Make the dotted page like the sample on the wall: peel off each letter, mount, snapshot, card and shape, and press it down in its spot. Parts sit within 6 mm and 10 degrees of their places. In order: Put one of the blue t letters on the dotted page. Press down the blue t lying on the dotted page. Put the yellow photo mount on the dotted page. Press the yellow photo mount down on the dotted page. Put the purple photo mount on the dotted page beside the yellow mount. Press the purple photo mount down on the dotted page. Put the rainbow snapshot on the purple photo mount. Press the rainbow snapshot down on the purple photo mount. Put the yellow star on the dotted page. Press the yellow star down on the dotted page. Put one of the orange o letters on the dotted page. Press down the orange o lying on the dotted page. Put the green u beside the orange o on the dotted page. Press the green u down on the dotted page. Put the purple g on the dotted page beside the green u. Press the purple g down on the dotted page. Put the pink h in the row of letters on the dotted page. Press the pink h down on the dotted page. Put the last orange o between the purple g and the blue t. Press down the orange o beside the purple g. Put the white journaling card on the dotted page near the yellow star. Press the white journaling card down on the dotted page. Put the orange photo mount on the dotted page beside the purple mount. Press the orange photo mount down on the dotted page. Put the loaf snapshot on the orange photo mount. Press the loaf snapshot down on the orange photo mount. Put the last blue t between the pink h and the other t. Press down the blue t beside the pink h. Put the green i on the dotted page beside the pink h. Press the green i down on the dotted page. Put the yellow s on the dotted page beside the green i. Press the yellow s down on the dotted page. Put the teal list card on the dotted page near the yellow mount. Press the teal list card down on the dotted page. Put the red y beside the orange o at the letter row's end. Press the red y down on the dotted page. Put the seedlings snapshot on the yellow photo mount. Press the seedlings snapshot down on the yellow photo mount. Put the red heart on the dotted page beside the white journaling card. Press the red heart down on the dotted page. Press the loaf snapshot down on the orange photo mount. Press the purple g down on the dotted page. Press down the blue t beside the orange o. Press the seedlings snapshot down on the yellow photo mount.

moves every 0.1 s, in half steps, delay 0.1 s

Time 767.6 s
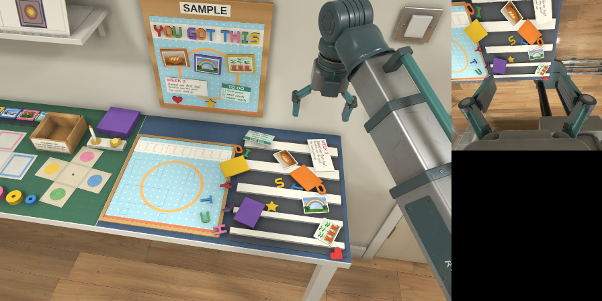C548 R550634397500600500599500484096e557586374

hold
R490502491
R478506479
R455510461
R433516440
R414520423
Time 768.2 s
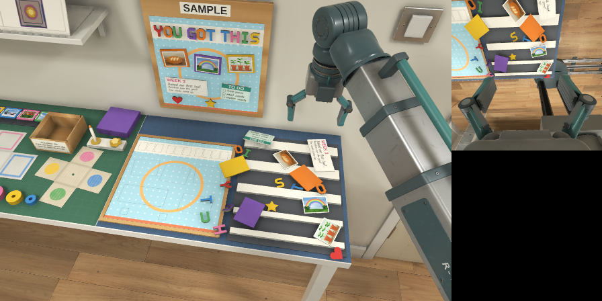C548 R545635393500600500599500484096e555587372

R402524411
R400524409
R400524413
R414522423
R431516438
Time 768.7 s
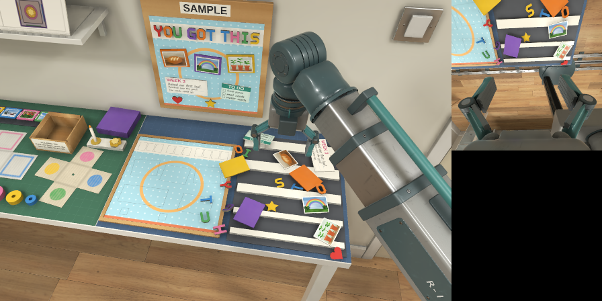C548 R525640374501600500599500484096e539591356

R457510459
R476504480
hold
hold
hold
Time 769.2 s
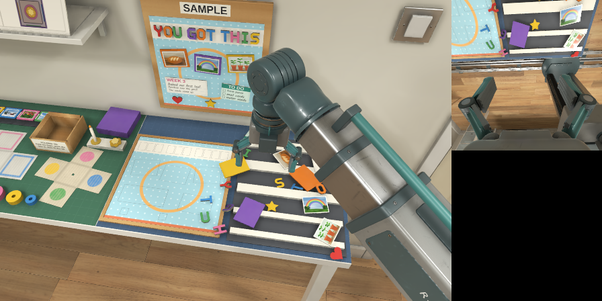C548 R517642367500600500599500484096e531593348

R498504502500500500460
R487518508500498500460
R472540517500494500460
R450570531500488500460
R430596540500484500460
R417614548500482500471
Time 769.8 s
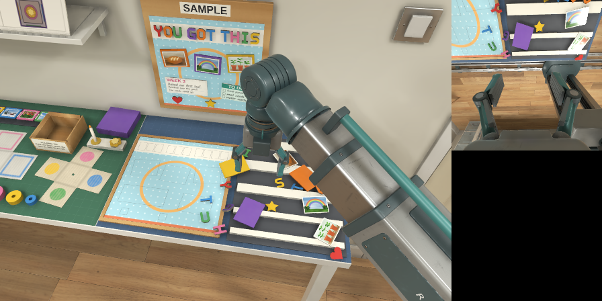C548 R512650370500600500599500488061e525601352

R410624554500482500500
R410628554500480502500
R412628553500480502500
R417622548500482502500
R426612543500484500500
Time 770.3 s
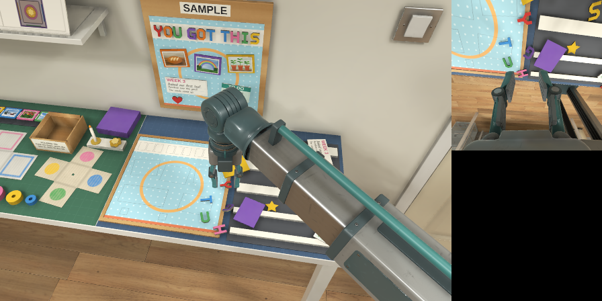C548 R495674380500600500600500501040e511619362

R442590532500488500500
R461566523500490500500
R482538511
R493516505
hold
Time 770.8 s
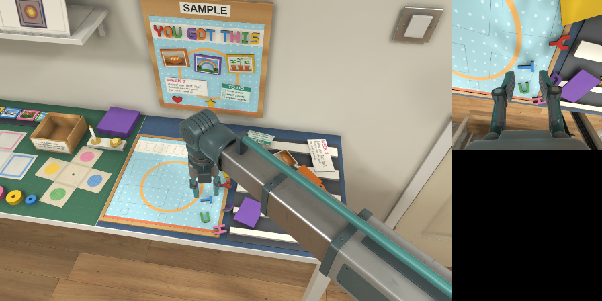C548 R483692387501600499600500510040e500635369

hold
hold
R500514500
R500526500
R500536500
R500534500
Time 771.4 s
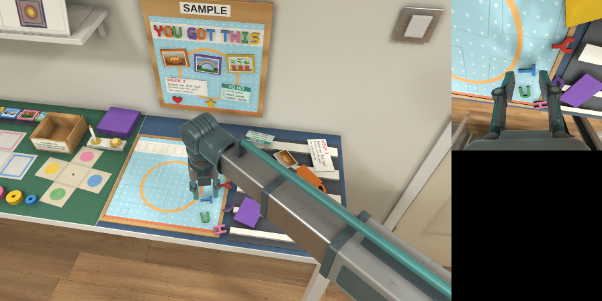C548 R483696387500600500599500510040e500637369

R500528500
R500522500
hold
hold
hold
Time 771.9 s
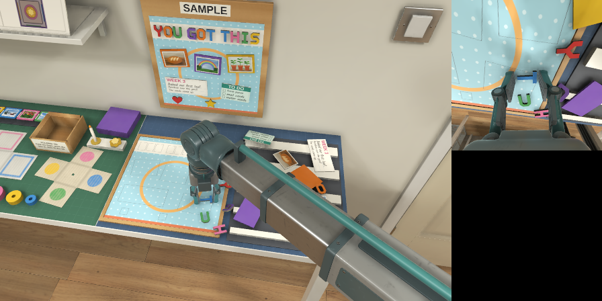C548 R483700387500600500599500510040e499642369

R500500500500500502490
R500500500500500502490
R500500500500500500490
R500502500500500500493
R500498500
R499482504500498500500
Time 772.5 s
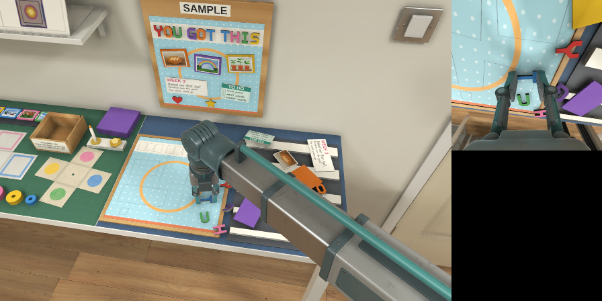C548 R483700387500600500600500510032e500642369

R494464513500490500495
R485452543500466500500
R474454573500440500500
R464466603500418500500
R458478614500406500500
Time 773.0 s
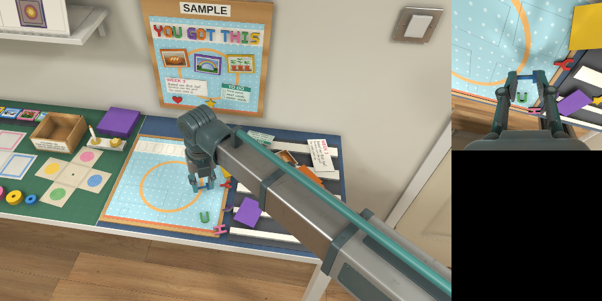C548 R480693395500600500595500532031e498636374

R457490619502402500500
R457498621502400500500
R457510621502400500500
R458520614500404500500
R465534597500418500500
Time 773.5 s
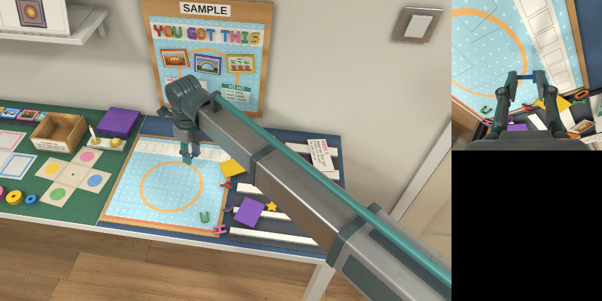C548 R471692420500600500550500587031e487634398

R474542575500436500500
R485542545502462502500
R493536519502482502500
R499522504
hold
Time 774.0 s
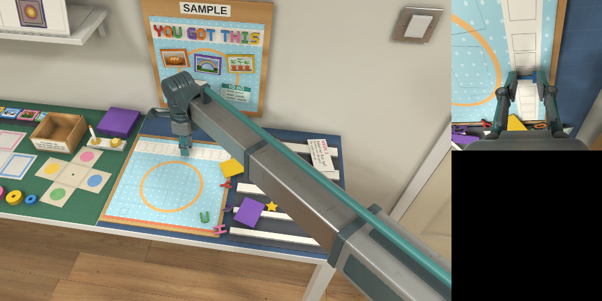C548 R466700433500600500516500599031e482641413

hold
hold
R500500500500500500510
R500500500500500500507
hold
hold
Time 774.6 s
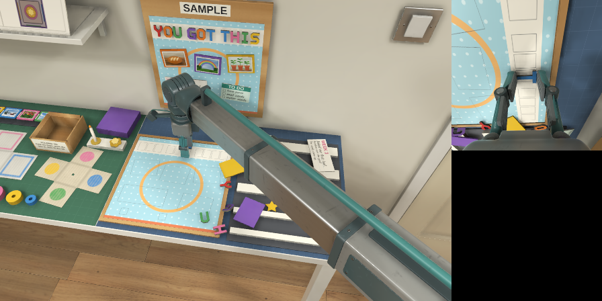C548 R466700433500600500516500599038e482642413

hold
R500492500
R497484496
R495482481
R490490463
R490500463
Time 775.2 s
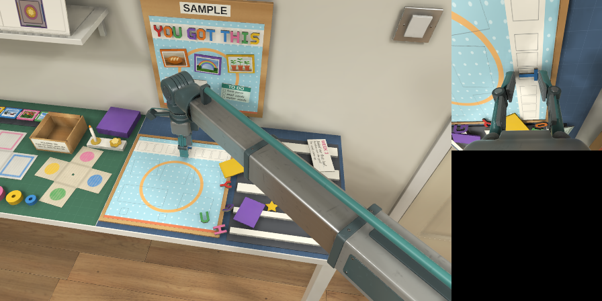C548 R466698431500600500516500599038e482640412

R494508475
R499514492
R500516498
R500512500
hold
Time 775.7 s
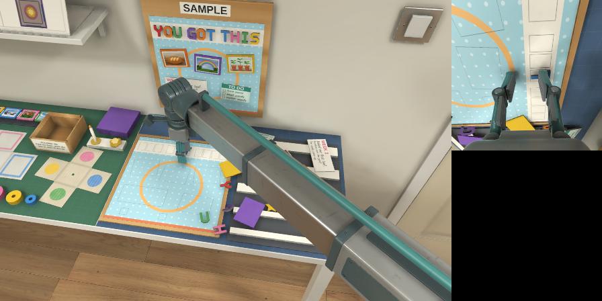C548 R465700427499600501516499599039e481641407

hold
R500486500
R506466497498498498500
R538444488499486496500
R577438475501470494500
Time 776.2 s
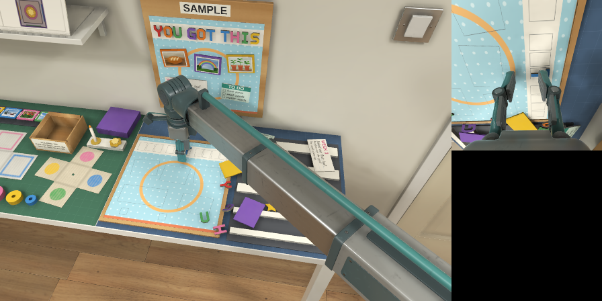C548 R465697427500600500516500599038e481640407

R617452462500456490500
R636474455500448488500
R636494455500446488500
R625506459500450488500
R596516470498462490500
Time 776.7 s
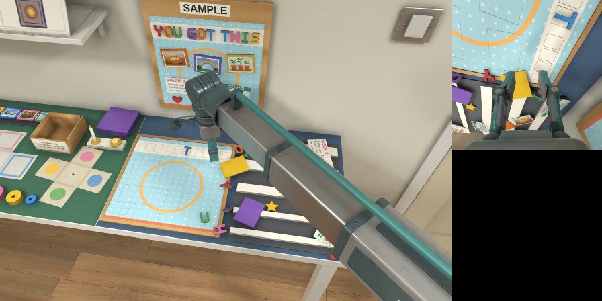C548 R493690418507600502479499598038e503633396

R567520479499474492500
R535516490
R515508495500494498500
hold
R500500500
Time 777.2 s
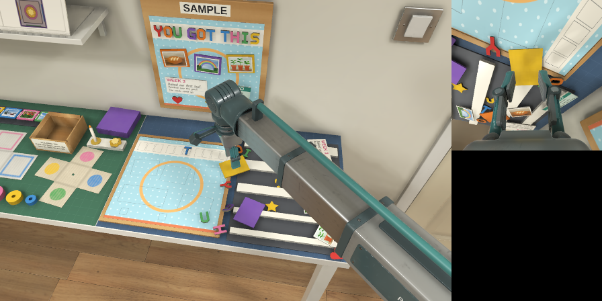C548 R502692416510599503467501595038e510635393

hold
R500502500500500500529
R502514500
R504528499
R504536499
R504536501
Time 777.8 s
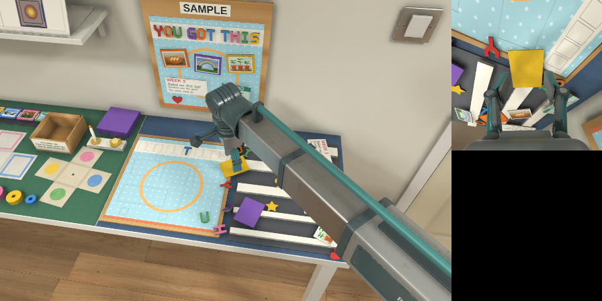C548 R502695415510599503467501595063e510637393

R502530502
R502524502
hold
hold
hold
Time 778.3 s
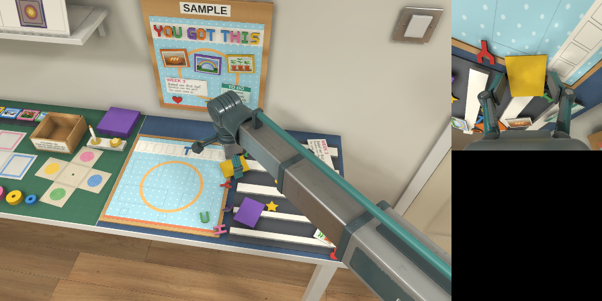C548 R502700416510599503467501595067e510642393

hold
R500500500500500500488
hold
hold
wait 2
R500500500500500500495
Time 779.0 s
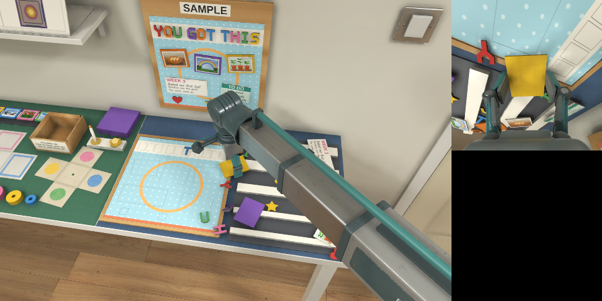C548 R502700416510599503467501595059e510642393

R496490499500502500500
R489470496500506500500
R464460488501520506500
R423464474500544512500
R399488466499558516500
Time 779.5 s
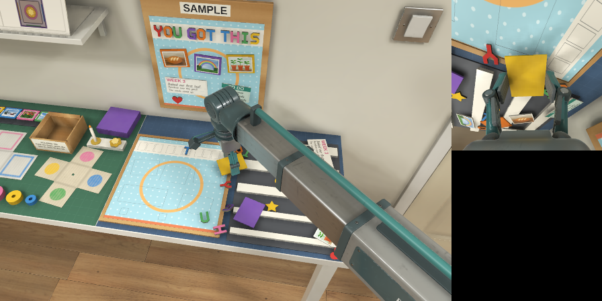C548 R499696415509600503474500596058e509639393

R399516468499560516500
R427536476498544512500
R460540488499526508500
R485530494
R496518499
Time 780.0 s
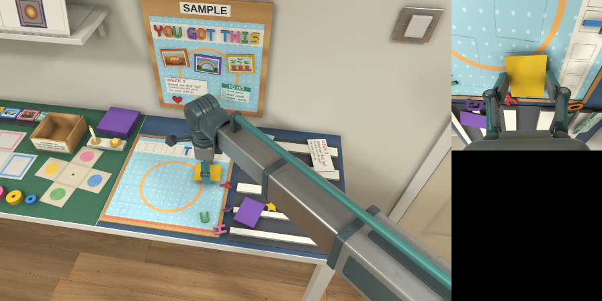C548 R483700409500600500507500600058e498642389

hold
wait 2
R500500500500500500510
R500500500500500500507
hold
hold
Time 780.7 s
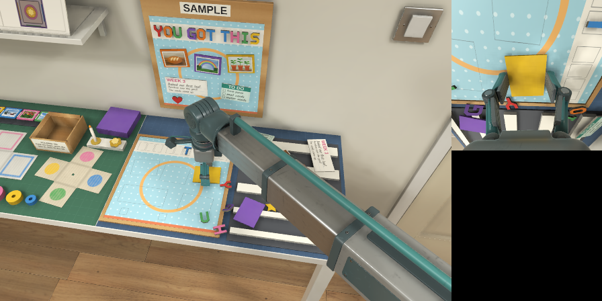C548 R483701409500600500507500600063e498642389

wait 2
R500496500
R500490500
R501486518
R504490548
R505498564
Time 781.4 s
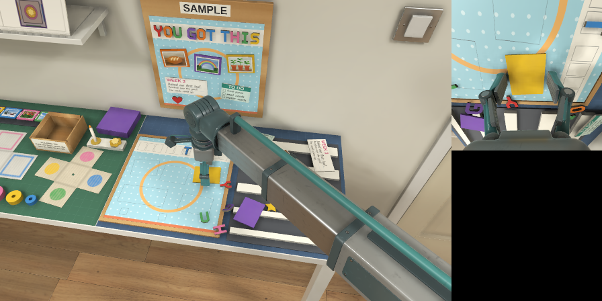C548 R483699410500600500507500600065e498641392

R505506552
R503512528
R501516508
R500516502
hold
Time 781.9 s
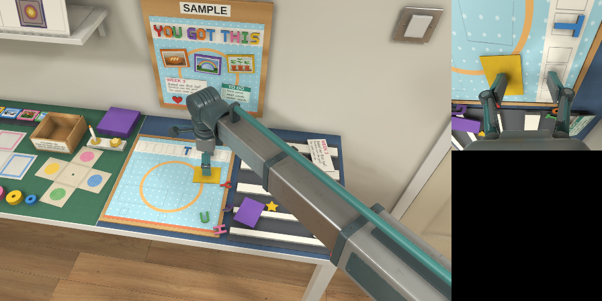C548 R483701418500600500507500600066e498642398

hold
hold
R500488502
R504466497
R519446470502508500500
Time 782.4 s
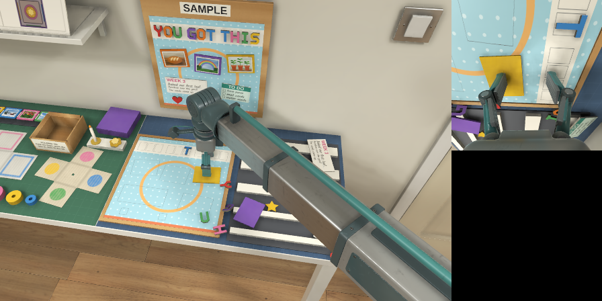C548 R483700418500600499507501600065e498641398

R542438434502518500500
R563450400500528500500
R576468382500532500500
R582484373500534500500
R582494373500534500500
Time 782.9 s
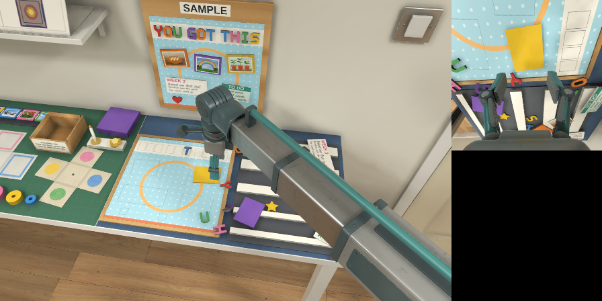C548 R494690402500600500523500597065e511633379

R578502382500532500500
R568508396500530500500
R552514420498522500500
R535516443498516500500
R519514470
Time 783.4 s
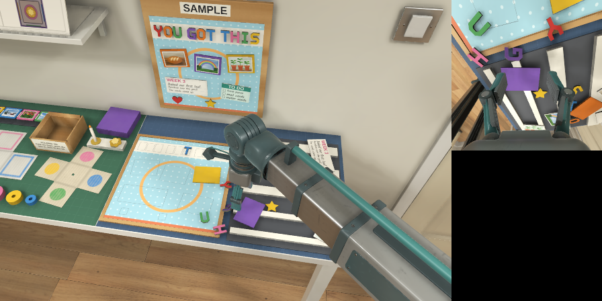C548 R508691381500600501542500591065e523633360

hold
hold
hold
R500516500500500498521
R500530500
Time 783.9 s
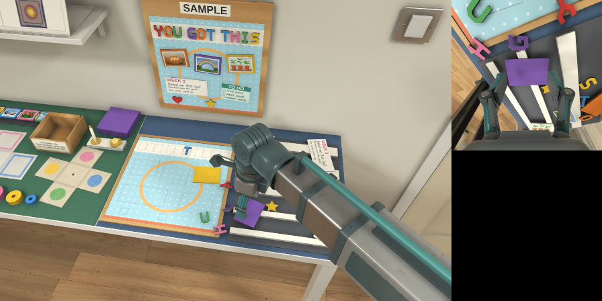C548 R511693377499600500545500589065e526635357

R500540500
R500536500
R500530500
R500524500
hold
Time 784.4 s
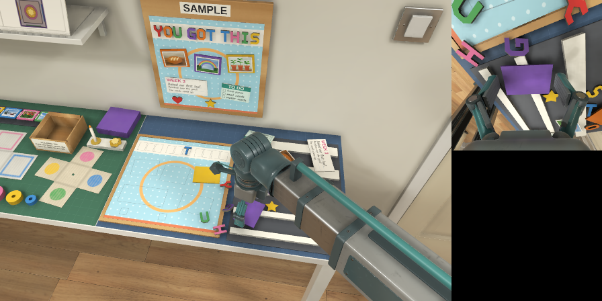C548 R511700377500600500546500589086e526640357

hold
hold
hold
R500500500500500500488
hold
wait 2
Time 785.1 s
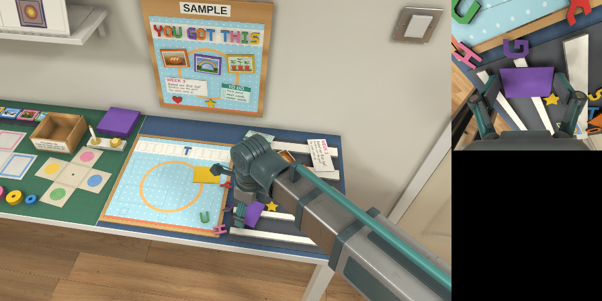C548 R511701377500600500545500589081e526642357

hold
R500500500500500500495
R498490502500502500500
R493472505500506500500
R469456521500522500500
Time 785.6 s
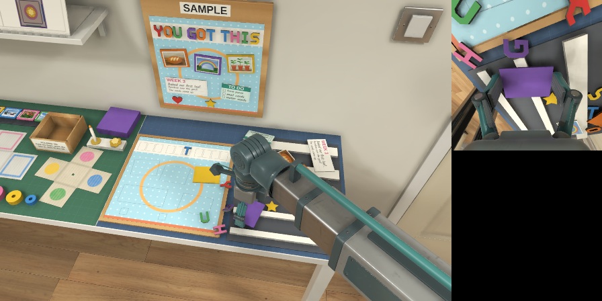C548 R511700377500600500546500589077e525642357

R435452545500548500500
R400462569500574500500
R378476583500590500500
R369488589500596500500
R367498591500600500500
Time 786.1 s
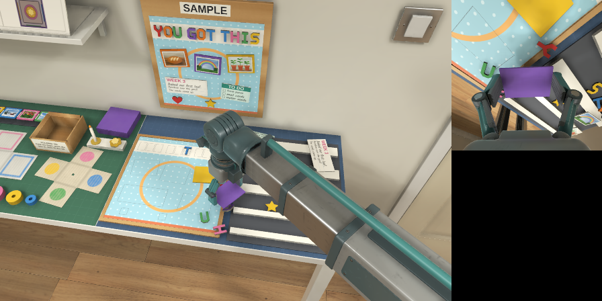C548 R494692388501600500579500561077e512635367

R365508591500600502500
R367518591502600502500
R380530583502590502500
R402540567502574500500
R433546548500552500500
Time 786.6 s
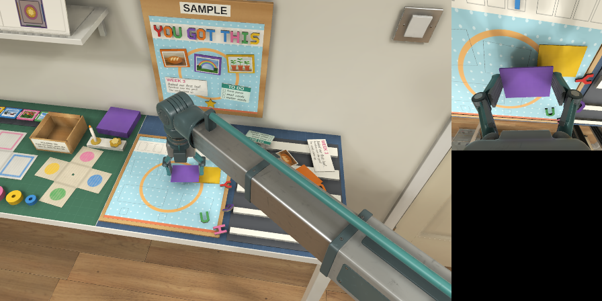C548 R464696408501600500599499490077e480638390

R465542524
R487530508500512502500
R498516500
hold
hold
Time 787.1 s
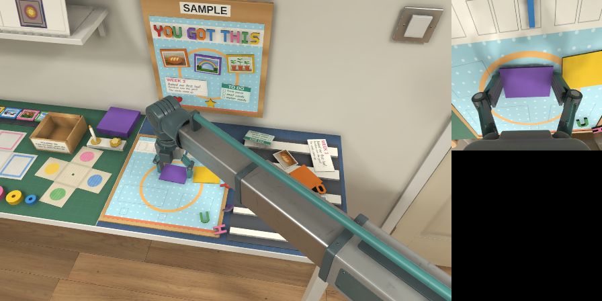C548 R459702412500600500597500477077e476644393

R500502500500500500510
R500502500500500500507
hold
hold
R500498500
R500492500
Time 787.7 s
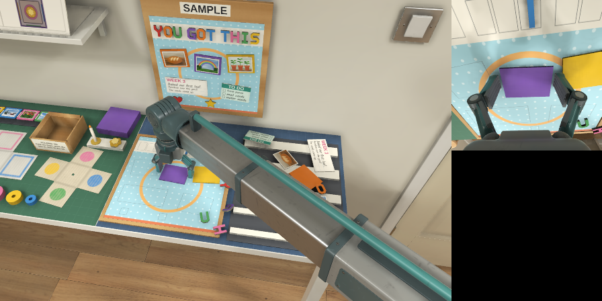C548 R459703412500600500597500477084e476644393

R496488501
R478488502
R458494503
R440498506
R438502506
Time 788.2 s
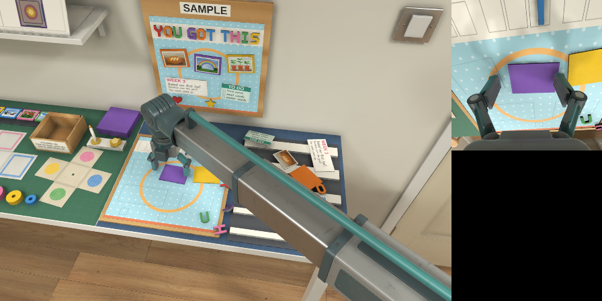C548 R455701412500600500597500477084e474642393

R452504506
R472508503
R490514500
R498516500
R500514500
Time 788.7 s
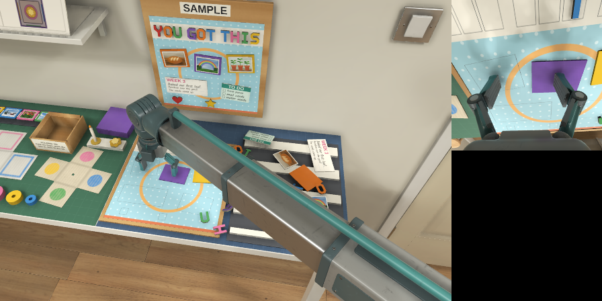C548 R447702413500600500597500477085e465643395

hold
hold
hold
R498484500
R508462497500498502500
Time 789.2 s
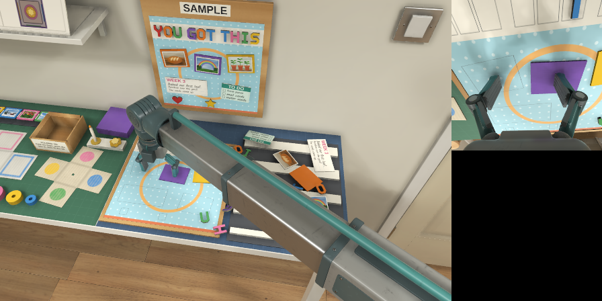C548 R448703412501600500597499477085e465644395

R546448484502496502500
R594448470504494501500
R635462457504492499500
R652472452506490499500
R658482450506488499500
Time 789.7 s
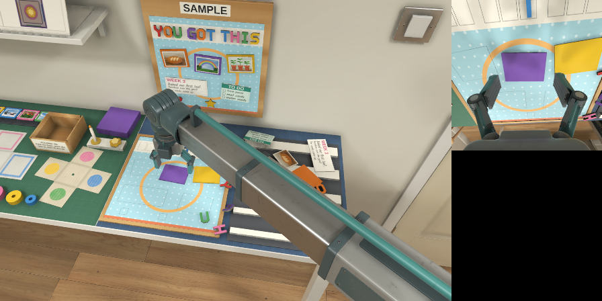C548 R463694408500600502598500480084e477636390

R658488450506488499500
R660492449504488497500
R658494451504490497500
R658496450506490497500
R660496449506490497500
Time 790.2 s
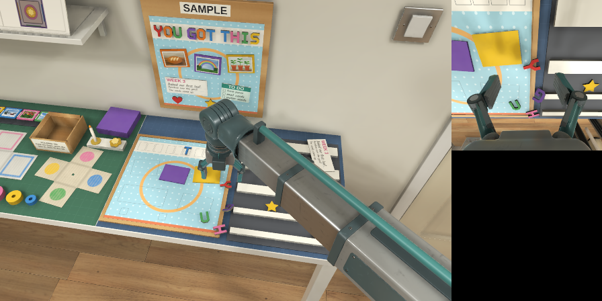C548 R497691397501600506599500489084e509634375

R660500449506490497500
R660500449506490497500
R658504450506490497500
R656504450506488497500
R648506451504490497500
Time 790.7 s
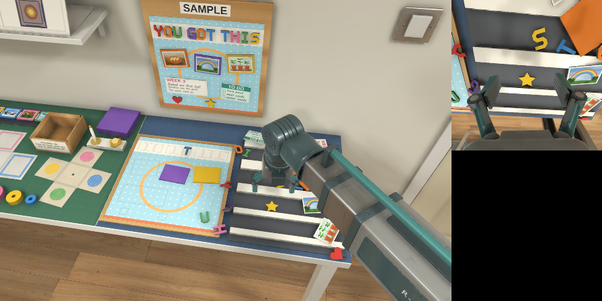C548 R535691386501599511600499498084e546634357

R635508457504490497500
R606512466504494497500
R575512475504494497500
R540510487
hold
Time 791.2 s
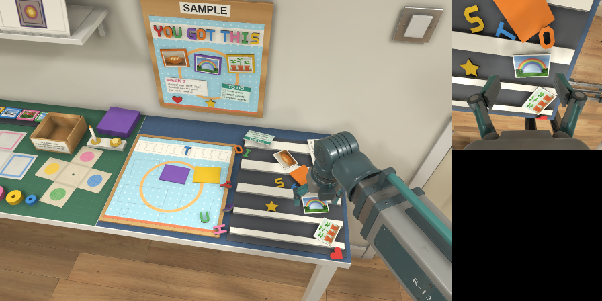C548 R556693379501599513600498503084e563635349

R504502499
hold
hold
R500514502500502498489
R501526504
R501536504
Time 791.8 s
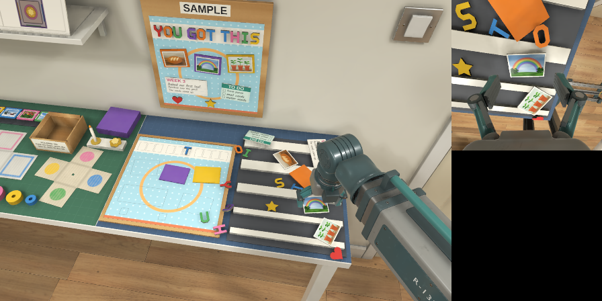C548 R557696379503599513600497503080e564637348

R501534504
R501528504
R501520504
R500512502
hold
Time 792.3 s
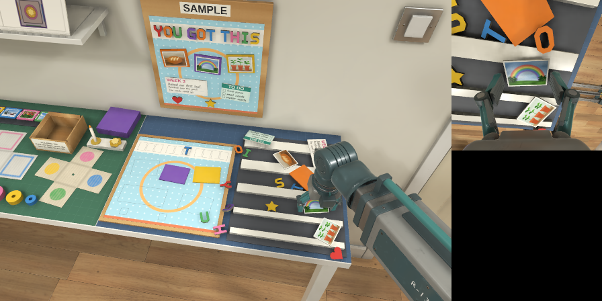C548 R557701380503599513600497502073e564642349

hold
hold
R500500500500500500489
hold
hold
hold
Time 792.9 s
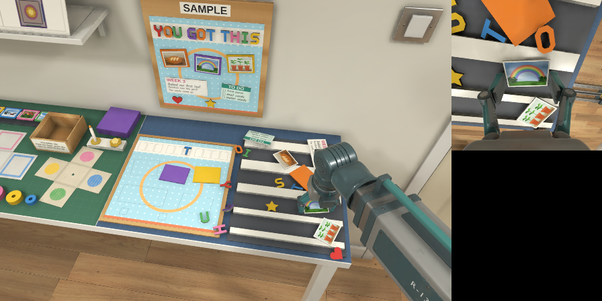C548 R557701380503599513600497502066e564642349

R500498500500500500495
R498480498
R488460498
R451450508498502500500
R409452523496506503500
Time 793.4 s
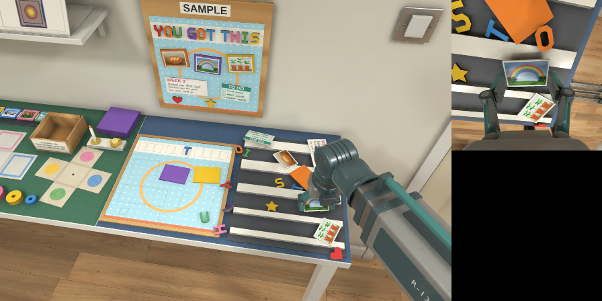C548 R555696379503599513600497502065e563638349

R370466538494510503500
R353476543494512503500
R345486546494512503500
R345492546494512503500
R345496546494512503500
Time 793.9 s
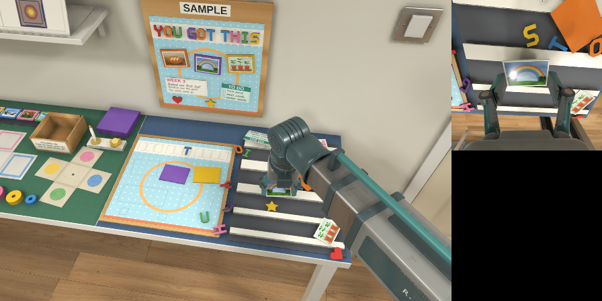C548 R528691387502600510600498495065e543634358

R345498546494512503500
R346502548494510503500
R346506548494510503500
R346508548494512503500
R346512548494512503500
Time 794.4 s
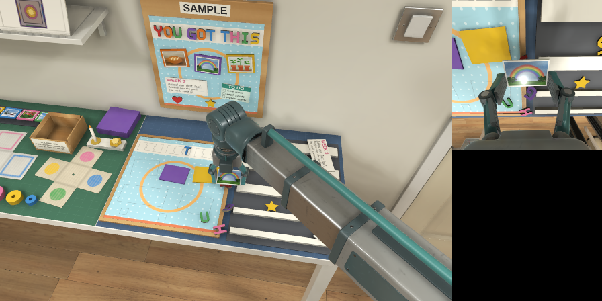C548 R492691398502600505599499486065e507634376

R346516548494512503500
R351522545494510503500
R373530539494510503500
R400536531496508503500
R438538520
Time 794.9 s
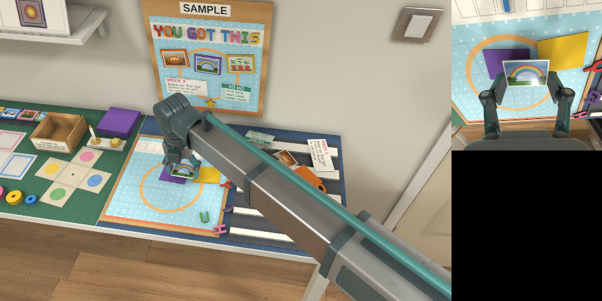C548 R462696407501600500598499478065e479638388

R469534509
R492522501
R500512500500500500500
hold
hold
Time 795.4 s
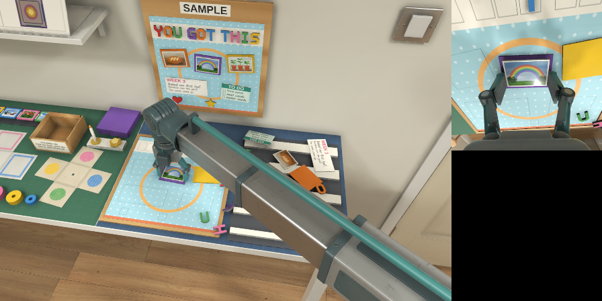C548 R458701408500600500597500477065e476642390

R500502500500500500510
R500502500500500500507
hold
hold
R500496500
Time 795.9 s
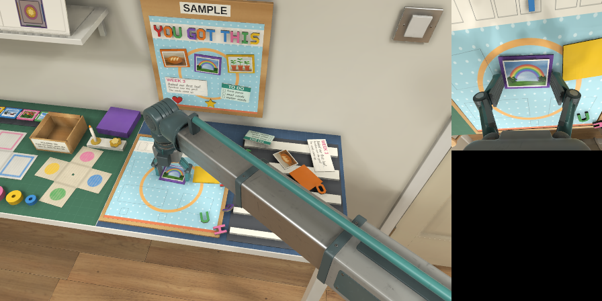C548 R458701408500600500597500477072e476642390

R500488500
R520486501
R555490499
R571498498
R557504499
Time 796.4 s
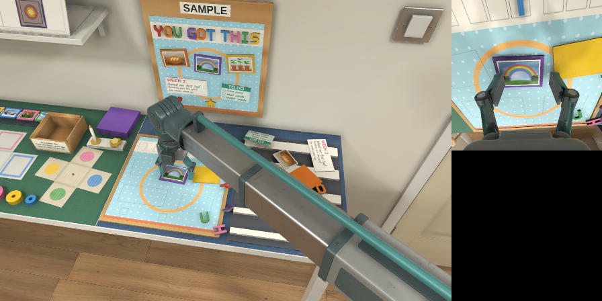C548 R463699408500600500597500477072e478641390

R530510499
R510516500
R502516502
R500510500
hold
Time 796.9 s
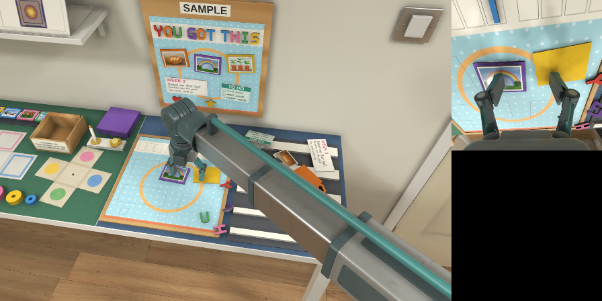C548 R469701408499600500597501477073e486642389

hold
R502508500
hold
R502496500
R502476500
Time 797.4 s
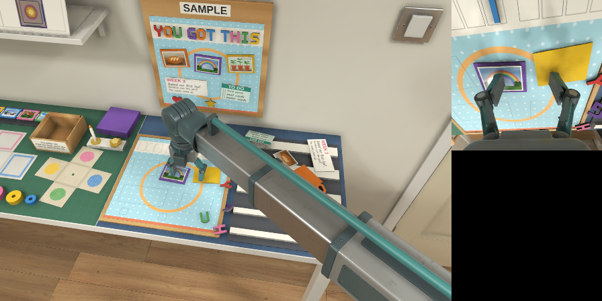C548 R469701408499600500597501477073e486642389

R521458490
R553444475
R592448458500498498500
R621462446
R636478439500496500500
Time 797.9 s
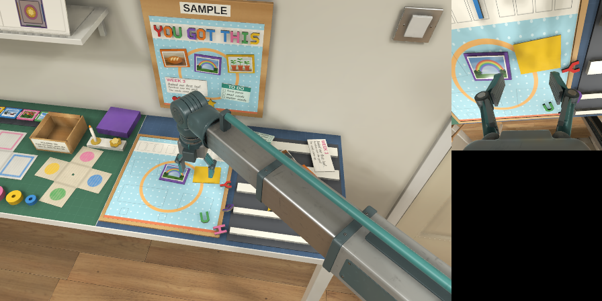C548 R482691402500600500597500478072e497634383

R641490436500496500500
R641496436
R641500436500498498500
R636504439500498498500
R624510443500496498500
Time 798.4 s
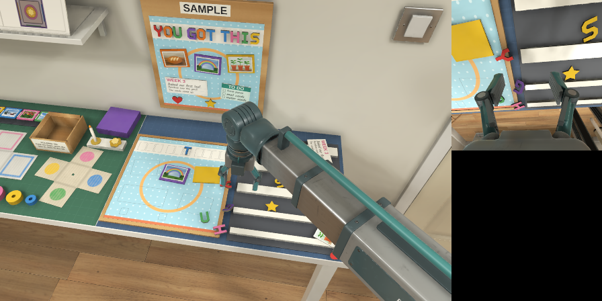C548 R509690390500600500598500480072e520633371

R604514452
R575516465500498500500
R547514478
R523510490
hold
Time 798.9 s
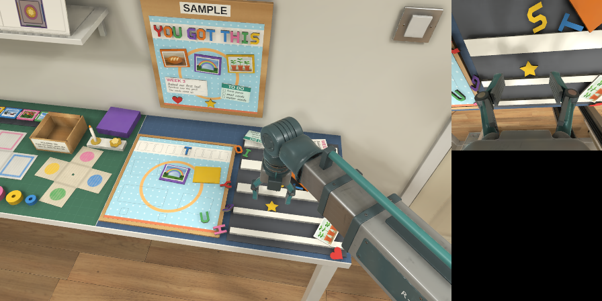C548 R527693382500600500598500481072e539635360

hold
hold
hold
R500514500500500500472
R500526500
R500536500
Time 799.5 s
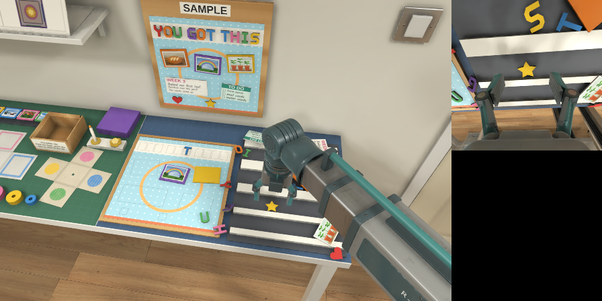C548 R528695382500600500598500481069e540637360

R500534500
R500528498
R500520500
R500512500
hold
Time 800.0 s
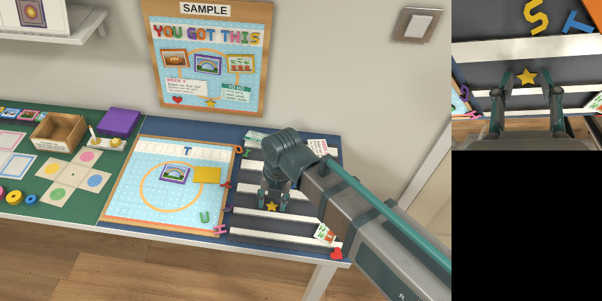C548 R528701382500600500598500481044e540641360

hold
hold
R500500500500500500486
hold
hold
hold
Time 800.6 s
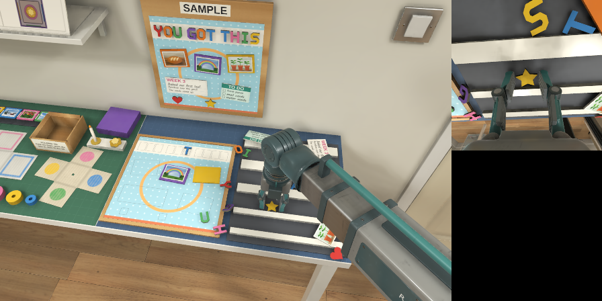C548 R528701382500600500598500481036e540642360

hold
hold
R500502500500500500493
R500502500500500500504
hold
hold
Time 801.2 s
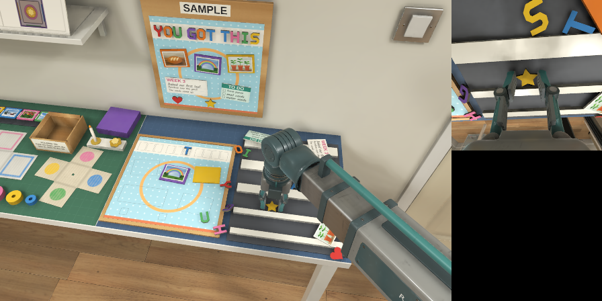C548 R528701382500600500598500481035e540641360

hold
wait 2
R492480499
R477460498
R436448494
R393452491500502500500
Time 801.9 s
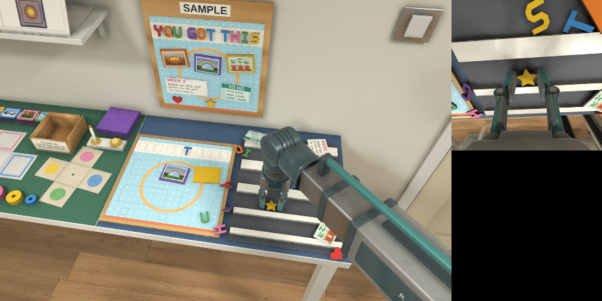C548 R527698382500600500598500481035e539639360

R354466490500504500500
R336476487
R331488485498504500500
R329496484498504500500
R329506486
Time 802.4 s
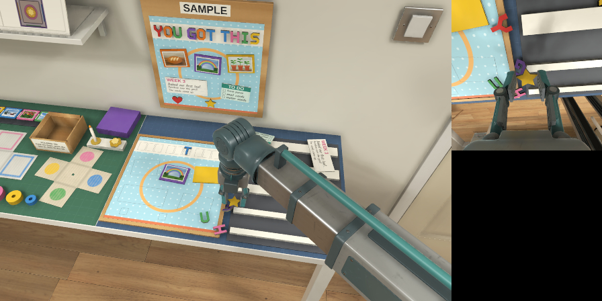C548 R495691379501600500598499479035e507633360

R331512485500504502500
R342520486500504502500
R358528487
R393534489
R428536494500502500500
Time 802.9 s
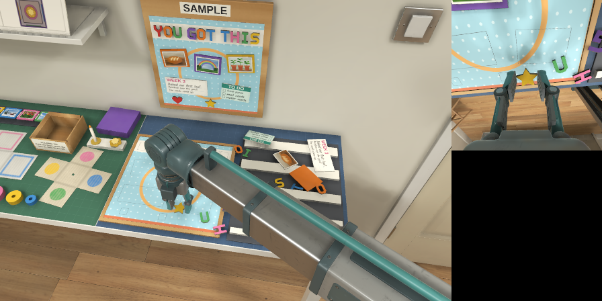C548 R461694375501600500597499476035e478637359

R465524498
R486512500
hold
hold
hold
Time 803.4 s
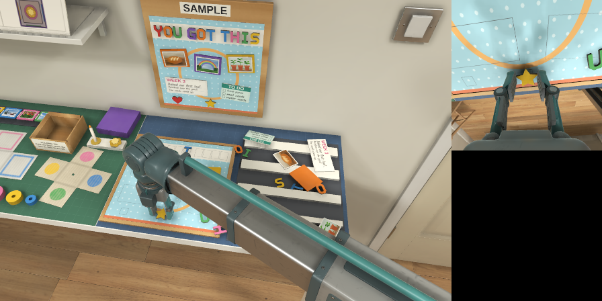C548 R454698375501600500597499476035e473640359

R500504500
R500508500
R500512500
R500514500
hold
hold
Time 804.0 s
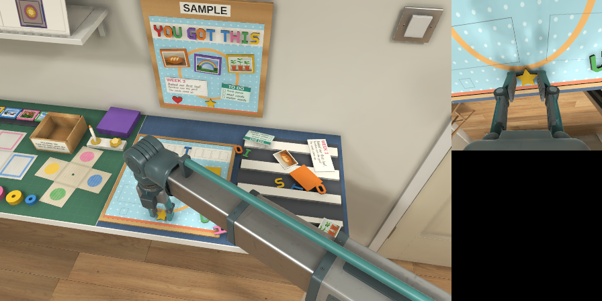C548 R454700375501600500597499476035e473641359

hold
R500502500500500500510
R500502500500500500508
hold
hold
R500498500
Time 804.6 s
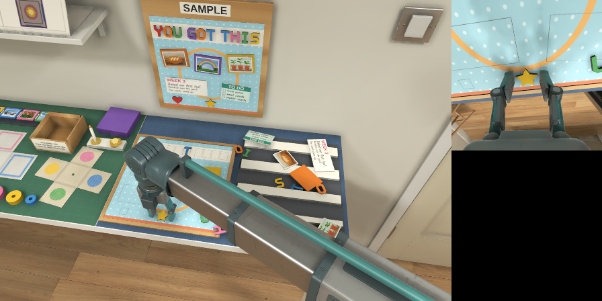C548 R454701375500600500597500476043e473642359

R500490500
R496484503502500500500
R479484510514500498500
R463490518523500494500
R463498518523500494500
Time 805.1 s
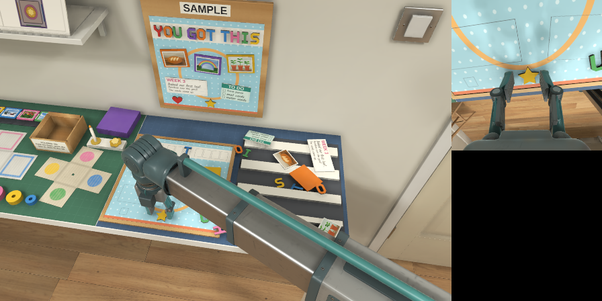C548 R452698376501600504597500476043e472640359

R476506512515500495500
R491512506508500499500
R498516500
R500512500
R500510500
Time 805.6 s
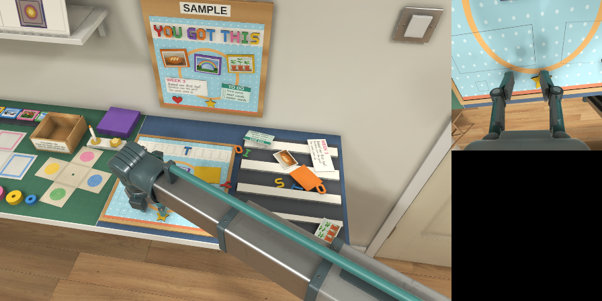C548 R448699378504599514597500476043e466641355

hold
hold
R498486500
R503466506500502502500
R529450530499516506500
R564446558498534511500
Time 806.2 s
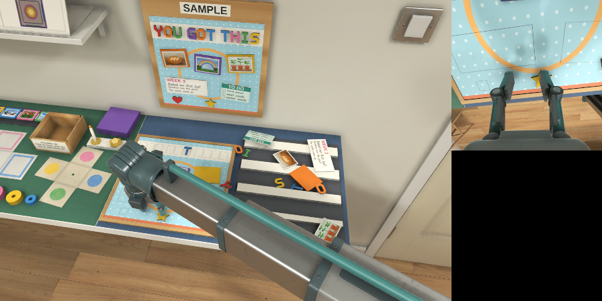C548 R448697378504599513597500475043e467638356

R592458588496548515500
R606474602494556515500
R613486607492560515500
R615492609492562515500
R613496609492562513500
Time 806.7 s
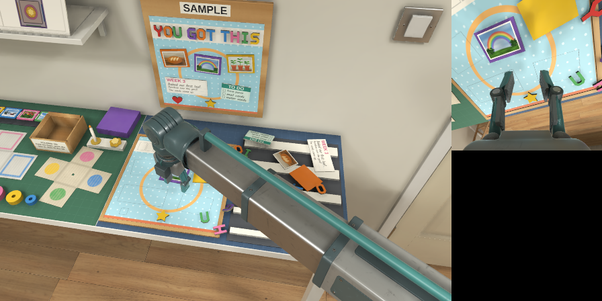C548 R468689397498600509581507442043e490632376

R613500609492560513500
R613504609490560512500
R613506607490560512500
R606508600489558510500
R596512590489550510500
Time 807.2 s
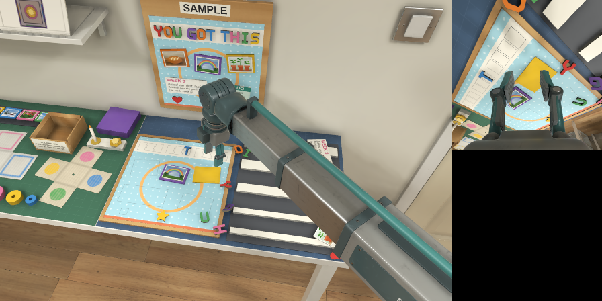C548 R490690418491600505550508414043e509633395

R572514569491538508500
R553516548495526505500
R527512526498516500500
hold
hold
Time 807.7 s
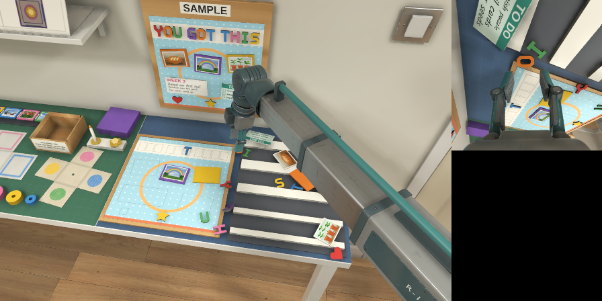C548 R505692433487599502524505403043e524635409

R500500500500500500500
hold
hold
R498514500500500500497
R496528501
R496536501
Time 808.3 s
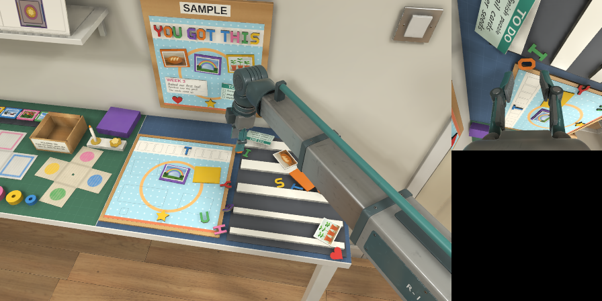C548 R505693433487599502523505403043e524636410

R496534501
R496526501
R496522501
hold
hold
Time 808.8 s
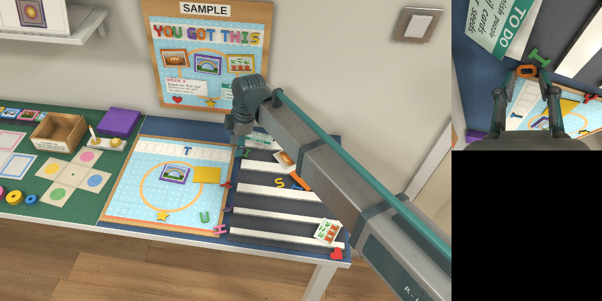C548 R505700433487599502523505403040e523641410

hold
R500502500500498500488
hold
hold
hold
R500502500
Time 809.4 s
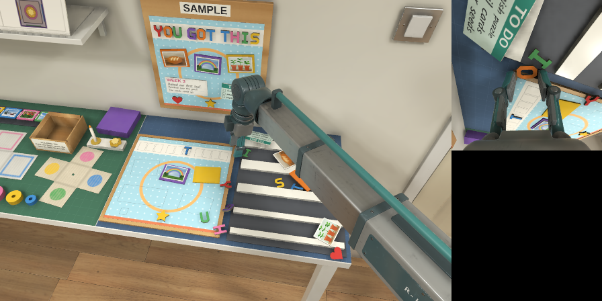C548 R504700433487599502524505403033e523642410

hold
R500500500
R498484498500502500495
R490464500500504500500
R454452502500510498500
R412454506497514494500
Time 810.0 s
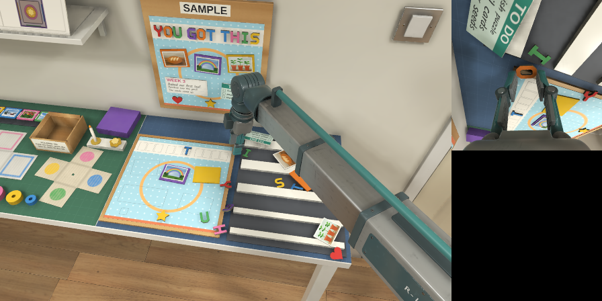C548 R504697433487599502523505403031e522640410

R372466511497520492500
R354478512495524493500
R348488511497526492500
R348494511497526494500
R346500511497524494500
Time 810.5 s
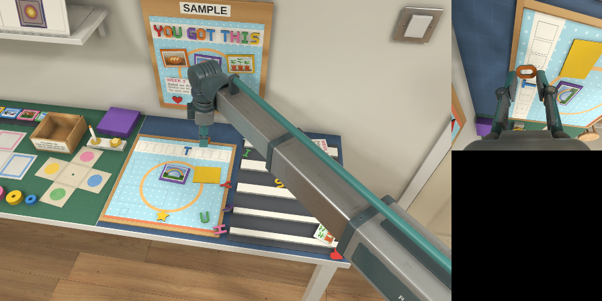C548 R473691435494600501505501400031e491633414

R348506511497524494500
R348514511499524492500
R354524510499524492500
R376534508499520494500
R406540507499514496500
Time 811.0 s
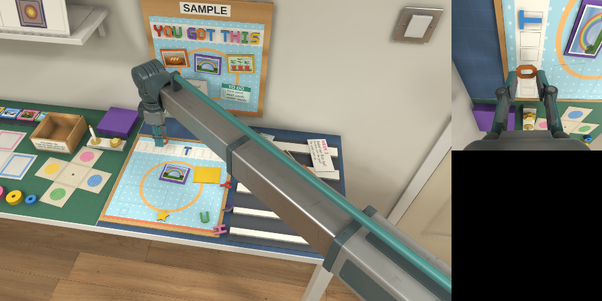C548 R444693437499600500489500401031e464635417

R446540503500508498500
R476534502
R494522501
R500510500
hold
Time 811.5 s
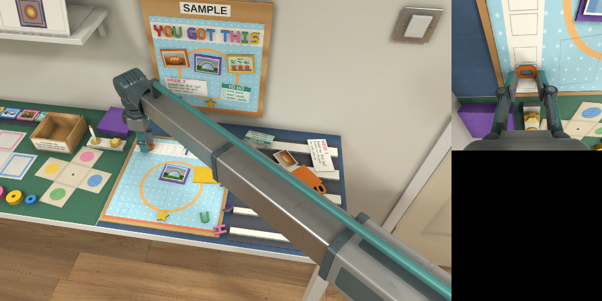C548 R434700438500600500484500401031e451642419

hold
R500500500500500500510
R500500500500500500507
hold
hold
hold
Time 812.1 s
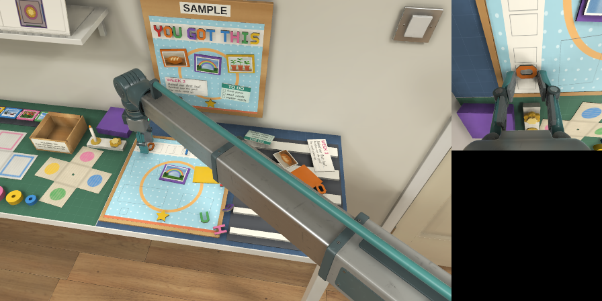C548 R435700438500600500484500401039e451642419

R500492500
R503484504
R511484518
R522490535
R522500535
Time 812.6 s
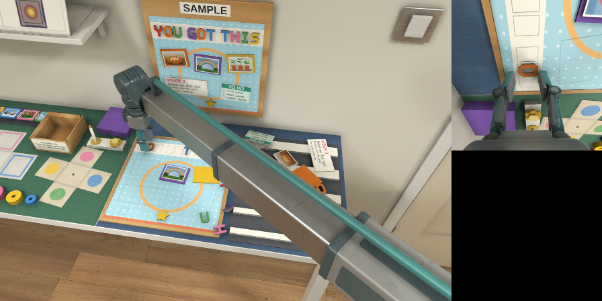C548 R436698440500600500484500401038e453640421

R516508524
R506514509
R501516504
R500512502
hold
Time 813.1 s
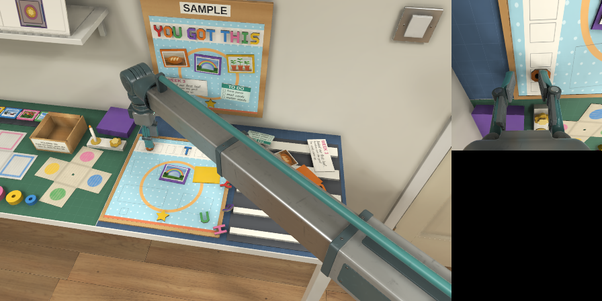C548 R438700443500600500484500401039e454641424

hold
R500488500
R505466493
R524450462500494500500
R550446421500488500500
R570460385500484500500
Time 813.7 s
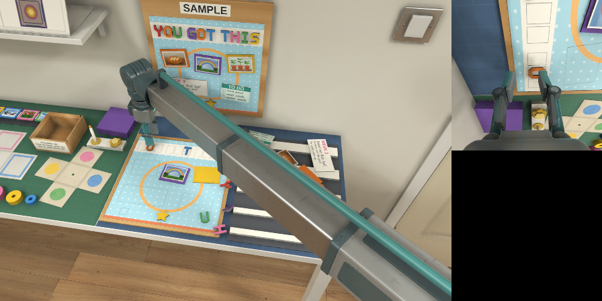C548 R441693438500600500487500401038e458636419

R582474369500482500500
R585484364500482500500
R587492364500480500500
R587496362500480500500
R587500362500480500500
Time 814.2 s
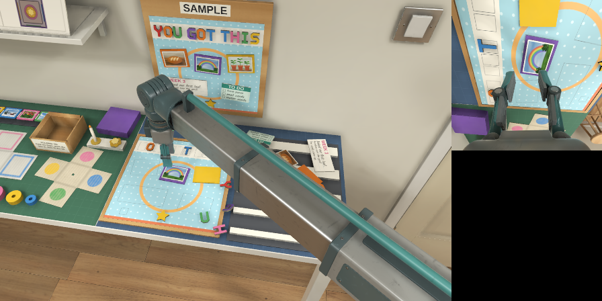C548 R459689410500600500501500400038e477632391

R587504362500480500500
R585506364500480500500
R580510371498482498500
R572512385498484498500
R556516410498488498500
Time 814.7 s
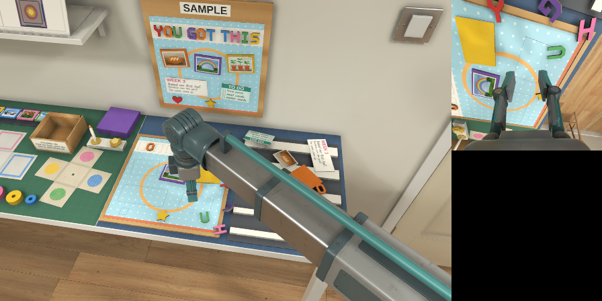C548 R476690384500600500514500401038e492633368

R540516437500490500500
R523512466
hold
hold
hold
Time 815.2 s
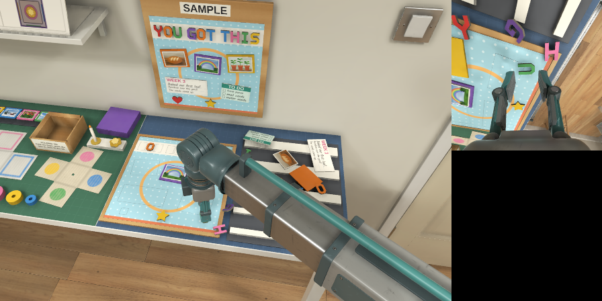C548 R483693373500600500519500402038e501635355

R500514500
R500526500
R500536500
R498534500
R500528500
R500522500
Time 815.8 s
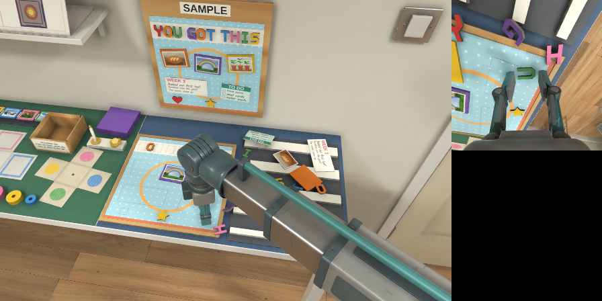C548 R483698373500600500519500402038e501639356

hold
hold
hold
R500502500500500500490
hold
hold
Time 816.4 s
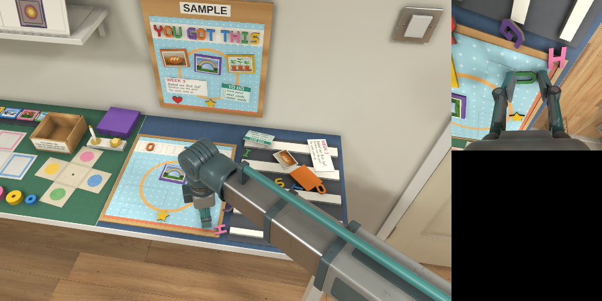C548 R483700373500600500519500402038e500642356

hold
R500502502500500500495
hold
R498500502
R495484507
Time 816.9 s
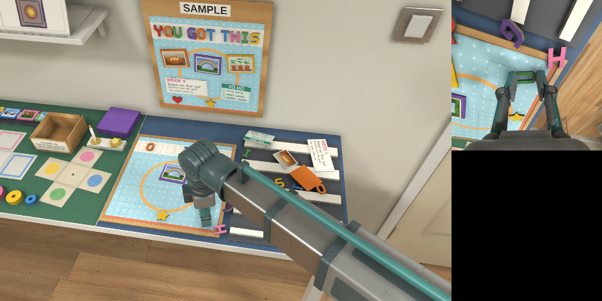C548 R483700373500600500519500402031e501641356

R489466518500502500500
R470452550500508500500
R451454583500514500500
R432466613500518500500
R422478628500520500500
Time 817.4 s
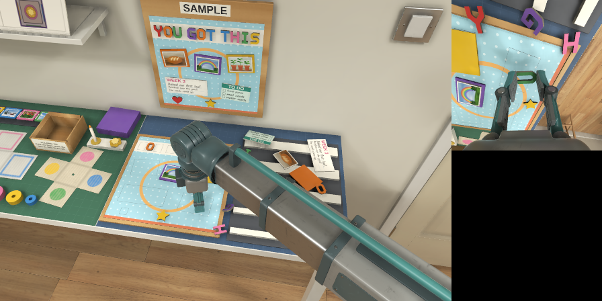C548 R477693382500600500514500401032e496636362

R419488633500522500500
R417494637500522500500
R419500637500522500500
R419506635500522500500
R419514633502522500500
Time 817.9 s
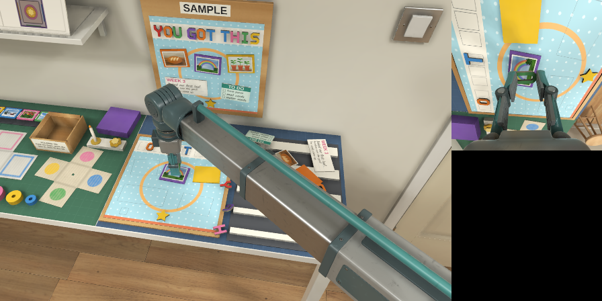C548 R460691411500600499498499400031e478634390

R422522628502520500500
R433532610502516500500
R449538585500514502500
R470540550
R486536523
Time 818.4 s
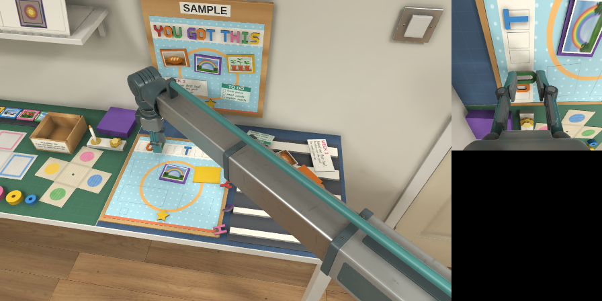C548 R444698435500600499484499401031e461640417

R495522505
R500510500
R500502500
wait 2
R500502500500500500510
R500502500500500500507
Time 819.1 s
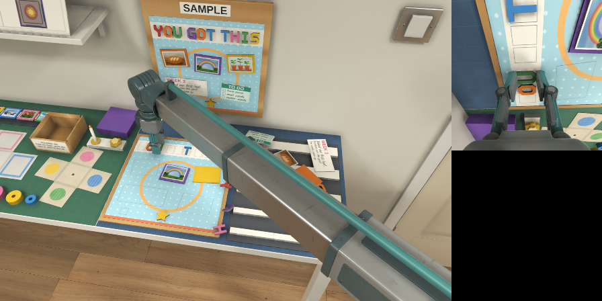C548 R444700436500600500484500401031e460642418

hold
hold
R500496500
R500486500
R498482490
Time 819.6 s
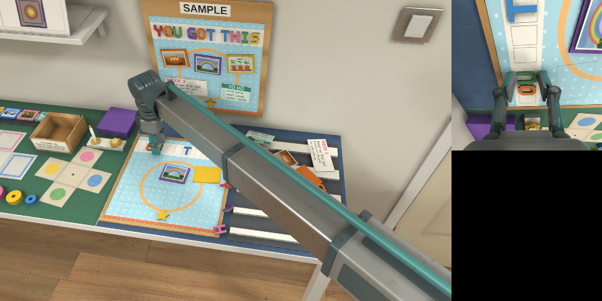C548 R444700436500600500484500401039e460642417

R493486473
R492496465
R493504471
R498510486
R499516496
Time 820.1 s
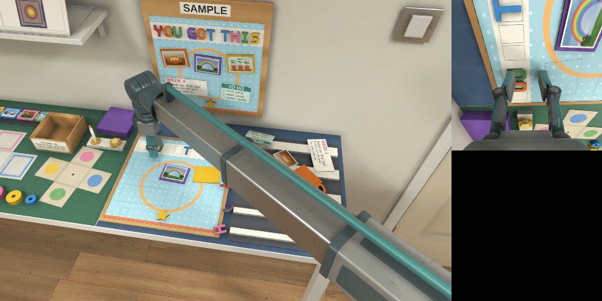C548 R443698431500600500484500401039e460640413

R500516498
hold
hold
R500510500
hold
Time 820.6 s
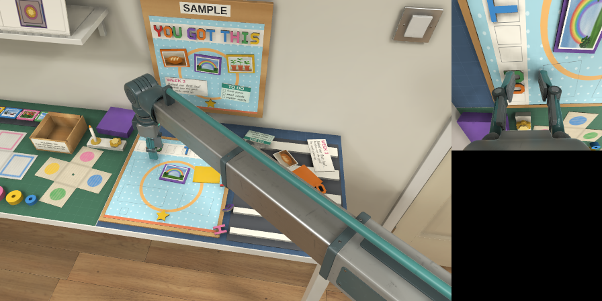C548 R443700431500600501484501401039e460642412

hold
R502486498
R509464492496502499500
R539446465491510495500
R576442435486518490500
R608458405482524487500
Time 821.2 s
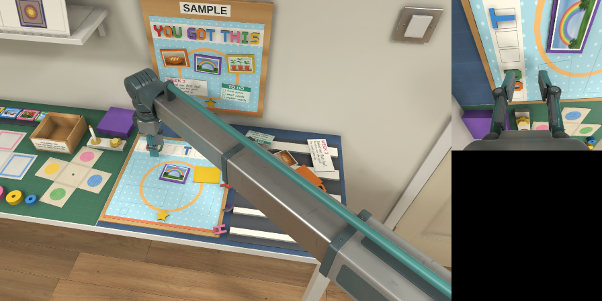C548 R446694428501600498481498402039e461637412

R622474393479528483500
R627486386479530481500
R629492385479530481500
R629498385478530479500
R627502388478528479500
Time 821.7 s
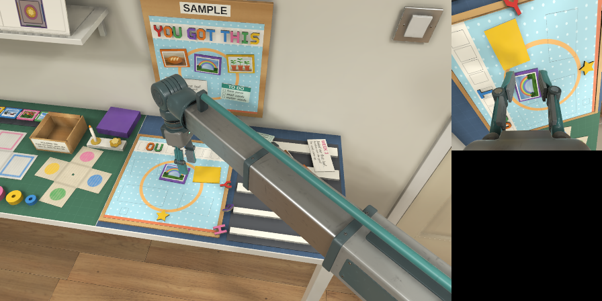C548 R472689405511598482461488409039e480633398

R622506393480526479500
R611510400483524481500
R586514421487520484500
R560516445490514487500
R532512472
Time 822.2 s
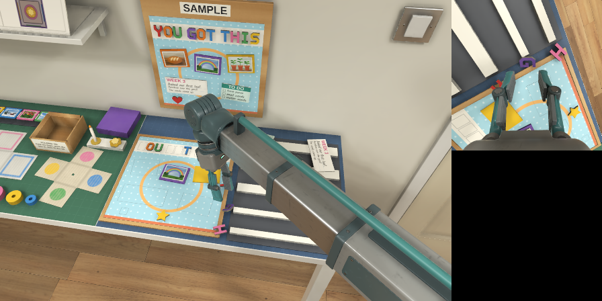C548 R496691384519593468443484420039e499636384

R514506489
hold
R500500500500500498500
hold
hold
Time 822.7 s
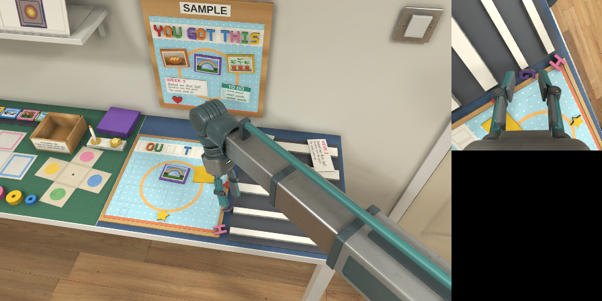C548 R499692382521591465441484421039e502638382

R503512495500500500503
R506524489500500500503
R508532487500500500503
R508532487
R507526491
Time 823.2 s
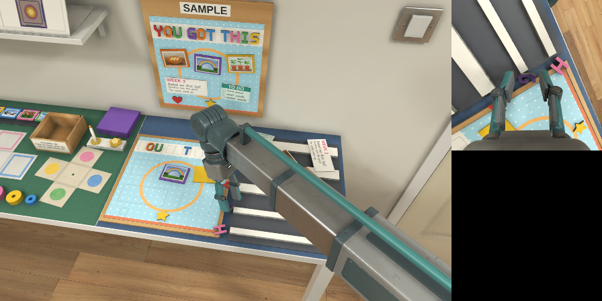C548 R500696380521591465441484421042e503642380

R505520493
R501512496
hold
hold
hold
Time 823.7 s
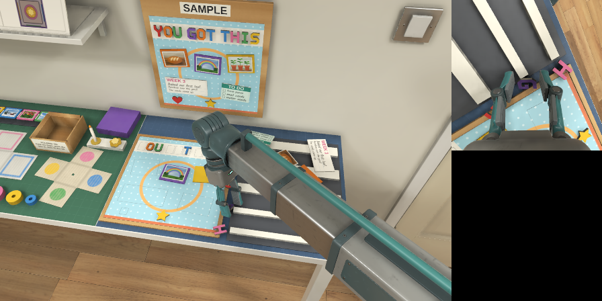C548 R500699379521591465441484421042e504645379

R500500500500500500485
hold
hold
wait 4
R502500500500500500493
hold
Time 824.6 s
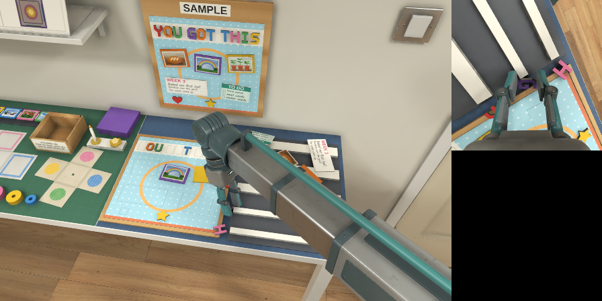C548 R500699379521591465441484421031e504645379

hold
R500500500
R500500500500500500504
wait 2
R493482509500498502500
R485464521499490504500
R472454537496464515500
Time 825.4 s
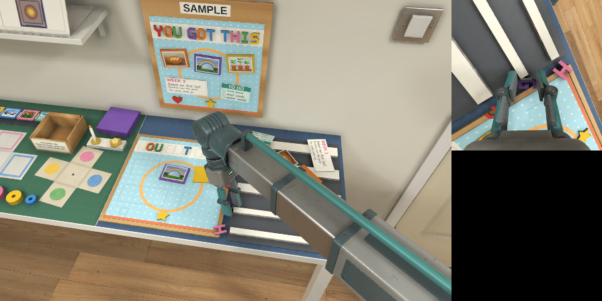C548 R500698380521592466441484421031e503642380

R460460549492438526500
R451472559492416536500
R447482561490406538500
R447488561492400538500
R447492559492398538500
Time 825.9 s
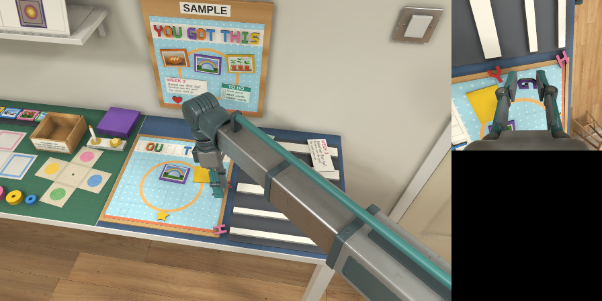C548 R492691390518594470484472405031e497636387

R449496557494398536500
R449496557493398534500
R449498557495398531500
R449500557497396531500
R449502557497396531500
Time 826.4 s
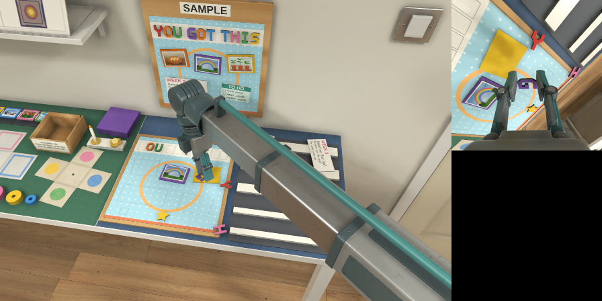C548 R481689402514596477559473424031e489634396

R450502555499396529500
R448502555500396526500
R450504555500396524500
R450504555502394522500
R451506557502394522500
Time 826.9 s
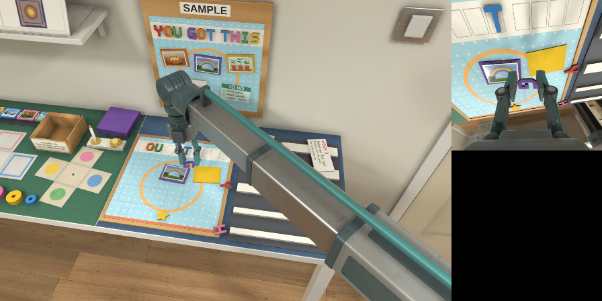C548 R470690414509598484599489488031e481634403

R450508555503394520500
R448510555505394519500
R450514555507394517500
R450516555507394515500
R454520552508400513500
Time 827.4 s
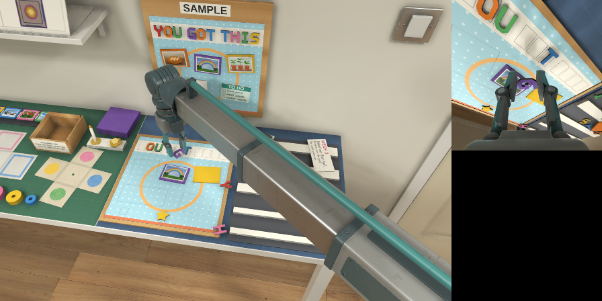C548 R459692426504600492579502562031e473635411

R457524548508408511500
R467528536507428507500
R478528526505448505500
R488520512
R495510507502488502500
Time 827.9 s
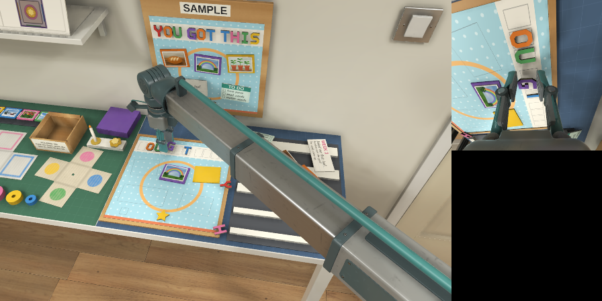C548 R450697435500600498526502597031e466640418

hold
hold
hold
R502502500
R502506498
R500512498
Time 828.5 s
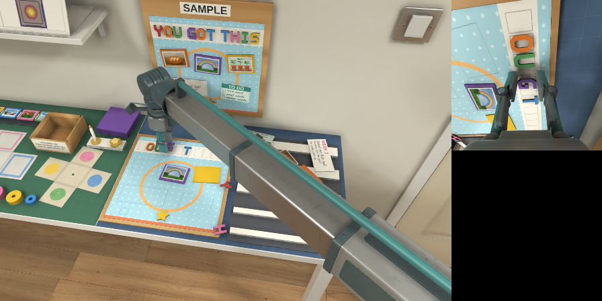C548 R450698436499600498523502597031e466640417

R500514500
hold
hold
R500502500
hold
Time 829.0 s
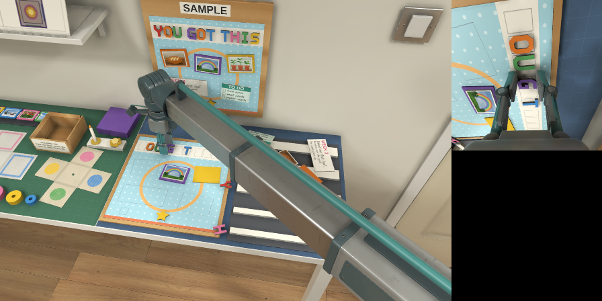C548 R450700436499600498523502597031e466642417

hold
hold
R500500500498500500510
R500500500498500500508
hold
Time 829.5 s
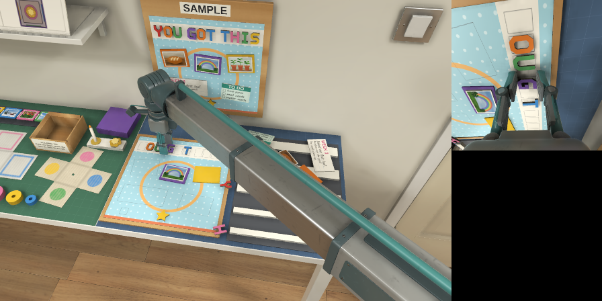C548 R450700436499600498523502597031e466642417

hold
hold
R500492500
R504484501502500498500
R525482514500500486500
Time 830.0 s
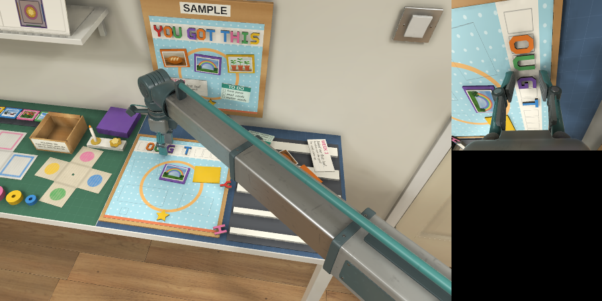C548 R450699436499600498523502597039e466641418

R545488527498500474500
R545498529498500474500
R530508519499500482500
R513514506
R504516501
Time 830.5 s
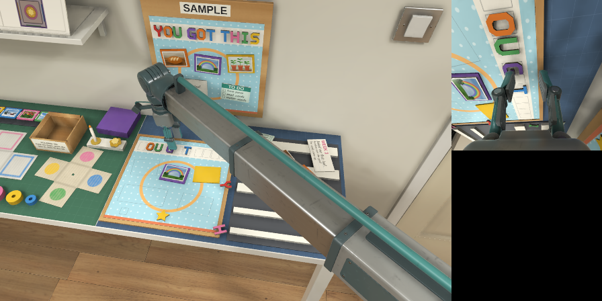C548 R457698440513599497523500597039e466641422

R500512500
hold
hold
R500486500
R503464493500498500500
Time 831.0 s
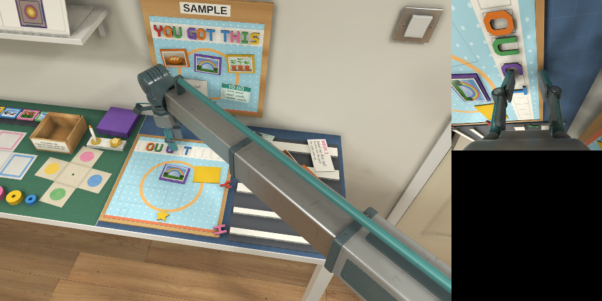C548 R457699440513599497523500597039e465642422

R519448456500492502500
R539446415499484504500
R556460375499478506500
R566474359499474508500
R569486353499474508500
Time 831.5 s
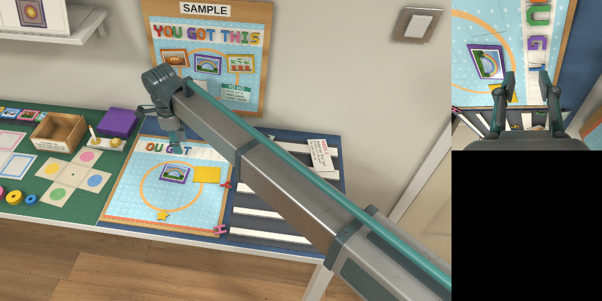C548 R464690425511599497514501599039e472634411

R569492351499474508500
R567496351499474508500
R567500351499472508500
R569502351499472508500
R567506353499472506500
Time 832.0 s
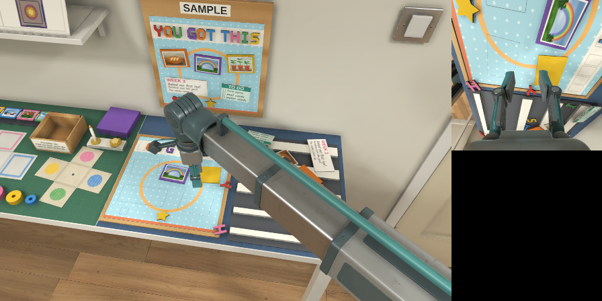C548 R479689394505600499494501600039e491632379

R564510360499474506500
R558512373501478506500
R544514401501484506500
R531516430501488504500
R516512463
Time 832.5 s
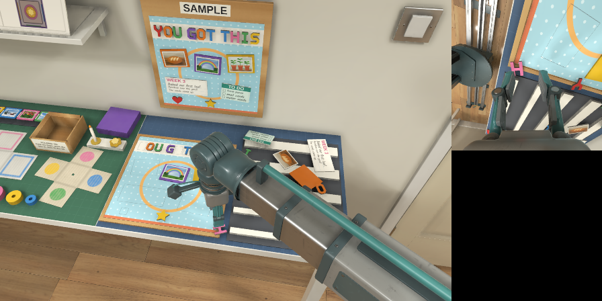C548 R491691367500600500477500597039e508633350

hold
hold
hold
R500514500498500500492
R500528500
R500536500
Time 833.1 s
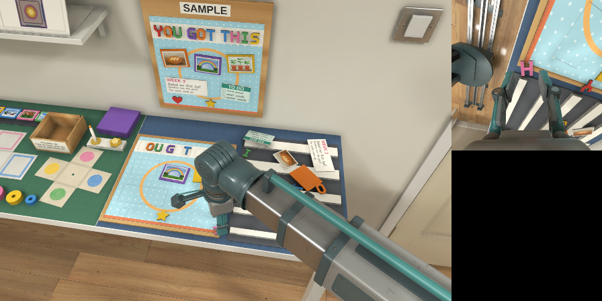C548 R493693364500600500475500597039e510635346

R500534500
R500528500
R500522500
hold
R500506500
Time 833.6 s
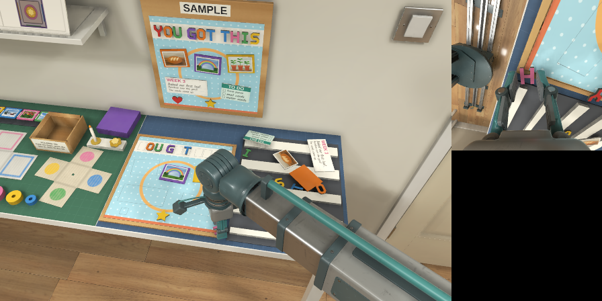C548 R493700364500600500475500597031e510641346

hold
hold
R500502500500500500487
hold
hold
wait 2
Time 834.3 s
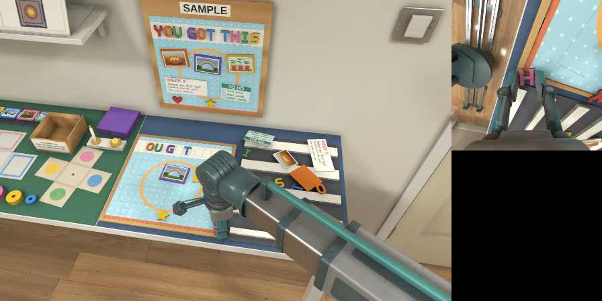C548 R493700364500600500475500597023e510641346

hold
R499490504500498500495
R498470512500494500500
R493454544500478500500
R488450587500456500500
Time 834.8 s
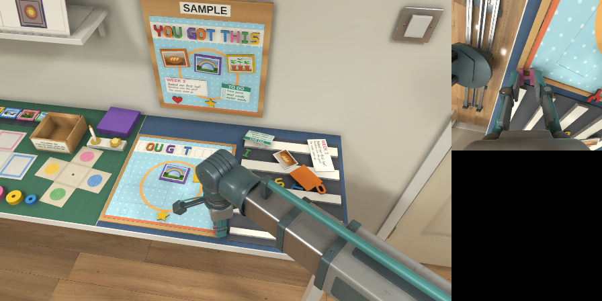C548 R492697365500600500473500596022e510638348

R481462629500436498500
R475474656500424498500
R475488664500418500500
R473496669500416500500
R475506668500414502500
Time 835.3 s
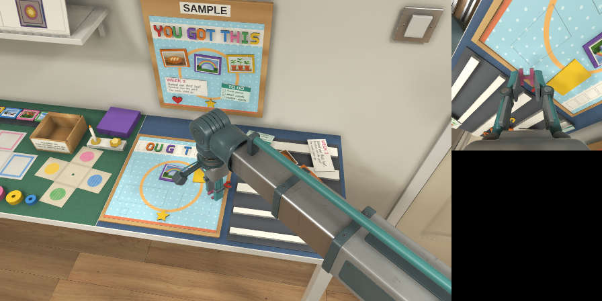C548 R488691390500600499436501576023e504633371

R475514668502416500500
R477526654502422502500
R481536631502434500500
R487544591500452500500
R492542552500472500500
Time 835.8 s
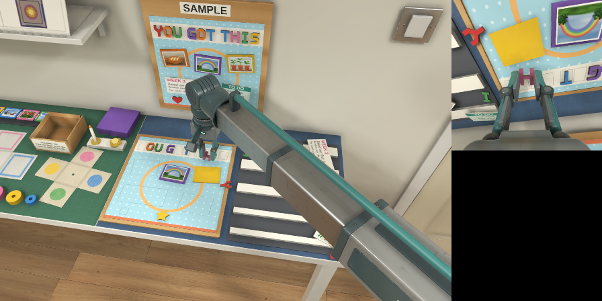C548 R483694424500600499404500528022e497636403

R497532521
R499518504
hold
R500502498
hold
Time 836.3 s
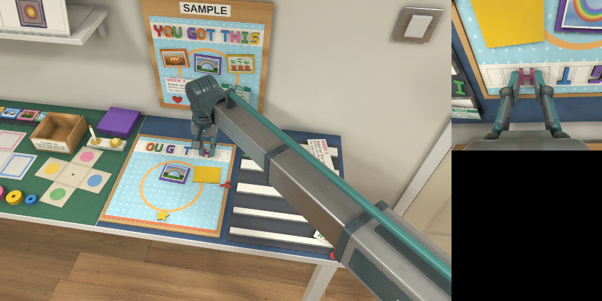C548 R482700430500600499401500516022e496642410

hold
R500502500500500500510
R500502500500500500507
hold
hold
hold
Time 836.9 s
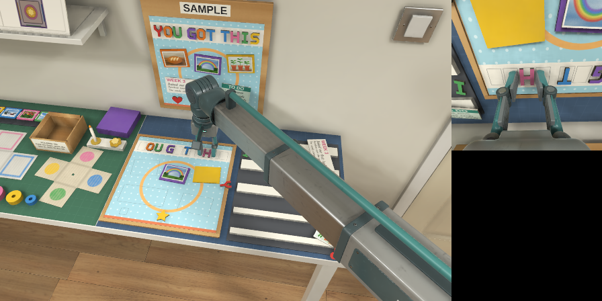C548 R482700430500600500401500516029e496642410

hold
R500496500
R500486500
R509482503508500499500
R526484508522500496500
R534492511526500496500
R528502508522500496500
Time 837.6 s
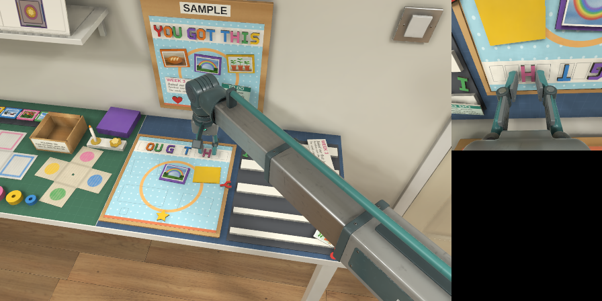C548 R483698431501600504401500516029e497640408

R515510506
R505516503
R500516502
R500510500
hold
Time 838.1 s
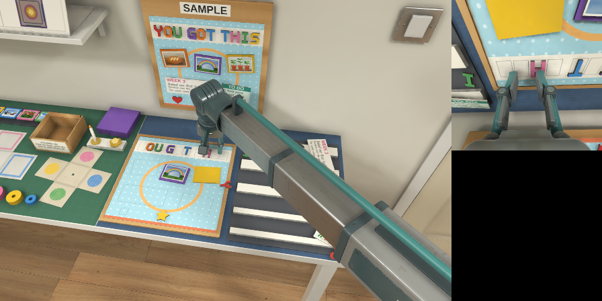C548 R487699432502599513401500516029e500641404

hold
R502486500
R510464496500504498500
R545448478500518502500
R586444455499536506500
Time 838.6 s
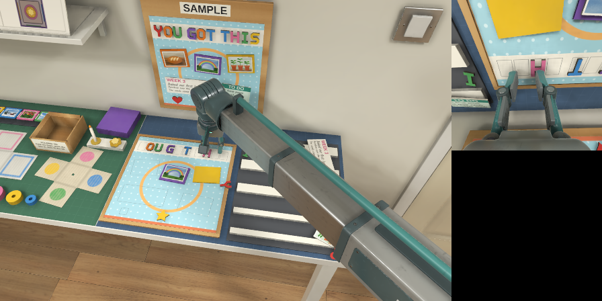C548 R488696432502599513401500517029e501637403

R623458437497552509500
R640472428496560511500
R646482427495562509500
R648488425495562509500
R648492425495562509500
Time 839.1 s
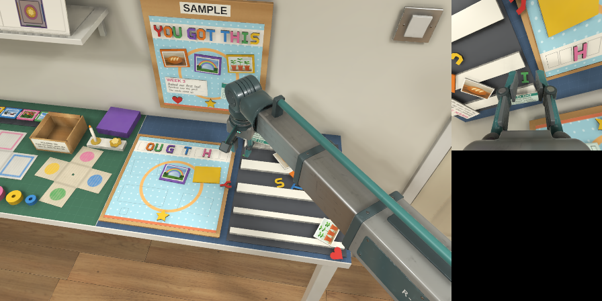C548 R511689420500599511413495549029e523632392

R648498425495564509500
R648500425493564509500
R646502425493562507500
R640506430493558505500
R627510436495554505500
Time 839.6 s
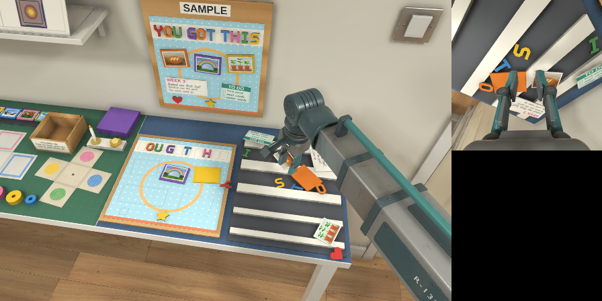C548 R543688404498600507445492583029e553631377

R599514449496542503500
R569514464496530503500
R537510482498516500500
hold
hold
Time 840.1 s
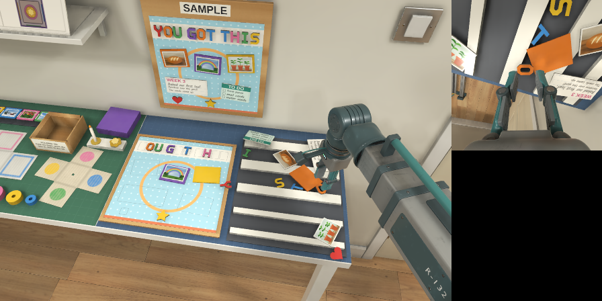C548 R563690394496600505472494596029e571633367

hold
R498514500500500500511
R498528500
R498536500
R498534502
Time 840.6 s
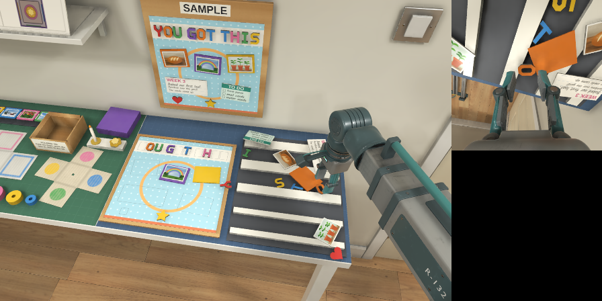C548 R564693394497600505473494596040e572635367

R498528502
R498522502
R500514500
hold
hold
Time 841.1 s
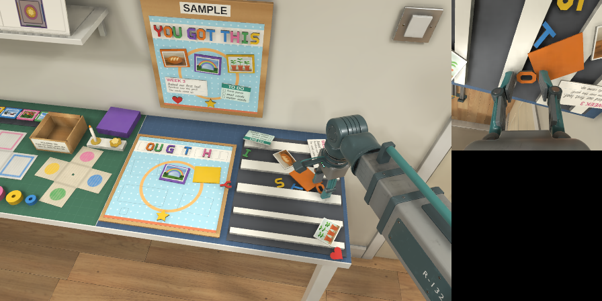C548 R563698394497600505473494596040e571639367

hold
R500500500500500500488
hold
hold
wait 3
R494490503500500500495
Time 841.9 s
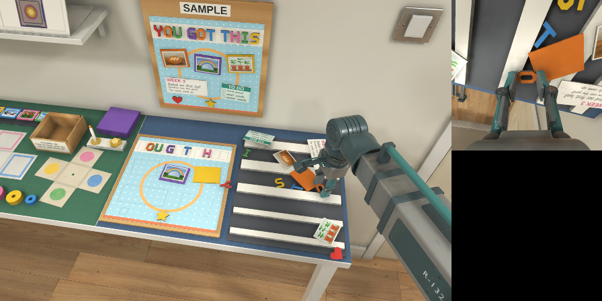C548 R563698394497600505473494596032e571639367

R487472504
R458460515500504500500
R418458530498510498500
R378468547498516498500
R353478557496518499500
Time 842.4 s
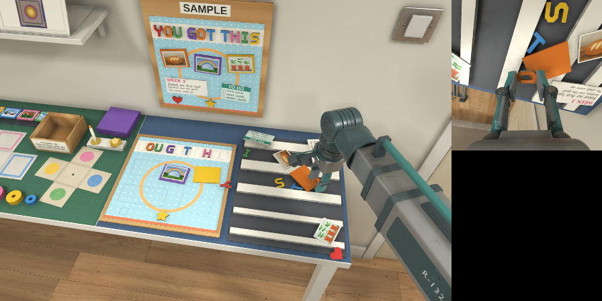C548 R557693396497600505475494597031e566635369

R344486560496518501500
R342492561496518501500
R342496563498520500500
R342500563498520500500
R342502563498520500500
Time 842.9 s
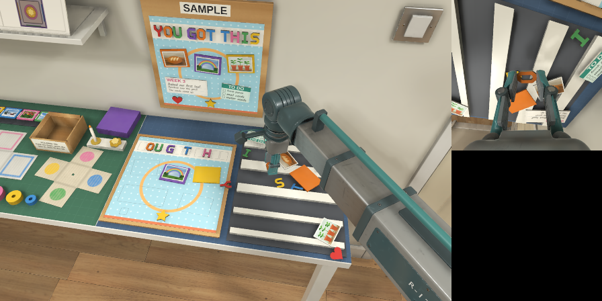C548 R525690409499600503488497599031e537632384

R342506561498518500500
R342508561498518500500
R342512561498518500500
R344514562498520500500
R344520562498520500500
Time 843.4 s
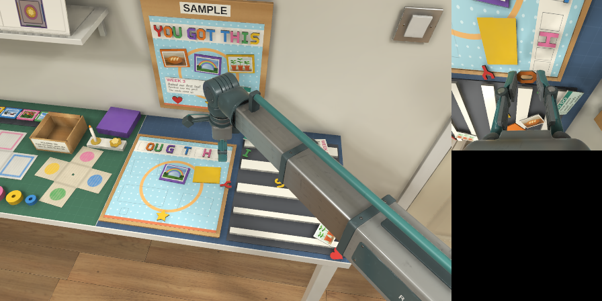C548 R491691421500600501502499600031e505633400

R355526556498518500500
R376534547498514500500
R413538535500510500500
R450540518
R481530507
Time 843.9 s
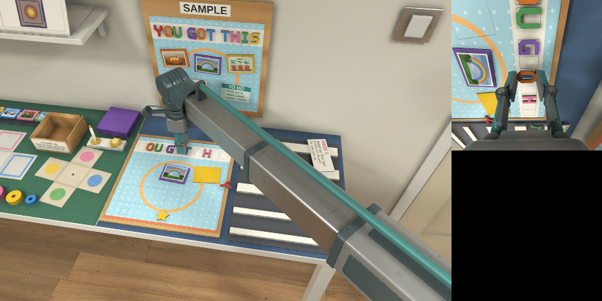C548 R462697433501600500515500599031e477639413

R496518501
hold
hold
R500504500500500500510
R500504500500500500507
hold
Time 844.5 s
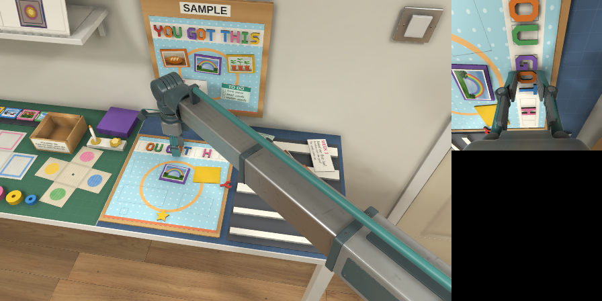C548 R459700434500600500516500599031e475642414

hold
hold
hold
R500496500
R500488500
R502484512
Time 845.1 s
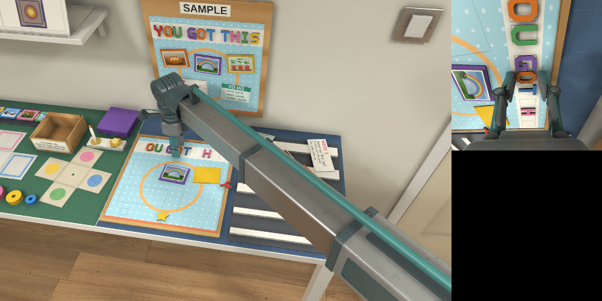C548 R459700434500600500516500599038e475642414

R505486530
R507496539
R505504532
R503510516
R501514506
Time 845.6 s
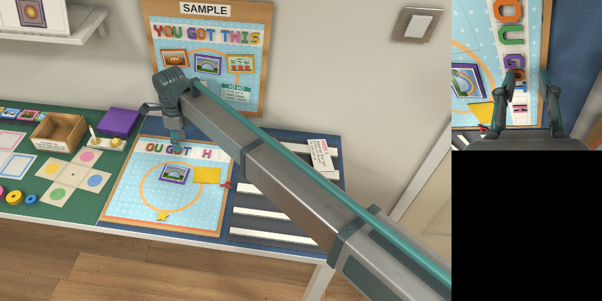C548 R460699439500600500516500599038e475641419

R500514502
R500512500
hold
hold
R500490502
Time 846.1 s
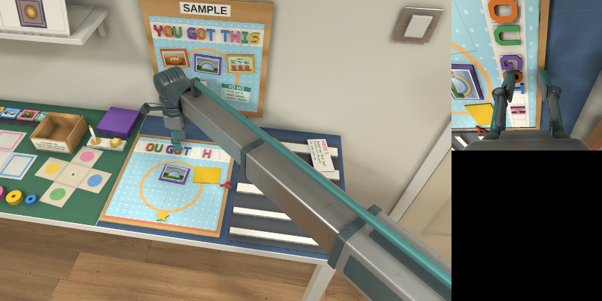C548 R460700439500600500516500599039e475642420

R508468501500504500500
R546452496500518500500
R591446487500534500500
R631460482502546500500
R649474481502554500500
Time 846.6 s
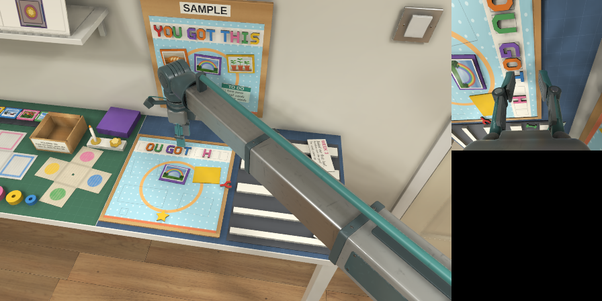C548 R469692438500600499527501596038e487634418

R657482480500558500500
R659486480500558500500
R659490480500558498500
R659494480500558498500
R659496480500560498500
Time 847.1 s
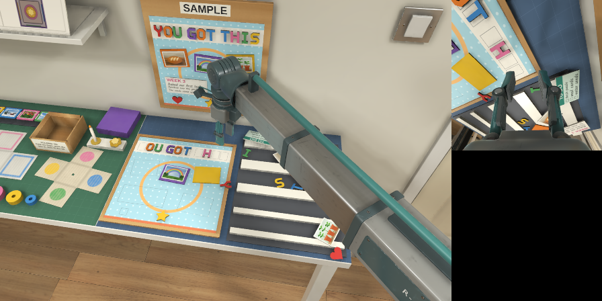C548 R499689435500600500561500579038e512632413

R659498480500560500500
R659500480500558500500
R659502480500558500500
R659504480500558498500
R657504480500558498500
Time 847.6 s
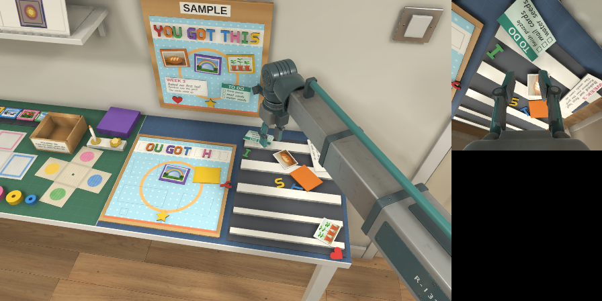C548 R533689431499600500589500546038e543631407

R647506480500554498500
R633508482500548498500
R603512487500538498500
R574514492500528500500
R540510495
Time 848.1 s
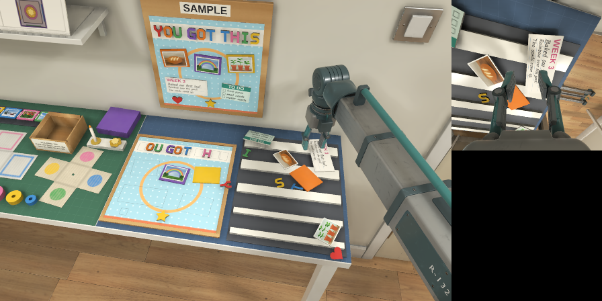C548 R564690427500600500600500509038e569633403

hold
hold
R500500500500500498500
hold
hold
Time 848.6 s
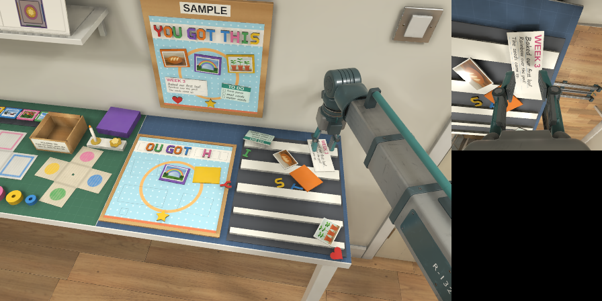C548 R569691426500600500600500502038e573634402

R500516500500500500528
R500530500
R500540500
R500538500
R500530500
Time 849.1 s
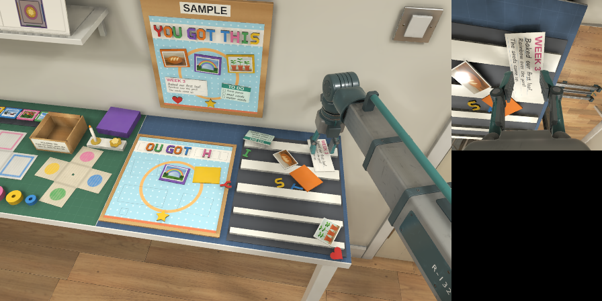C548 R569696426500600500600500502054e573638402

R500522500
R500514500
hold
hold
hold
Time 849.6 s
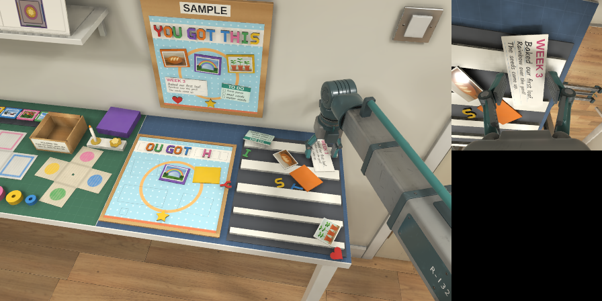C548 R569700426500600500600500502067e573641402

R500500500500500500487
hold
hold
hold
hold
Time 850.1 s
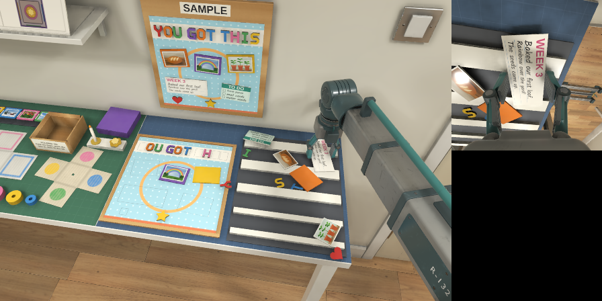C548 R569699426500600500600500502057e573641402

hold
R491484497500498500495
R477468494500492500500
R437458484500480500500
R396462473500468500500
R362472464500460500500
R347480460500454500500
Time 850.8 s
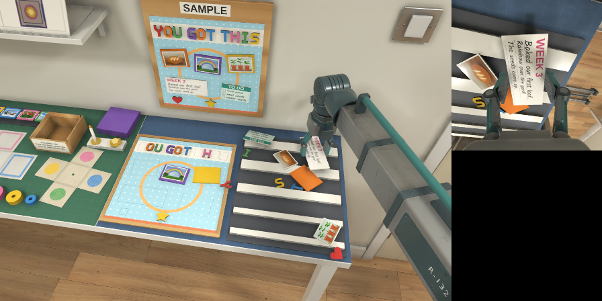C548 R560694424500600500599500512057e566636400

R343488459500452500500
R341492459498452500500
R341496459498452502500
R341496459498452502500
R343498457500450502500
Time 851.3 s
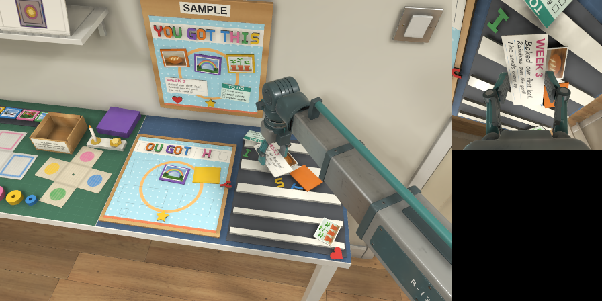C548 R527691415501600500590499545057e537633393

R341500457500450502500
R341502457500452500500
R341504459500452500500
R341506459498452500500
R341508459498452502500
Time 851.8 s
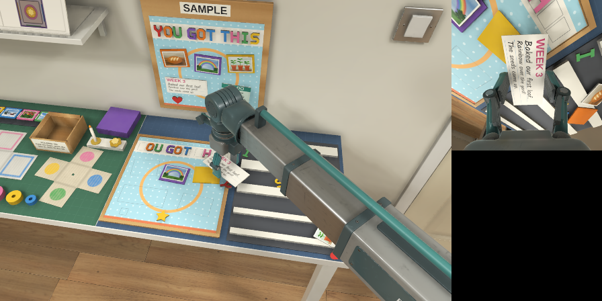C548 R493691406501600500568499574057e507633386

R341510459498452502500
R343512457500452502500
R343516457500452500500
R347522458500454500500
R367528465500460500500
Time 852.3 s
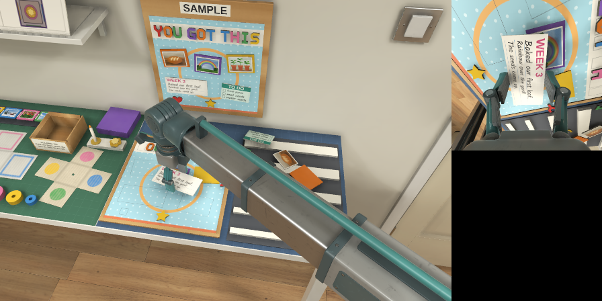C548 R459693397501600500537500593057e477635379

R392534471500466502500
R434536483
R468534491498490502500
R491522497
hold
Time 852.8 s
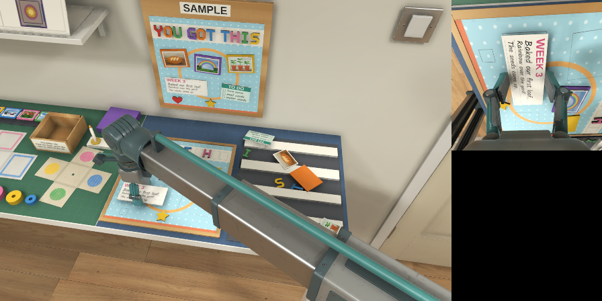C548 R438700391501600500516500599057e457641375

R500502500500500500500
hold
hold
R500502500500500500510
R500502500500500500507
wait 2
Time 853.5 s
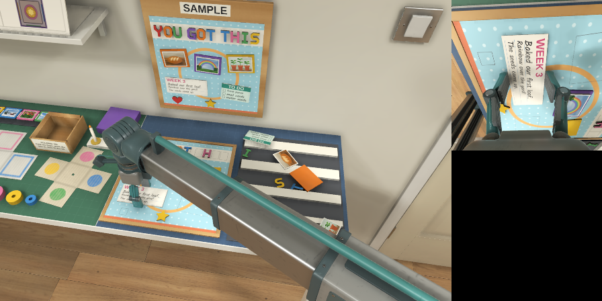C548 R438701391500600500516500599062e457643375

hold
hold
R500496500
R500488500
R503486518
R508490547
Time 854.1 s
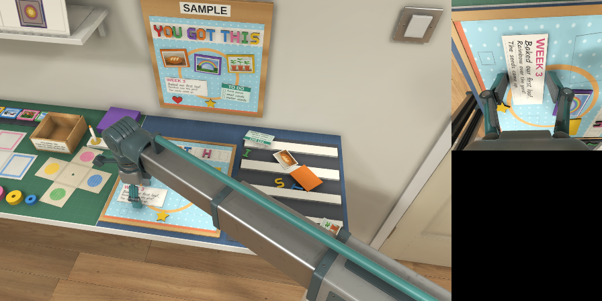C548 R438700391500600500516500599064e457642375

R510498561
R508506549
R504512524
R501516508
R500514502
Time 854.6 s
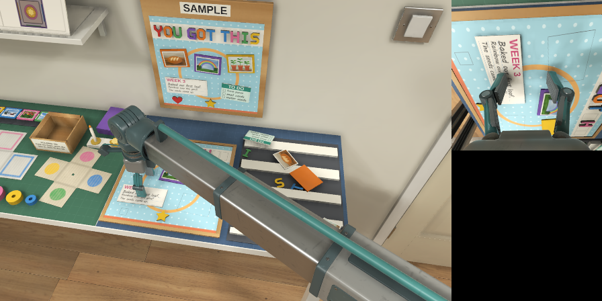C548 R440701400500600500516500599064e458642383

hold
R500510502
R500510502
hold
hold
R500486502
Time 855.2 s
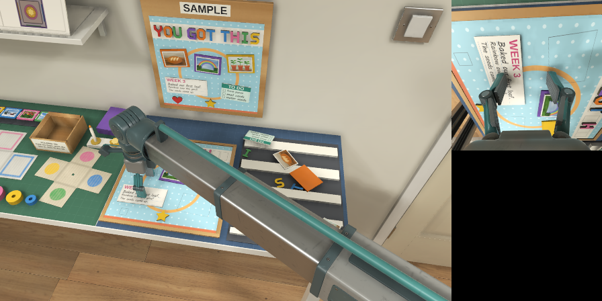C548 R440701400500600499516501599065e458643384

R511464502502502500500
R549450504502510500500
R598448502502520500500
R639460505502528500500
R657472506500532500500
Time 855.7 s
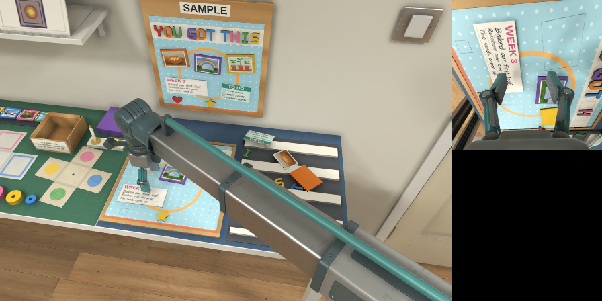C548 R449694401500600500523500597064e471635383

R663482507500534500500
R663488507500534500500
R665492507500534498500
R665492507500534498500
R665494507500534498500
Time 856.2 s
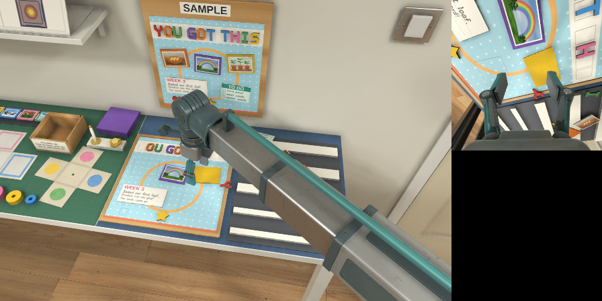C548 R484690402500600500546500589064e503633383

R665496507500534500500
R665498507500534500500
R665500507500534498500
R665502507500534498500
R663504505500534498500
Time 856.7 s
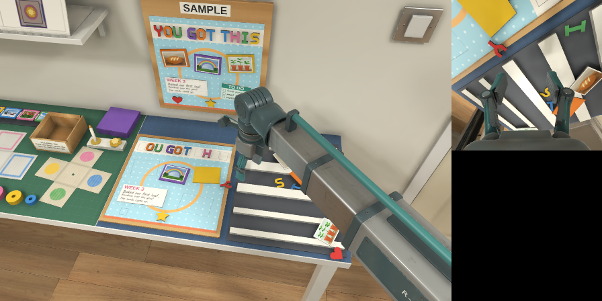C548 R520689404500600500567501574064e535632382

R655508507500532498500
R641510505502528498500
R610512504502522498500
R578512503500516500500
R541508503
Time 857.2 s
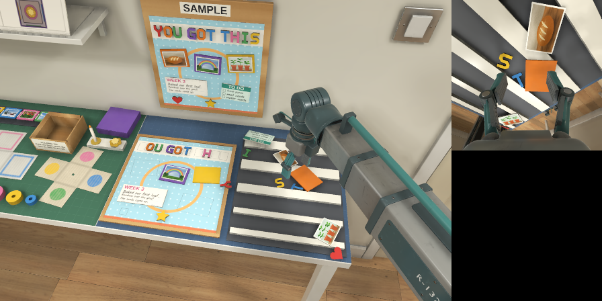C548 R548691405500600500580500560064e556633382

R519506503
hold
R500500500502500498500
hold
hold
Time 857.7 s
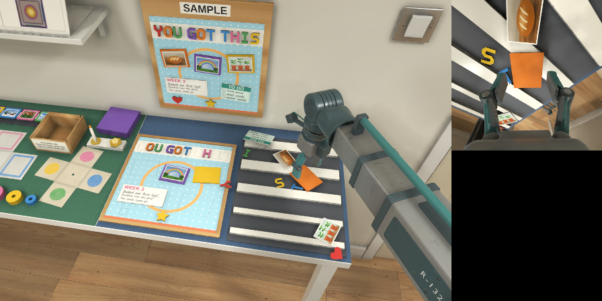C548 R553692406500600500583500556064e561634382

R500514498500500500503
R502528498
R502536498
R500534500
R500528500
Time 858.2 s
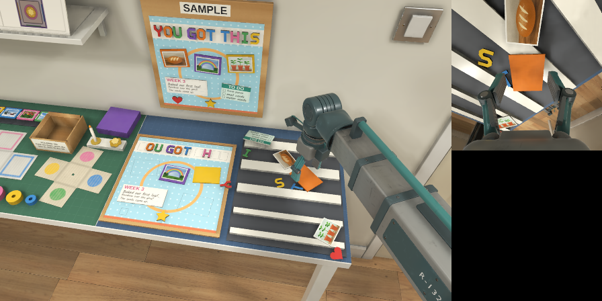C548 R553696406500600500583500556067e561638382

R500522500
R500514500
hold
hold
hold
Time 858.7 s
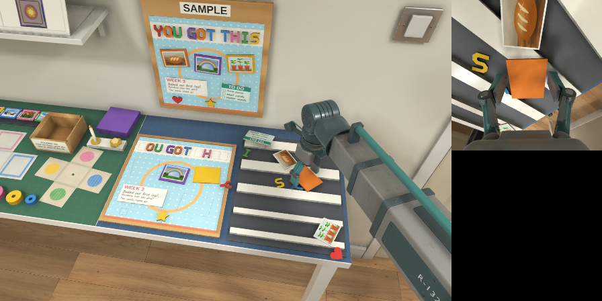C548 R553700406500600500583500556067e561641382

R500498500500500500487
hold
hold
R500500500
hold
hold
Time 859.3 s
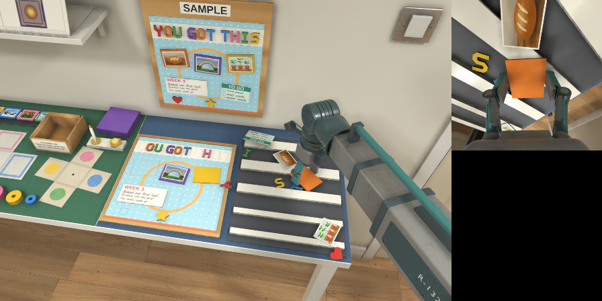C548 R553700406500600500583500556058e561641382

R500502500500500500495
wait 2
R490484502500498500500
R476468502500494500500
R436458507500486500500
R396462509500478500500
R363472515500470500500
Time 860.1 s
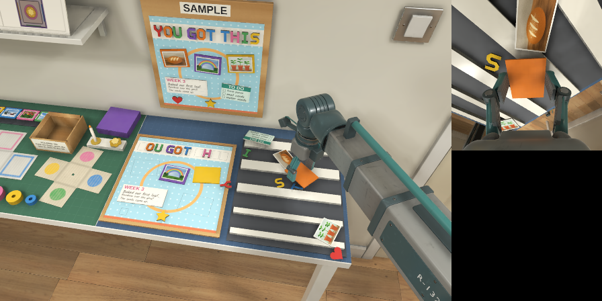C548 R548695406500600500580500560058e557637382

R344480516498466500500
R340488514498464500500
R338492515500464502500
R339496517500466502500
R339498517500466502500
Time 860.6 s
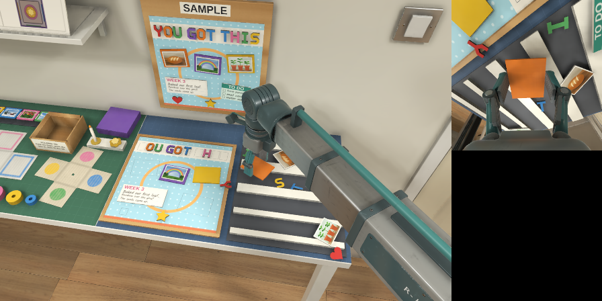C548 R511691409501600500560500580058e523633388

R339500517500466502500
R338502515500464502500
R338504515500464502500
R339506517500464500500
R339510517500464500500
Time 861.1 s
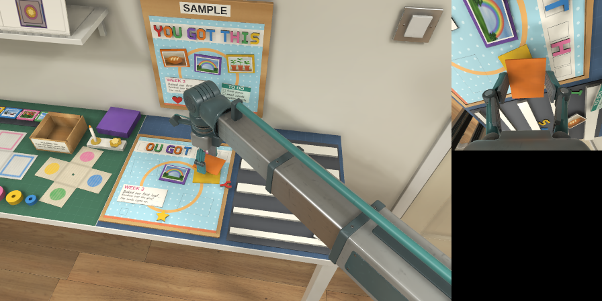C548 R476691413500600500537500593058e492634393

R341512516500464500500
R340518514500466502500
R344522514500466502500
R364530512500470502500
R392536510500476500500
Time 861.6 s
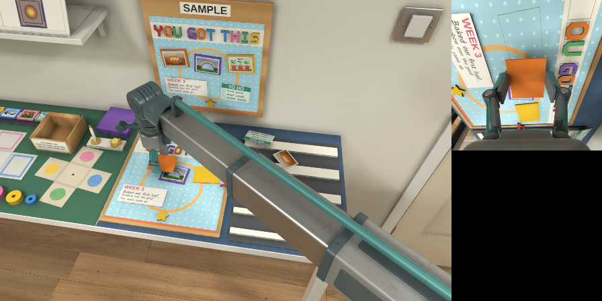C548 R446695415500600500515500599058e466636397

R434538507
R470534503500494500500
R492522501
hold
hold
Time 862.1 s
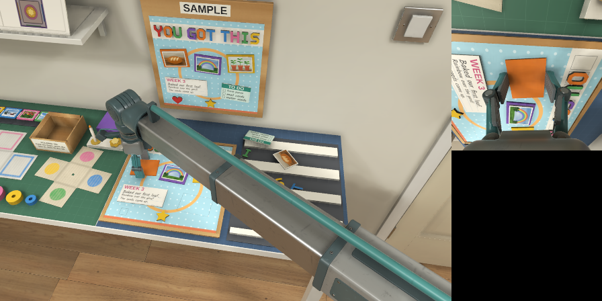C548 R435701416500600500507500600058e452643399

R500502500500500500510
R500502500500500500507
hold
hold
hold
R500492500
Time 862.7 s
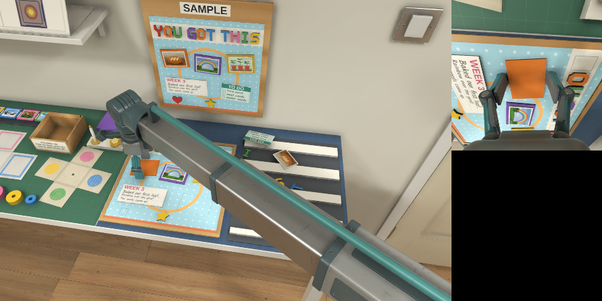C548 R435701416500600500506500600065e452643399

R501486506
R507484531504500499500
R513490557508500501500
R513498557510500500500
R510506539
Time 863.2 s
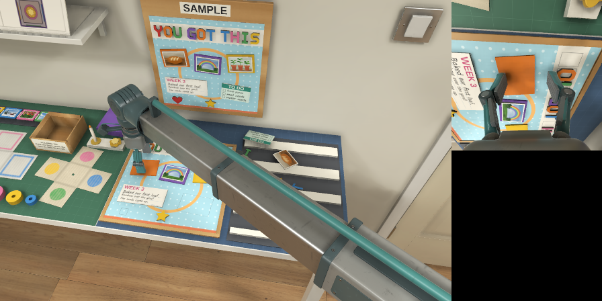C548 R436699422500600503507497600065e453641402

R505512515
R501516506
R500514502
hold
hold
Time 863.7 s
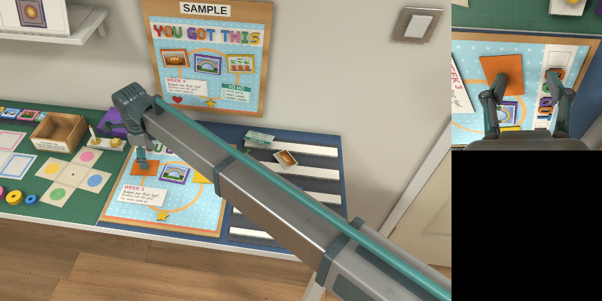C548 R437701425500600505507495600066e454642405

hold
R500488502
R506468501502502500500
R542452499502512500500
R584448494500524500500
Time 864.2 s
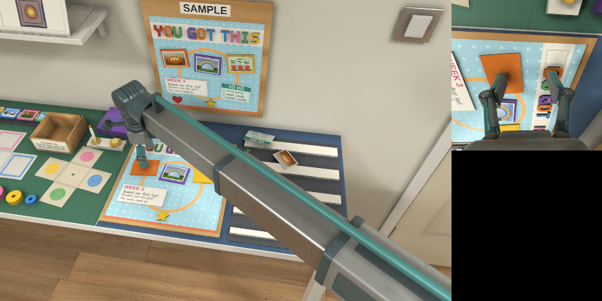C548 R438697425500600505508495600065e456639405

R625458494500534500500
R643472495498540502500
R653482495498542502500
R655486495498544502500
R655490495498544500500
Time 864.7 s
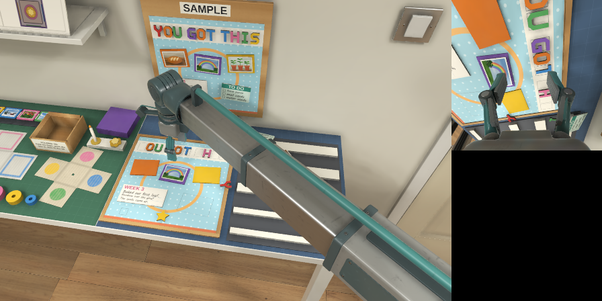C548 R468690424500600504536497593065e483633403

R655492495498544500500
R655494495498544500500
R655496495498544500500
R655498495498544500500
R655500495498544500500
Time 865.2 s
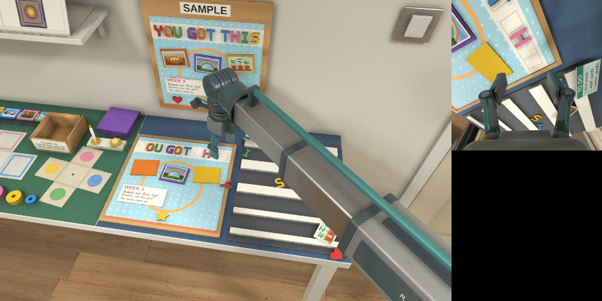C548 R501689423500600502564498577065e514632401

R655502495498544500500
R653504493498544500500
R643508495498542500500
R627510495498536498500
R599512496498528498500
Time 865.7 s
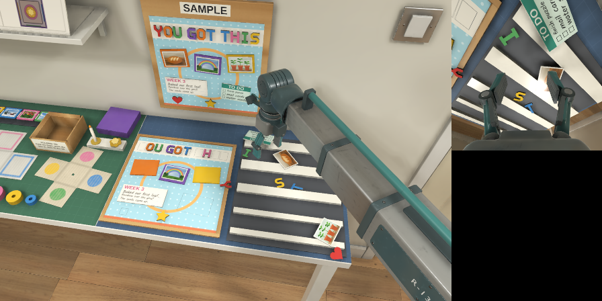C548 R530690423499600501583500555065e537632399

R568512497498520498500
R538508498
hold
hold
hold
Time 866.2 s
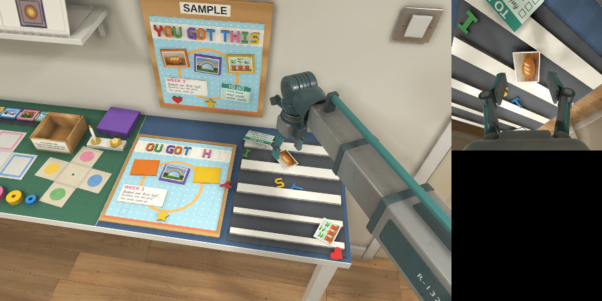C548 R542692422500600500589500545065e550634399

R500514500500500500491
R500528500
R500538502
R500536502
R500528500
R500520500
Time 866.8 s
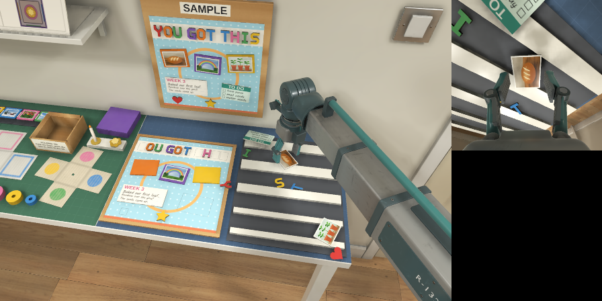C548 R542697422500600500589500545056e550638399

R500512500
R500506500
hold
hold
R500500500500500500487
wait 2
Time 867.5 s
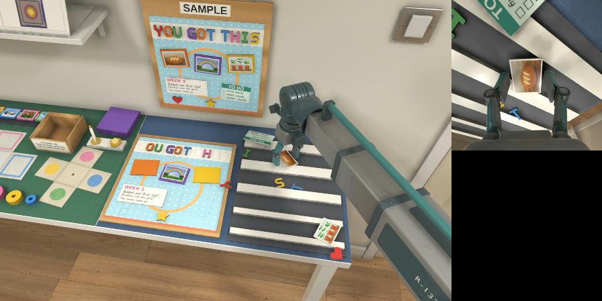C548 R542699422500600500589500545056e550641399

hold
hold
hold
hold
R500502500502500498495
hold
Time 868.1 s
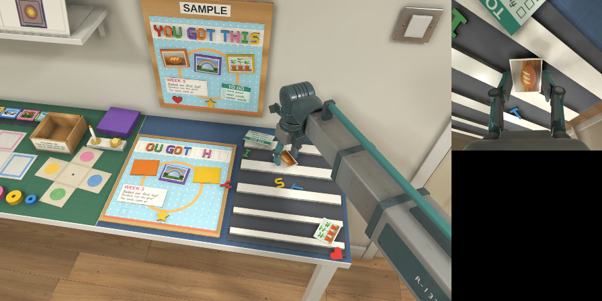C548 R541699422500600500589501545047e550641399

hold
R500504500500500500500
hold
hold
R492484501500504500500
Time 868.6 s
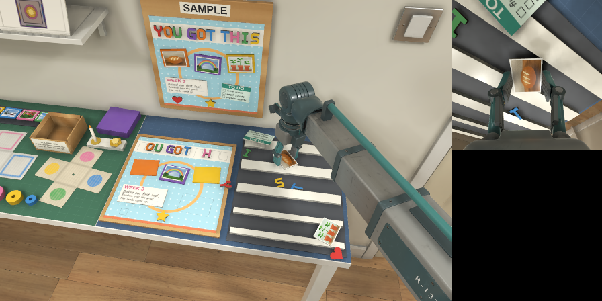C548 R541699422500600500589500545047e550641399

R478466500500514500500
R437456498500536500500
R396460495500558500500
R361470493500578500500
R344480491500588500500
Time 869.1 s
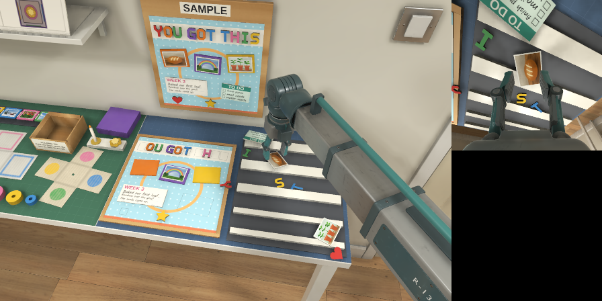C548 R527692422500600500598500518042e537634399

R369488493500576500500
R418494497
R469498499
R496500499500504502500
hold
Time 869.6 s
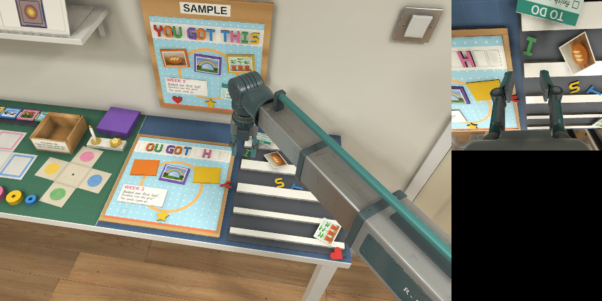C548 R510690421500600500599500485043e522633399

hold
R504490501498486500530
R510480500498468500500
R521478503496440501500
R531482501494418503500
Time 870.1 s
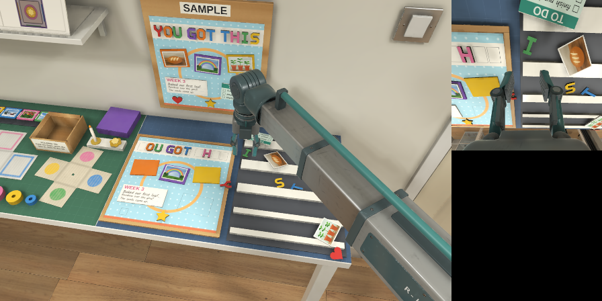C548 R511688421500600499600500500048e523631399

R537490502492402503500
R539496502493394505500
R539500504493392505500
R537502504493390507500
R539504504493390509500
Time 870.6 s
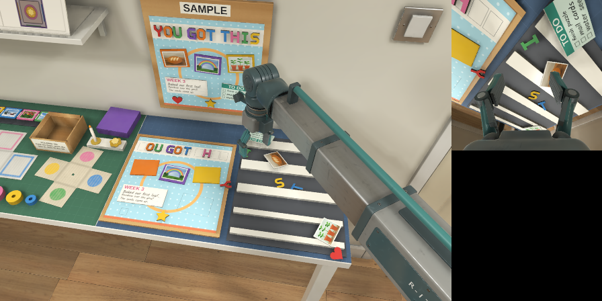C548 R518687421499600494578504562072e529630402

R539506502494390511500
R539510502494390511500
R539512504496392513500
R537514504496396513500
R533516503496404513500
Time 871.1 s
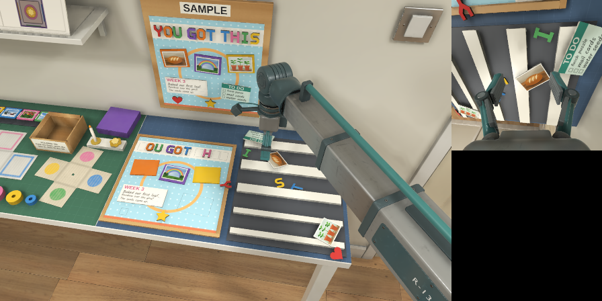C548 R527689422498599488508512599072e537632405

R527518502496424511500
R518518501497446507500
R510512500499470504500
hold
hold
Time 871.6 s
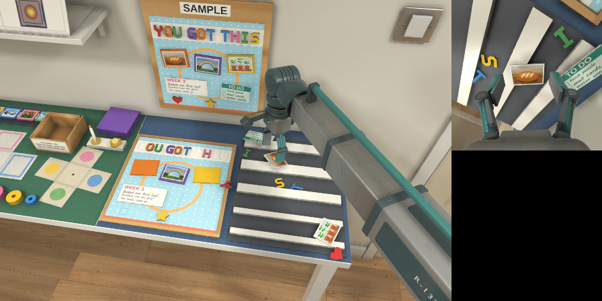C548 R531692422498599485462513592073e542635407

hold
R500516498
R499530496
R499540494
R499538494
R499530496
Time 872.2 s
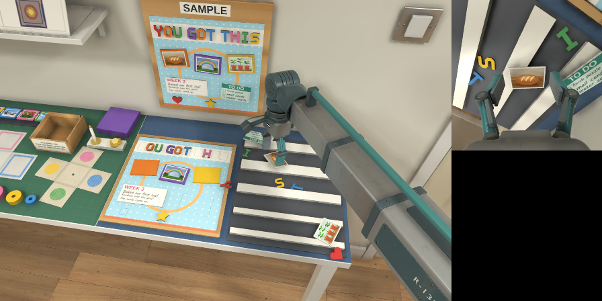C548 R531697421498599485462513592073e542640407

R500524498
R500516498
hold
hold
hold
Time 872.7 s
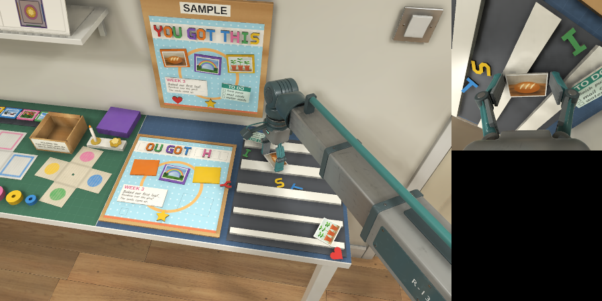C548 R531701421498599485462513592073e542643406

hold
R500500500500500500489
hold
hold
hold
hold
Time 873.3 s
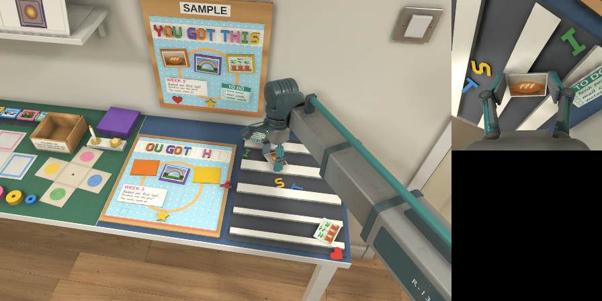C548 R531700421497599485462513592065e542642406

hold
R502502500500500500495
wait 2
R500482502
R495462505500504498500
R461446507501524496500
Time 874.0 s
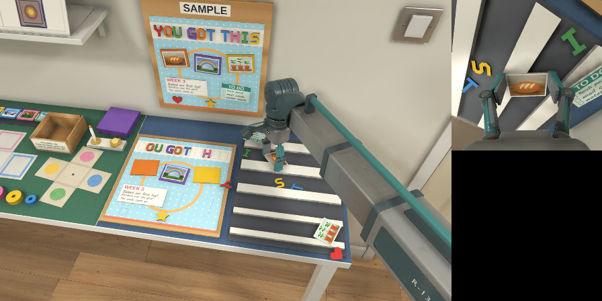C548 R531699421497599485462513592065e542640406

R420448507503548491500
R379460504502572489500
R358474501504584489500
R348486499504590489500
R346492499504592489500
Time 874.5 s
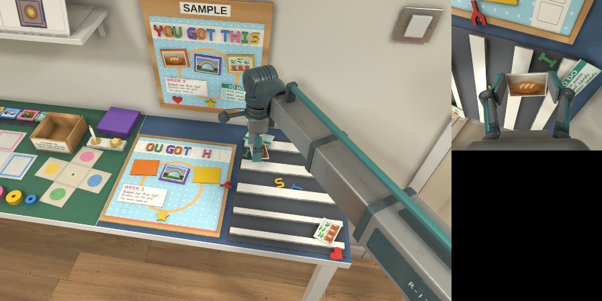C548 R511690422499599488504512599065e520633406

R346496499505594491500
R345500497505594493500
R345504497507596493500
R345508497507594493500
R347512497507594493500
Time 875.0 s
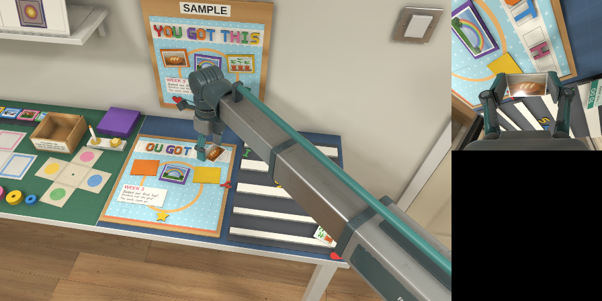C548 R481690421499600493562506579065e496633405

R347516497505594495500
R349520495506594497500
R355526496506590499500
R376532496506576499500
R404538498504558499500
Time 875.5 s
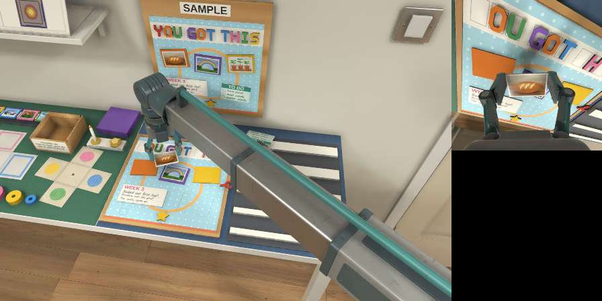C548 R449693420500600497598500522065e466636403

R443538499502536500500
R474534500
R494522499
R502510500
hold
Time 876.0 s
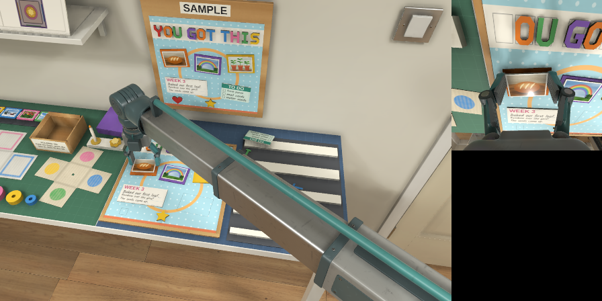C548 R436701420500600499600500494065e454642403

hold
hold
R500500500500500500510
R500500500500500500507
hold
hold
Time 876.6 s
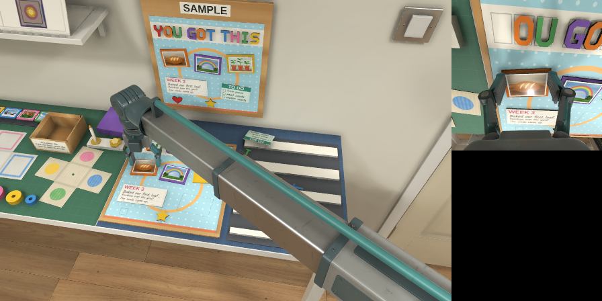C548 R436701420500600499600500495070e454642403

hold
R500494500
R494488499
R464486490502500500500
R434492481
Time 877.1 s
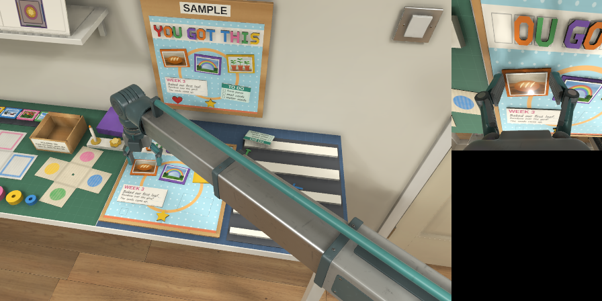C548 R436700420500600499600500495072e454642403

R432502481
R453508487
R481514497
R496516499
hold
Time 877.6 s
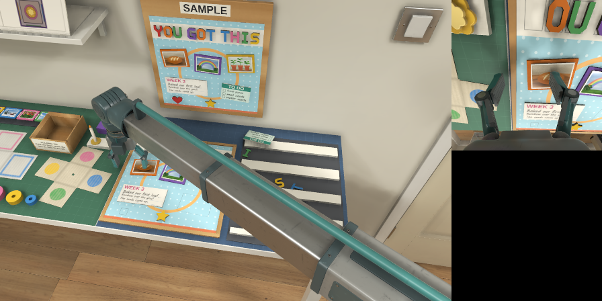C548 R426700417500600500600500494072e444642400

hold
hold
R498508500
hold
R498504500
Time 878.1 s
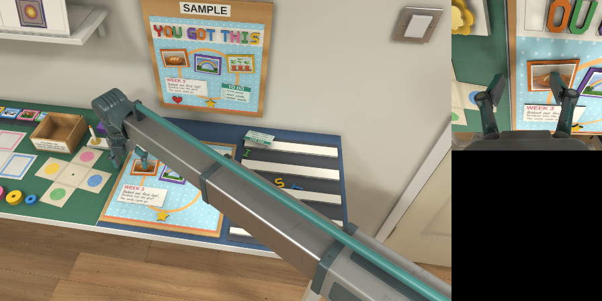C548 R426701417501600500600499495073e444643400

R500484498
R510464496500498502500
R549450490500488502500
R598448482500476502500
R638462475500466500500
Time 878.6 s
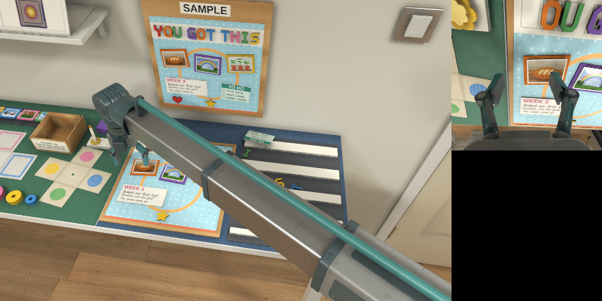C548 R430695416500600500600500498072e446638399

R655474470500460500500
R659482468500460500500
R663486469500460500500
R663490469500460500500
R663492469500458498500
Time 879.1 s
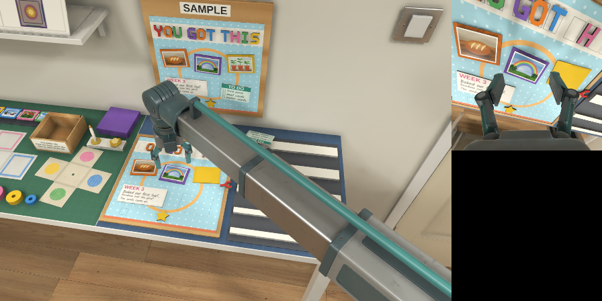C548 R463690410499600500596500526072e476633392

R661494469500458498500
R661496469500458498500
R663498467500460500500
R663498467500460500500
R663498469500460498500
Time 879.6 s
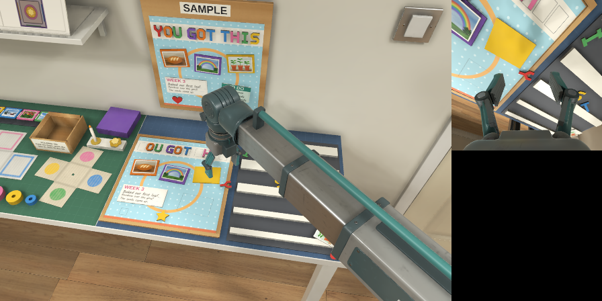C548 R501689403499600500582501557072e516632382

R663500469500458498500
R663502469500458498500
R661504469500460498500
R651506471500462498500
R637508473500466498500
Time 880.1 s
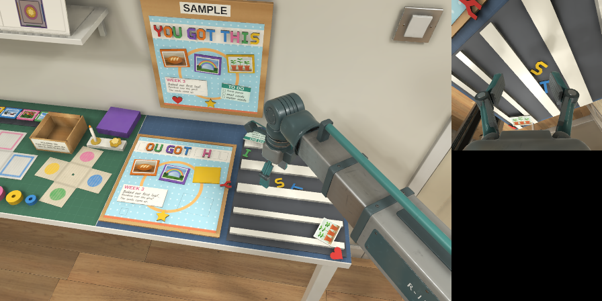C548 R533689397499600500564500577072e541632375

R608512478500472500500
R577512485500480500500
R541510493
hold
R504502499
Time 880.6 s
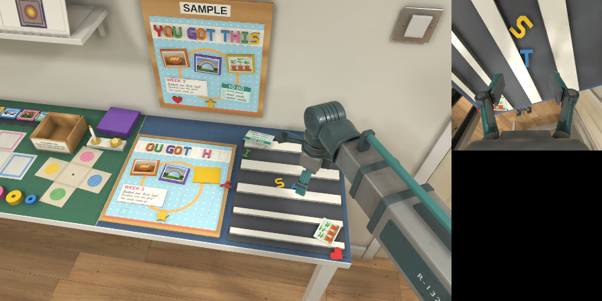C548 R552691394499600500550501586072e560633370

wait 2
R500504500500500498460
R500510500500500498460
R500516500500500500460
R500520500500500500460
R500522500500500500460
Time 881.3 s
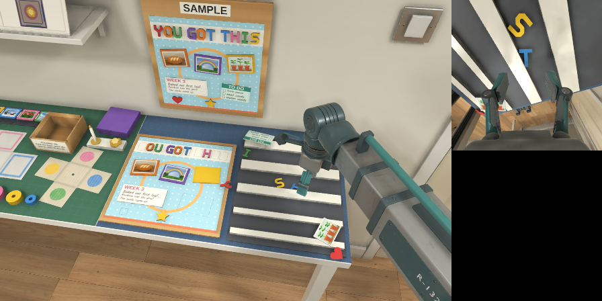C548 R552693394500600500550500587055e560635370

R500524500500498500472
R500524500
R500522500
R500516500
R500510500
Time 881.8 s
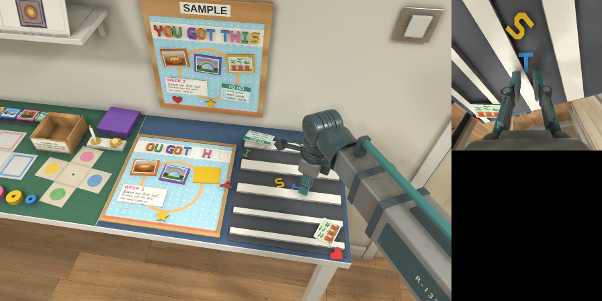C548 R552698394500600500549500587014e560639370

R500506500
hold
hold
R500502500500502500493
hold
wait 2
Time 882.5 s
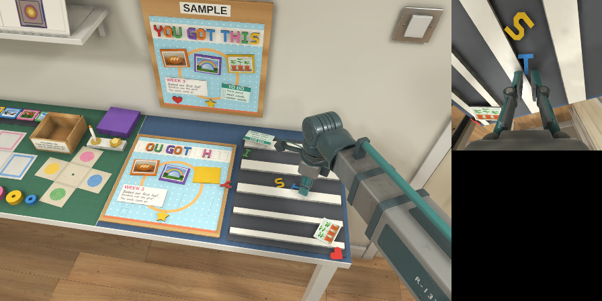C548 R552699394500600500550500587012e560640370

hold
hold
R500502500500500500497
hold
hold
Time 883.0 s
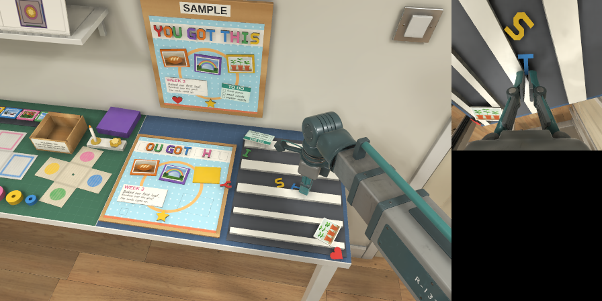C548 R552699394500600500550500587005e560640370

R496482503
R487464506502504498500
R453452520504520497500
R416456534506538497500
R382468548506554497500
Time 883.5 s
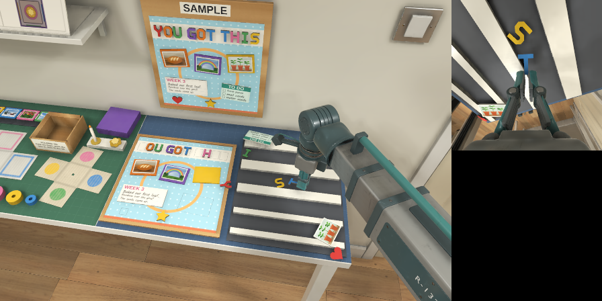C548 R548693395501600501555499583005e558636371

R367478554506560499500
R360488558508564499500
R358494558510564500500
R358498558510566500500
R358502558510564500500
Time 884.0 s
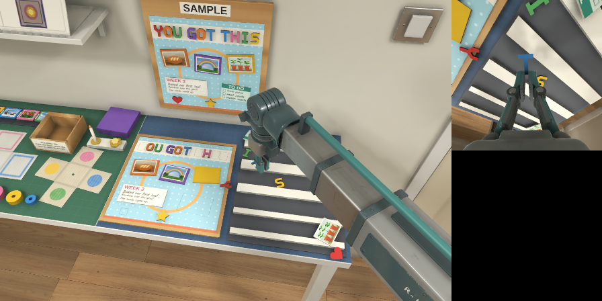C548 R519689407504600506586494551005e532632381

R358506558511564502500
R358512558511564502500
R360518558511564504500
R365526555511562504500
R386534547509552503500
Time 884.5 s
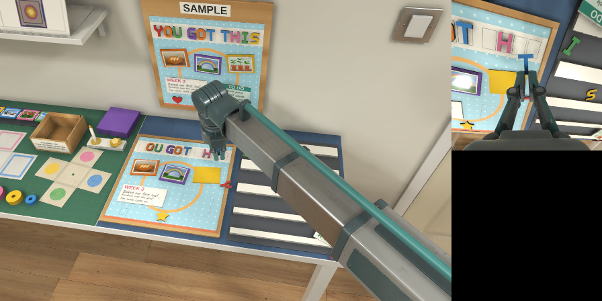C548 R489691419507599511600493506005e503634392

R413540535507540503500
R449540521504524501500
R477534510
hold
R500510500
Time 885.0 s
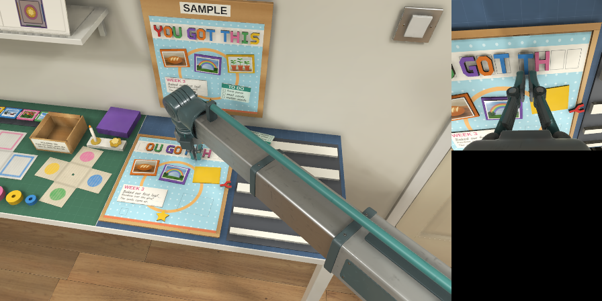C548 R474699425509599513598494482005e485641398

hold
hold
R500502500500500500507
hold
hold
hold
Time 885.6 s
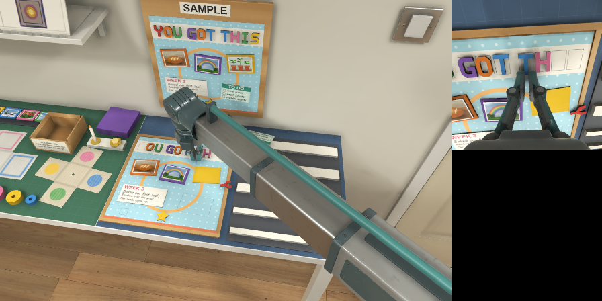C548 R474700425508599513598494482008e485642398

hold
hold
R500500500
R500492500
R499484504500500502500
R497484529501500506500
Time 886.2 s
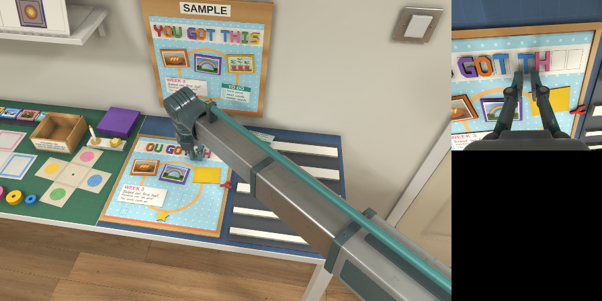C548 R474699425508599513598494482013e485641398

R494490552502498510500
R495502554502498510500
R496508535
R498514514
R499516504
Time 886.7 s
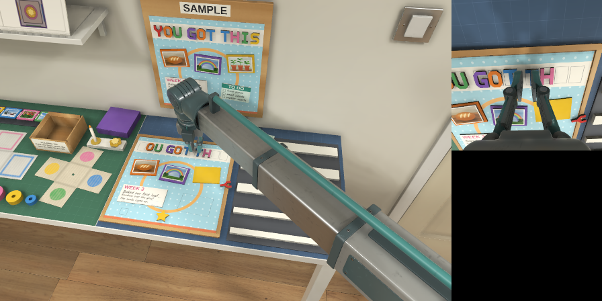C548 R473698433503599514599499483013e487640405

hold
R500510500
hold
hold
R500486500
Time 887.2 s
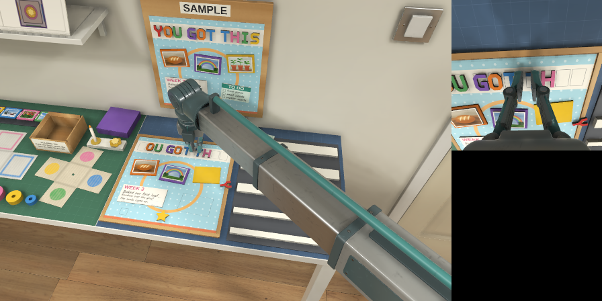C548 R473699433503599514599499483013e487642405

R506464499500502502500
R542446497496510503500
R586440492493518505500
R628458489487526504500
R648480488485530507500
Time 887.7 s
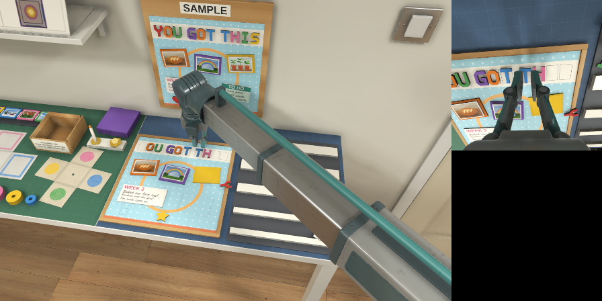C548 R479692433502599512598500479013e492635406

R648500488485532505500
R636512490487530504500
R604520493490522502500
R572522494494514501500
R538516496496508499500
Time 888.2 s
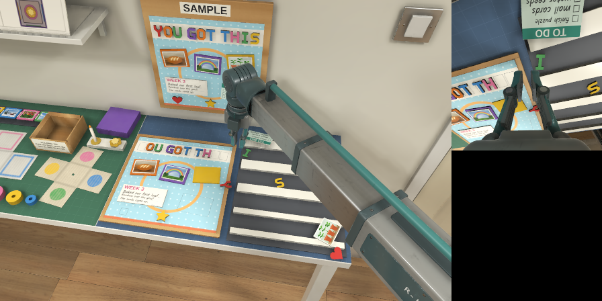C548 R508691430500600502591501458013e520634407

hold
hold
R500500500500500500500
hold
R500502500500500500511
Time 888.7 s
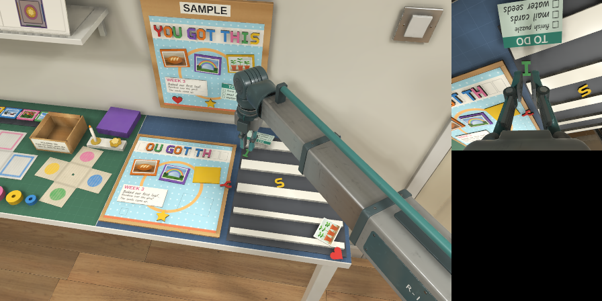C548 R513693430500600500589500455013e524635408

R498514500
R498528500
R498536500
R500534500
R500526500
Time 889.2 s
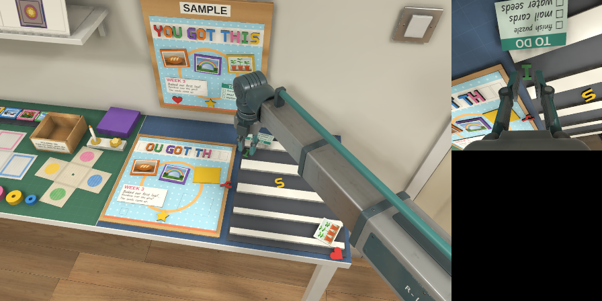C548 R513698430500600500589499455024e524640408

R500520500
R500514500
hold
hold
R500502500500500500488
hold
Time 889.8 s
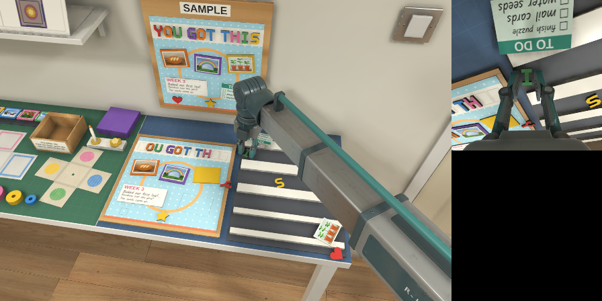C548 R513701430500600500589500455024e524642408

hold
hold
R500498500
R496478499500498500500
R482456499500492502494
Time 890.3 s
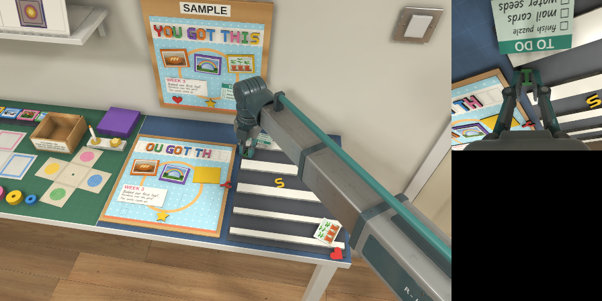C548 R513701430500600500589500455016e524642408

R437446496501476508500
R392458496504460512500
R371492495504454512500
R384522495504458512500
R424540496503474508500
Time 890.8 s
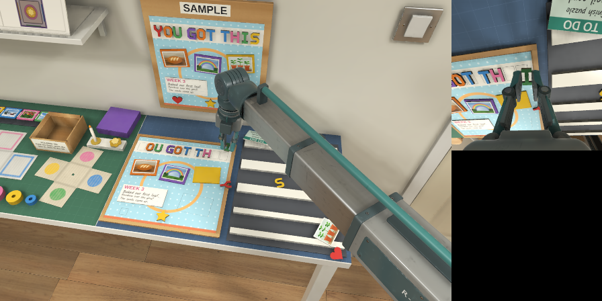C548 R493694429494600501597506479016e510637407

R463540498
R489528498500496502500
hold
hold
hold
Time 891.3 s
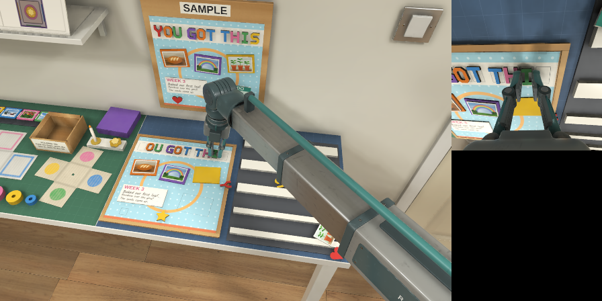C548 R489700429492600501598509484016e507641407

R500500500500500500510
R500500500500500500507
hold
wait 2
R500492500
R502484500
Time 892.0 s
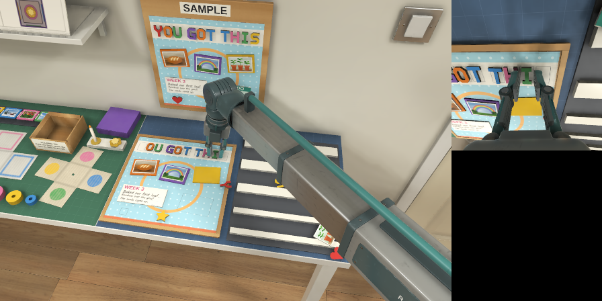C548 R489700429492600501598509484023e507641407

R506484497493500497500
R513490492485500494500
R516498489478500491500
R518500489476500490500
R513504492483500493500
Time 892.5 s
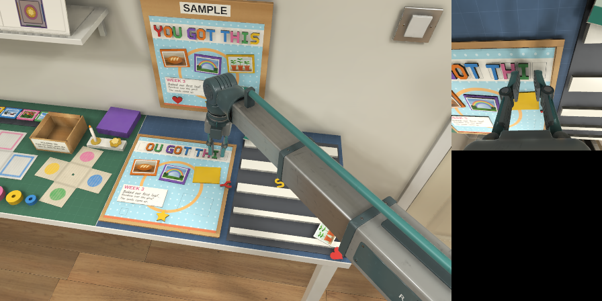C548 R491697427495600493599504484023e506640410

R507508495489500496500
R504514497
R502516500
R500514500
hold
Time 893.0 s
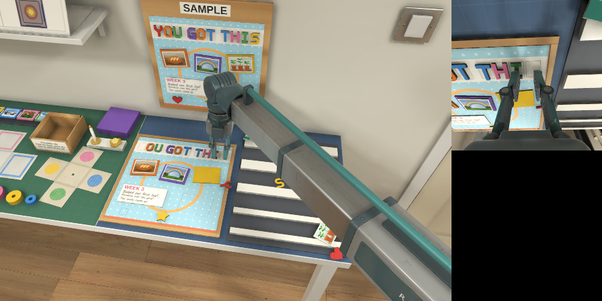C548 R492699426497599487599500484023e506641413

hold
R500488500
R508468497500498498500
R534450482502492500500
R567442463506482499500
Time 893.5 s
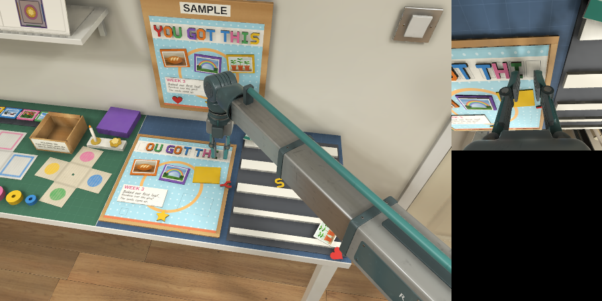C548 R492698426497599487599500484023e506640412

R600456443508476501500
R618474432512470500500
R628492426512468500500
R632500425512468500500
R622508429512470500500
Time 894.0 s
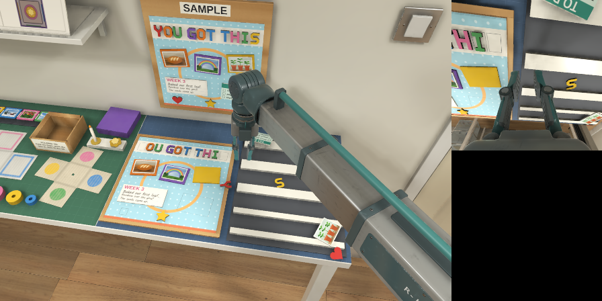C548 R512689415499600493600501501023e524632397

R607514438510474498500
R581518452508478499500
R556520468504486497500
R530516485502492500500
hold
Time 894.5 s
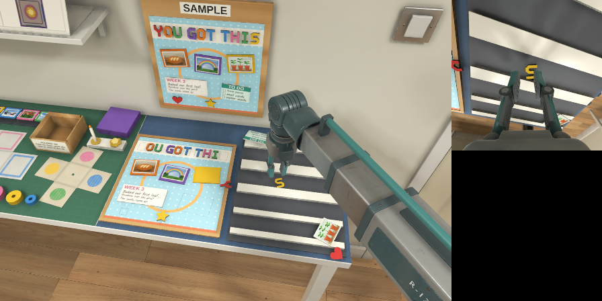C548 R534693403500600500598500520023e545635380

hold
R500500500
hold
R500502498500500498508
R500514500
R500526500
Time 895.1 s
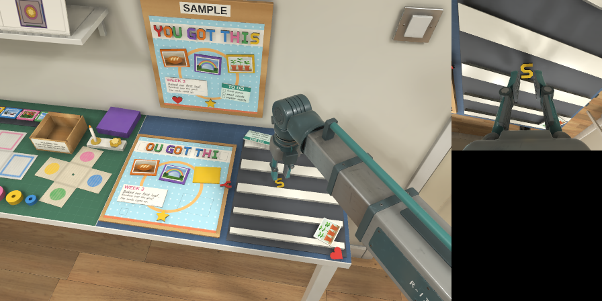C548 R535693402500600500598500521024e545635380

R500534500
R500532500
R500528500
R500522500
hold
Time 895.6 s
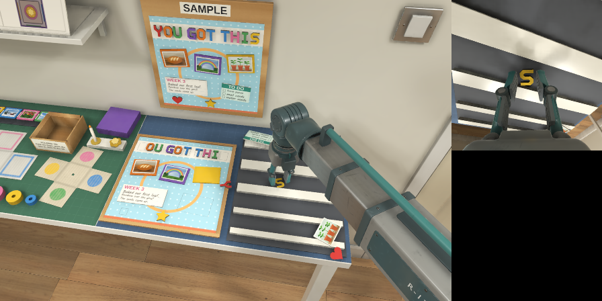C548 R535700402500600500598500521031e545640380

hold
R500502500
hold
hold
R500502500500500500488
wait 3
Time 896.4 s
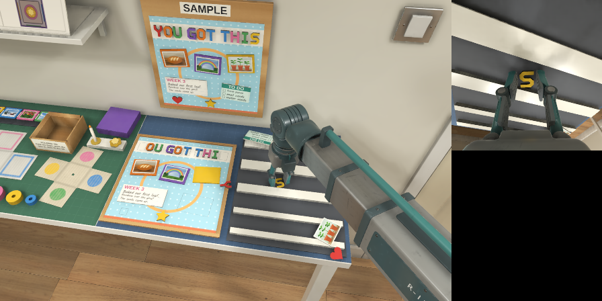C548 R535701402500600500598500521028e545642380

hold
hold
R498490502500500500495
R494470503500502500500
R473452519502508502500
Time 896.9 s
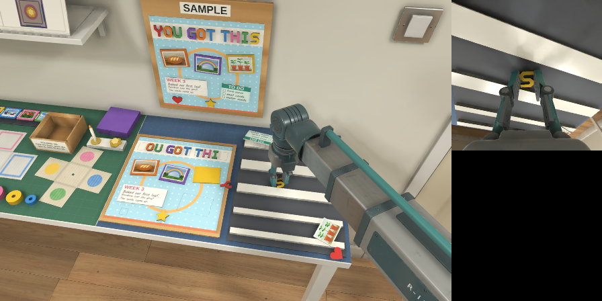C548 R535700402500600500598500521023e545642380

R438444541503516504500
R404454567503526506500
R378470583503532506500
R369488589505536507500
R365504589505536507500
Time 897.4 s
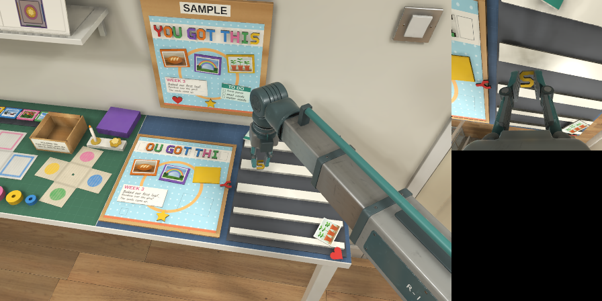C548 R518691413498600502600502506023e534634388

R380522581505532507500
R400538567503526508500
R433546546503518506500
R465544524501510504500
R487532508
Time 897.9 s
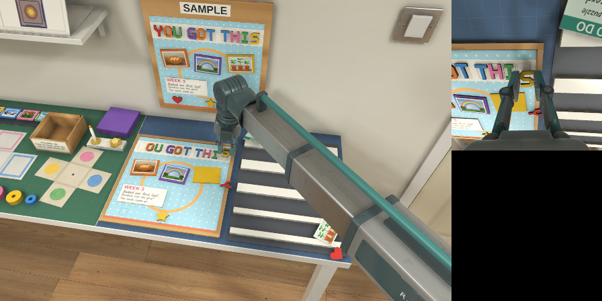C548 R496697428494600505599507485023e513638403

hold
hold
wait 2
R500500500500500500510
R500500500500500500507
hold
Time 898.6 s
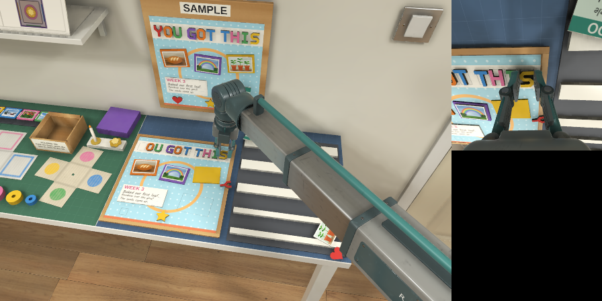C548 R495700429493600505599507484023e512641404

hold
hold
hold
R502496500
R502488500
R510484500505500495500
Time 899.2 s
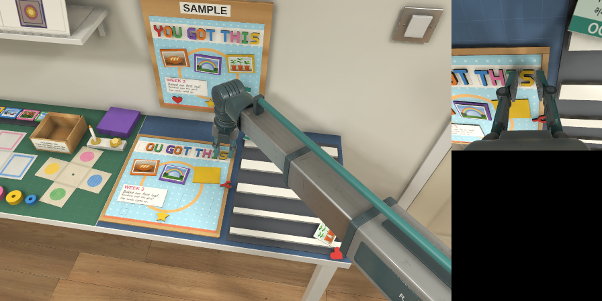C548 R495699429493600505598507484030e512641404

R523486504512500486500
R529496503515500483500
R523504504514502486500
R512512502
R504516501
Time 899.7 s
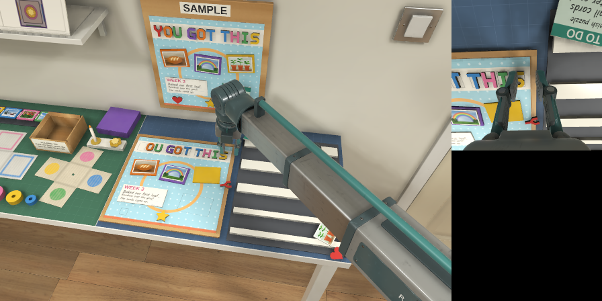C548 R500698429502599513599501484030e512640401

R502516500
hold
hold
R500490500
R506470501498502500500
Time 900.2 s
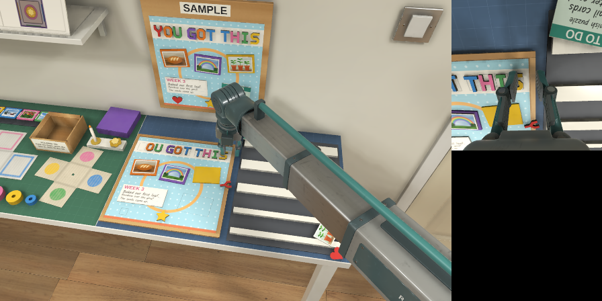C548 R500699429502599514599501484030e512641400

R533452505496522503500
R568446509493546505500
R606462515489570506500
R627482518487584506500
R639500518485592507500
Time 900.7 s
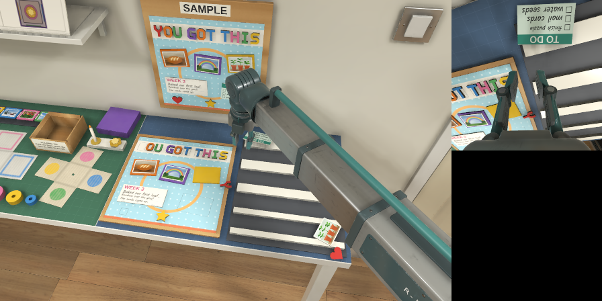C548 R512691431502600509590502457030e520634403

R639510518487592504500
R631516517486586502500
R612522516488576500500
R585524512492558499500
R558524509493540497500
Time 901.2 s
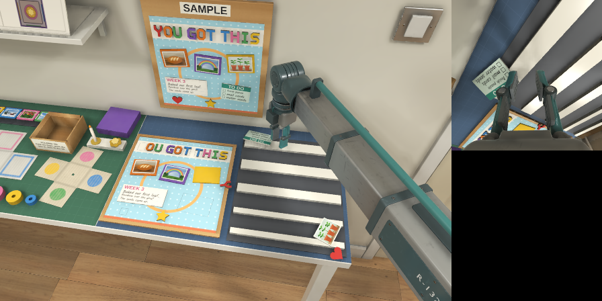C548 R539693435501600498548497412030e545635412

R531516505
R512508502498508498500
R504502501500502500500
hold
R500500500
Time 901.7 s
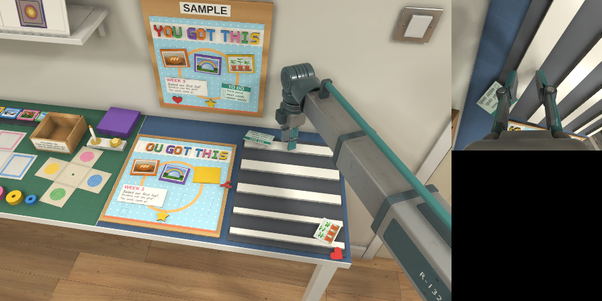C548 R545696436502600495536495407030e551638415

R500500500500500500540
R500508500500500500540
R500516500500500500540
R500522500500500500540
R500522500500500500540
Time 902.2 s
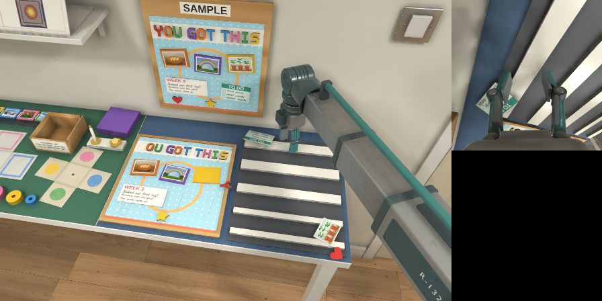C548 R545698436502600495536495407057e551639415

R500520500500500500533
R500518500
R500516500
R500514500
R500512500
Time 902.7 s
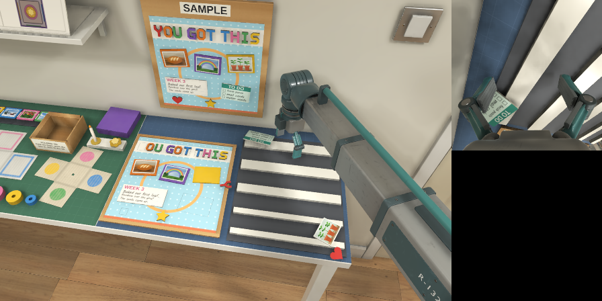C548 R545702436502600495535495407096e551643415

R500510500
hold
hold
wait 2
R496500499
R491500497
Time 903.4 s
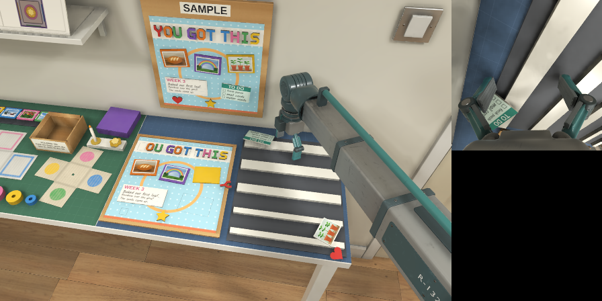C548 R545703436502600495536495407096e551644415

R487500496
R487500494
R485500494
R485500494
R485500494
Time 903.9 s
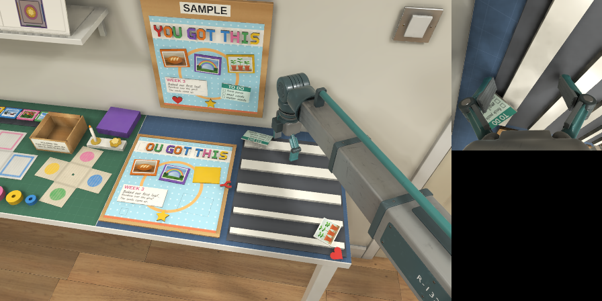C548 R542703435502600495535495407096e549644414

R487500494
R487500494
R487500494
R487500496
R487500496
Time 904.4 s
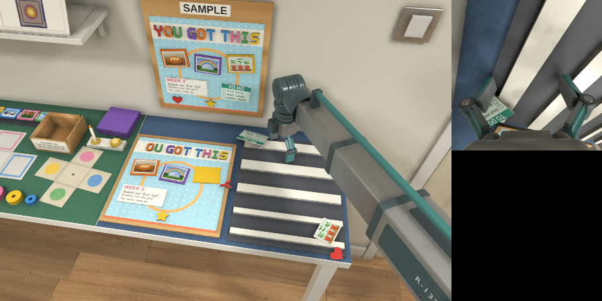C548 R539703434502600495536495407096e547644413

R487500496
R489500496
hold
hold
hold
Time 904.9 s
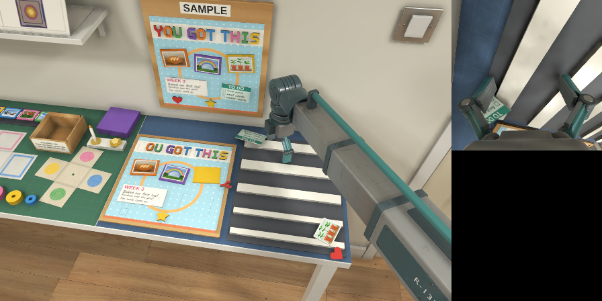C548 R537703433502600495535495407096e545644412

R502500502
R502498502
R502488502
R502476500
R502464500
R500460500
R500470500
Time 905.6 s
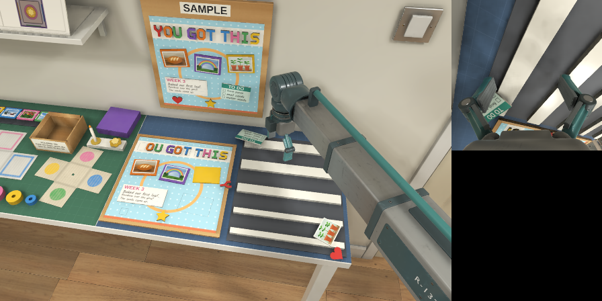C548 R538700433502600495536495407096e545641412

hold
hold
hold
R487484506500490498500
R472468513502474498500
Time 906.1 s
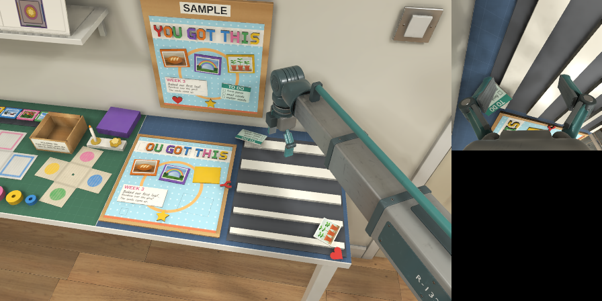C548 R538696433502600495536495407096e545638412

R441464526501448496500
R419474536501426494500
R406492542501412492500
R404506542498414490500
R422516533499430492500
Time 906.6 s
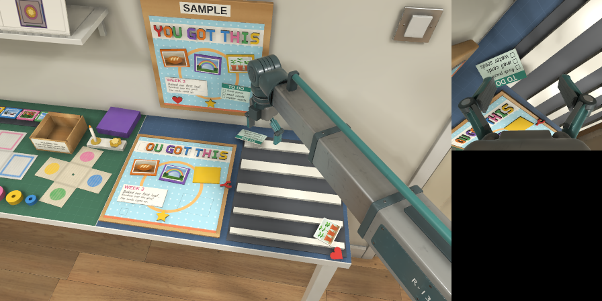C548 R524691439507600498572493431096e532634417

R445522523499450494500
R472518513500472498500
hold
hold
R500500500500500500500
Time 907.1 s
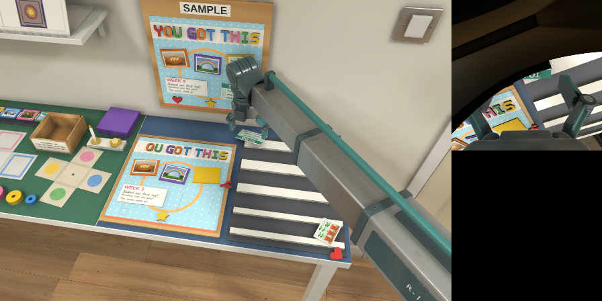C548 R514694443511599500589490455096e519637421

hold
R500502500
R500512500
R502526500
R504532499
R504532499
R504526499
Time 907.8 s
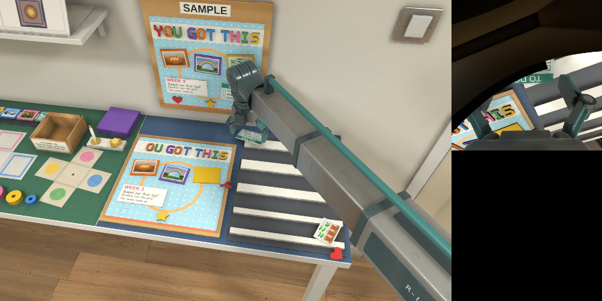C548 R515698443511599500589490455096e519640421

R502522500
hold
R500506500
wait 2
R500500500500500500488
hold
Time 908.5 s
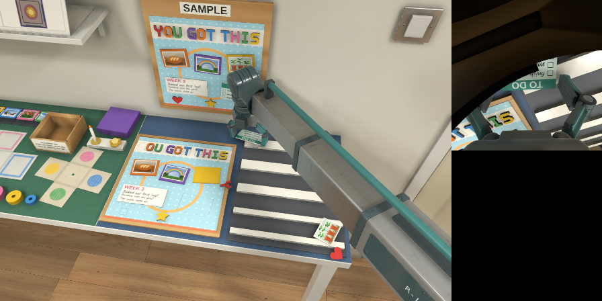C548 R515702443511599500589490455096e520643420

hold
hold
hold
hold
R500500500500500500495
hold
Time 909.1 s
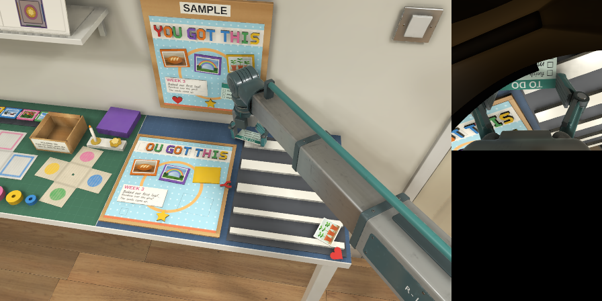C548 R515702443511599500589490455087e520643421

hold
R495480497500496500500
R491460493498488500500
R478450477494460503500
R469458461488432504500
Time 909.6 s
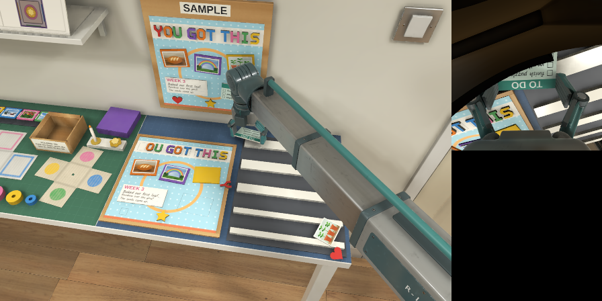C548 R514697442511599500592490462087e519639420

R461472448487410506500
R458480442485400507500
R458488440485396509500
R458492440485394509500
R458494440487394510500
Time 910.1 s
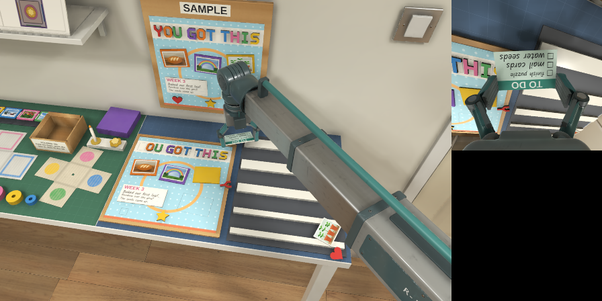C548 R506692431508600496597494525087e514635412

R458496440487394510500
R458498440488394512500
R458500440488394512500
R460502440490396514500
R458502440490396516500
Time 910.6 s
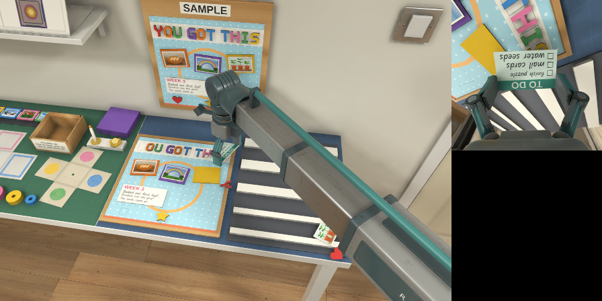C548 R497692418504600492550505586087e509634403

R458504440492396515500
R458506440493394517500
R458508440495394517500
R460508440495394519500
R460510440495396519500
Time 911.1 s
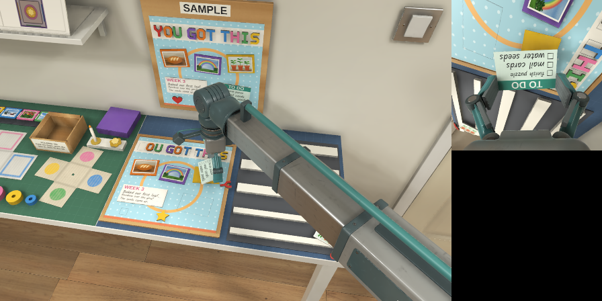C548 R488693405500599488475511596087e503635393

R460512440495396519500
R460516440497396521500
R460520442497398521500
R465528447499408520500
R470532456499424516500
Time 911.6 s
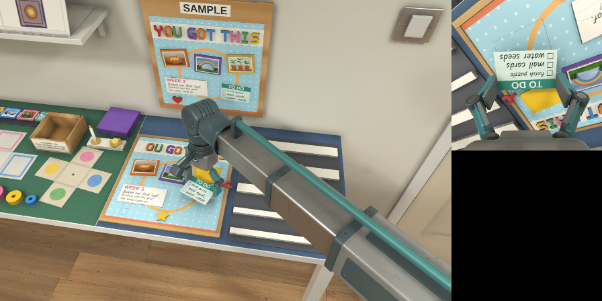C548 R480696392496599484414505551087e498638383

R481536473500452510500
R490534487501474506500
R497522496500492502500
hold
R500502500
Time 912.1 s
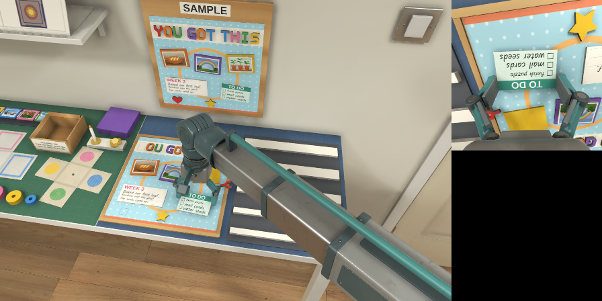C548 R476702388495598483403499524087e496644379

hold
hold
R500502500500500500510
R500502500500500500507
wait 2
R500496500
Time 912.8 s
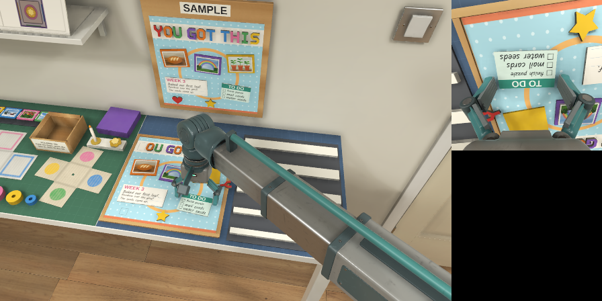C548 R476703388495598483403499524094e496645379

R500490500
R511488492506500497500
R531492481513500492500
R551496467520500487500
R561498462524500484500
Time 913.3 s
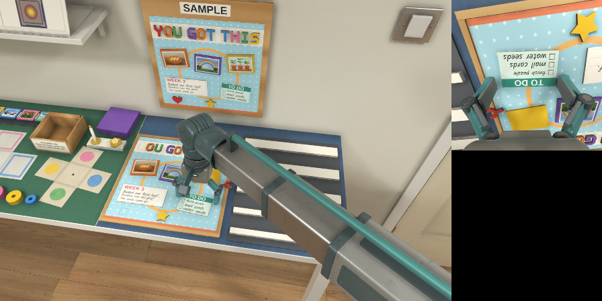C548 R479701386497599487403501524094e498643373

R553500465522498486500
R537506476514498489500
R518512489
R506516497
R500516500
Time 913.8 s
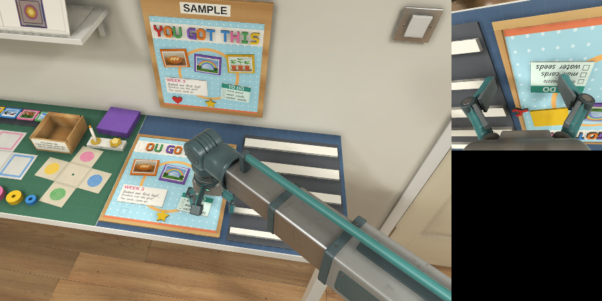C548 R488702380505600498403505524094e502643363

hold
hold
hold
R502506500500500498500
hold
R502496500
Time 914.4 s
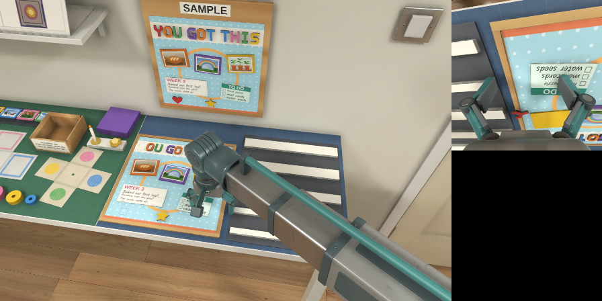C548 R488703380504600499403504524095e502644363

R502476500
R505456507500516498500
R510442523502544500500
R519446539504574501500
R523460551505592503500
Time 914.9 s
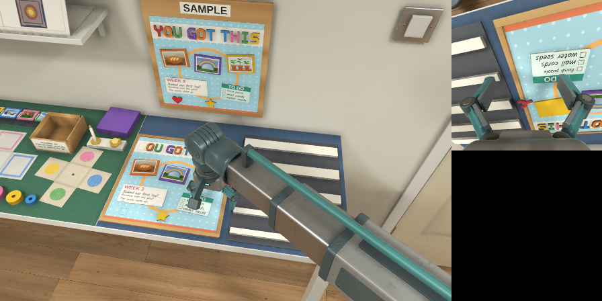C548 R489696382505600499407505537094e503639364

R525472555505598503500
R526482557505600503500
R525490555503598504500
R525498551503592504500
R519504541503576504500
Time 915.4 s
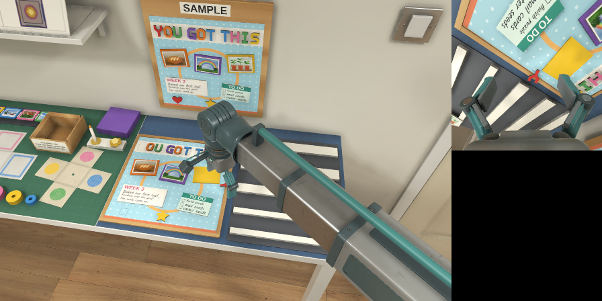C548 R494691394501600500455501589094e508633374

R515510530502556502500
R509510519500536502500
R506508509500518500500
hold
hold
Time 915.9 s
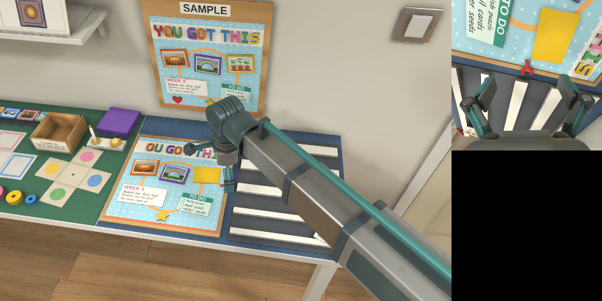C548 R497692399500600500487500599094e511635379

hold
R500504500500500500460
R500510500500500500460
R500516500500500500460
R500520500500500500460
R500522500500500500460
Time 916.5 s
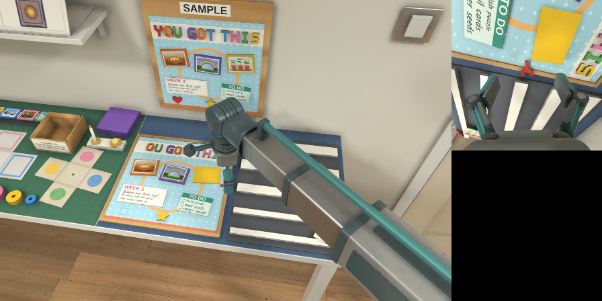C548 R497694399500600500487500599081e511636379

R500524500500500500463
R500524500
R500522500
R500516500
R500512500
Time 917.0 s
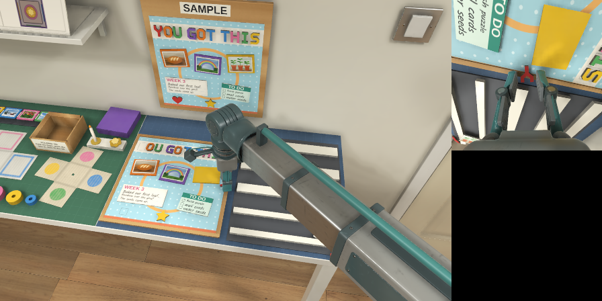C548 R497699399500600500487500599031e511640379

hold
hold
hold
R500502500500500500488
hold
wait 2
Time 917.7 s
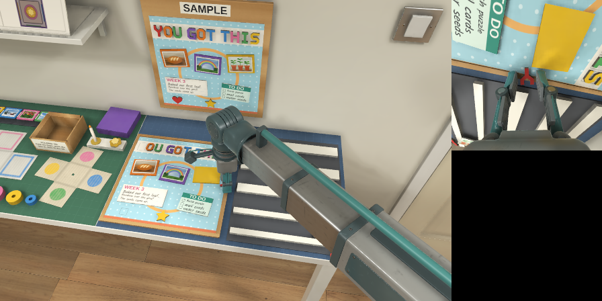C548 R497700399500600500487500599029e511641379

hold
hold
R496492503500498500495
R489472506500494500500
R465456520500482500500
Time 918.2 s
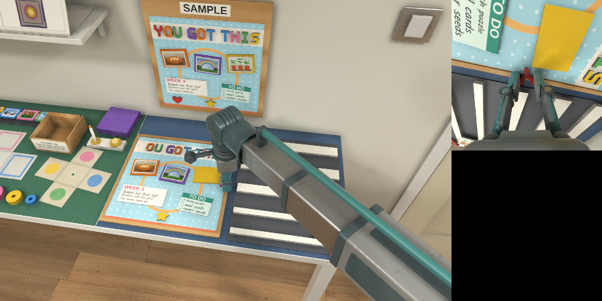C548 R497699399500600500487500599022e511641379

R430452542500462498500
R395460564500442498500
R373472578498430498500
R363482581498424498500
R362490584498422498500
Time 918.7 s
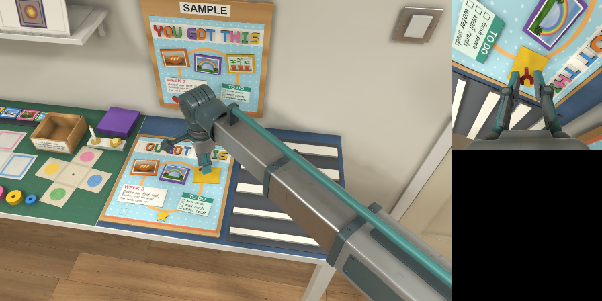C548 R478691410501600500454501589022e496634389

R360496584500422498500
R360502584500422498500
R362508584498422498500
R362516582498422498500
R375524576498430498500
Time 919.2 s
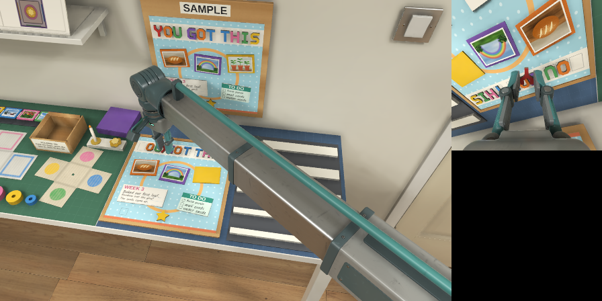C548 R446691430504600499410504544022e460634411

R395534564498442500500
R426540543498458500500
R459540523
R485532509
hold
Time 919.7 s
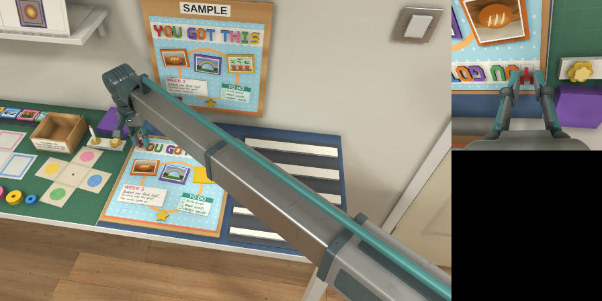C548 R430698438505600499401505516022e445640421

hold
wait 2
R500500500500500500510
R500500500500500500507
hold
hold
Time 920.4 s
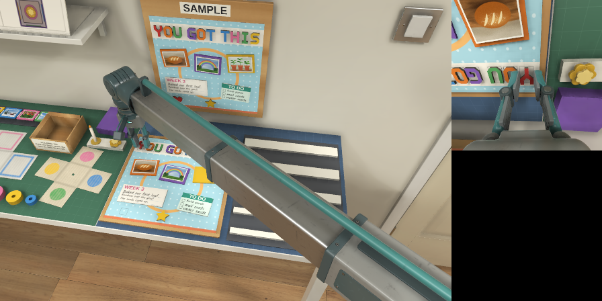C548 R430699438504600499401505516023e445641421

hold
R500494500
R498488502502500500500
R487486508514500502500
R476490516527498504500
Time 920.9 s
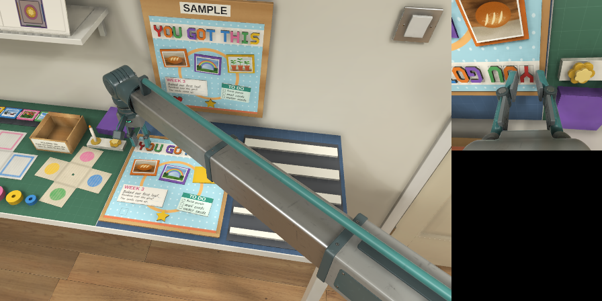C548 R430698439505600500401505516030e445641421

R474500514527498504500
R482508511519500503500
R491514506
R498516502
R500512500
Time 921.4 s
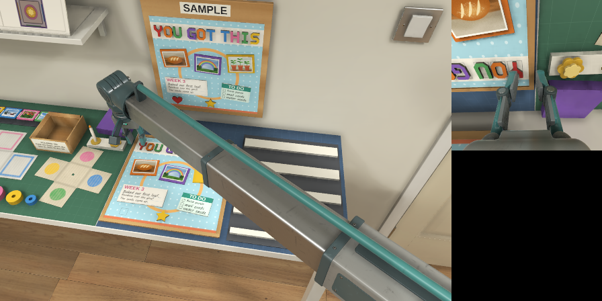C548 R426699441502599514401500516030e443641416

hold
hold
R500486498
R507464493
R539448465498506502500
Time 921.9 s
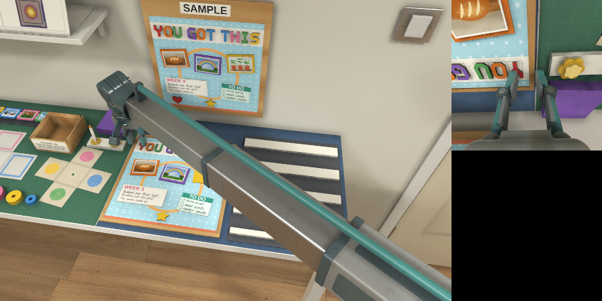C548 R426699441503599514401500516029e443642415

R576448433496512503500
R606464403494516503500
R618478391494518503500
R623486386494520503500
R625490386494520503500
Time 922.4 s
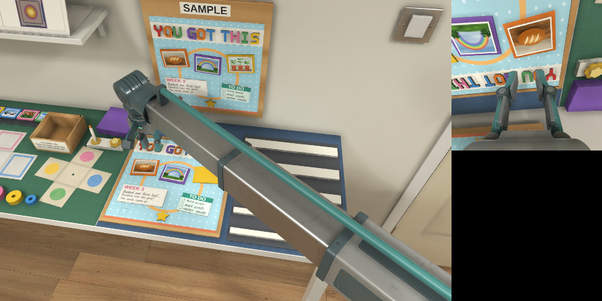C548 R444690425502599511403499525030e458633403

R625494386492520503500
R625498386492520501500
R625500386492522501500
R625502386492520501500
R623502386494520501500
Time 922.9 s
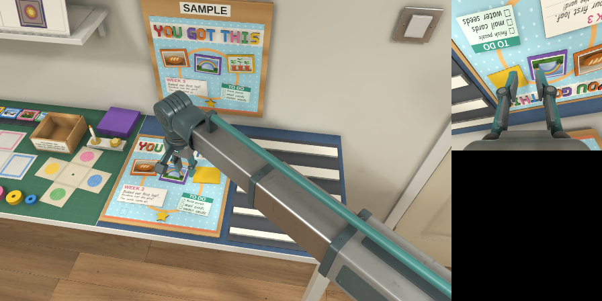C548 R471689401501600506408498540029e485632381

R623504388494520501500
R622506391494520501500
R616508396492520501500
R597510411494516501500
R574510431496512501500
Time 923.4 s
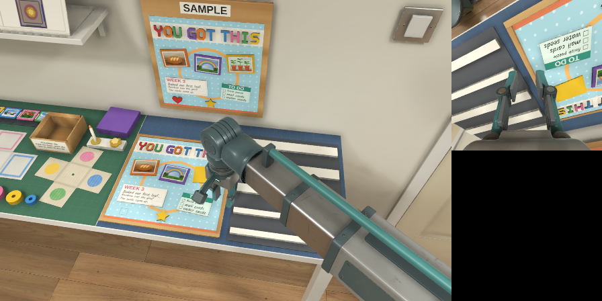C548 R499690376500600501416499554030e516633356

R542508461
R519504483
hold
hold
B500499500
B500493500
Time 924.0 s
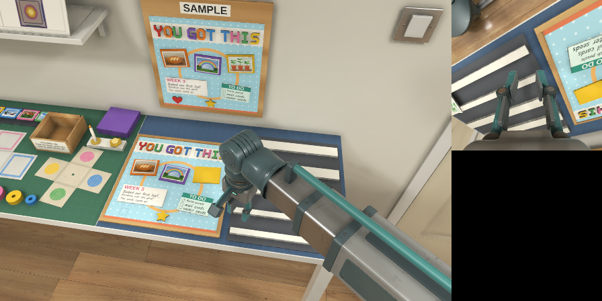C548 R505691371500600501417500556030e521634351

B500481500
B500466500
B500453500
R504498499 B500443500
B500437501
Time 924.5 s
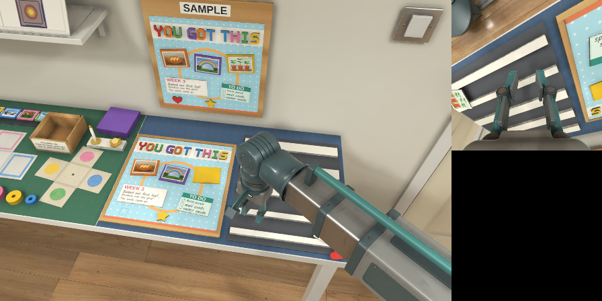C548 R516691369500600500417500556030e533634349

B500434501
B500435500
B500439500
B500447500
B500458500
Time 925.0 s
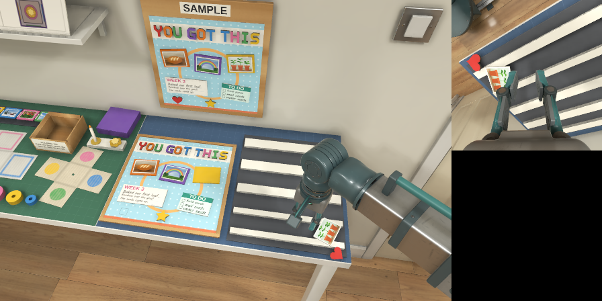C548 R552691363500600500417500556030e570634343

B500472500
B500486500
hold
hold
hold
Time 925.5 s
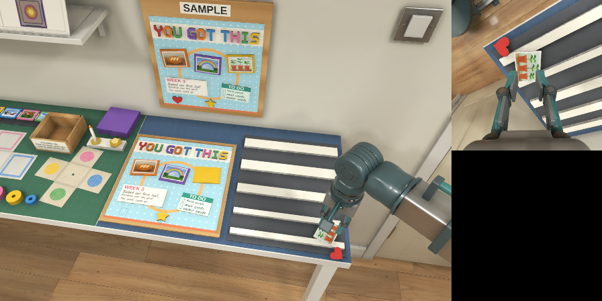C548 R562691361500600500417499556030e578634342

hold
hold
hold
R500514500500500500527
R500528500
R500538502
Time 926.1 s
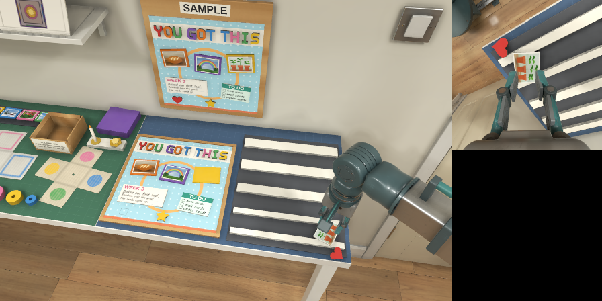C548 R561693361500600500417500556034e578635342

R500536502
R500530502
R500522500
R500514500
hold
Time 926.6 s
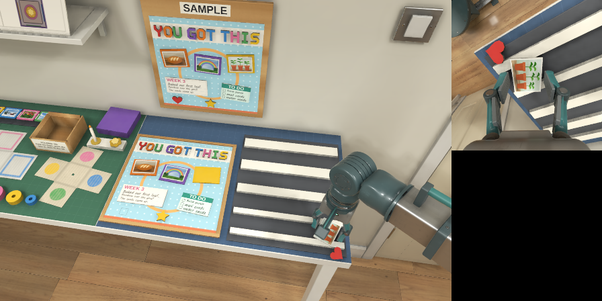C548 R562699361500600500417500556056e578640342

hold
hold
R500500500500500500487
hold
hold
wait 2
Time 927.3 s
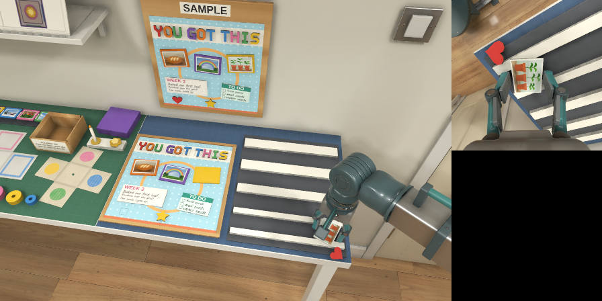C548 R562699361500600500417500556048e578640342

R498502500
hold
R498502500500500502495
hold
hold
hold
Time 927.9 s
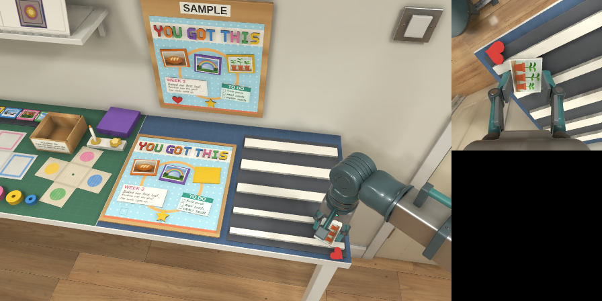C548 R562699361500600500417500556047e578640342

hold
R493484505500504500500
R480466511500508500500
R447454533500520500500
R412458553500534500500
R380468573500546500500
R365478581500550500500
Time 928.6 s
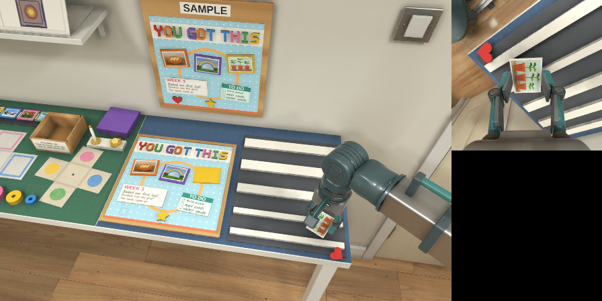C548 R552692367500600501426499567047e566634350

R362486584500552500500
R362492586500554500500
R360498586500554500500
R362500586500554502500
R360504586500554502500
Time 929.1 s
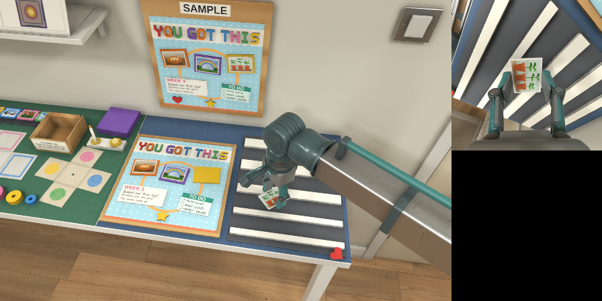C548 R525690383501600500453500588047e542632365

R362508584500554502500
R362516584500552500500
R365522581500550500500
R382530572500544500500
R406536558500536502500
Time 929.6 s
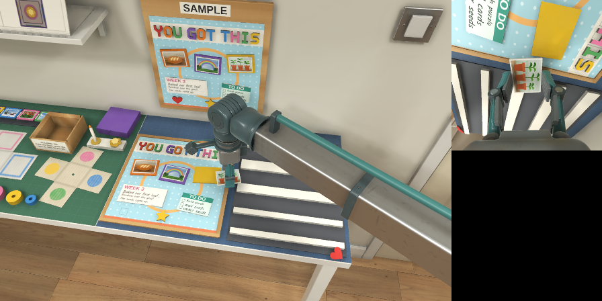C548 R495692401501600500491500600047e513634384

R445540535500522502500
R474536516
R494524503
hold
hold
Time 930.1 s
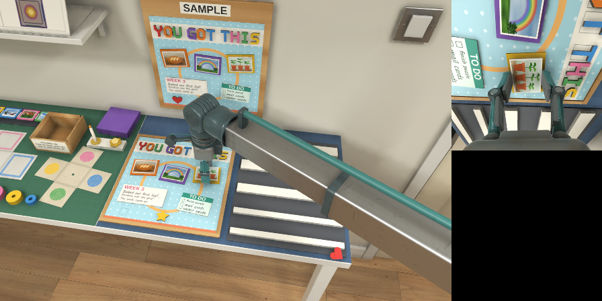C548 R483699409500600500507500600047e501641392

hold
R500500500500500500510
R500500500500500500507
hold
hold
R500498500
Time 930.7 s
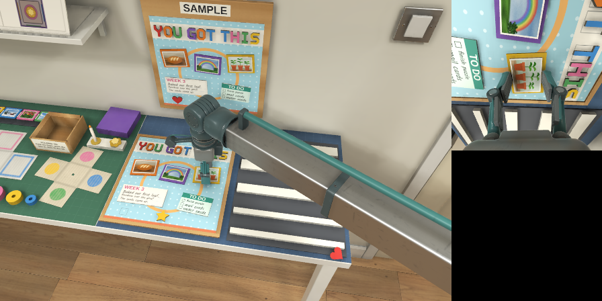C548 R483700409500600500507500600054e501641392

R500492500
R501486506
R503486528
R504492550
R504502550
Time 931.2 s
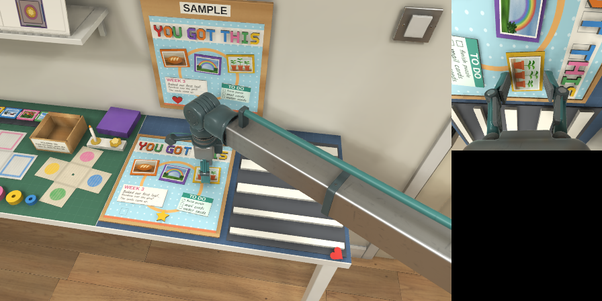C548 R483698411500600500507500600054e502640395

R501508532
R500514512
R501516504
R500514502
hold
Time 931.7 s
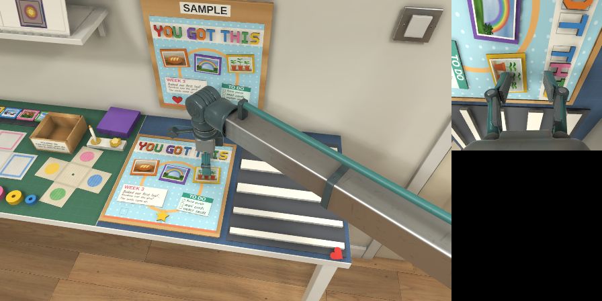C548 R483699416500600500507500600054e501641399

R500506500
R500506500502502500500
hold
hold
R500484500
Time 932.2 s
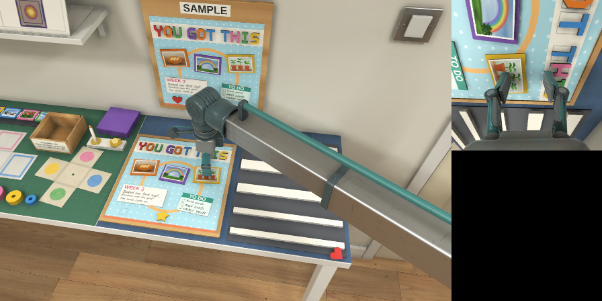C548 R483700416500600500508500600055e501642399

R505464495502502500500
R534448470506518499500
R567448438510536500500
R596464409514552500500
R611476397516560501500
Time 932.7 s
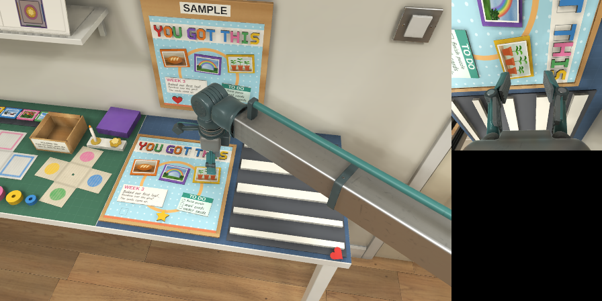C548 R490692411500600504520496598054e506635394

R614486392516564501500
R616492394517564503500
R618496393517564505500
R618498393519564507500
R618500393520564509500
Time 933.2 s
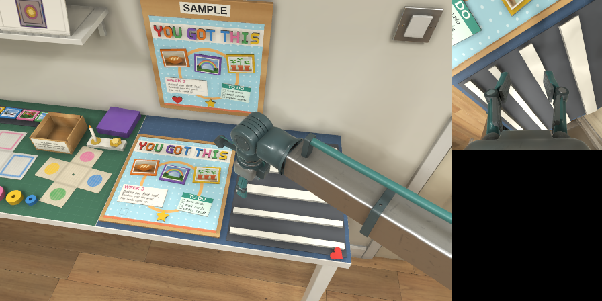C548 R515689388502599516562486577054e530633365

R616500392520564509500
R616504392518564511500
R616504392518564513500
R618508393519564515500
R616508394519562517500
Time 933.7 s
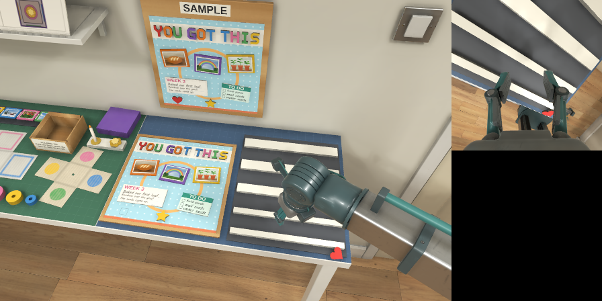C548 R543690363505595530593485533054e559635330

R609510399519556517500
R597512411517550515500
R576514431512540512500
R553514451508528509500
R528510473505516505500
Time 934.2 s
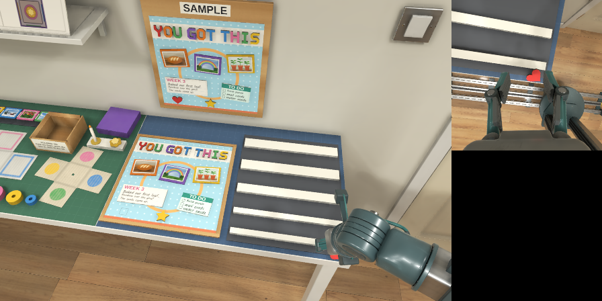C548 R561692346506592538600493500054e576638310

hold
hold
hold
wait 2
R501512506500500500483
R502524510
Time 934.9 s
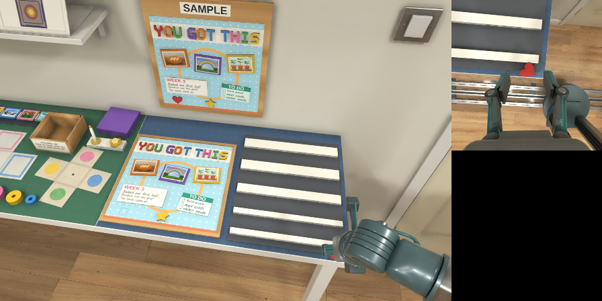C548 R563693344506592540600495495054e580639306

R502532514
R502532514
R502524512
R501520508
hold
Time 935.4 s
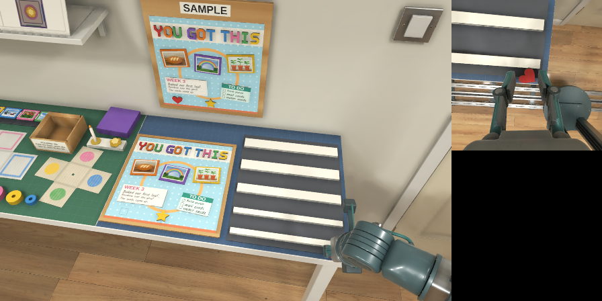C548 R564699346507592540600495495037e580643308

hold
hold
hold
R500500500500500500486
hold
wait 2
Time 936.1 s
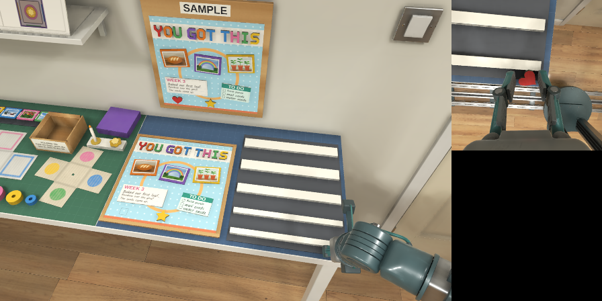C548 R564700347506592540600495495036e580644309

hold
hold
R500500500500500500493
hold
hold
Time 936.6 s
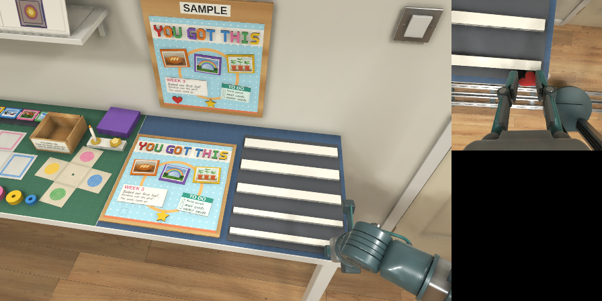C548 R564700347506592540600495495028e580644309

R495482493498502500504
R482464489
R443454497497510505500
R401460512495518509500
R365470528492526512500
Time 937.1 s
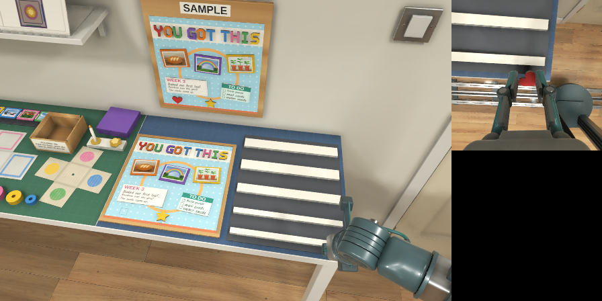C548 R556694346506592538599497490028e573639310

R348478535490528512500
R342484538490528512500
R342490540492528512500
R343494542492528512500
R343494542492530512500
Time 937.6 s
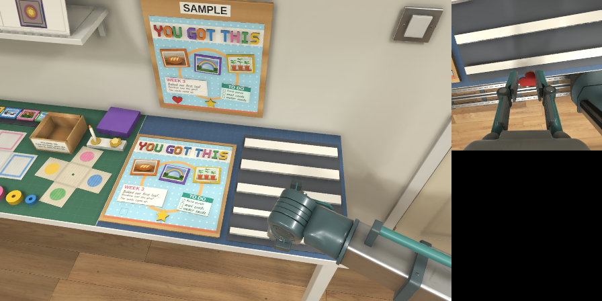C548 R527690353506595531596503472028e547636321

R343496542490530512500
R343498542489530510500
R343500544489530510500
R343502544491530510500
R343502544491530510500
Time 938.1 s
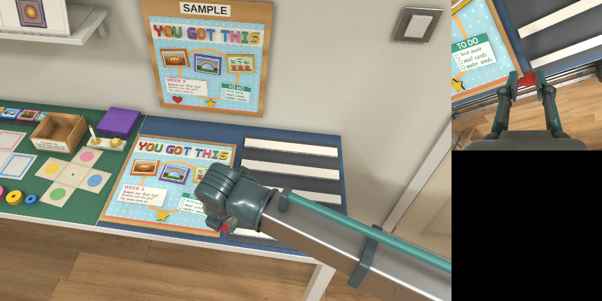C548 R493690362505597522587507451028e515634335

R343504544491530508500
R343506546489530508500
R343508546489530508500
R343510546491530508500
R345514544491530506500
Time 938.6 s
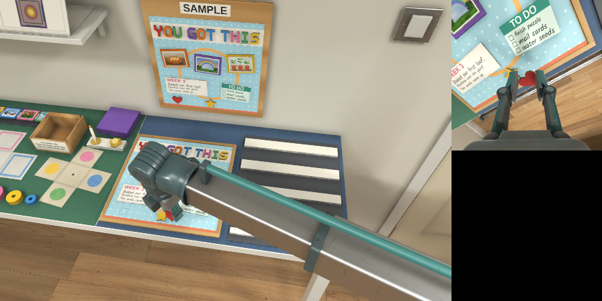C548 R456691372504599513571507430028e475634352

R355518542491528506500
R370524538490526504500
R401526529494520503500
R432528519496514503500
R465520510
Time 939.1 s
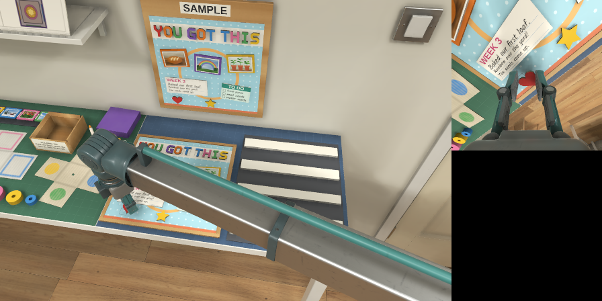C548 R431695379504600507558504419028e453637362

hold
hold
hold
R500504500
R500508500500498500500
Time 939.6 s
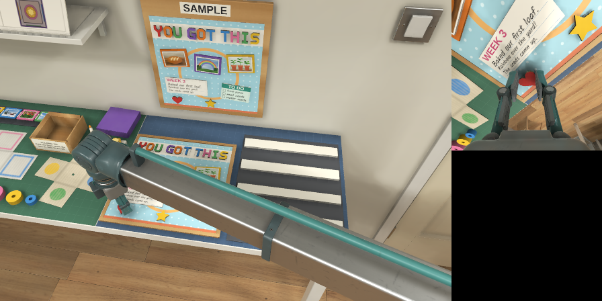C548 R428697380503600507557504418028e449640364

R500512500
R500514500
hold
R500506500
hold
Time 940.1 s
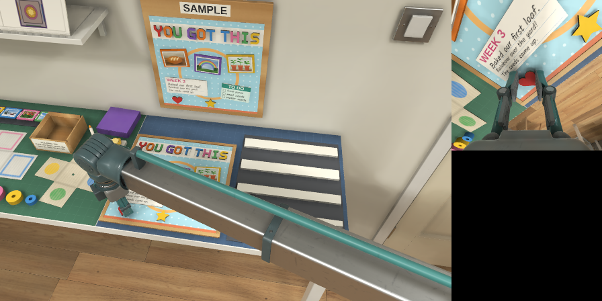C548 R428700380503600507557504418028e449642364

hold
R500500500500500502510
R500500500500500502508
hold
hold
hold
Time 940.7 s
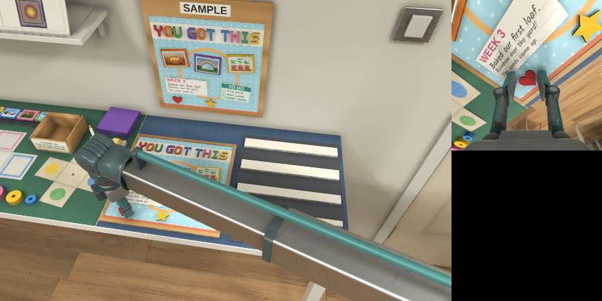C548 R428700380502600507557505418036e449642364

hold
R500494500
R500486500
R507482491501500494500
R517486471502500486500
R522496462501500482500
R519506468
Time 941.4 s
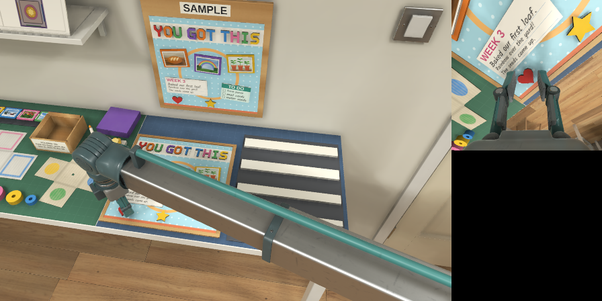C548 R429697378505600508558503418036e449640362

R512512484501500492500
R505518495
R500516498
hold
hold
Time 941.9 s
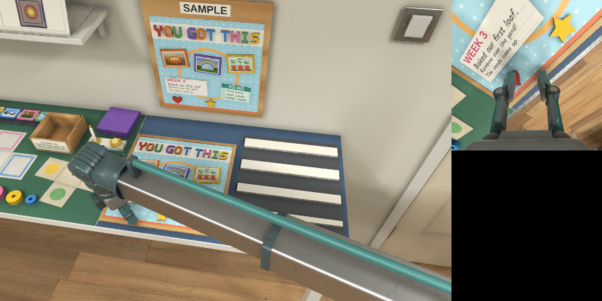C548 R432699374511599508558500418036e448642358

R500510500
R500512500
hold
hold
R500490498
R500472498
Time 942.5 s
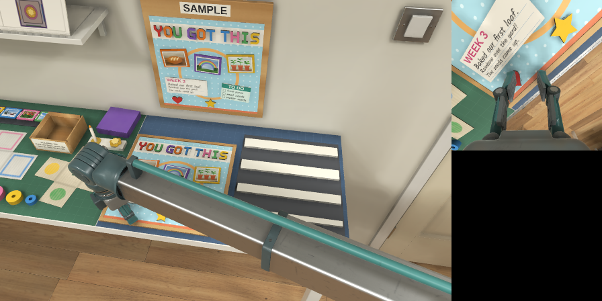C548 R432699375511599509558501418036e448642358

R500470498
R500478500
hold
hold
R500500500
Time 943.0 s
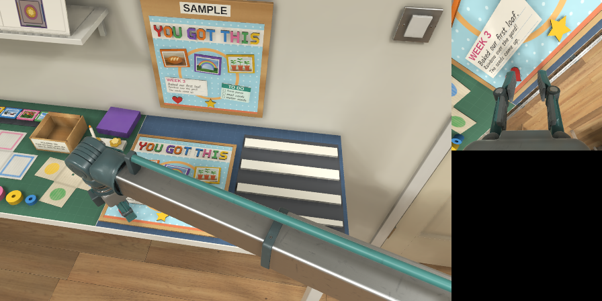C548 R432695374511599508558500418036e448638358

R500496500500500500540
R500480500500500500540
R500456500500500500540
R500418500500500500540
R500390500500500500540
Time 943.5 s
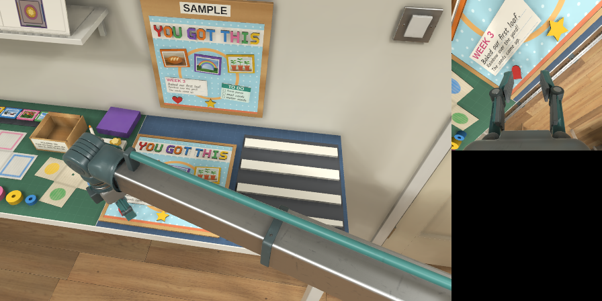C548 R432691374511599508558500418050e448636358

R500376500500500500540
R502382500
R500404500
R500428500
R500460500
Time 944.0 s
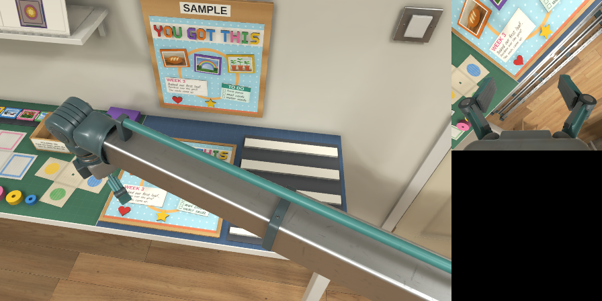C548 R432667374511599508558500418096e448614358

hold
hold
hold
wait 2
R504512513498500502500
R511524531
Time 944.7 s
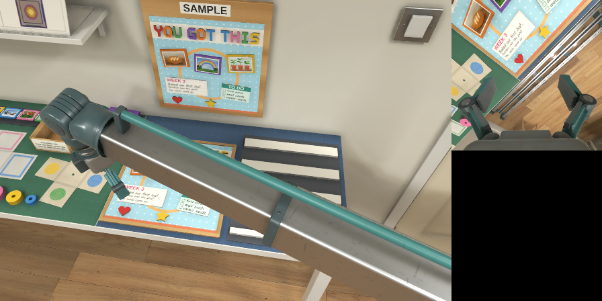C548 R432664374511599508558500418096e448610358

R522550557495502507500
R529572574495500509500
R535594589493500509500
R535604591493500509500
R536608595493500509500
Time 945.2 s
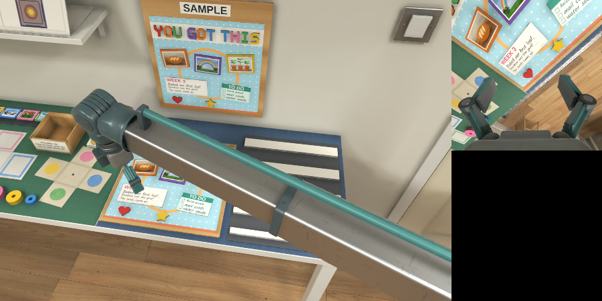C548 R437677388507600505557500418096e454619370

R535608589494500511500
R531596576495500509500
R524582557495500507500
R511558533
R507544515
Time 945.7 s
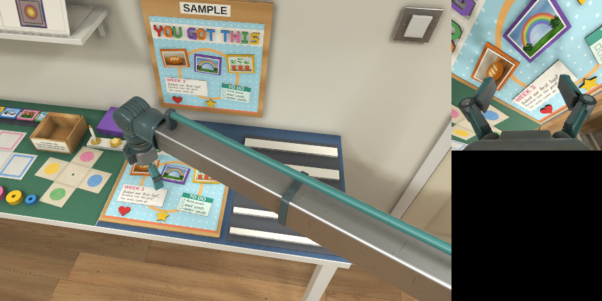C548 R444699405500600500557500418096e464641390

R501532504
R500526500
hold
R500512498
hold
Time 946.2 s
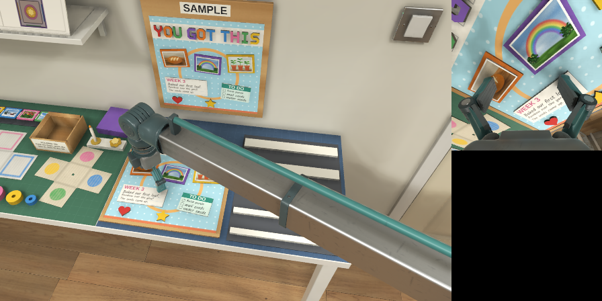C548 R444703406499600501558501418096e464645391

hold
hold
R506490501
R516472512494500501500
R543464541488500504500
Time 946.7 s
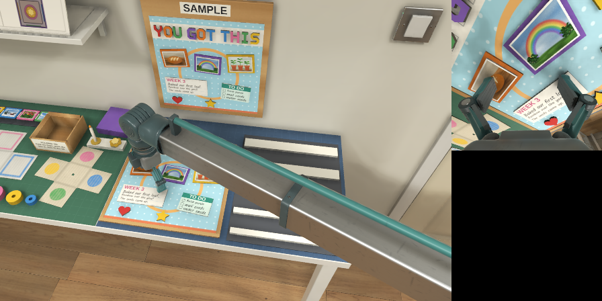C548 R444702406499600500558501418096e465644391

R571466571484500511500
R583484586482500511500
R576502577482500511500
R549516549
R524526524
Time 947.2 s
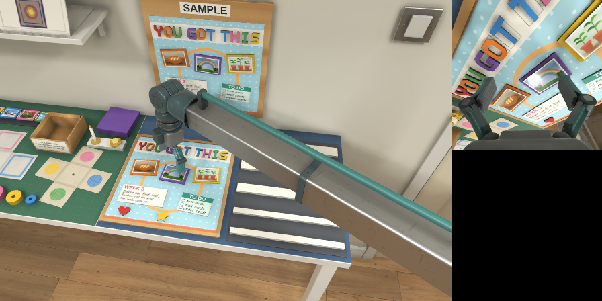C548 R458698420493599489558495418096e479641407

R507530507498500502500
R500528502
hold
R500512500
hold
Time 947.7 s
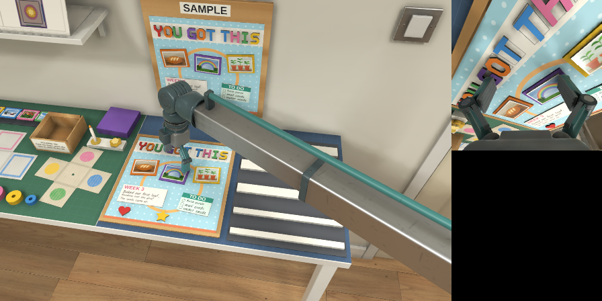C548 R459702422491599488558496419096e483645412

hold
hold
R506490497
R512474496
R537466494
R561470492
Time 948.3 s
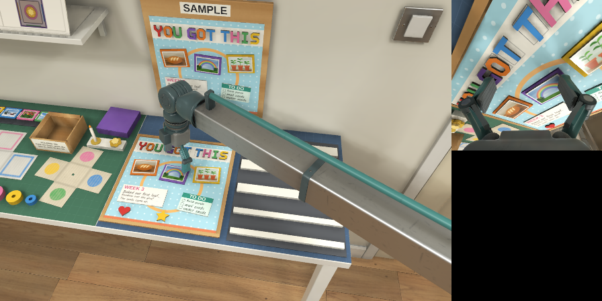C548 R460701422491599488558496419096e483644411

R569486491
R558500492
R534504494
hold
hold
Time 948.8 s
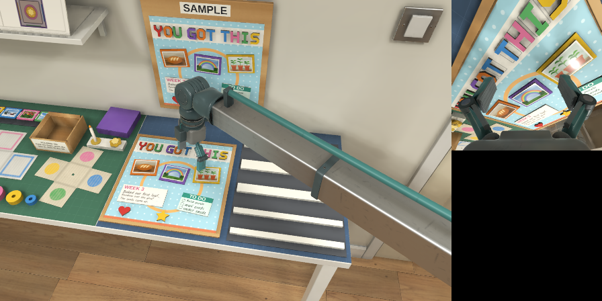C548 R472698420491599488558495418096e495641409

hold
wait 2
R500512500
R500524500
R500532502
R500530502
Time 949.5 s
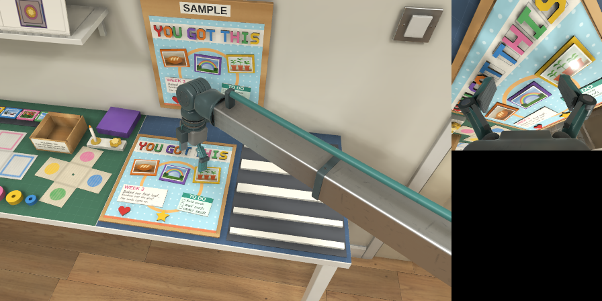C548 R472700420491599488558495419096e495642410

R500520500
hold
hold
hold
hold
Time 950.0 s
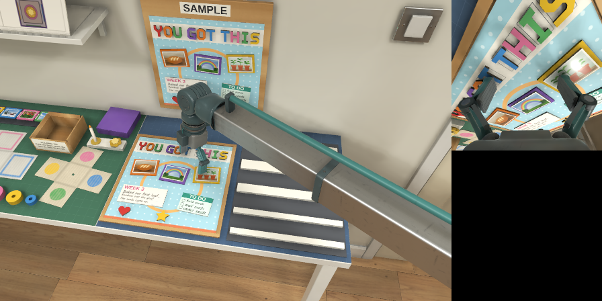C548 R472703421490599489558496418096e495645409

R505492493497500496500
R513476484499500496500
R539468453505500493500
R566472420511500490500
R581484399514500488500
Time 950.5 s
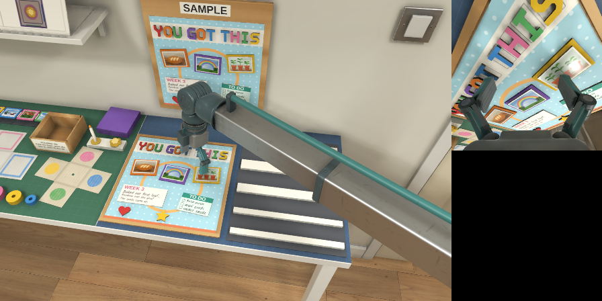C548 R474700418492599490558496418096e496642406

R581494399514500489500
R564502420513500492500
R547508443509500492500
R525508469
hold
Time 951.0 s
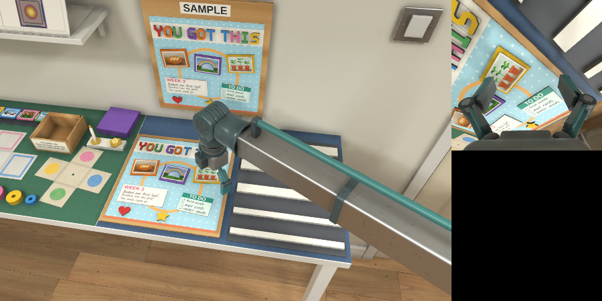C548 R489698399499600499557500418096e508640383

hold
R500500500
hold
R500502500
R500512500
R500524500
R500530500
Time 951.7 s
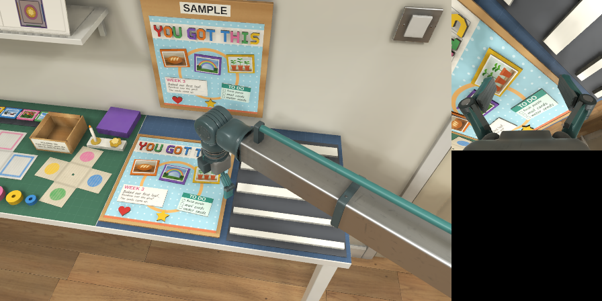C548 R490699398500600500558500418096e509641381

R500528500
R500518500
R502512498
hold
hold
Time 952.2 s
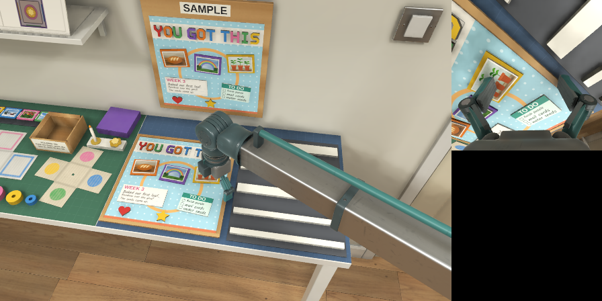C548 R490703398499600501558501418096e509645381

R502492498
R502470498
R502434498
R500398500
R500374500
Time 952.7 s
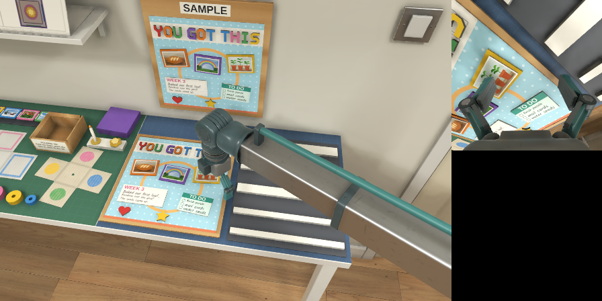C548 R490697398500600500558500418096e509637381

R500366500
R500372500
R500388500
R500414500
R500438500
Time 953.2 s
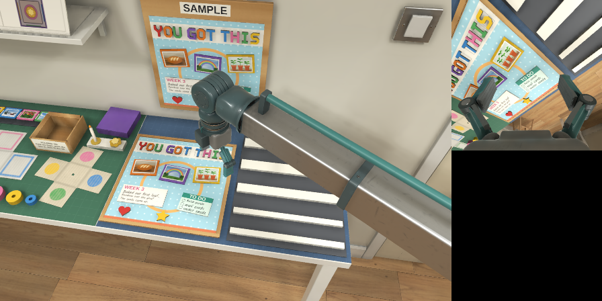C548 R490672398500600500558500418096e509617381

R500464500
hold
hold
hold
hold
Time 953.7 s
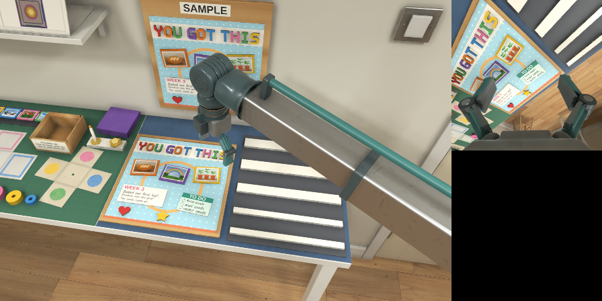C548 R490664398500600500558500418096e509610381

hold
hold
hold
hold
hold
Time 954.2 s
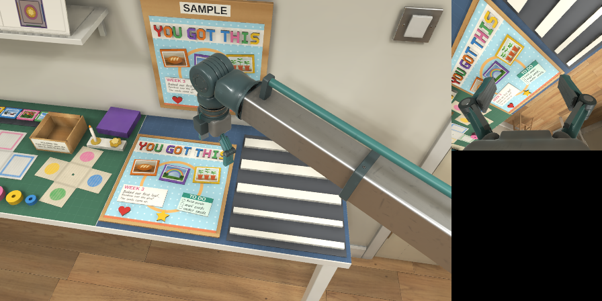C548 R490664398500600500558500418096e509610381

hold
hold
hold
hold
hold
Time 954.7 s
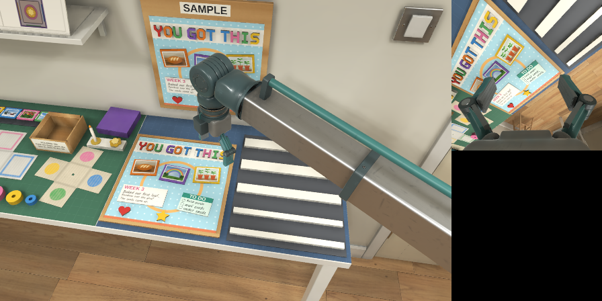C548 R490664398500600500558500418096e509610381

done
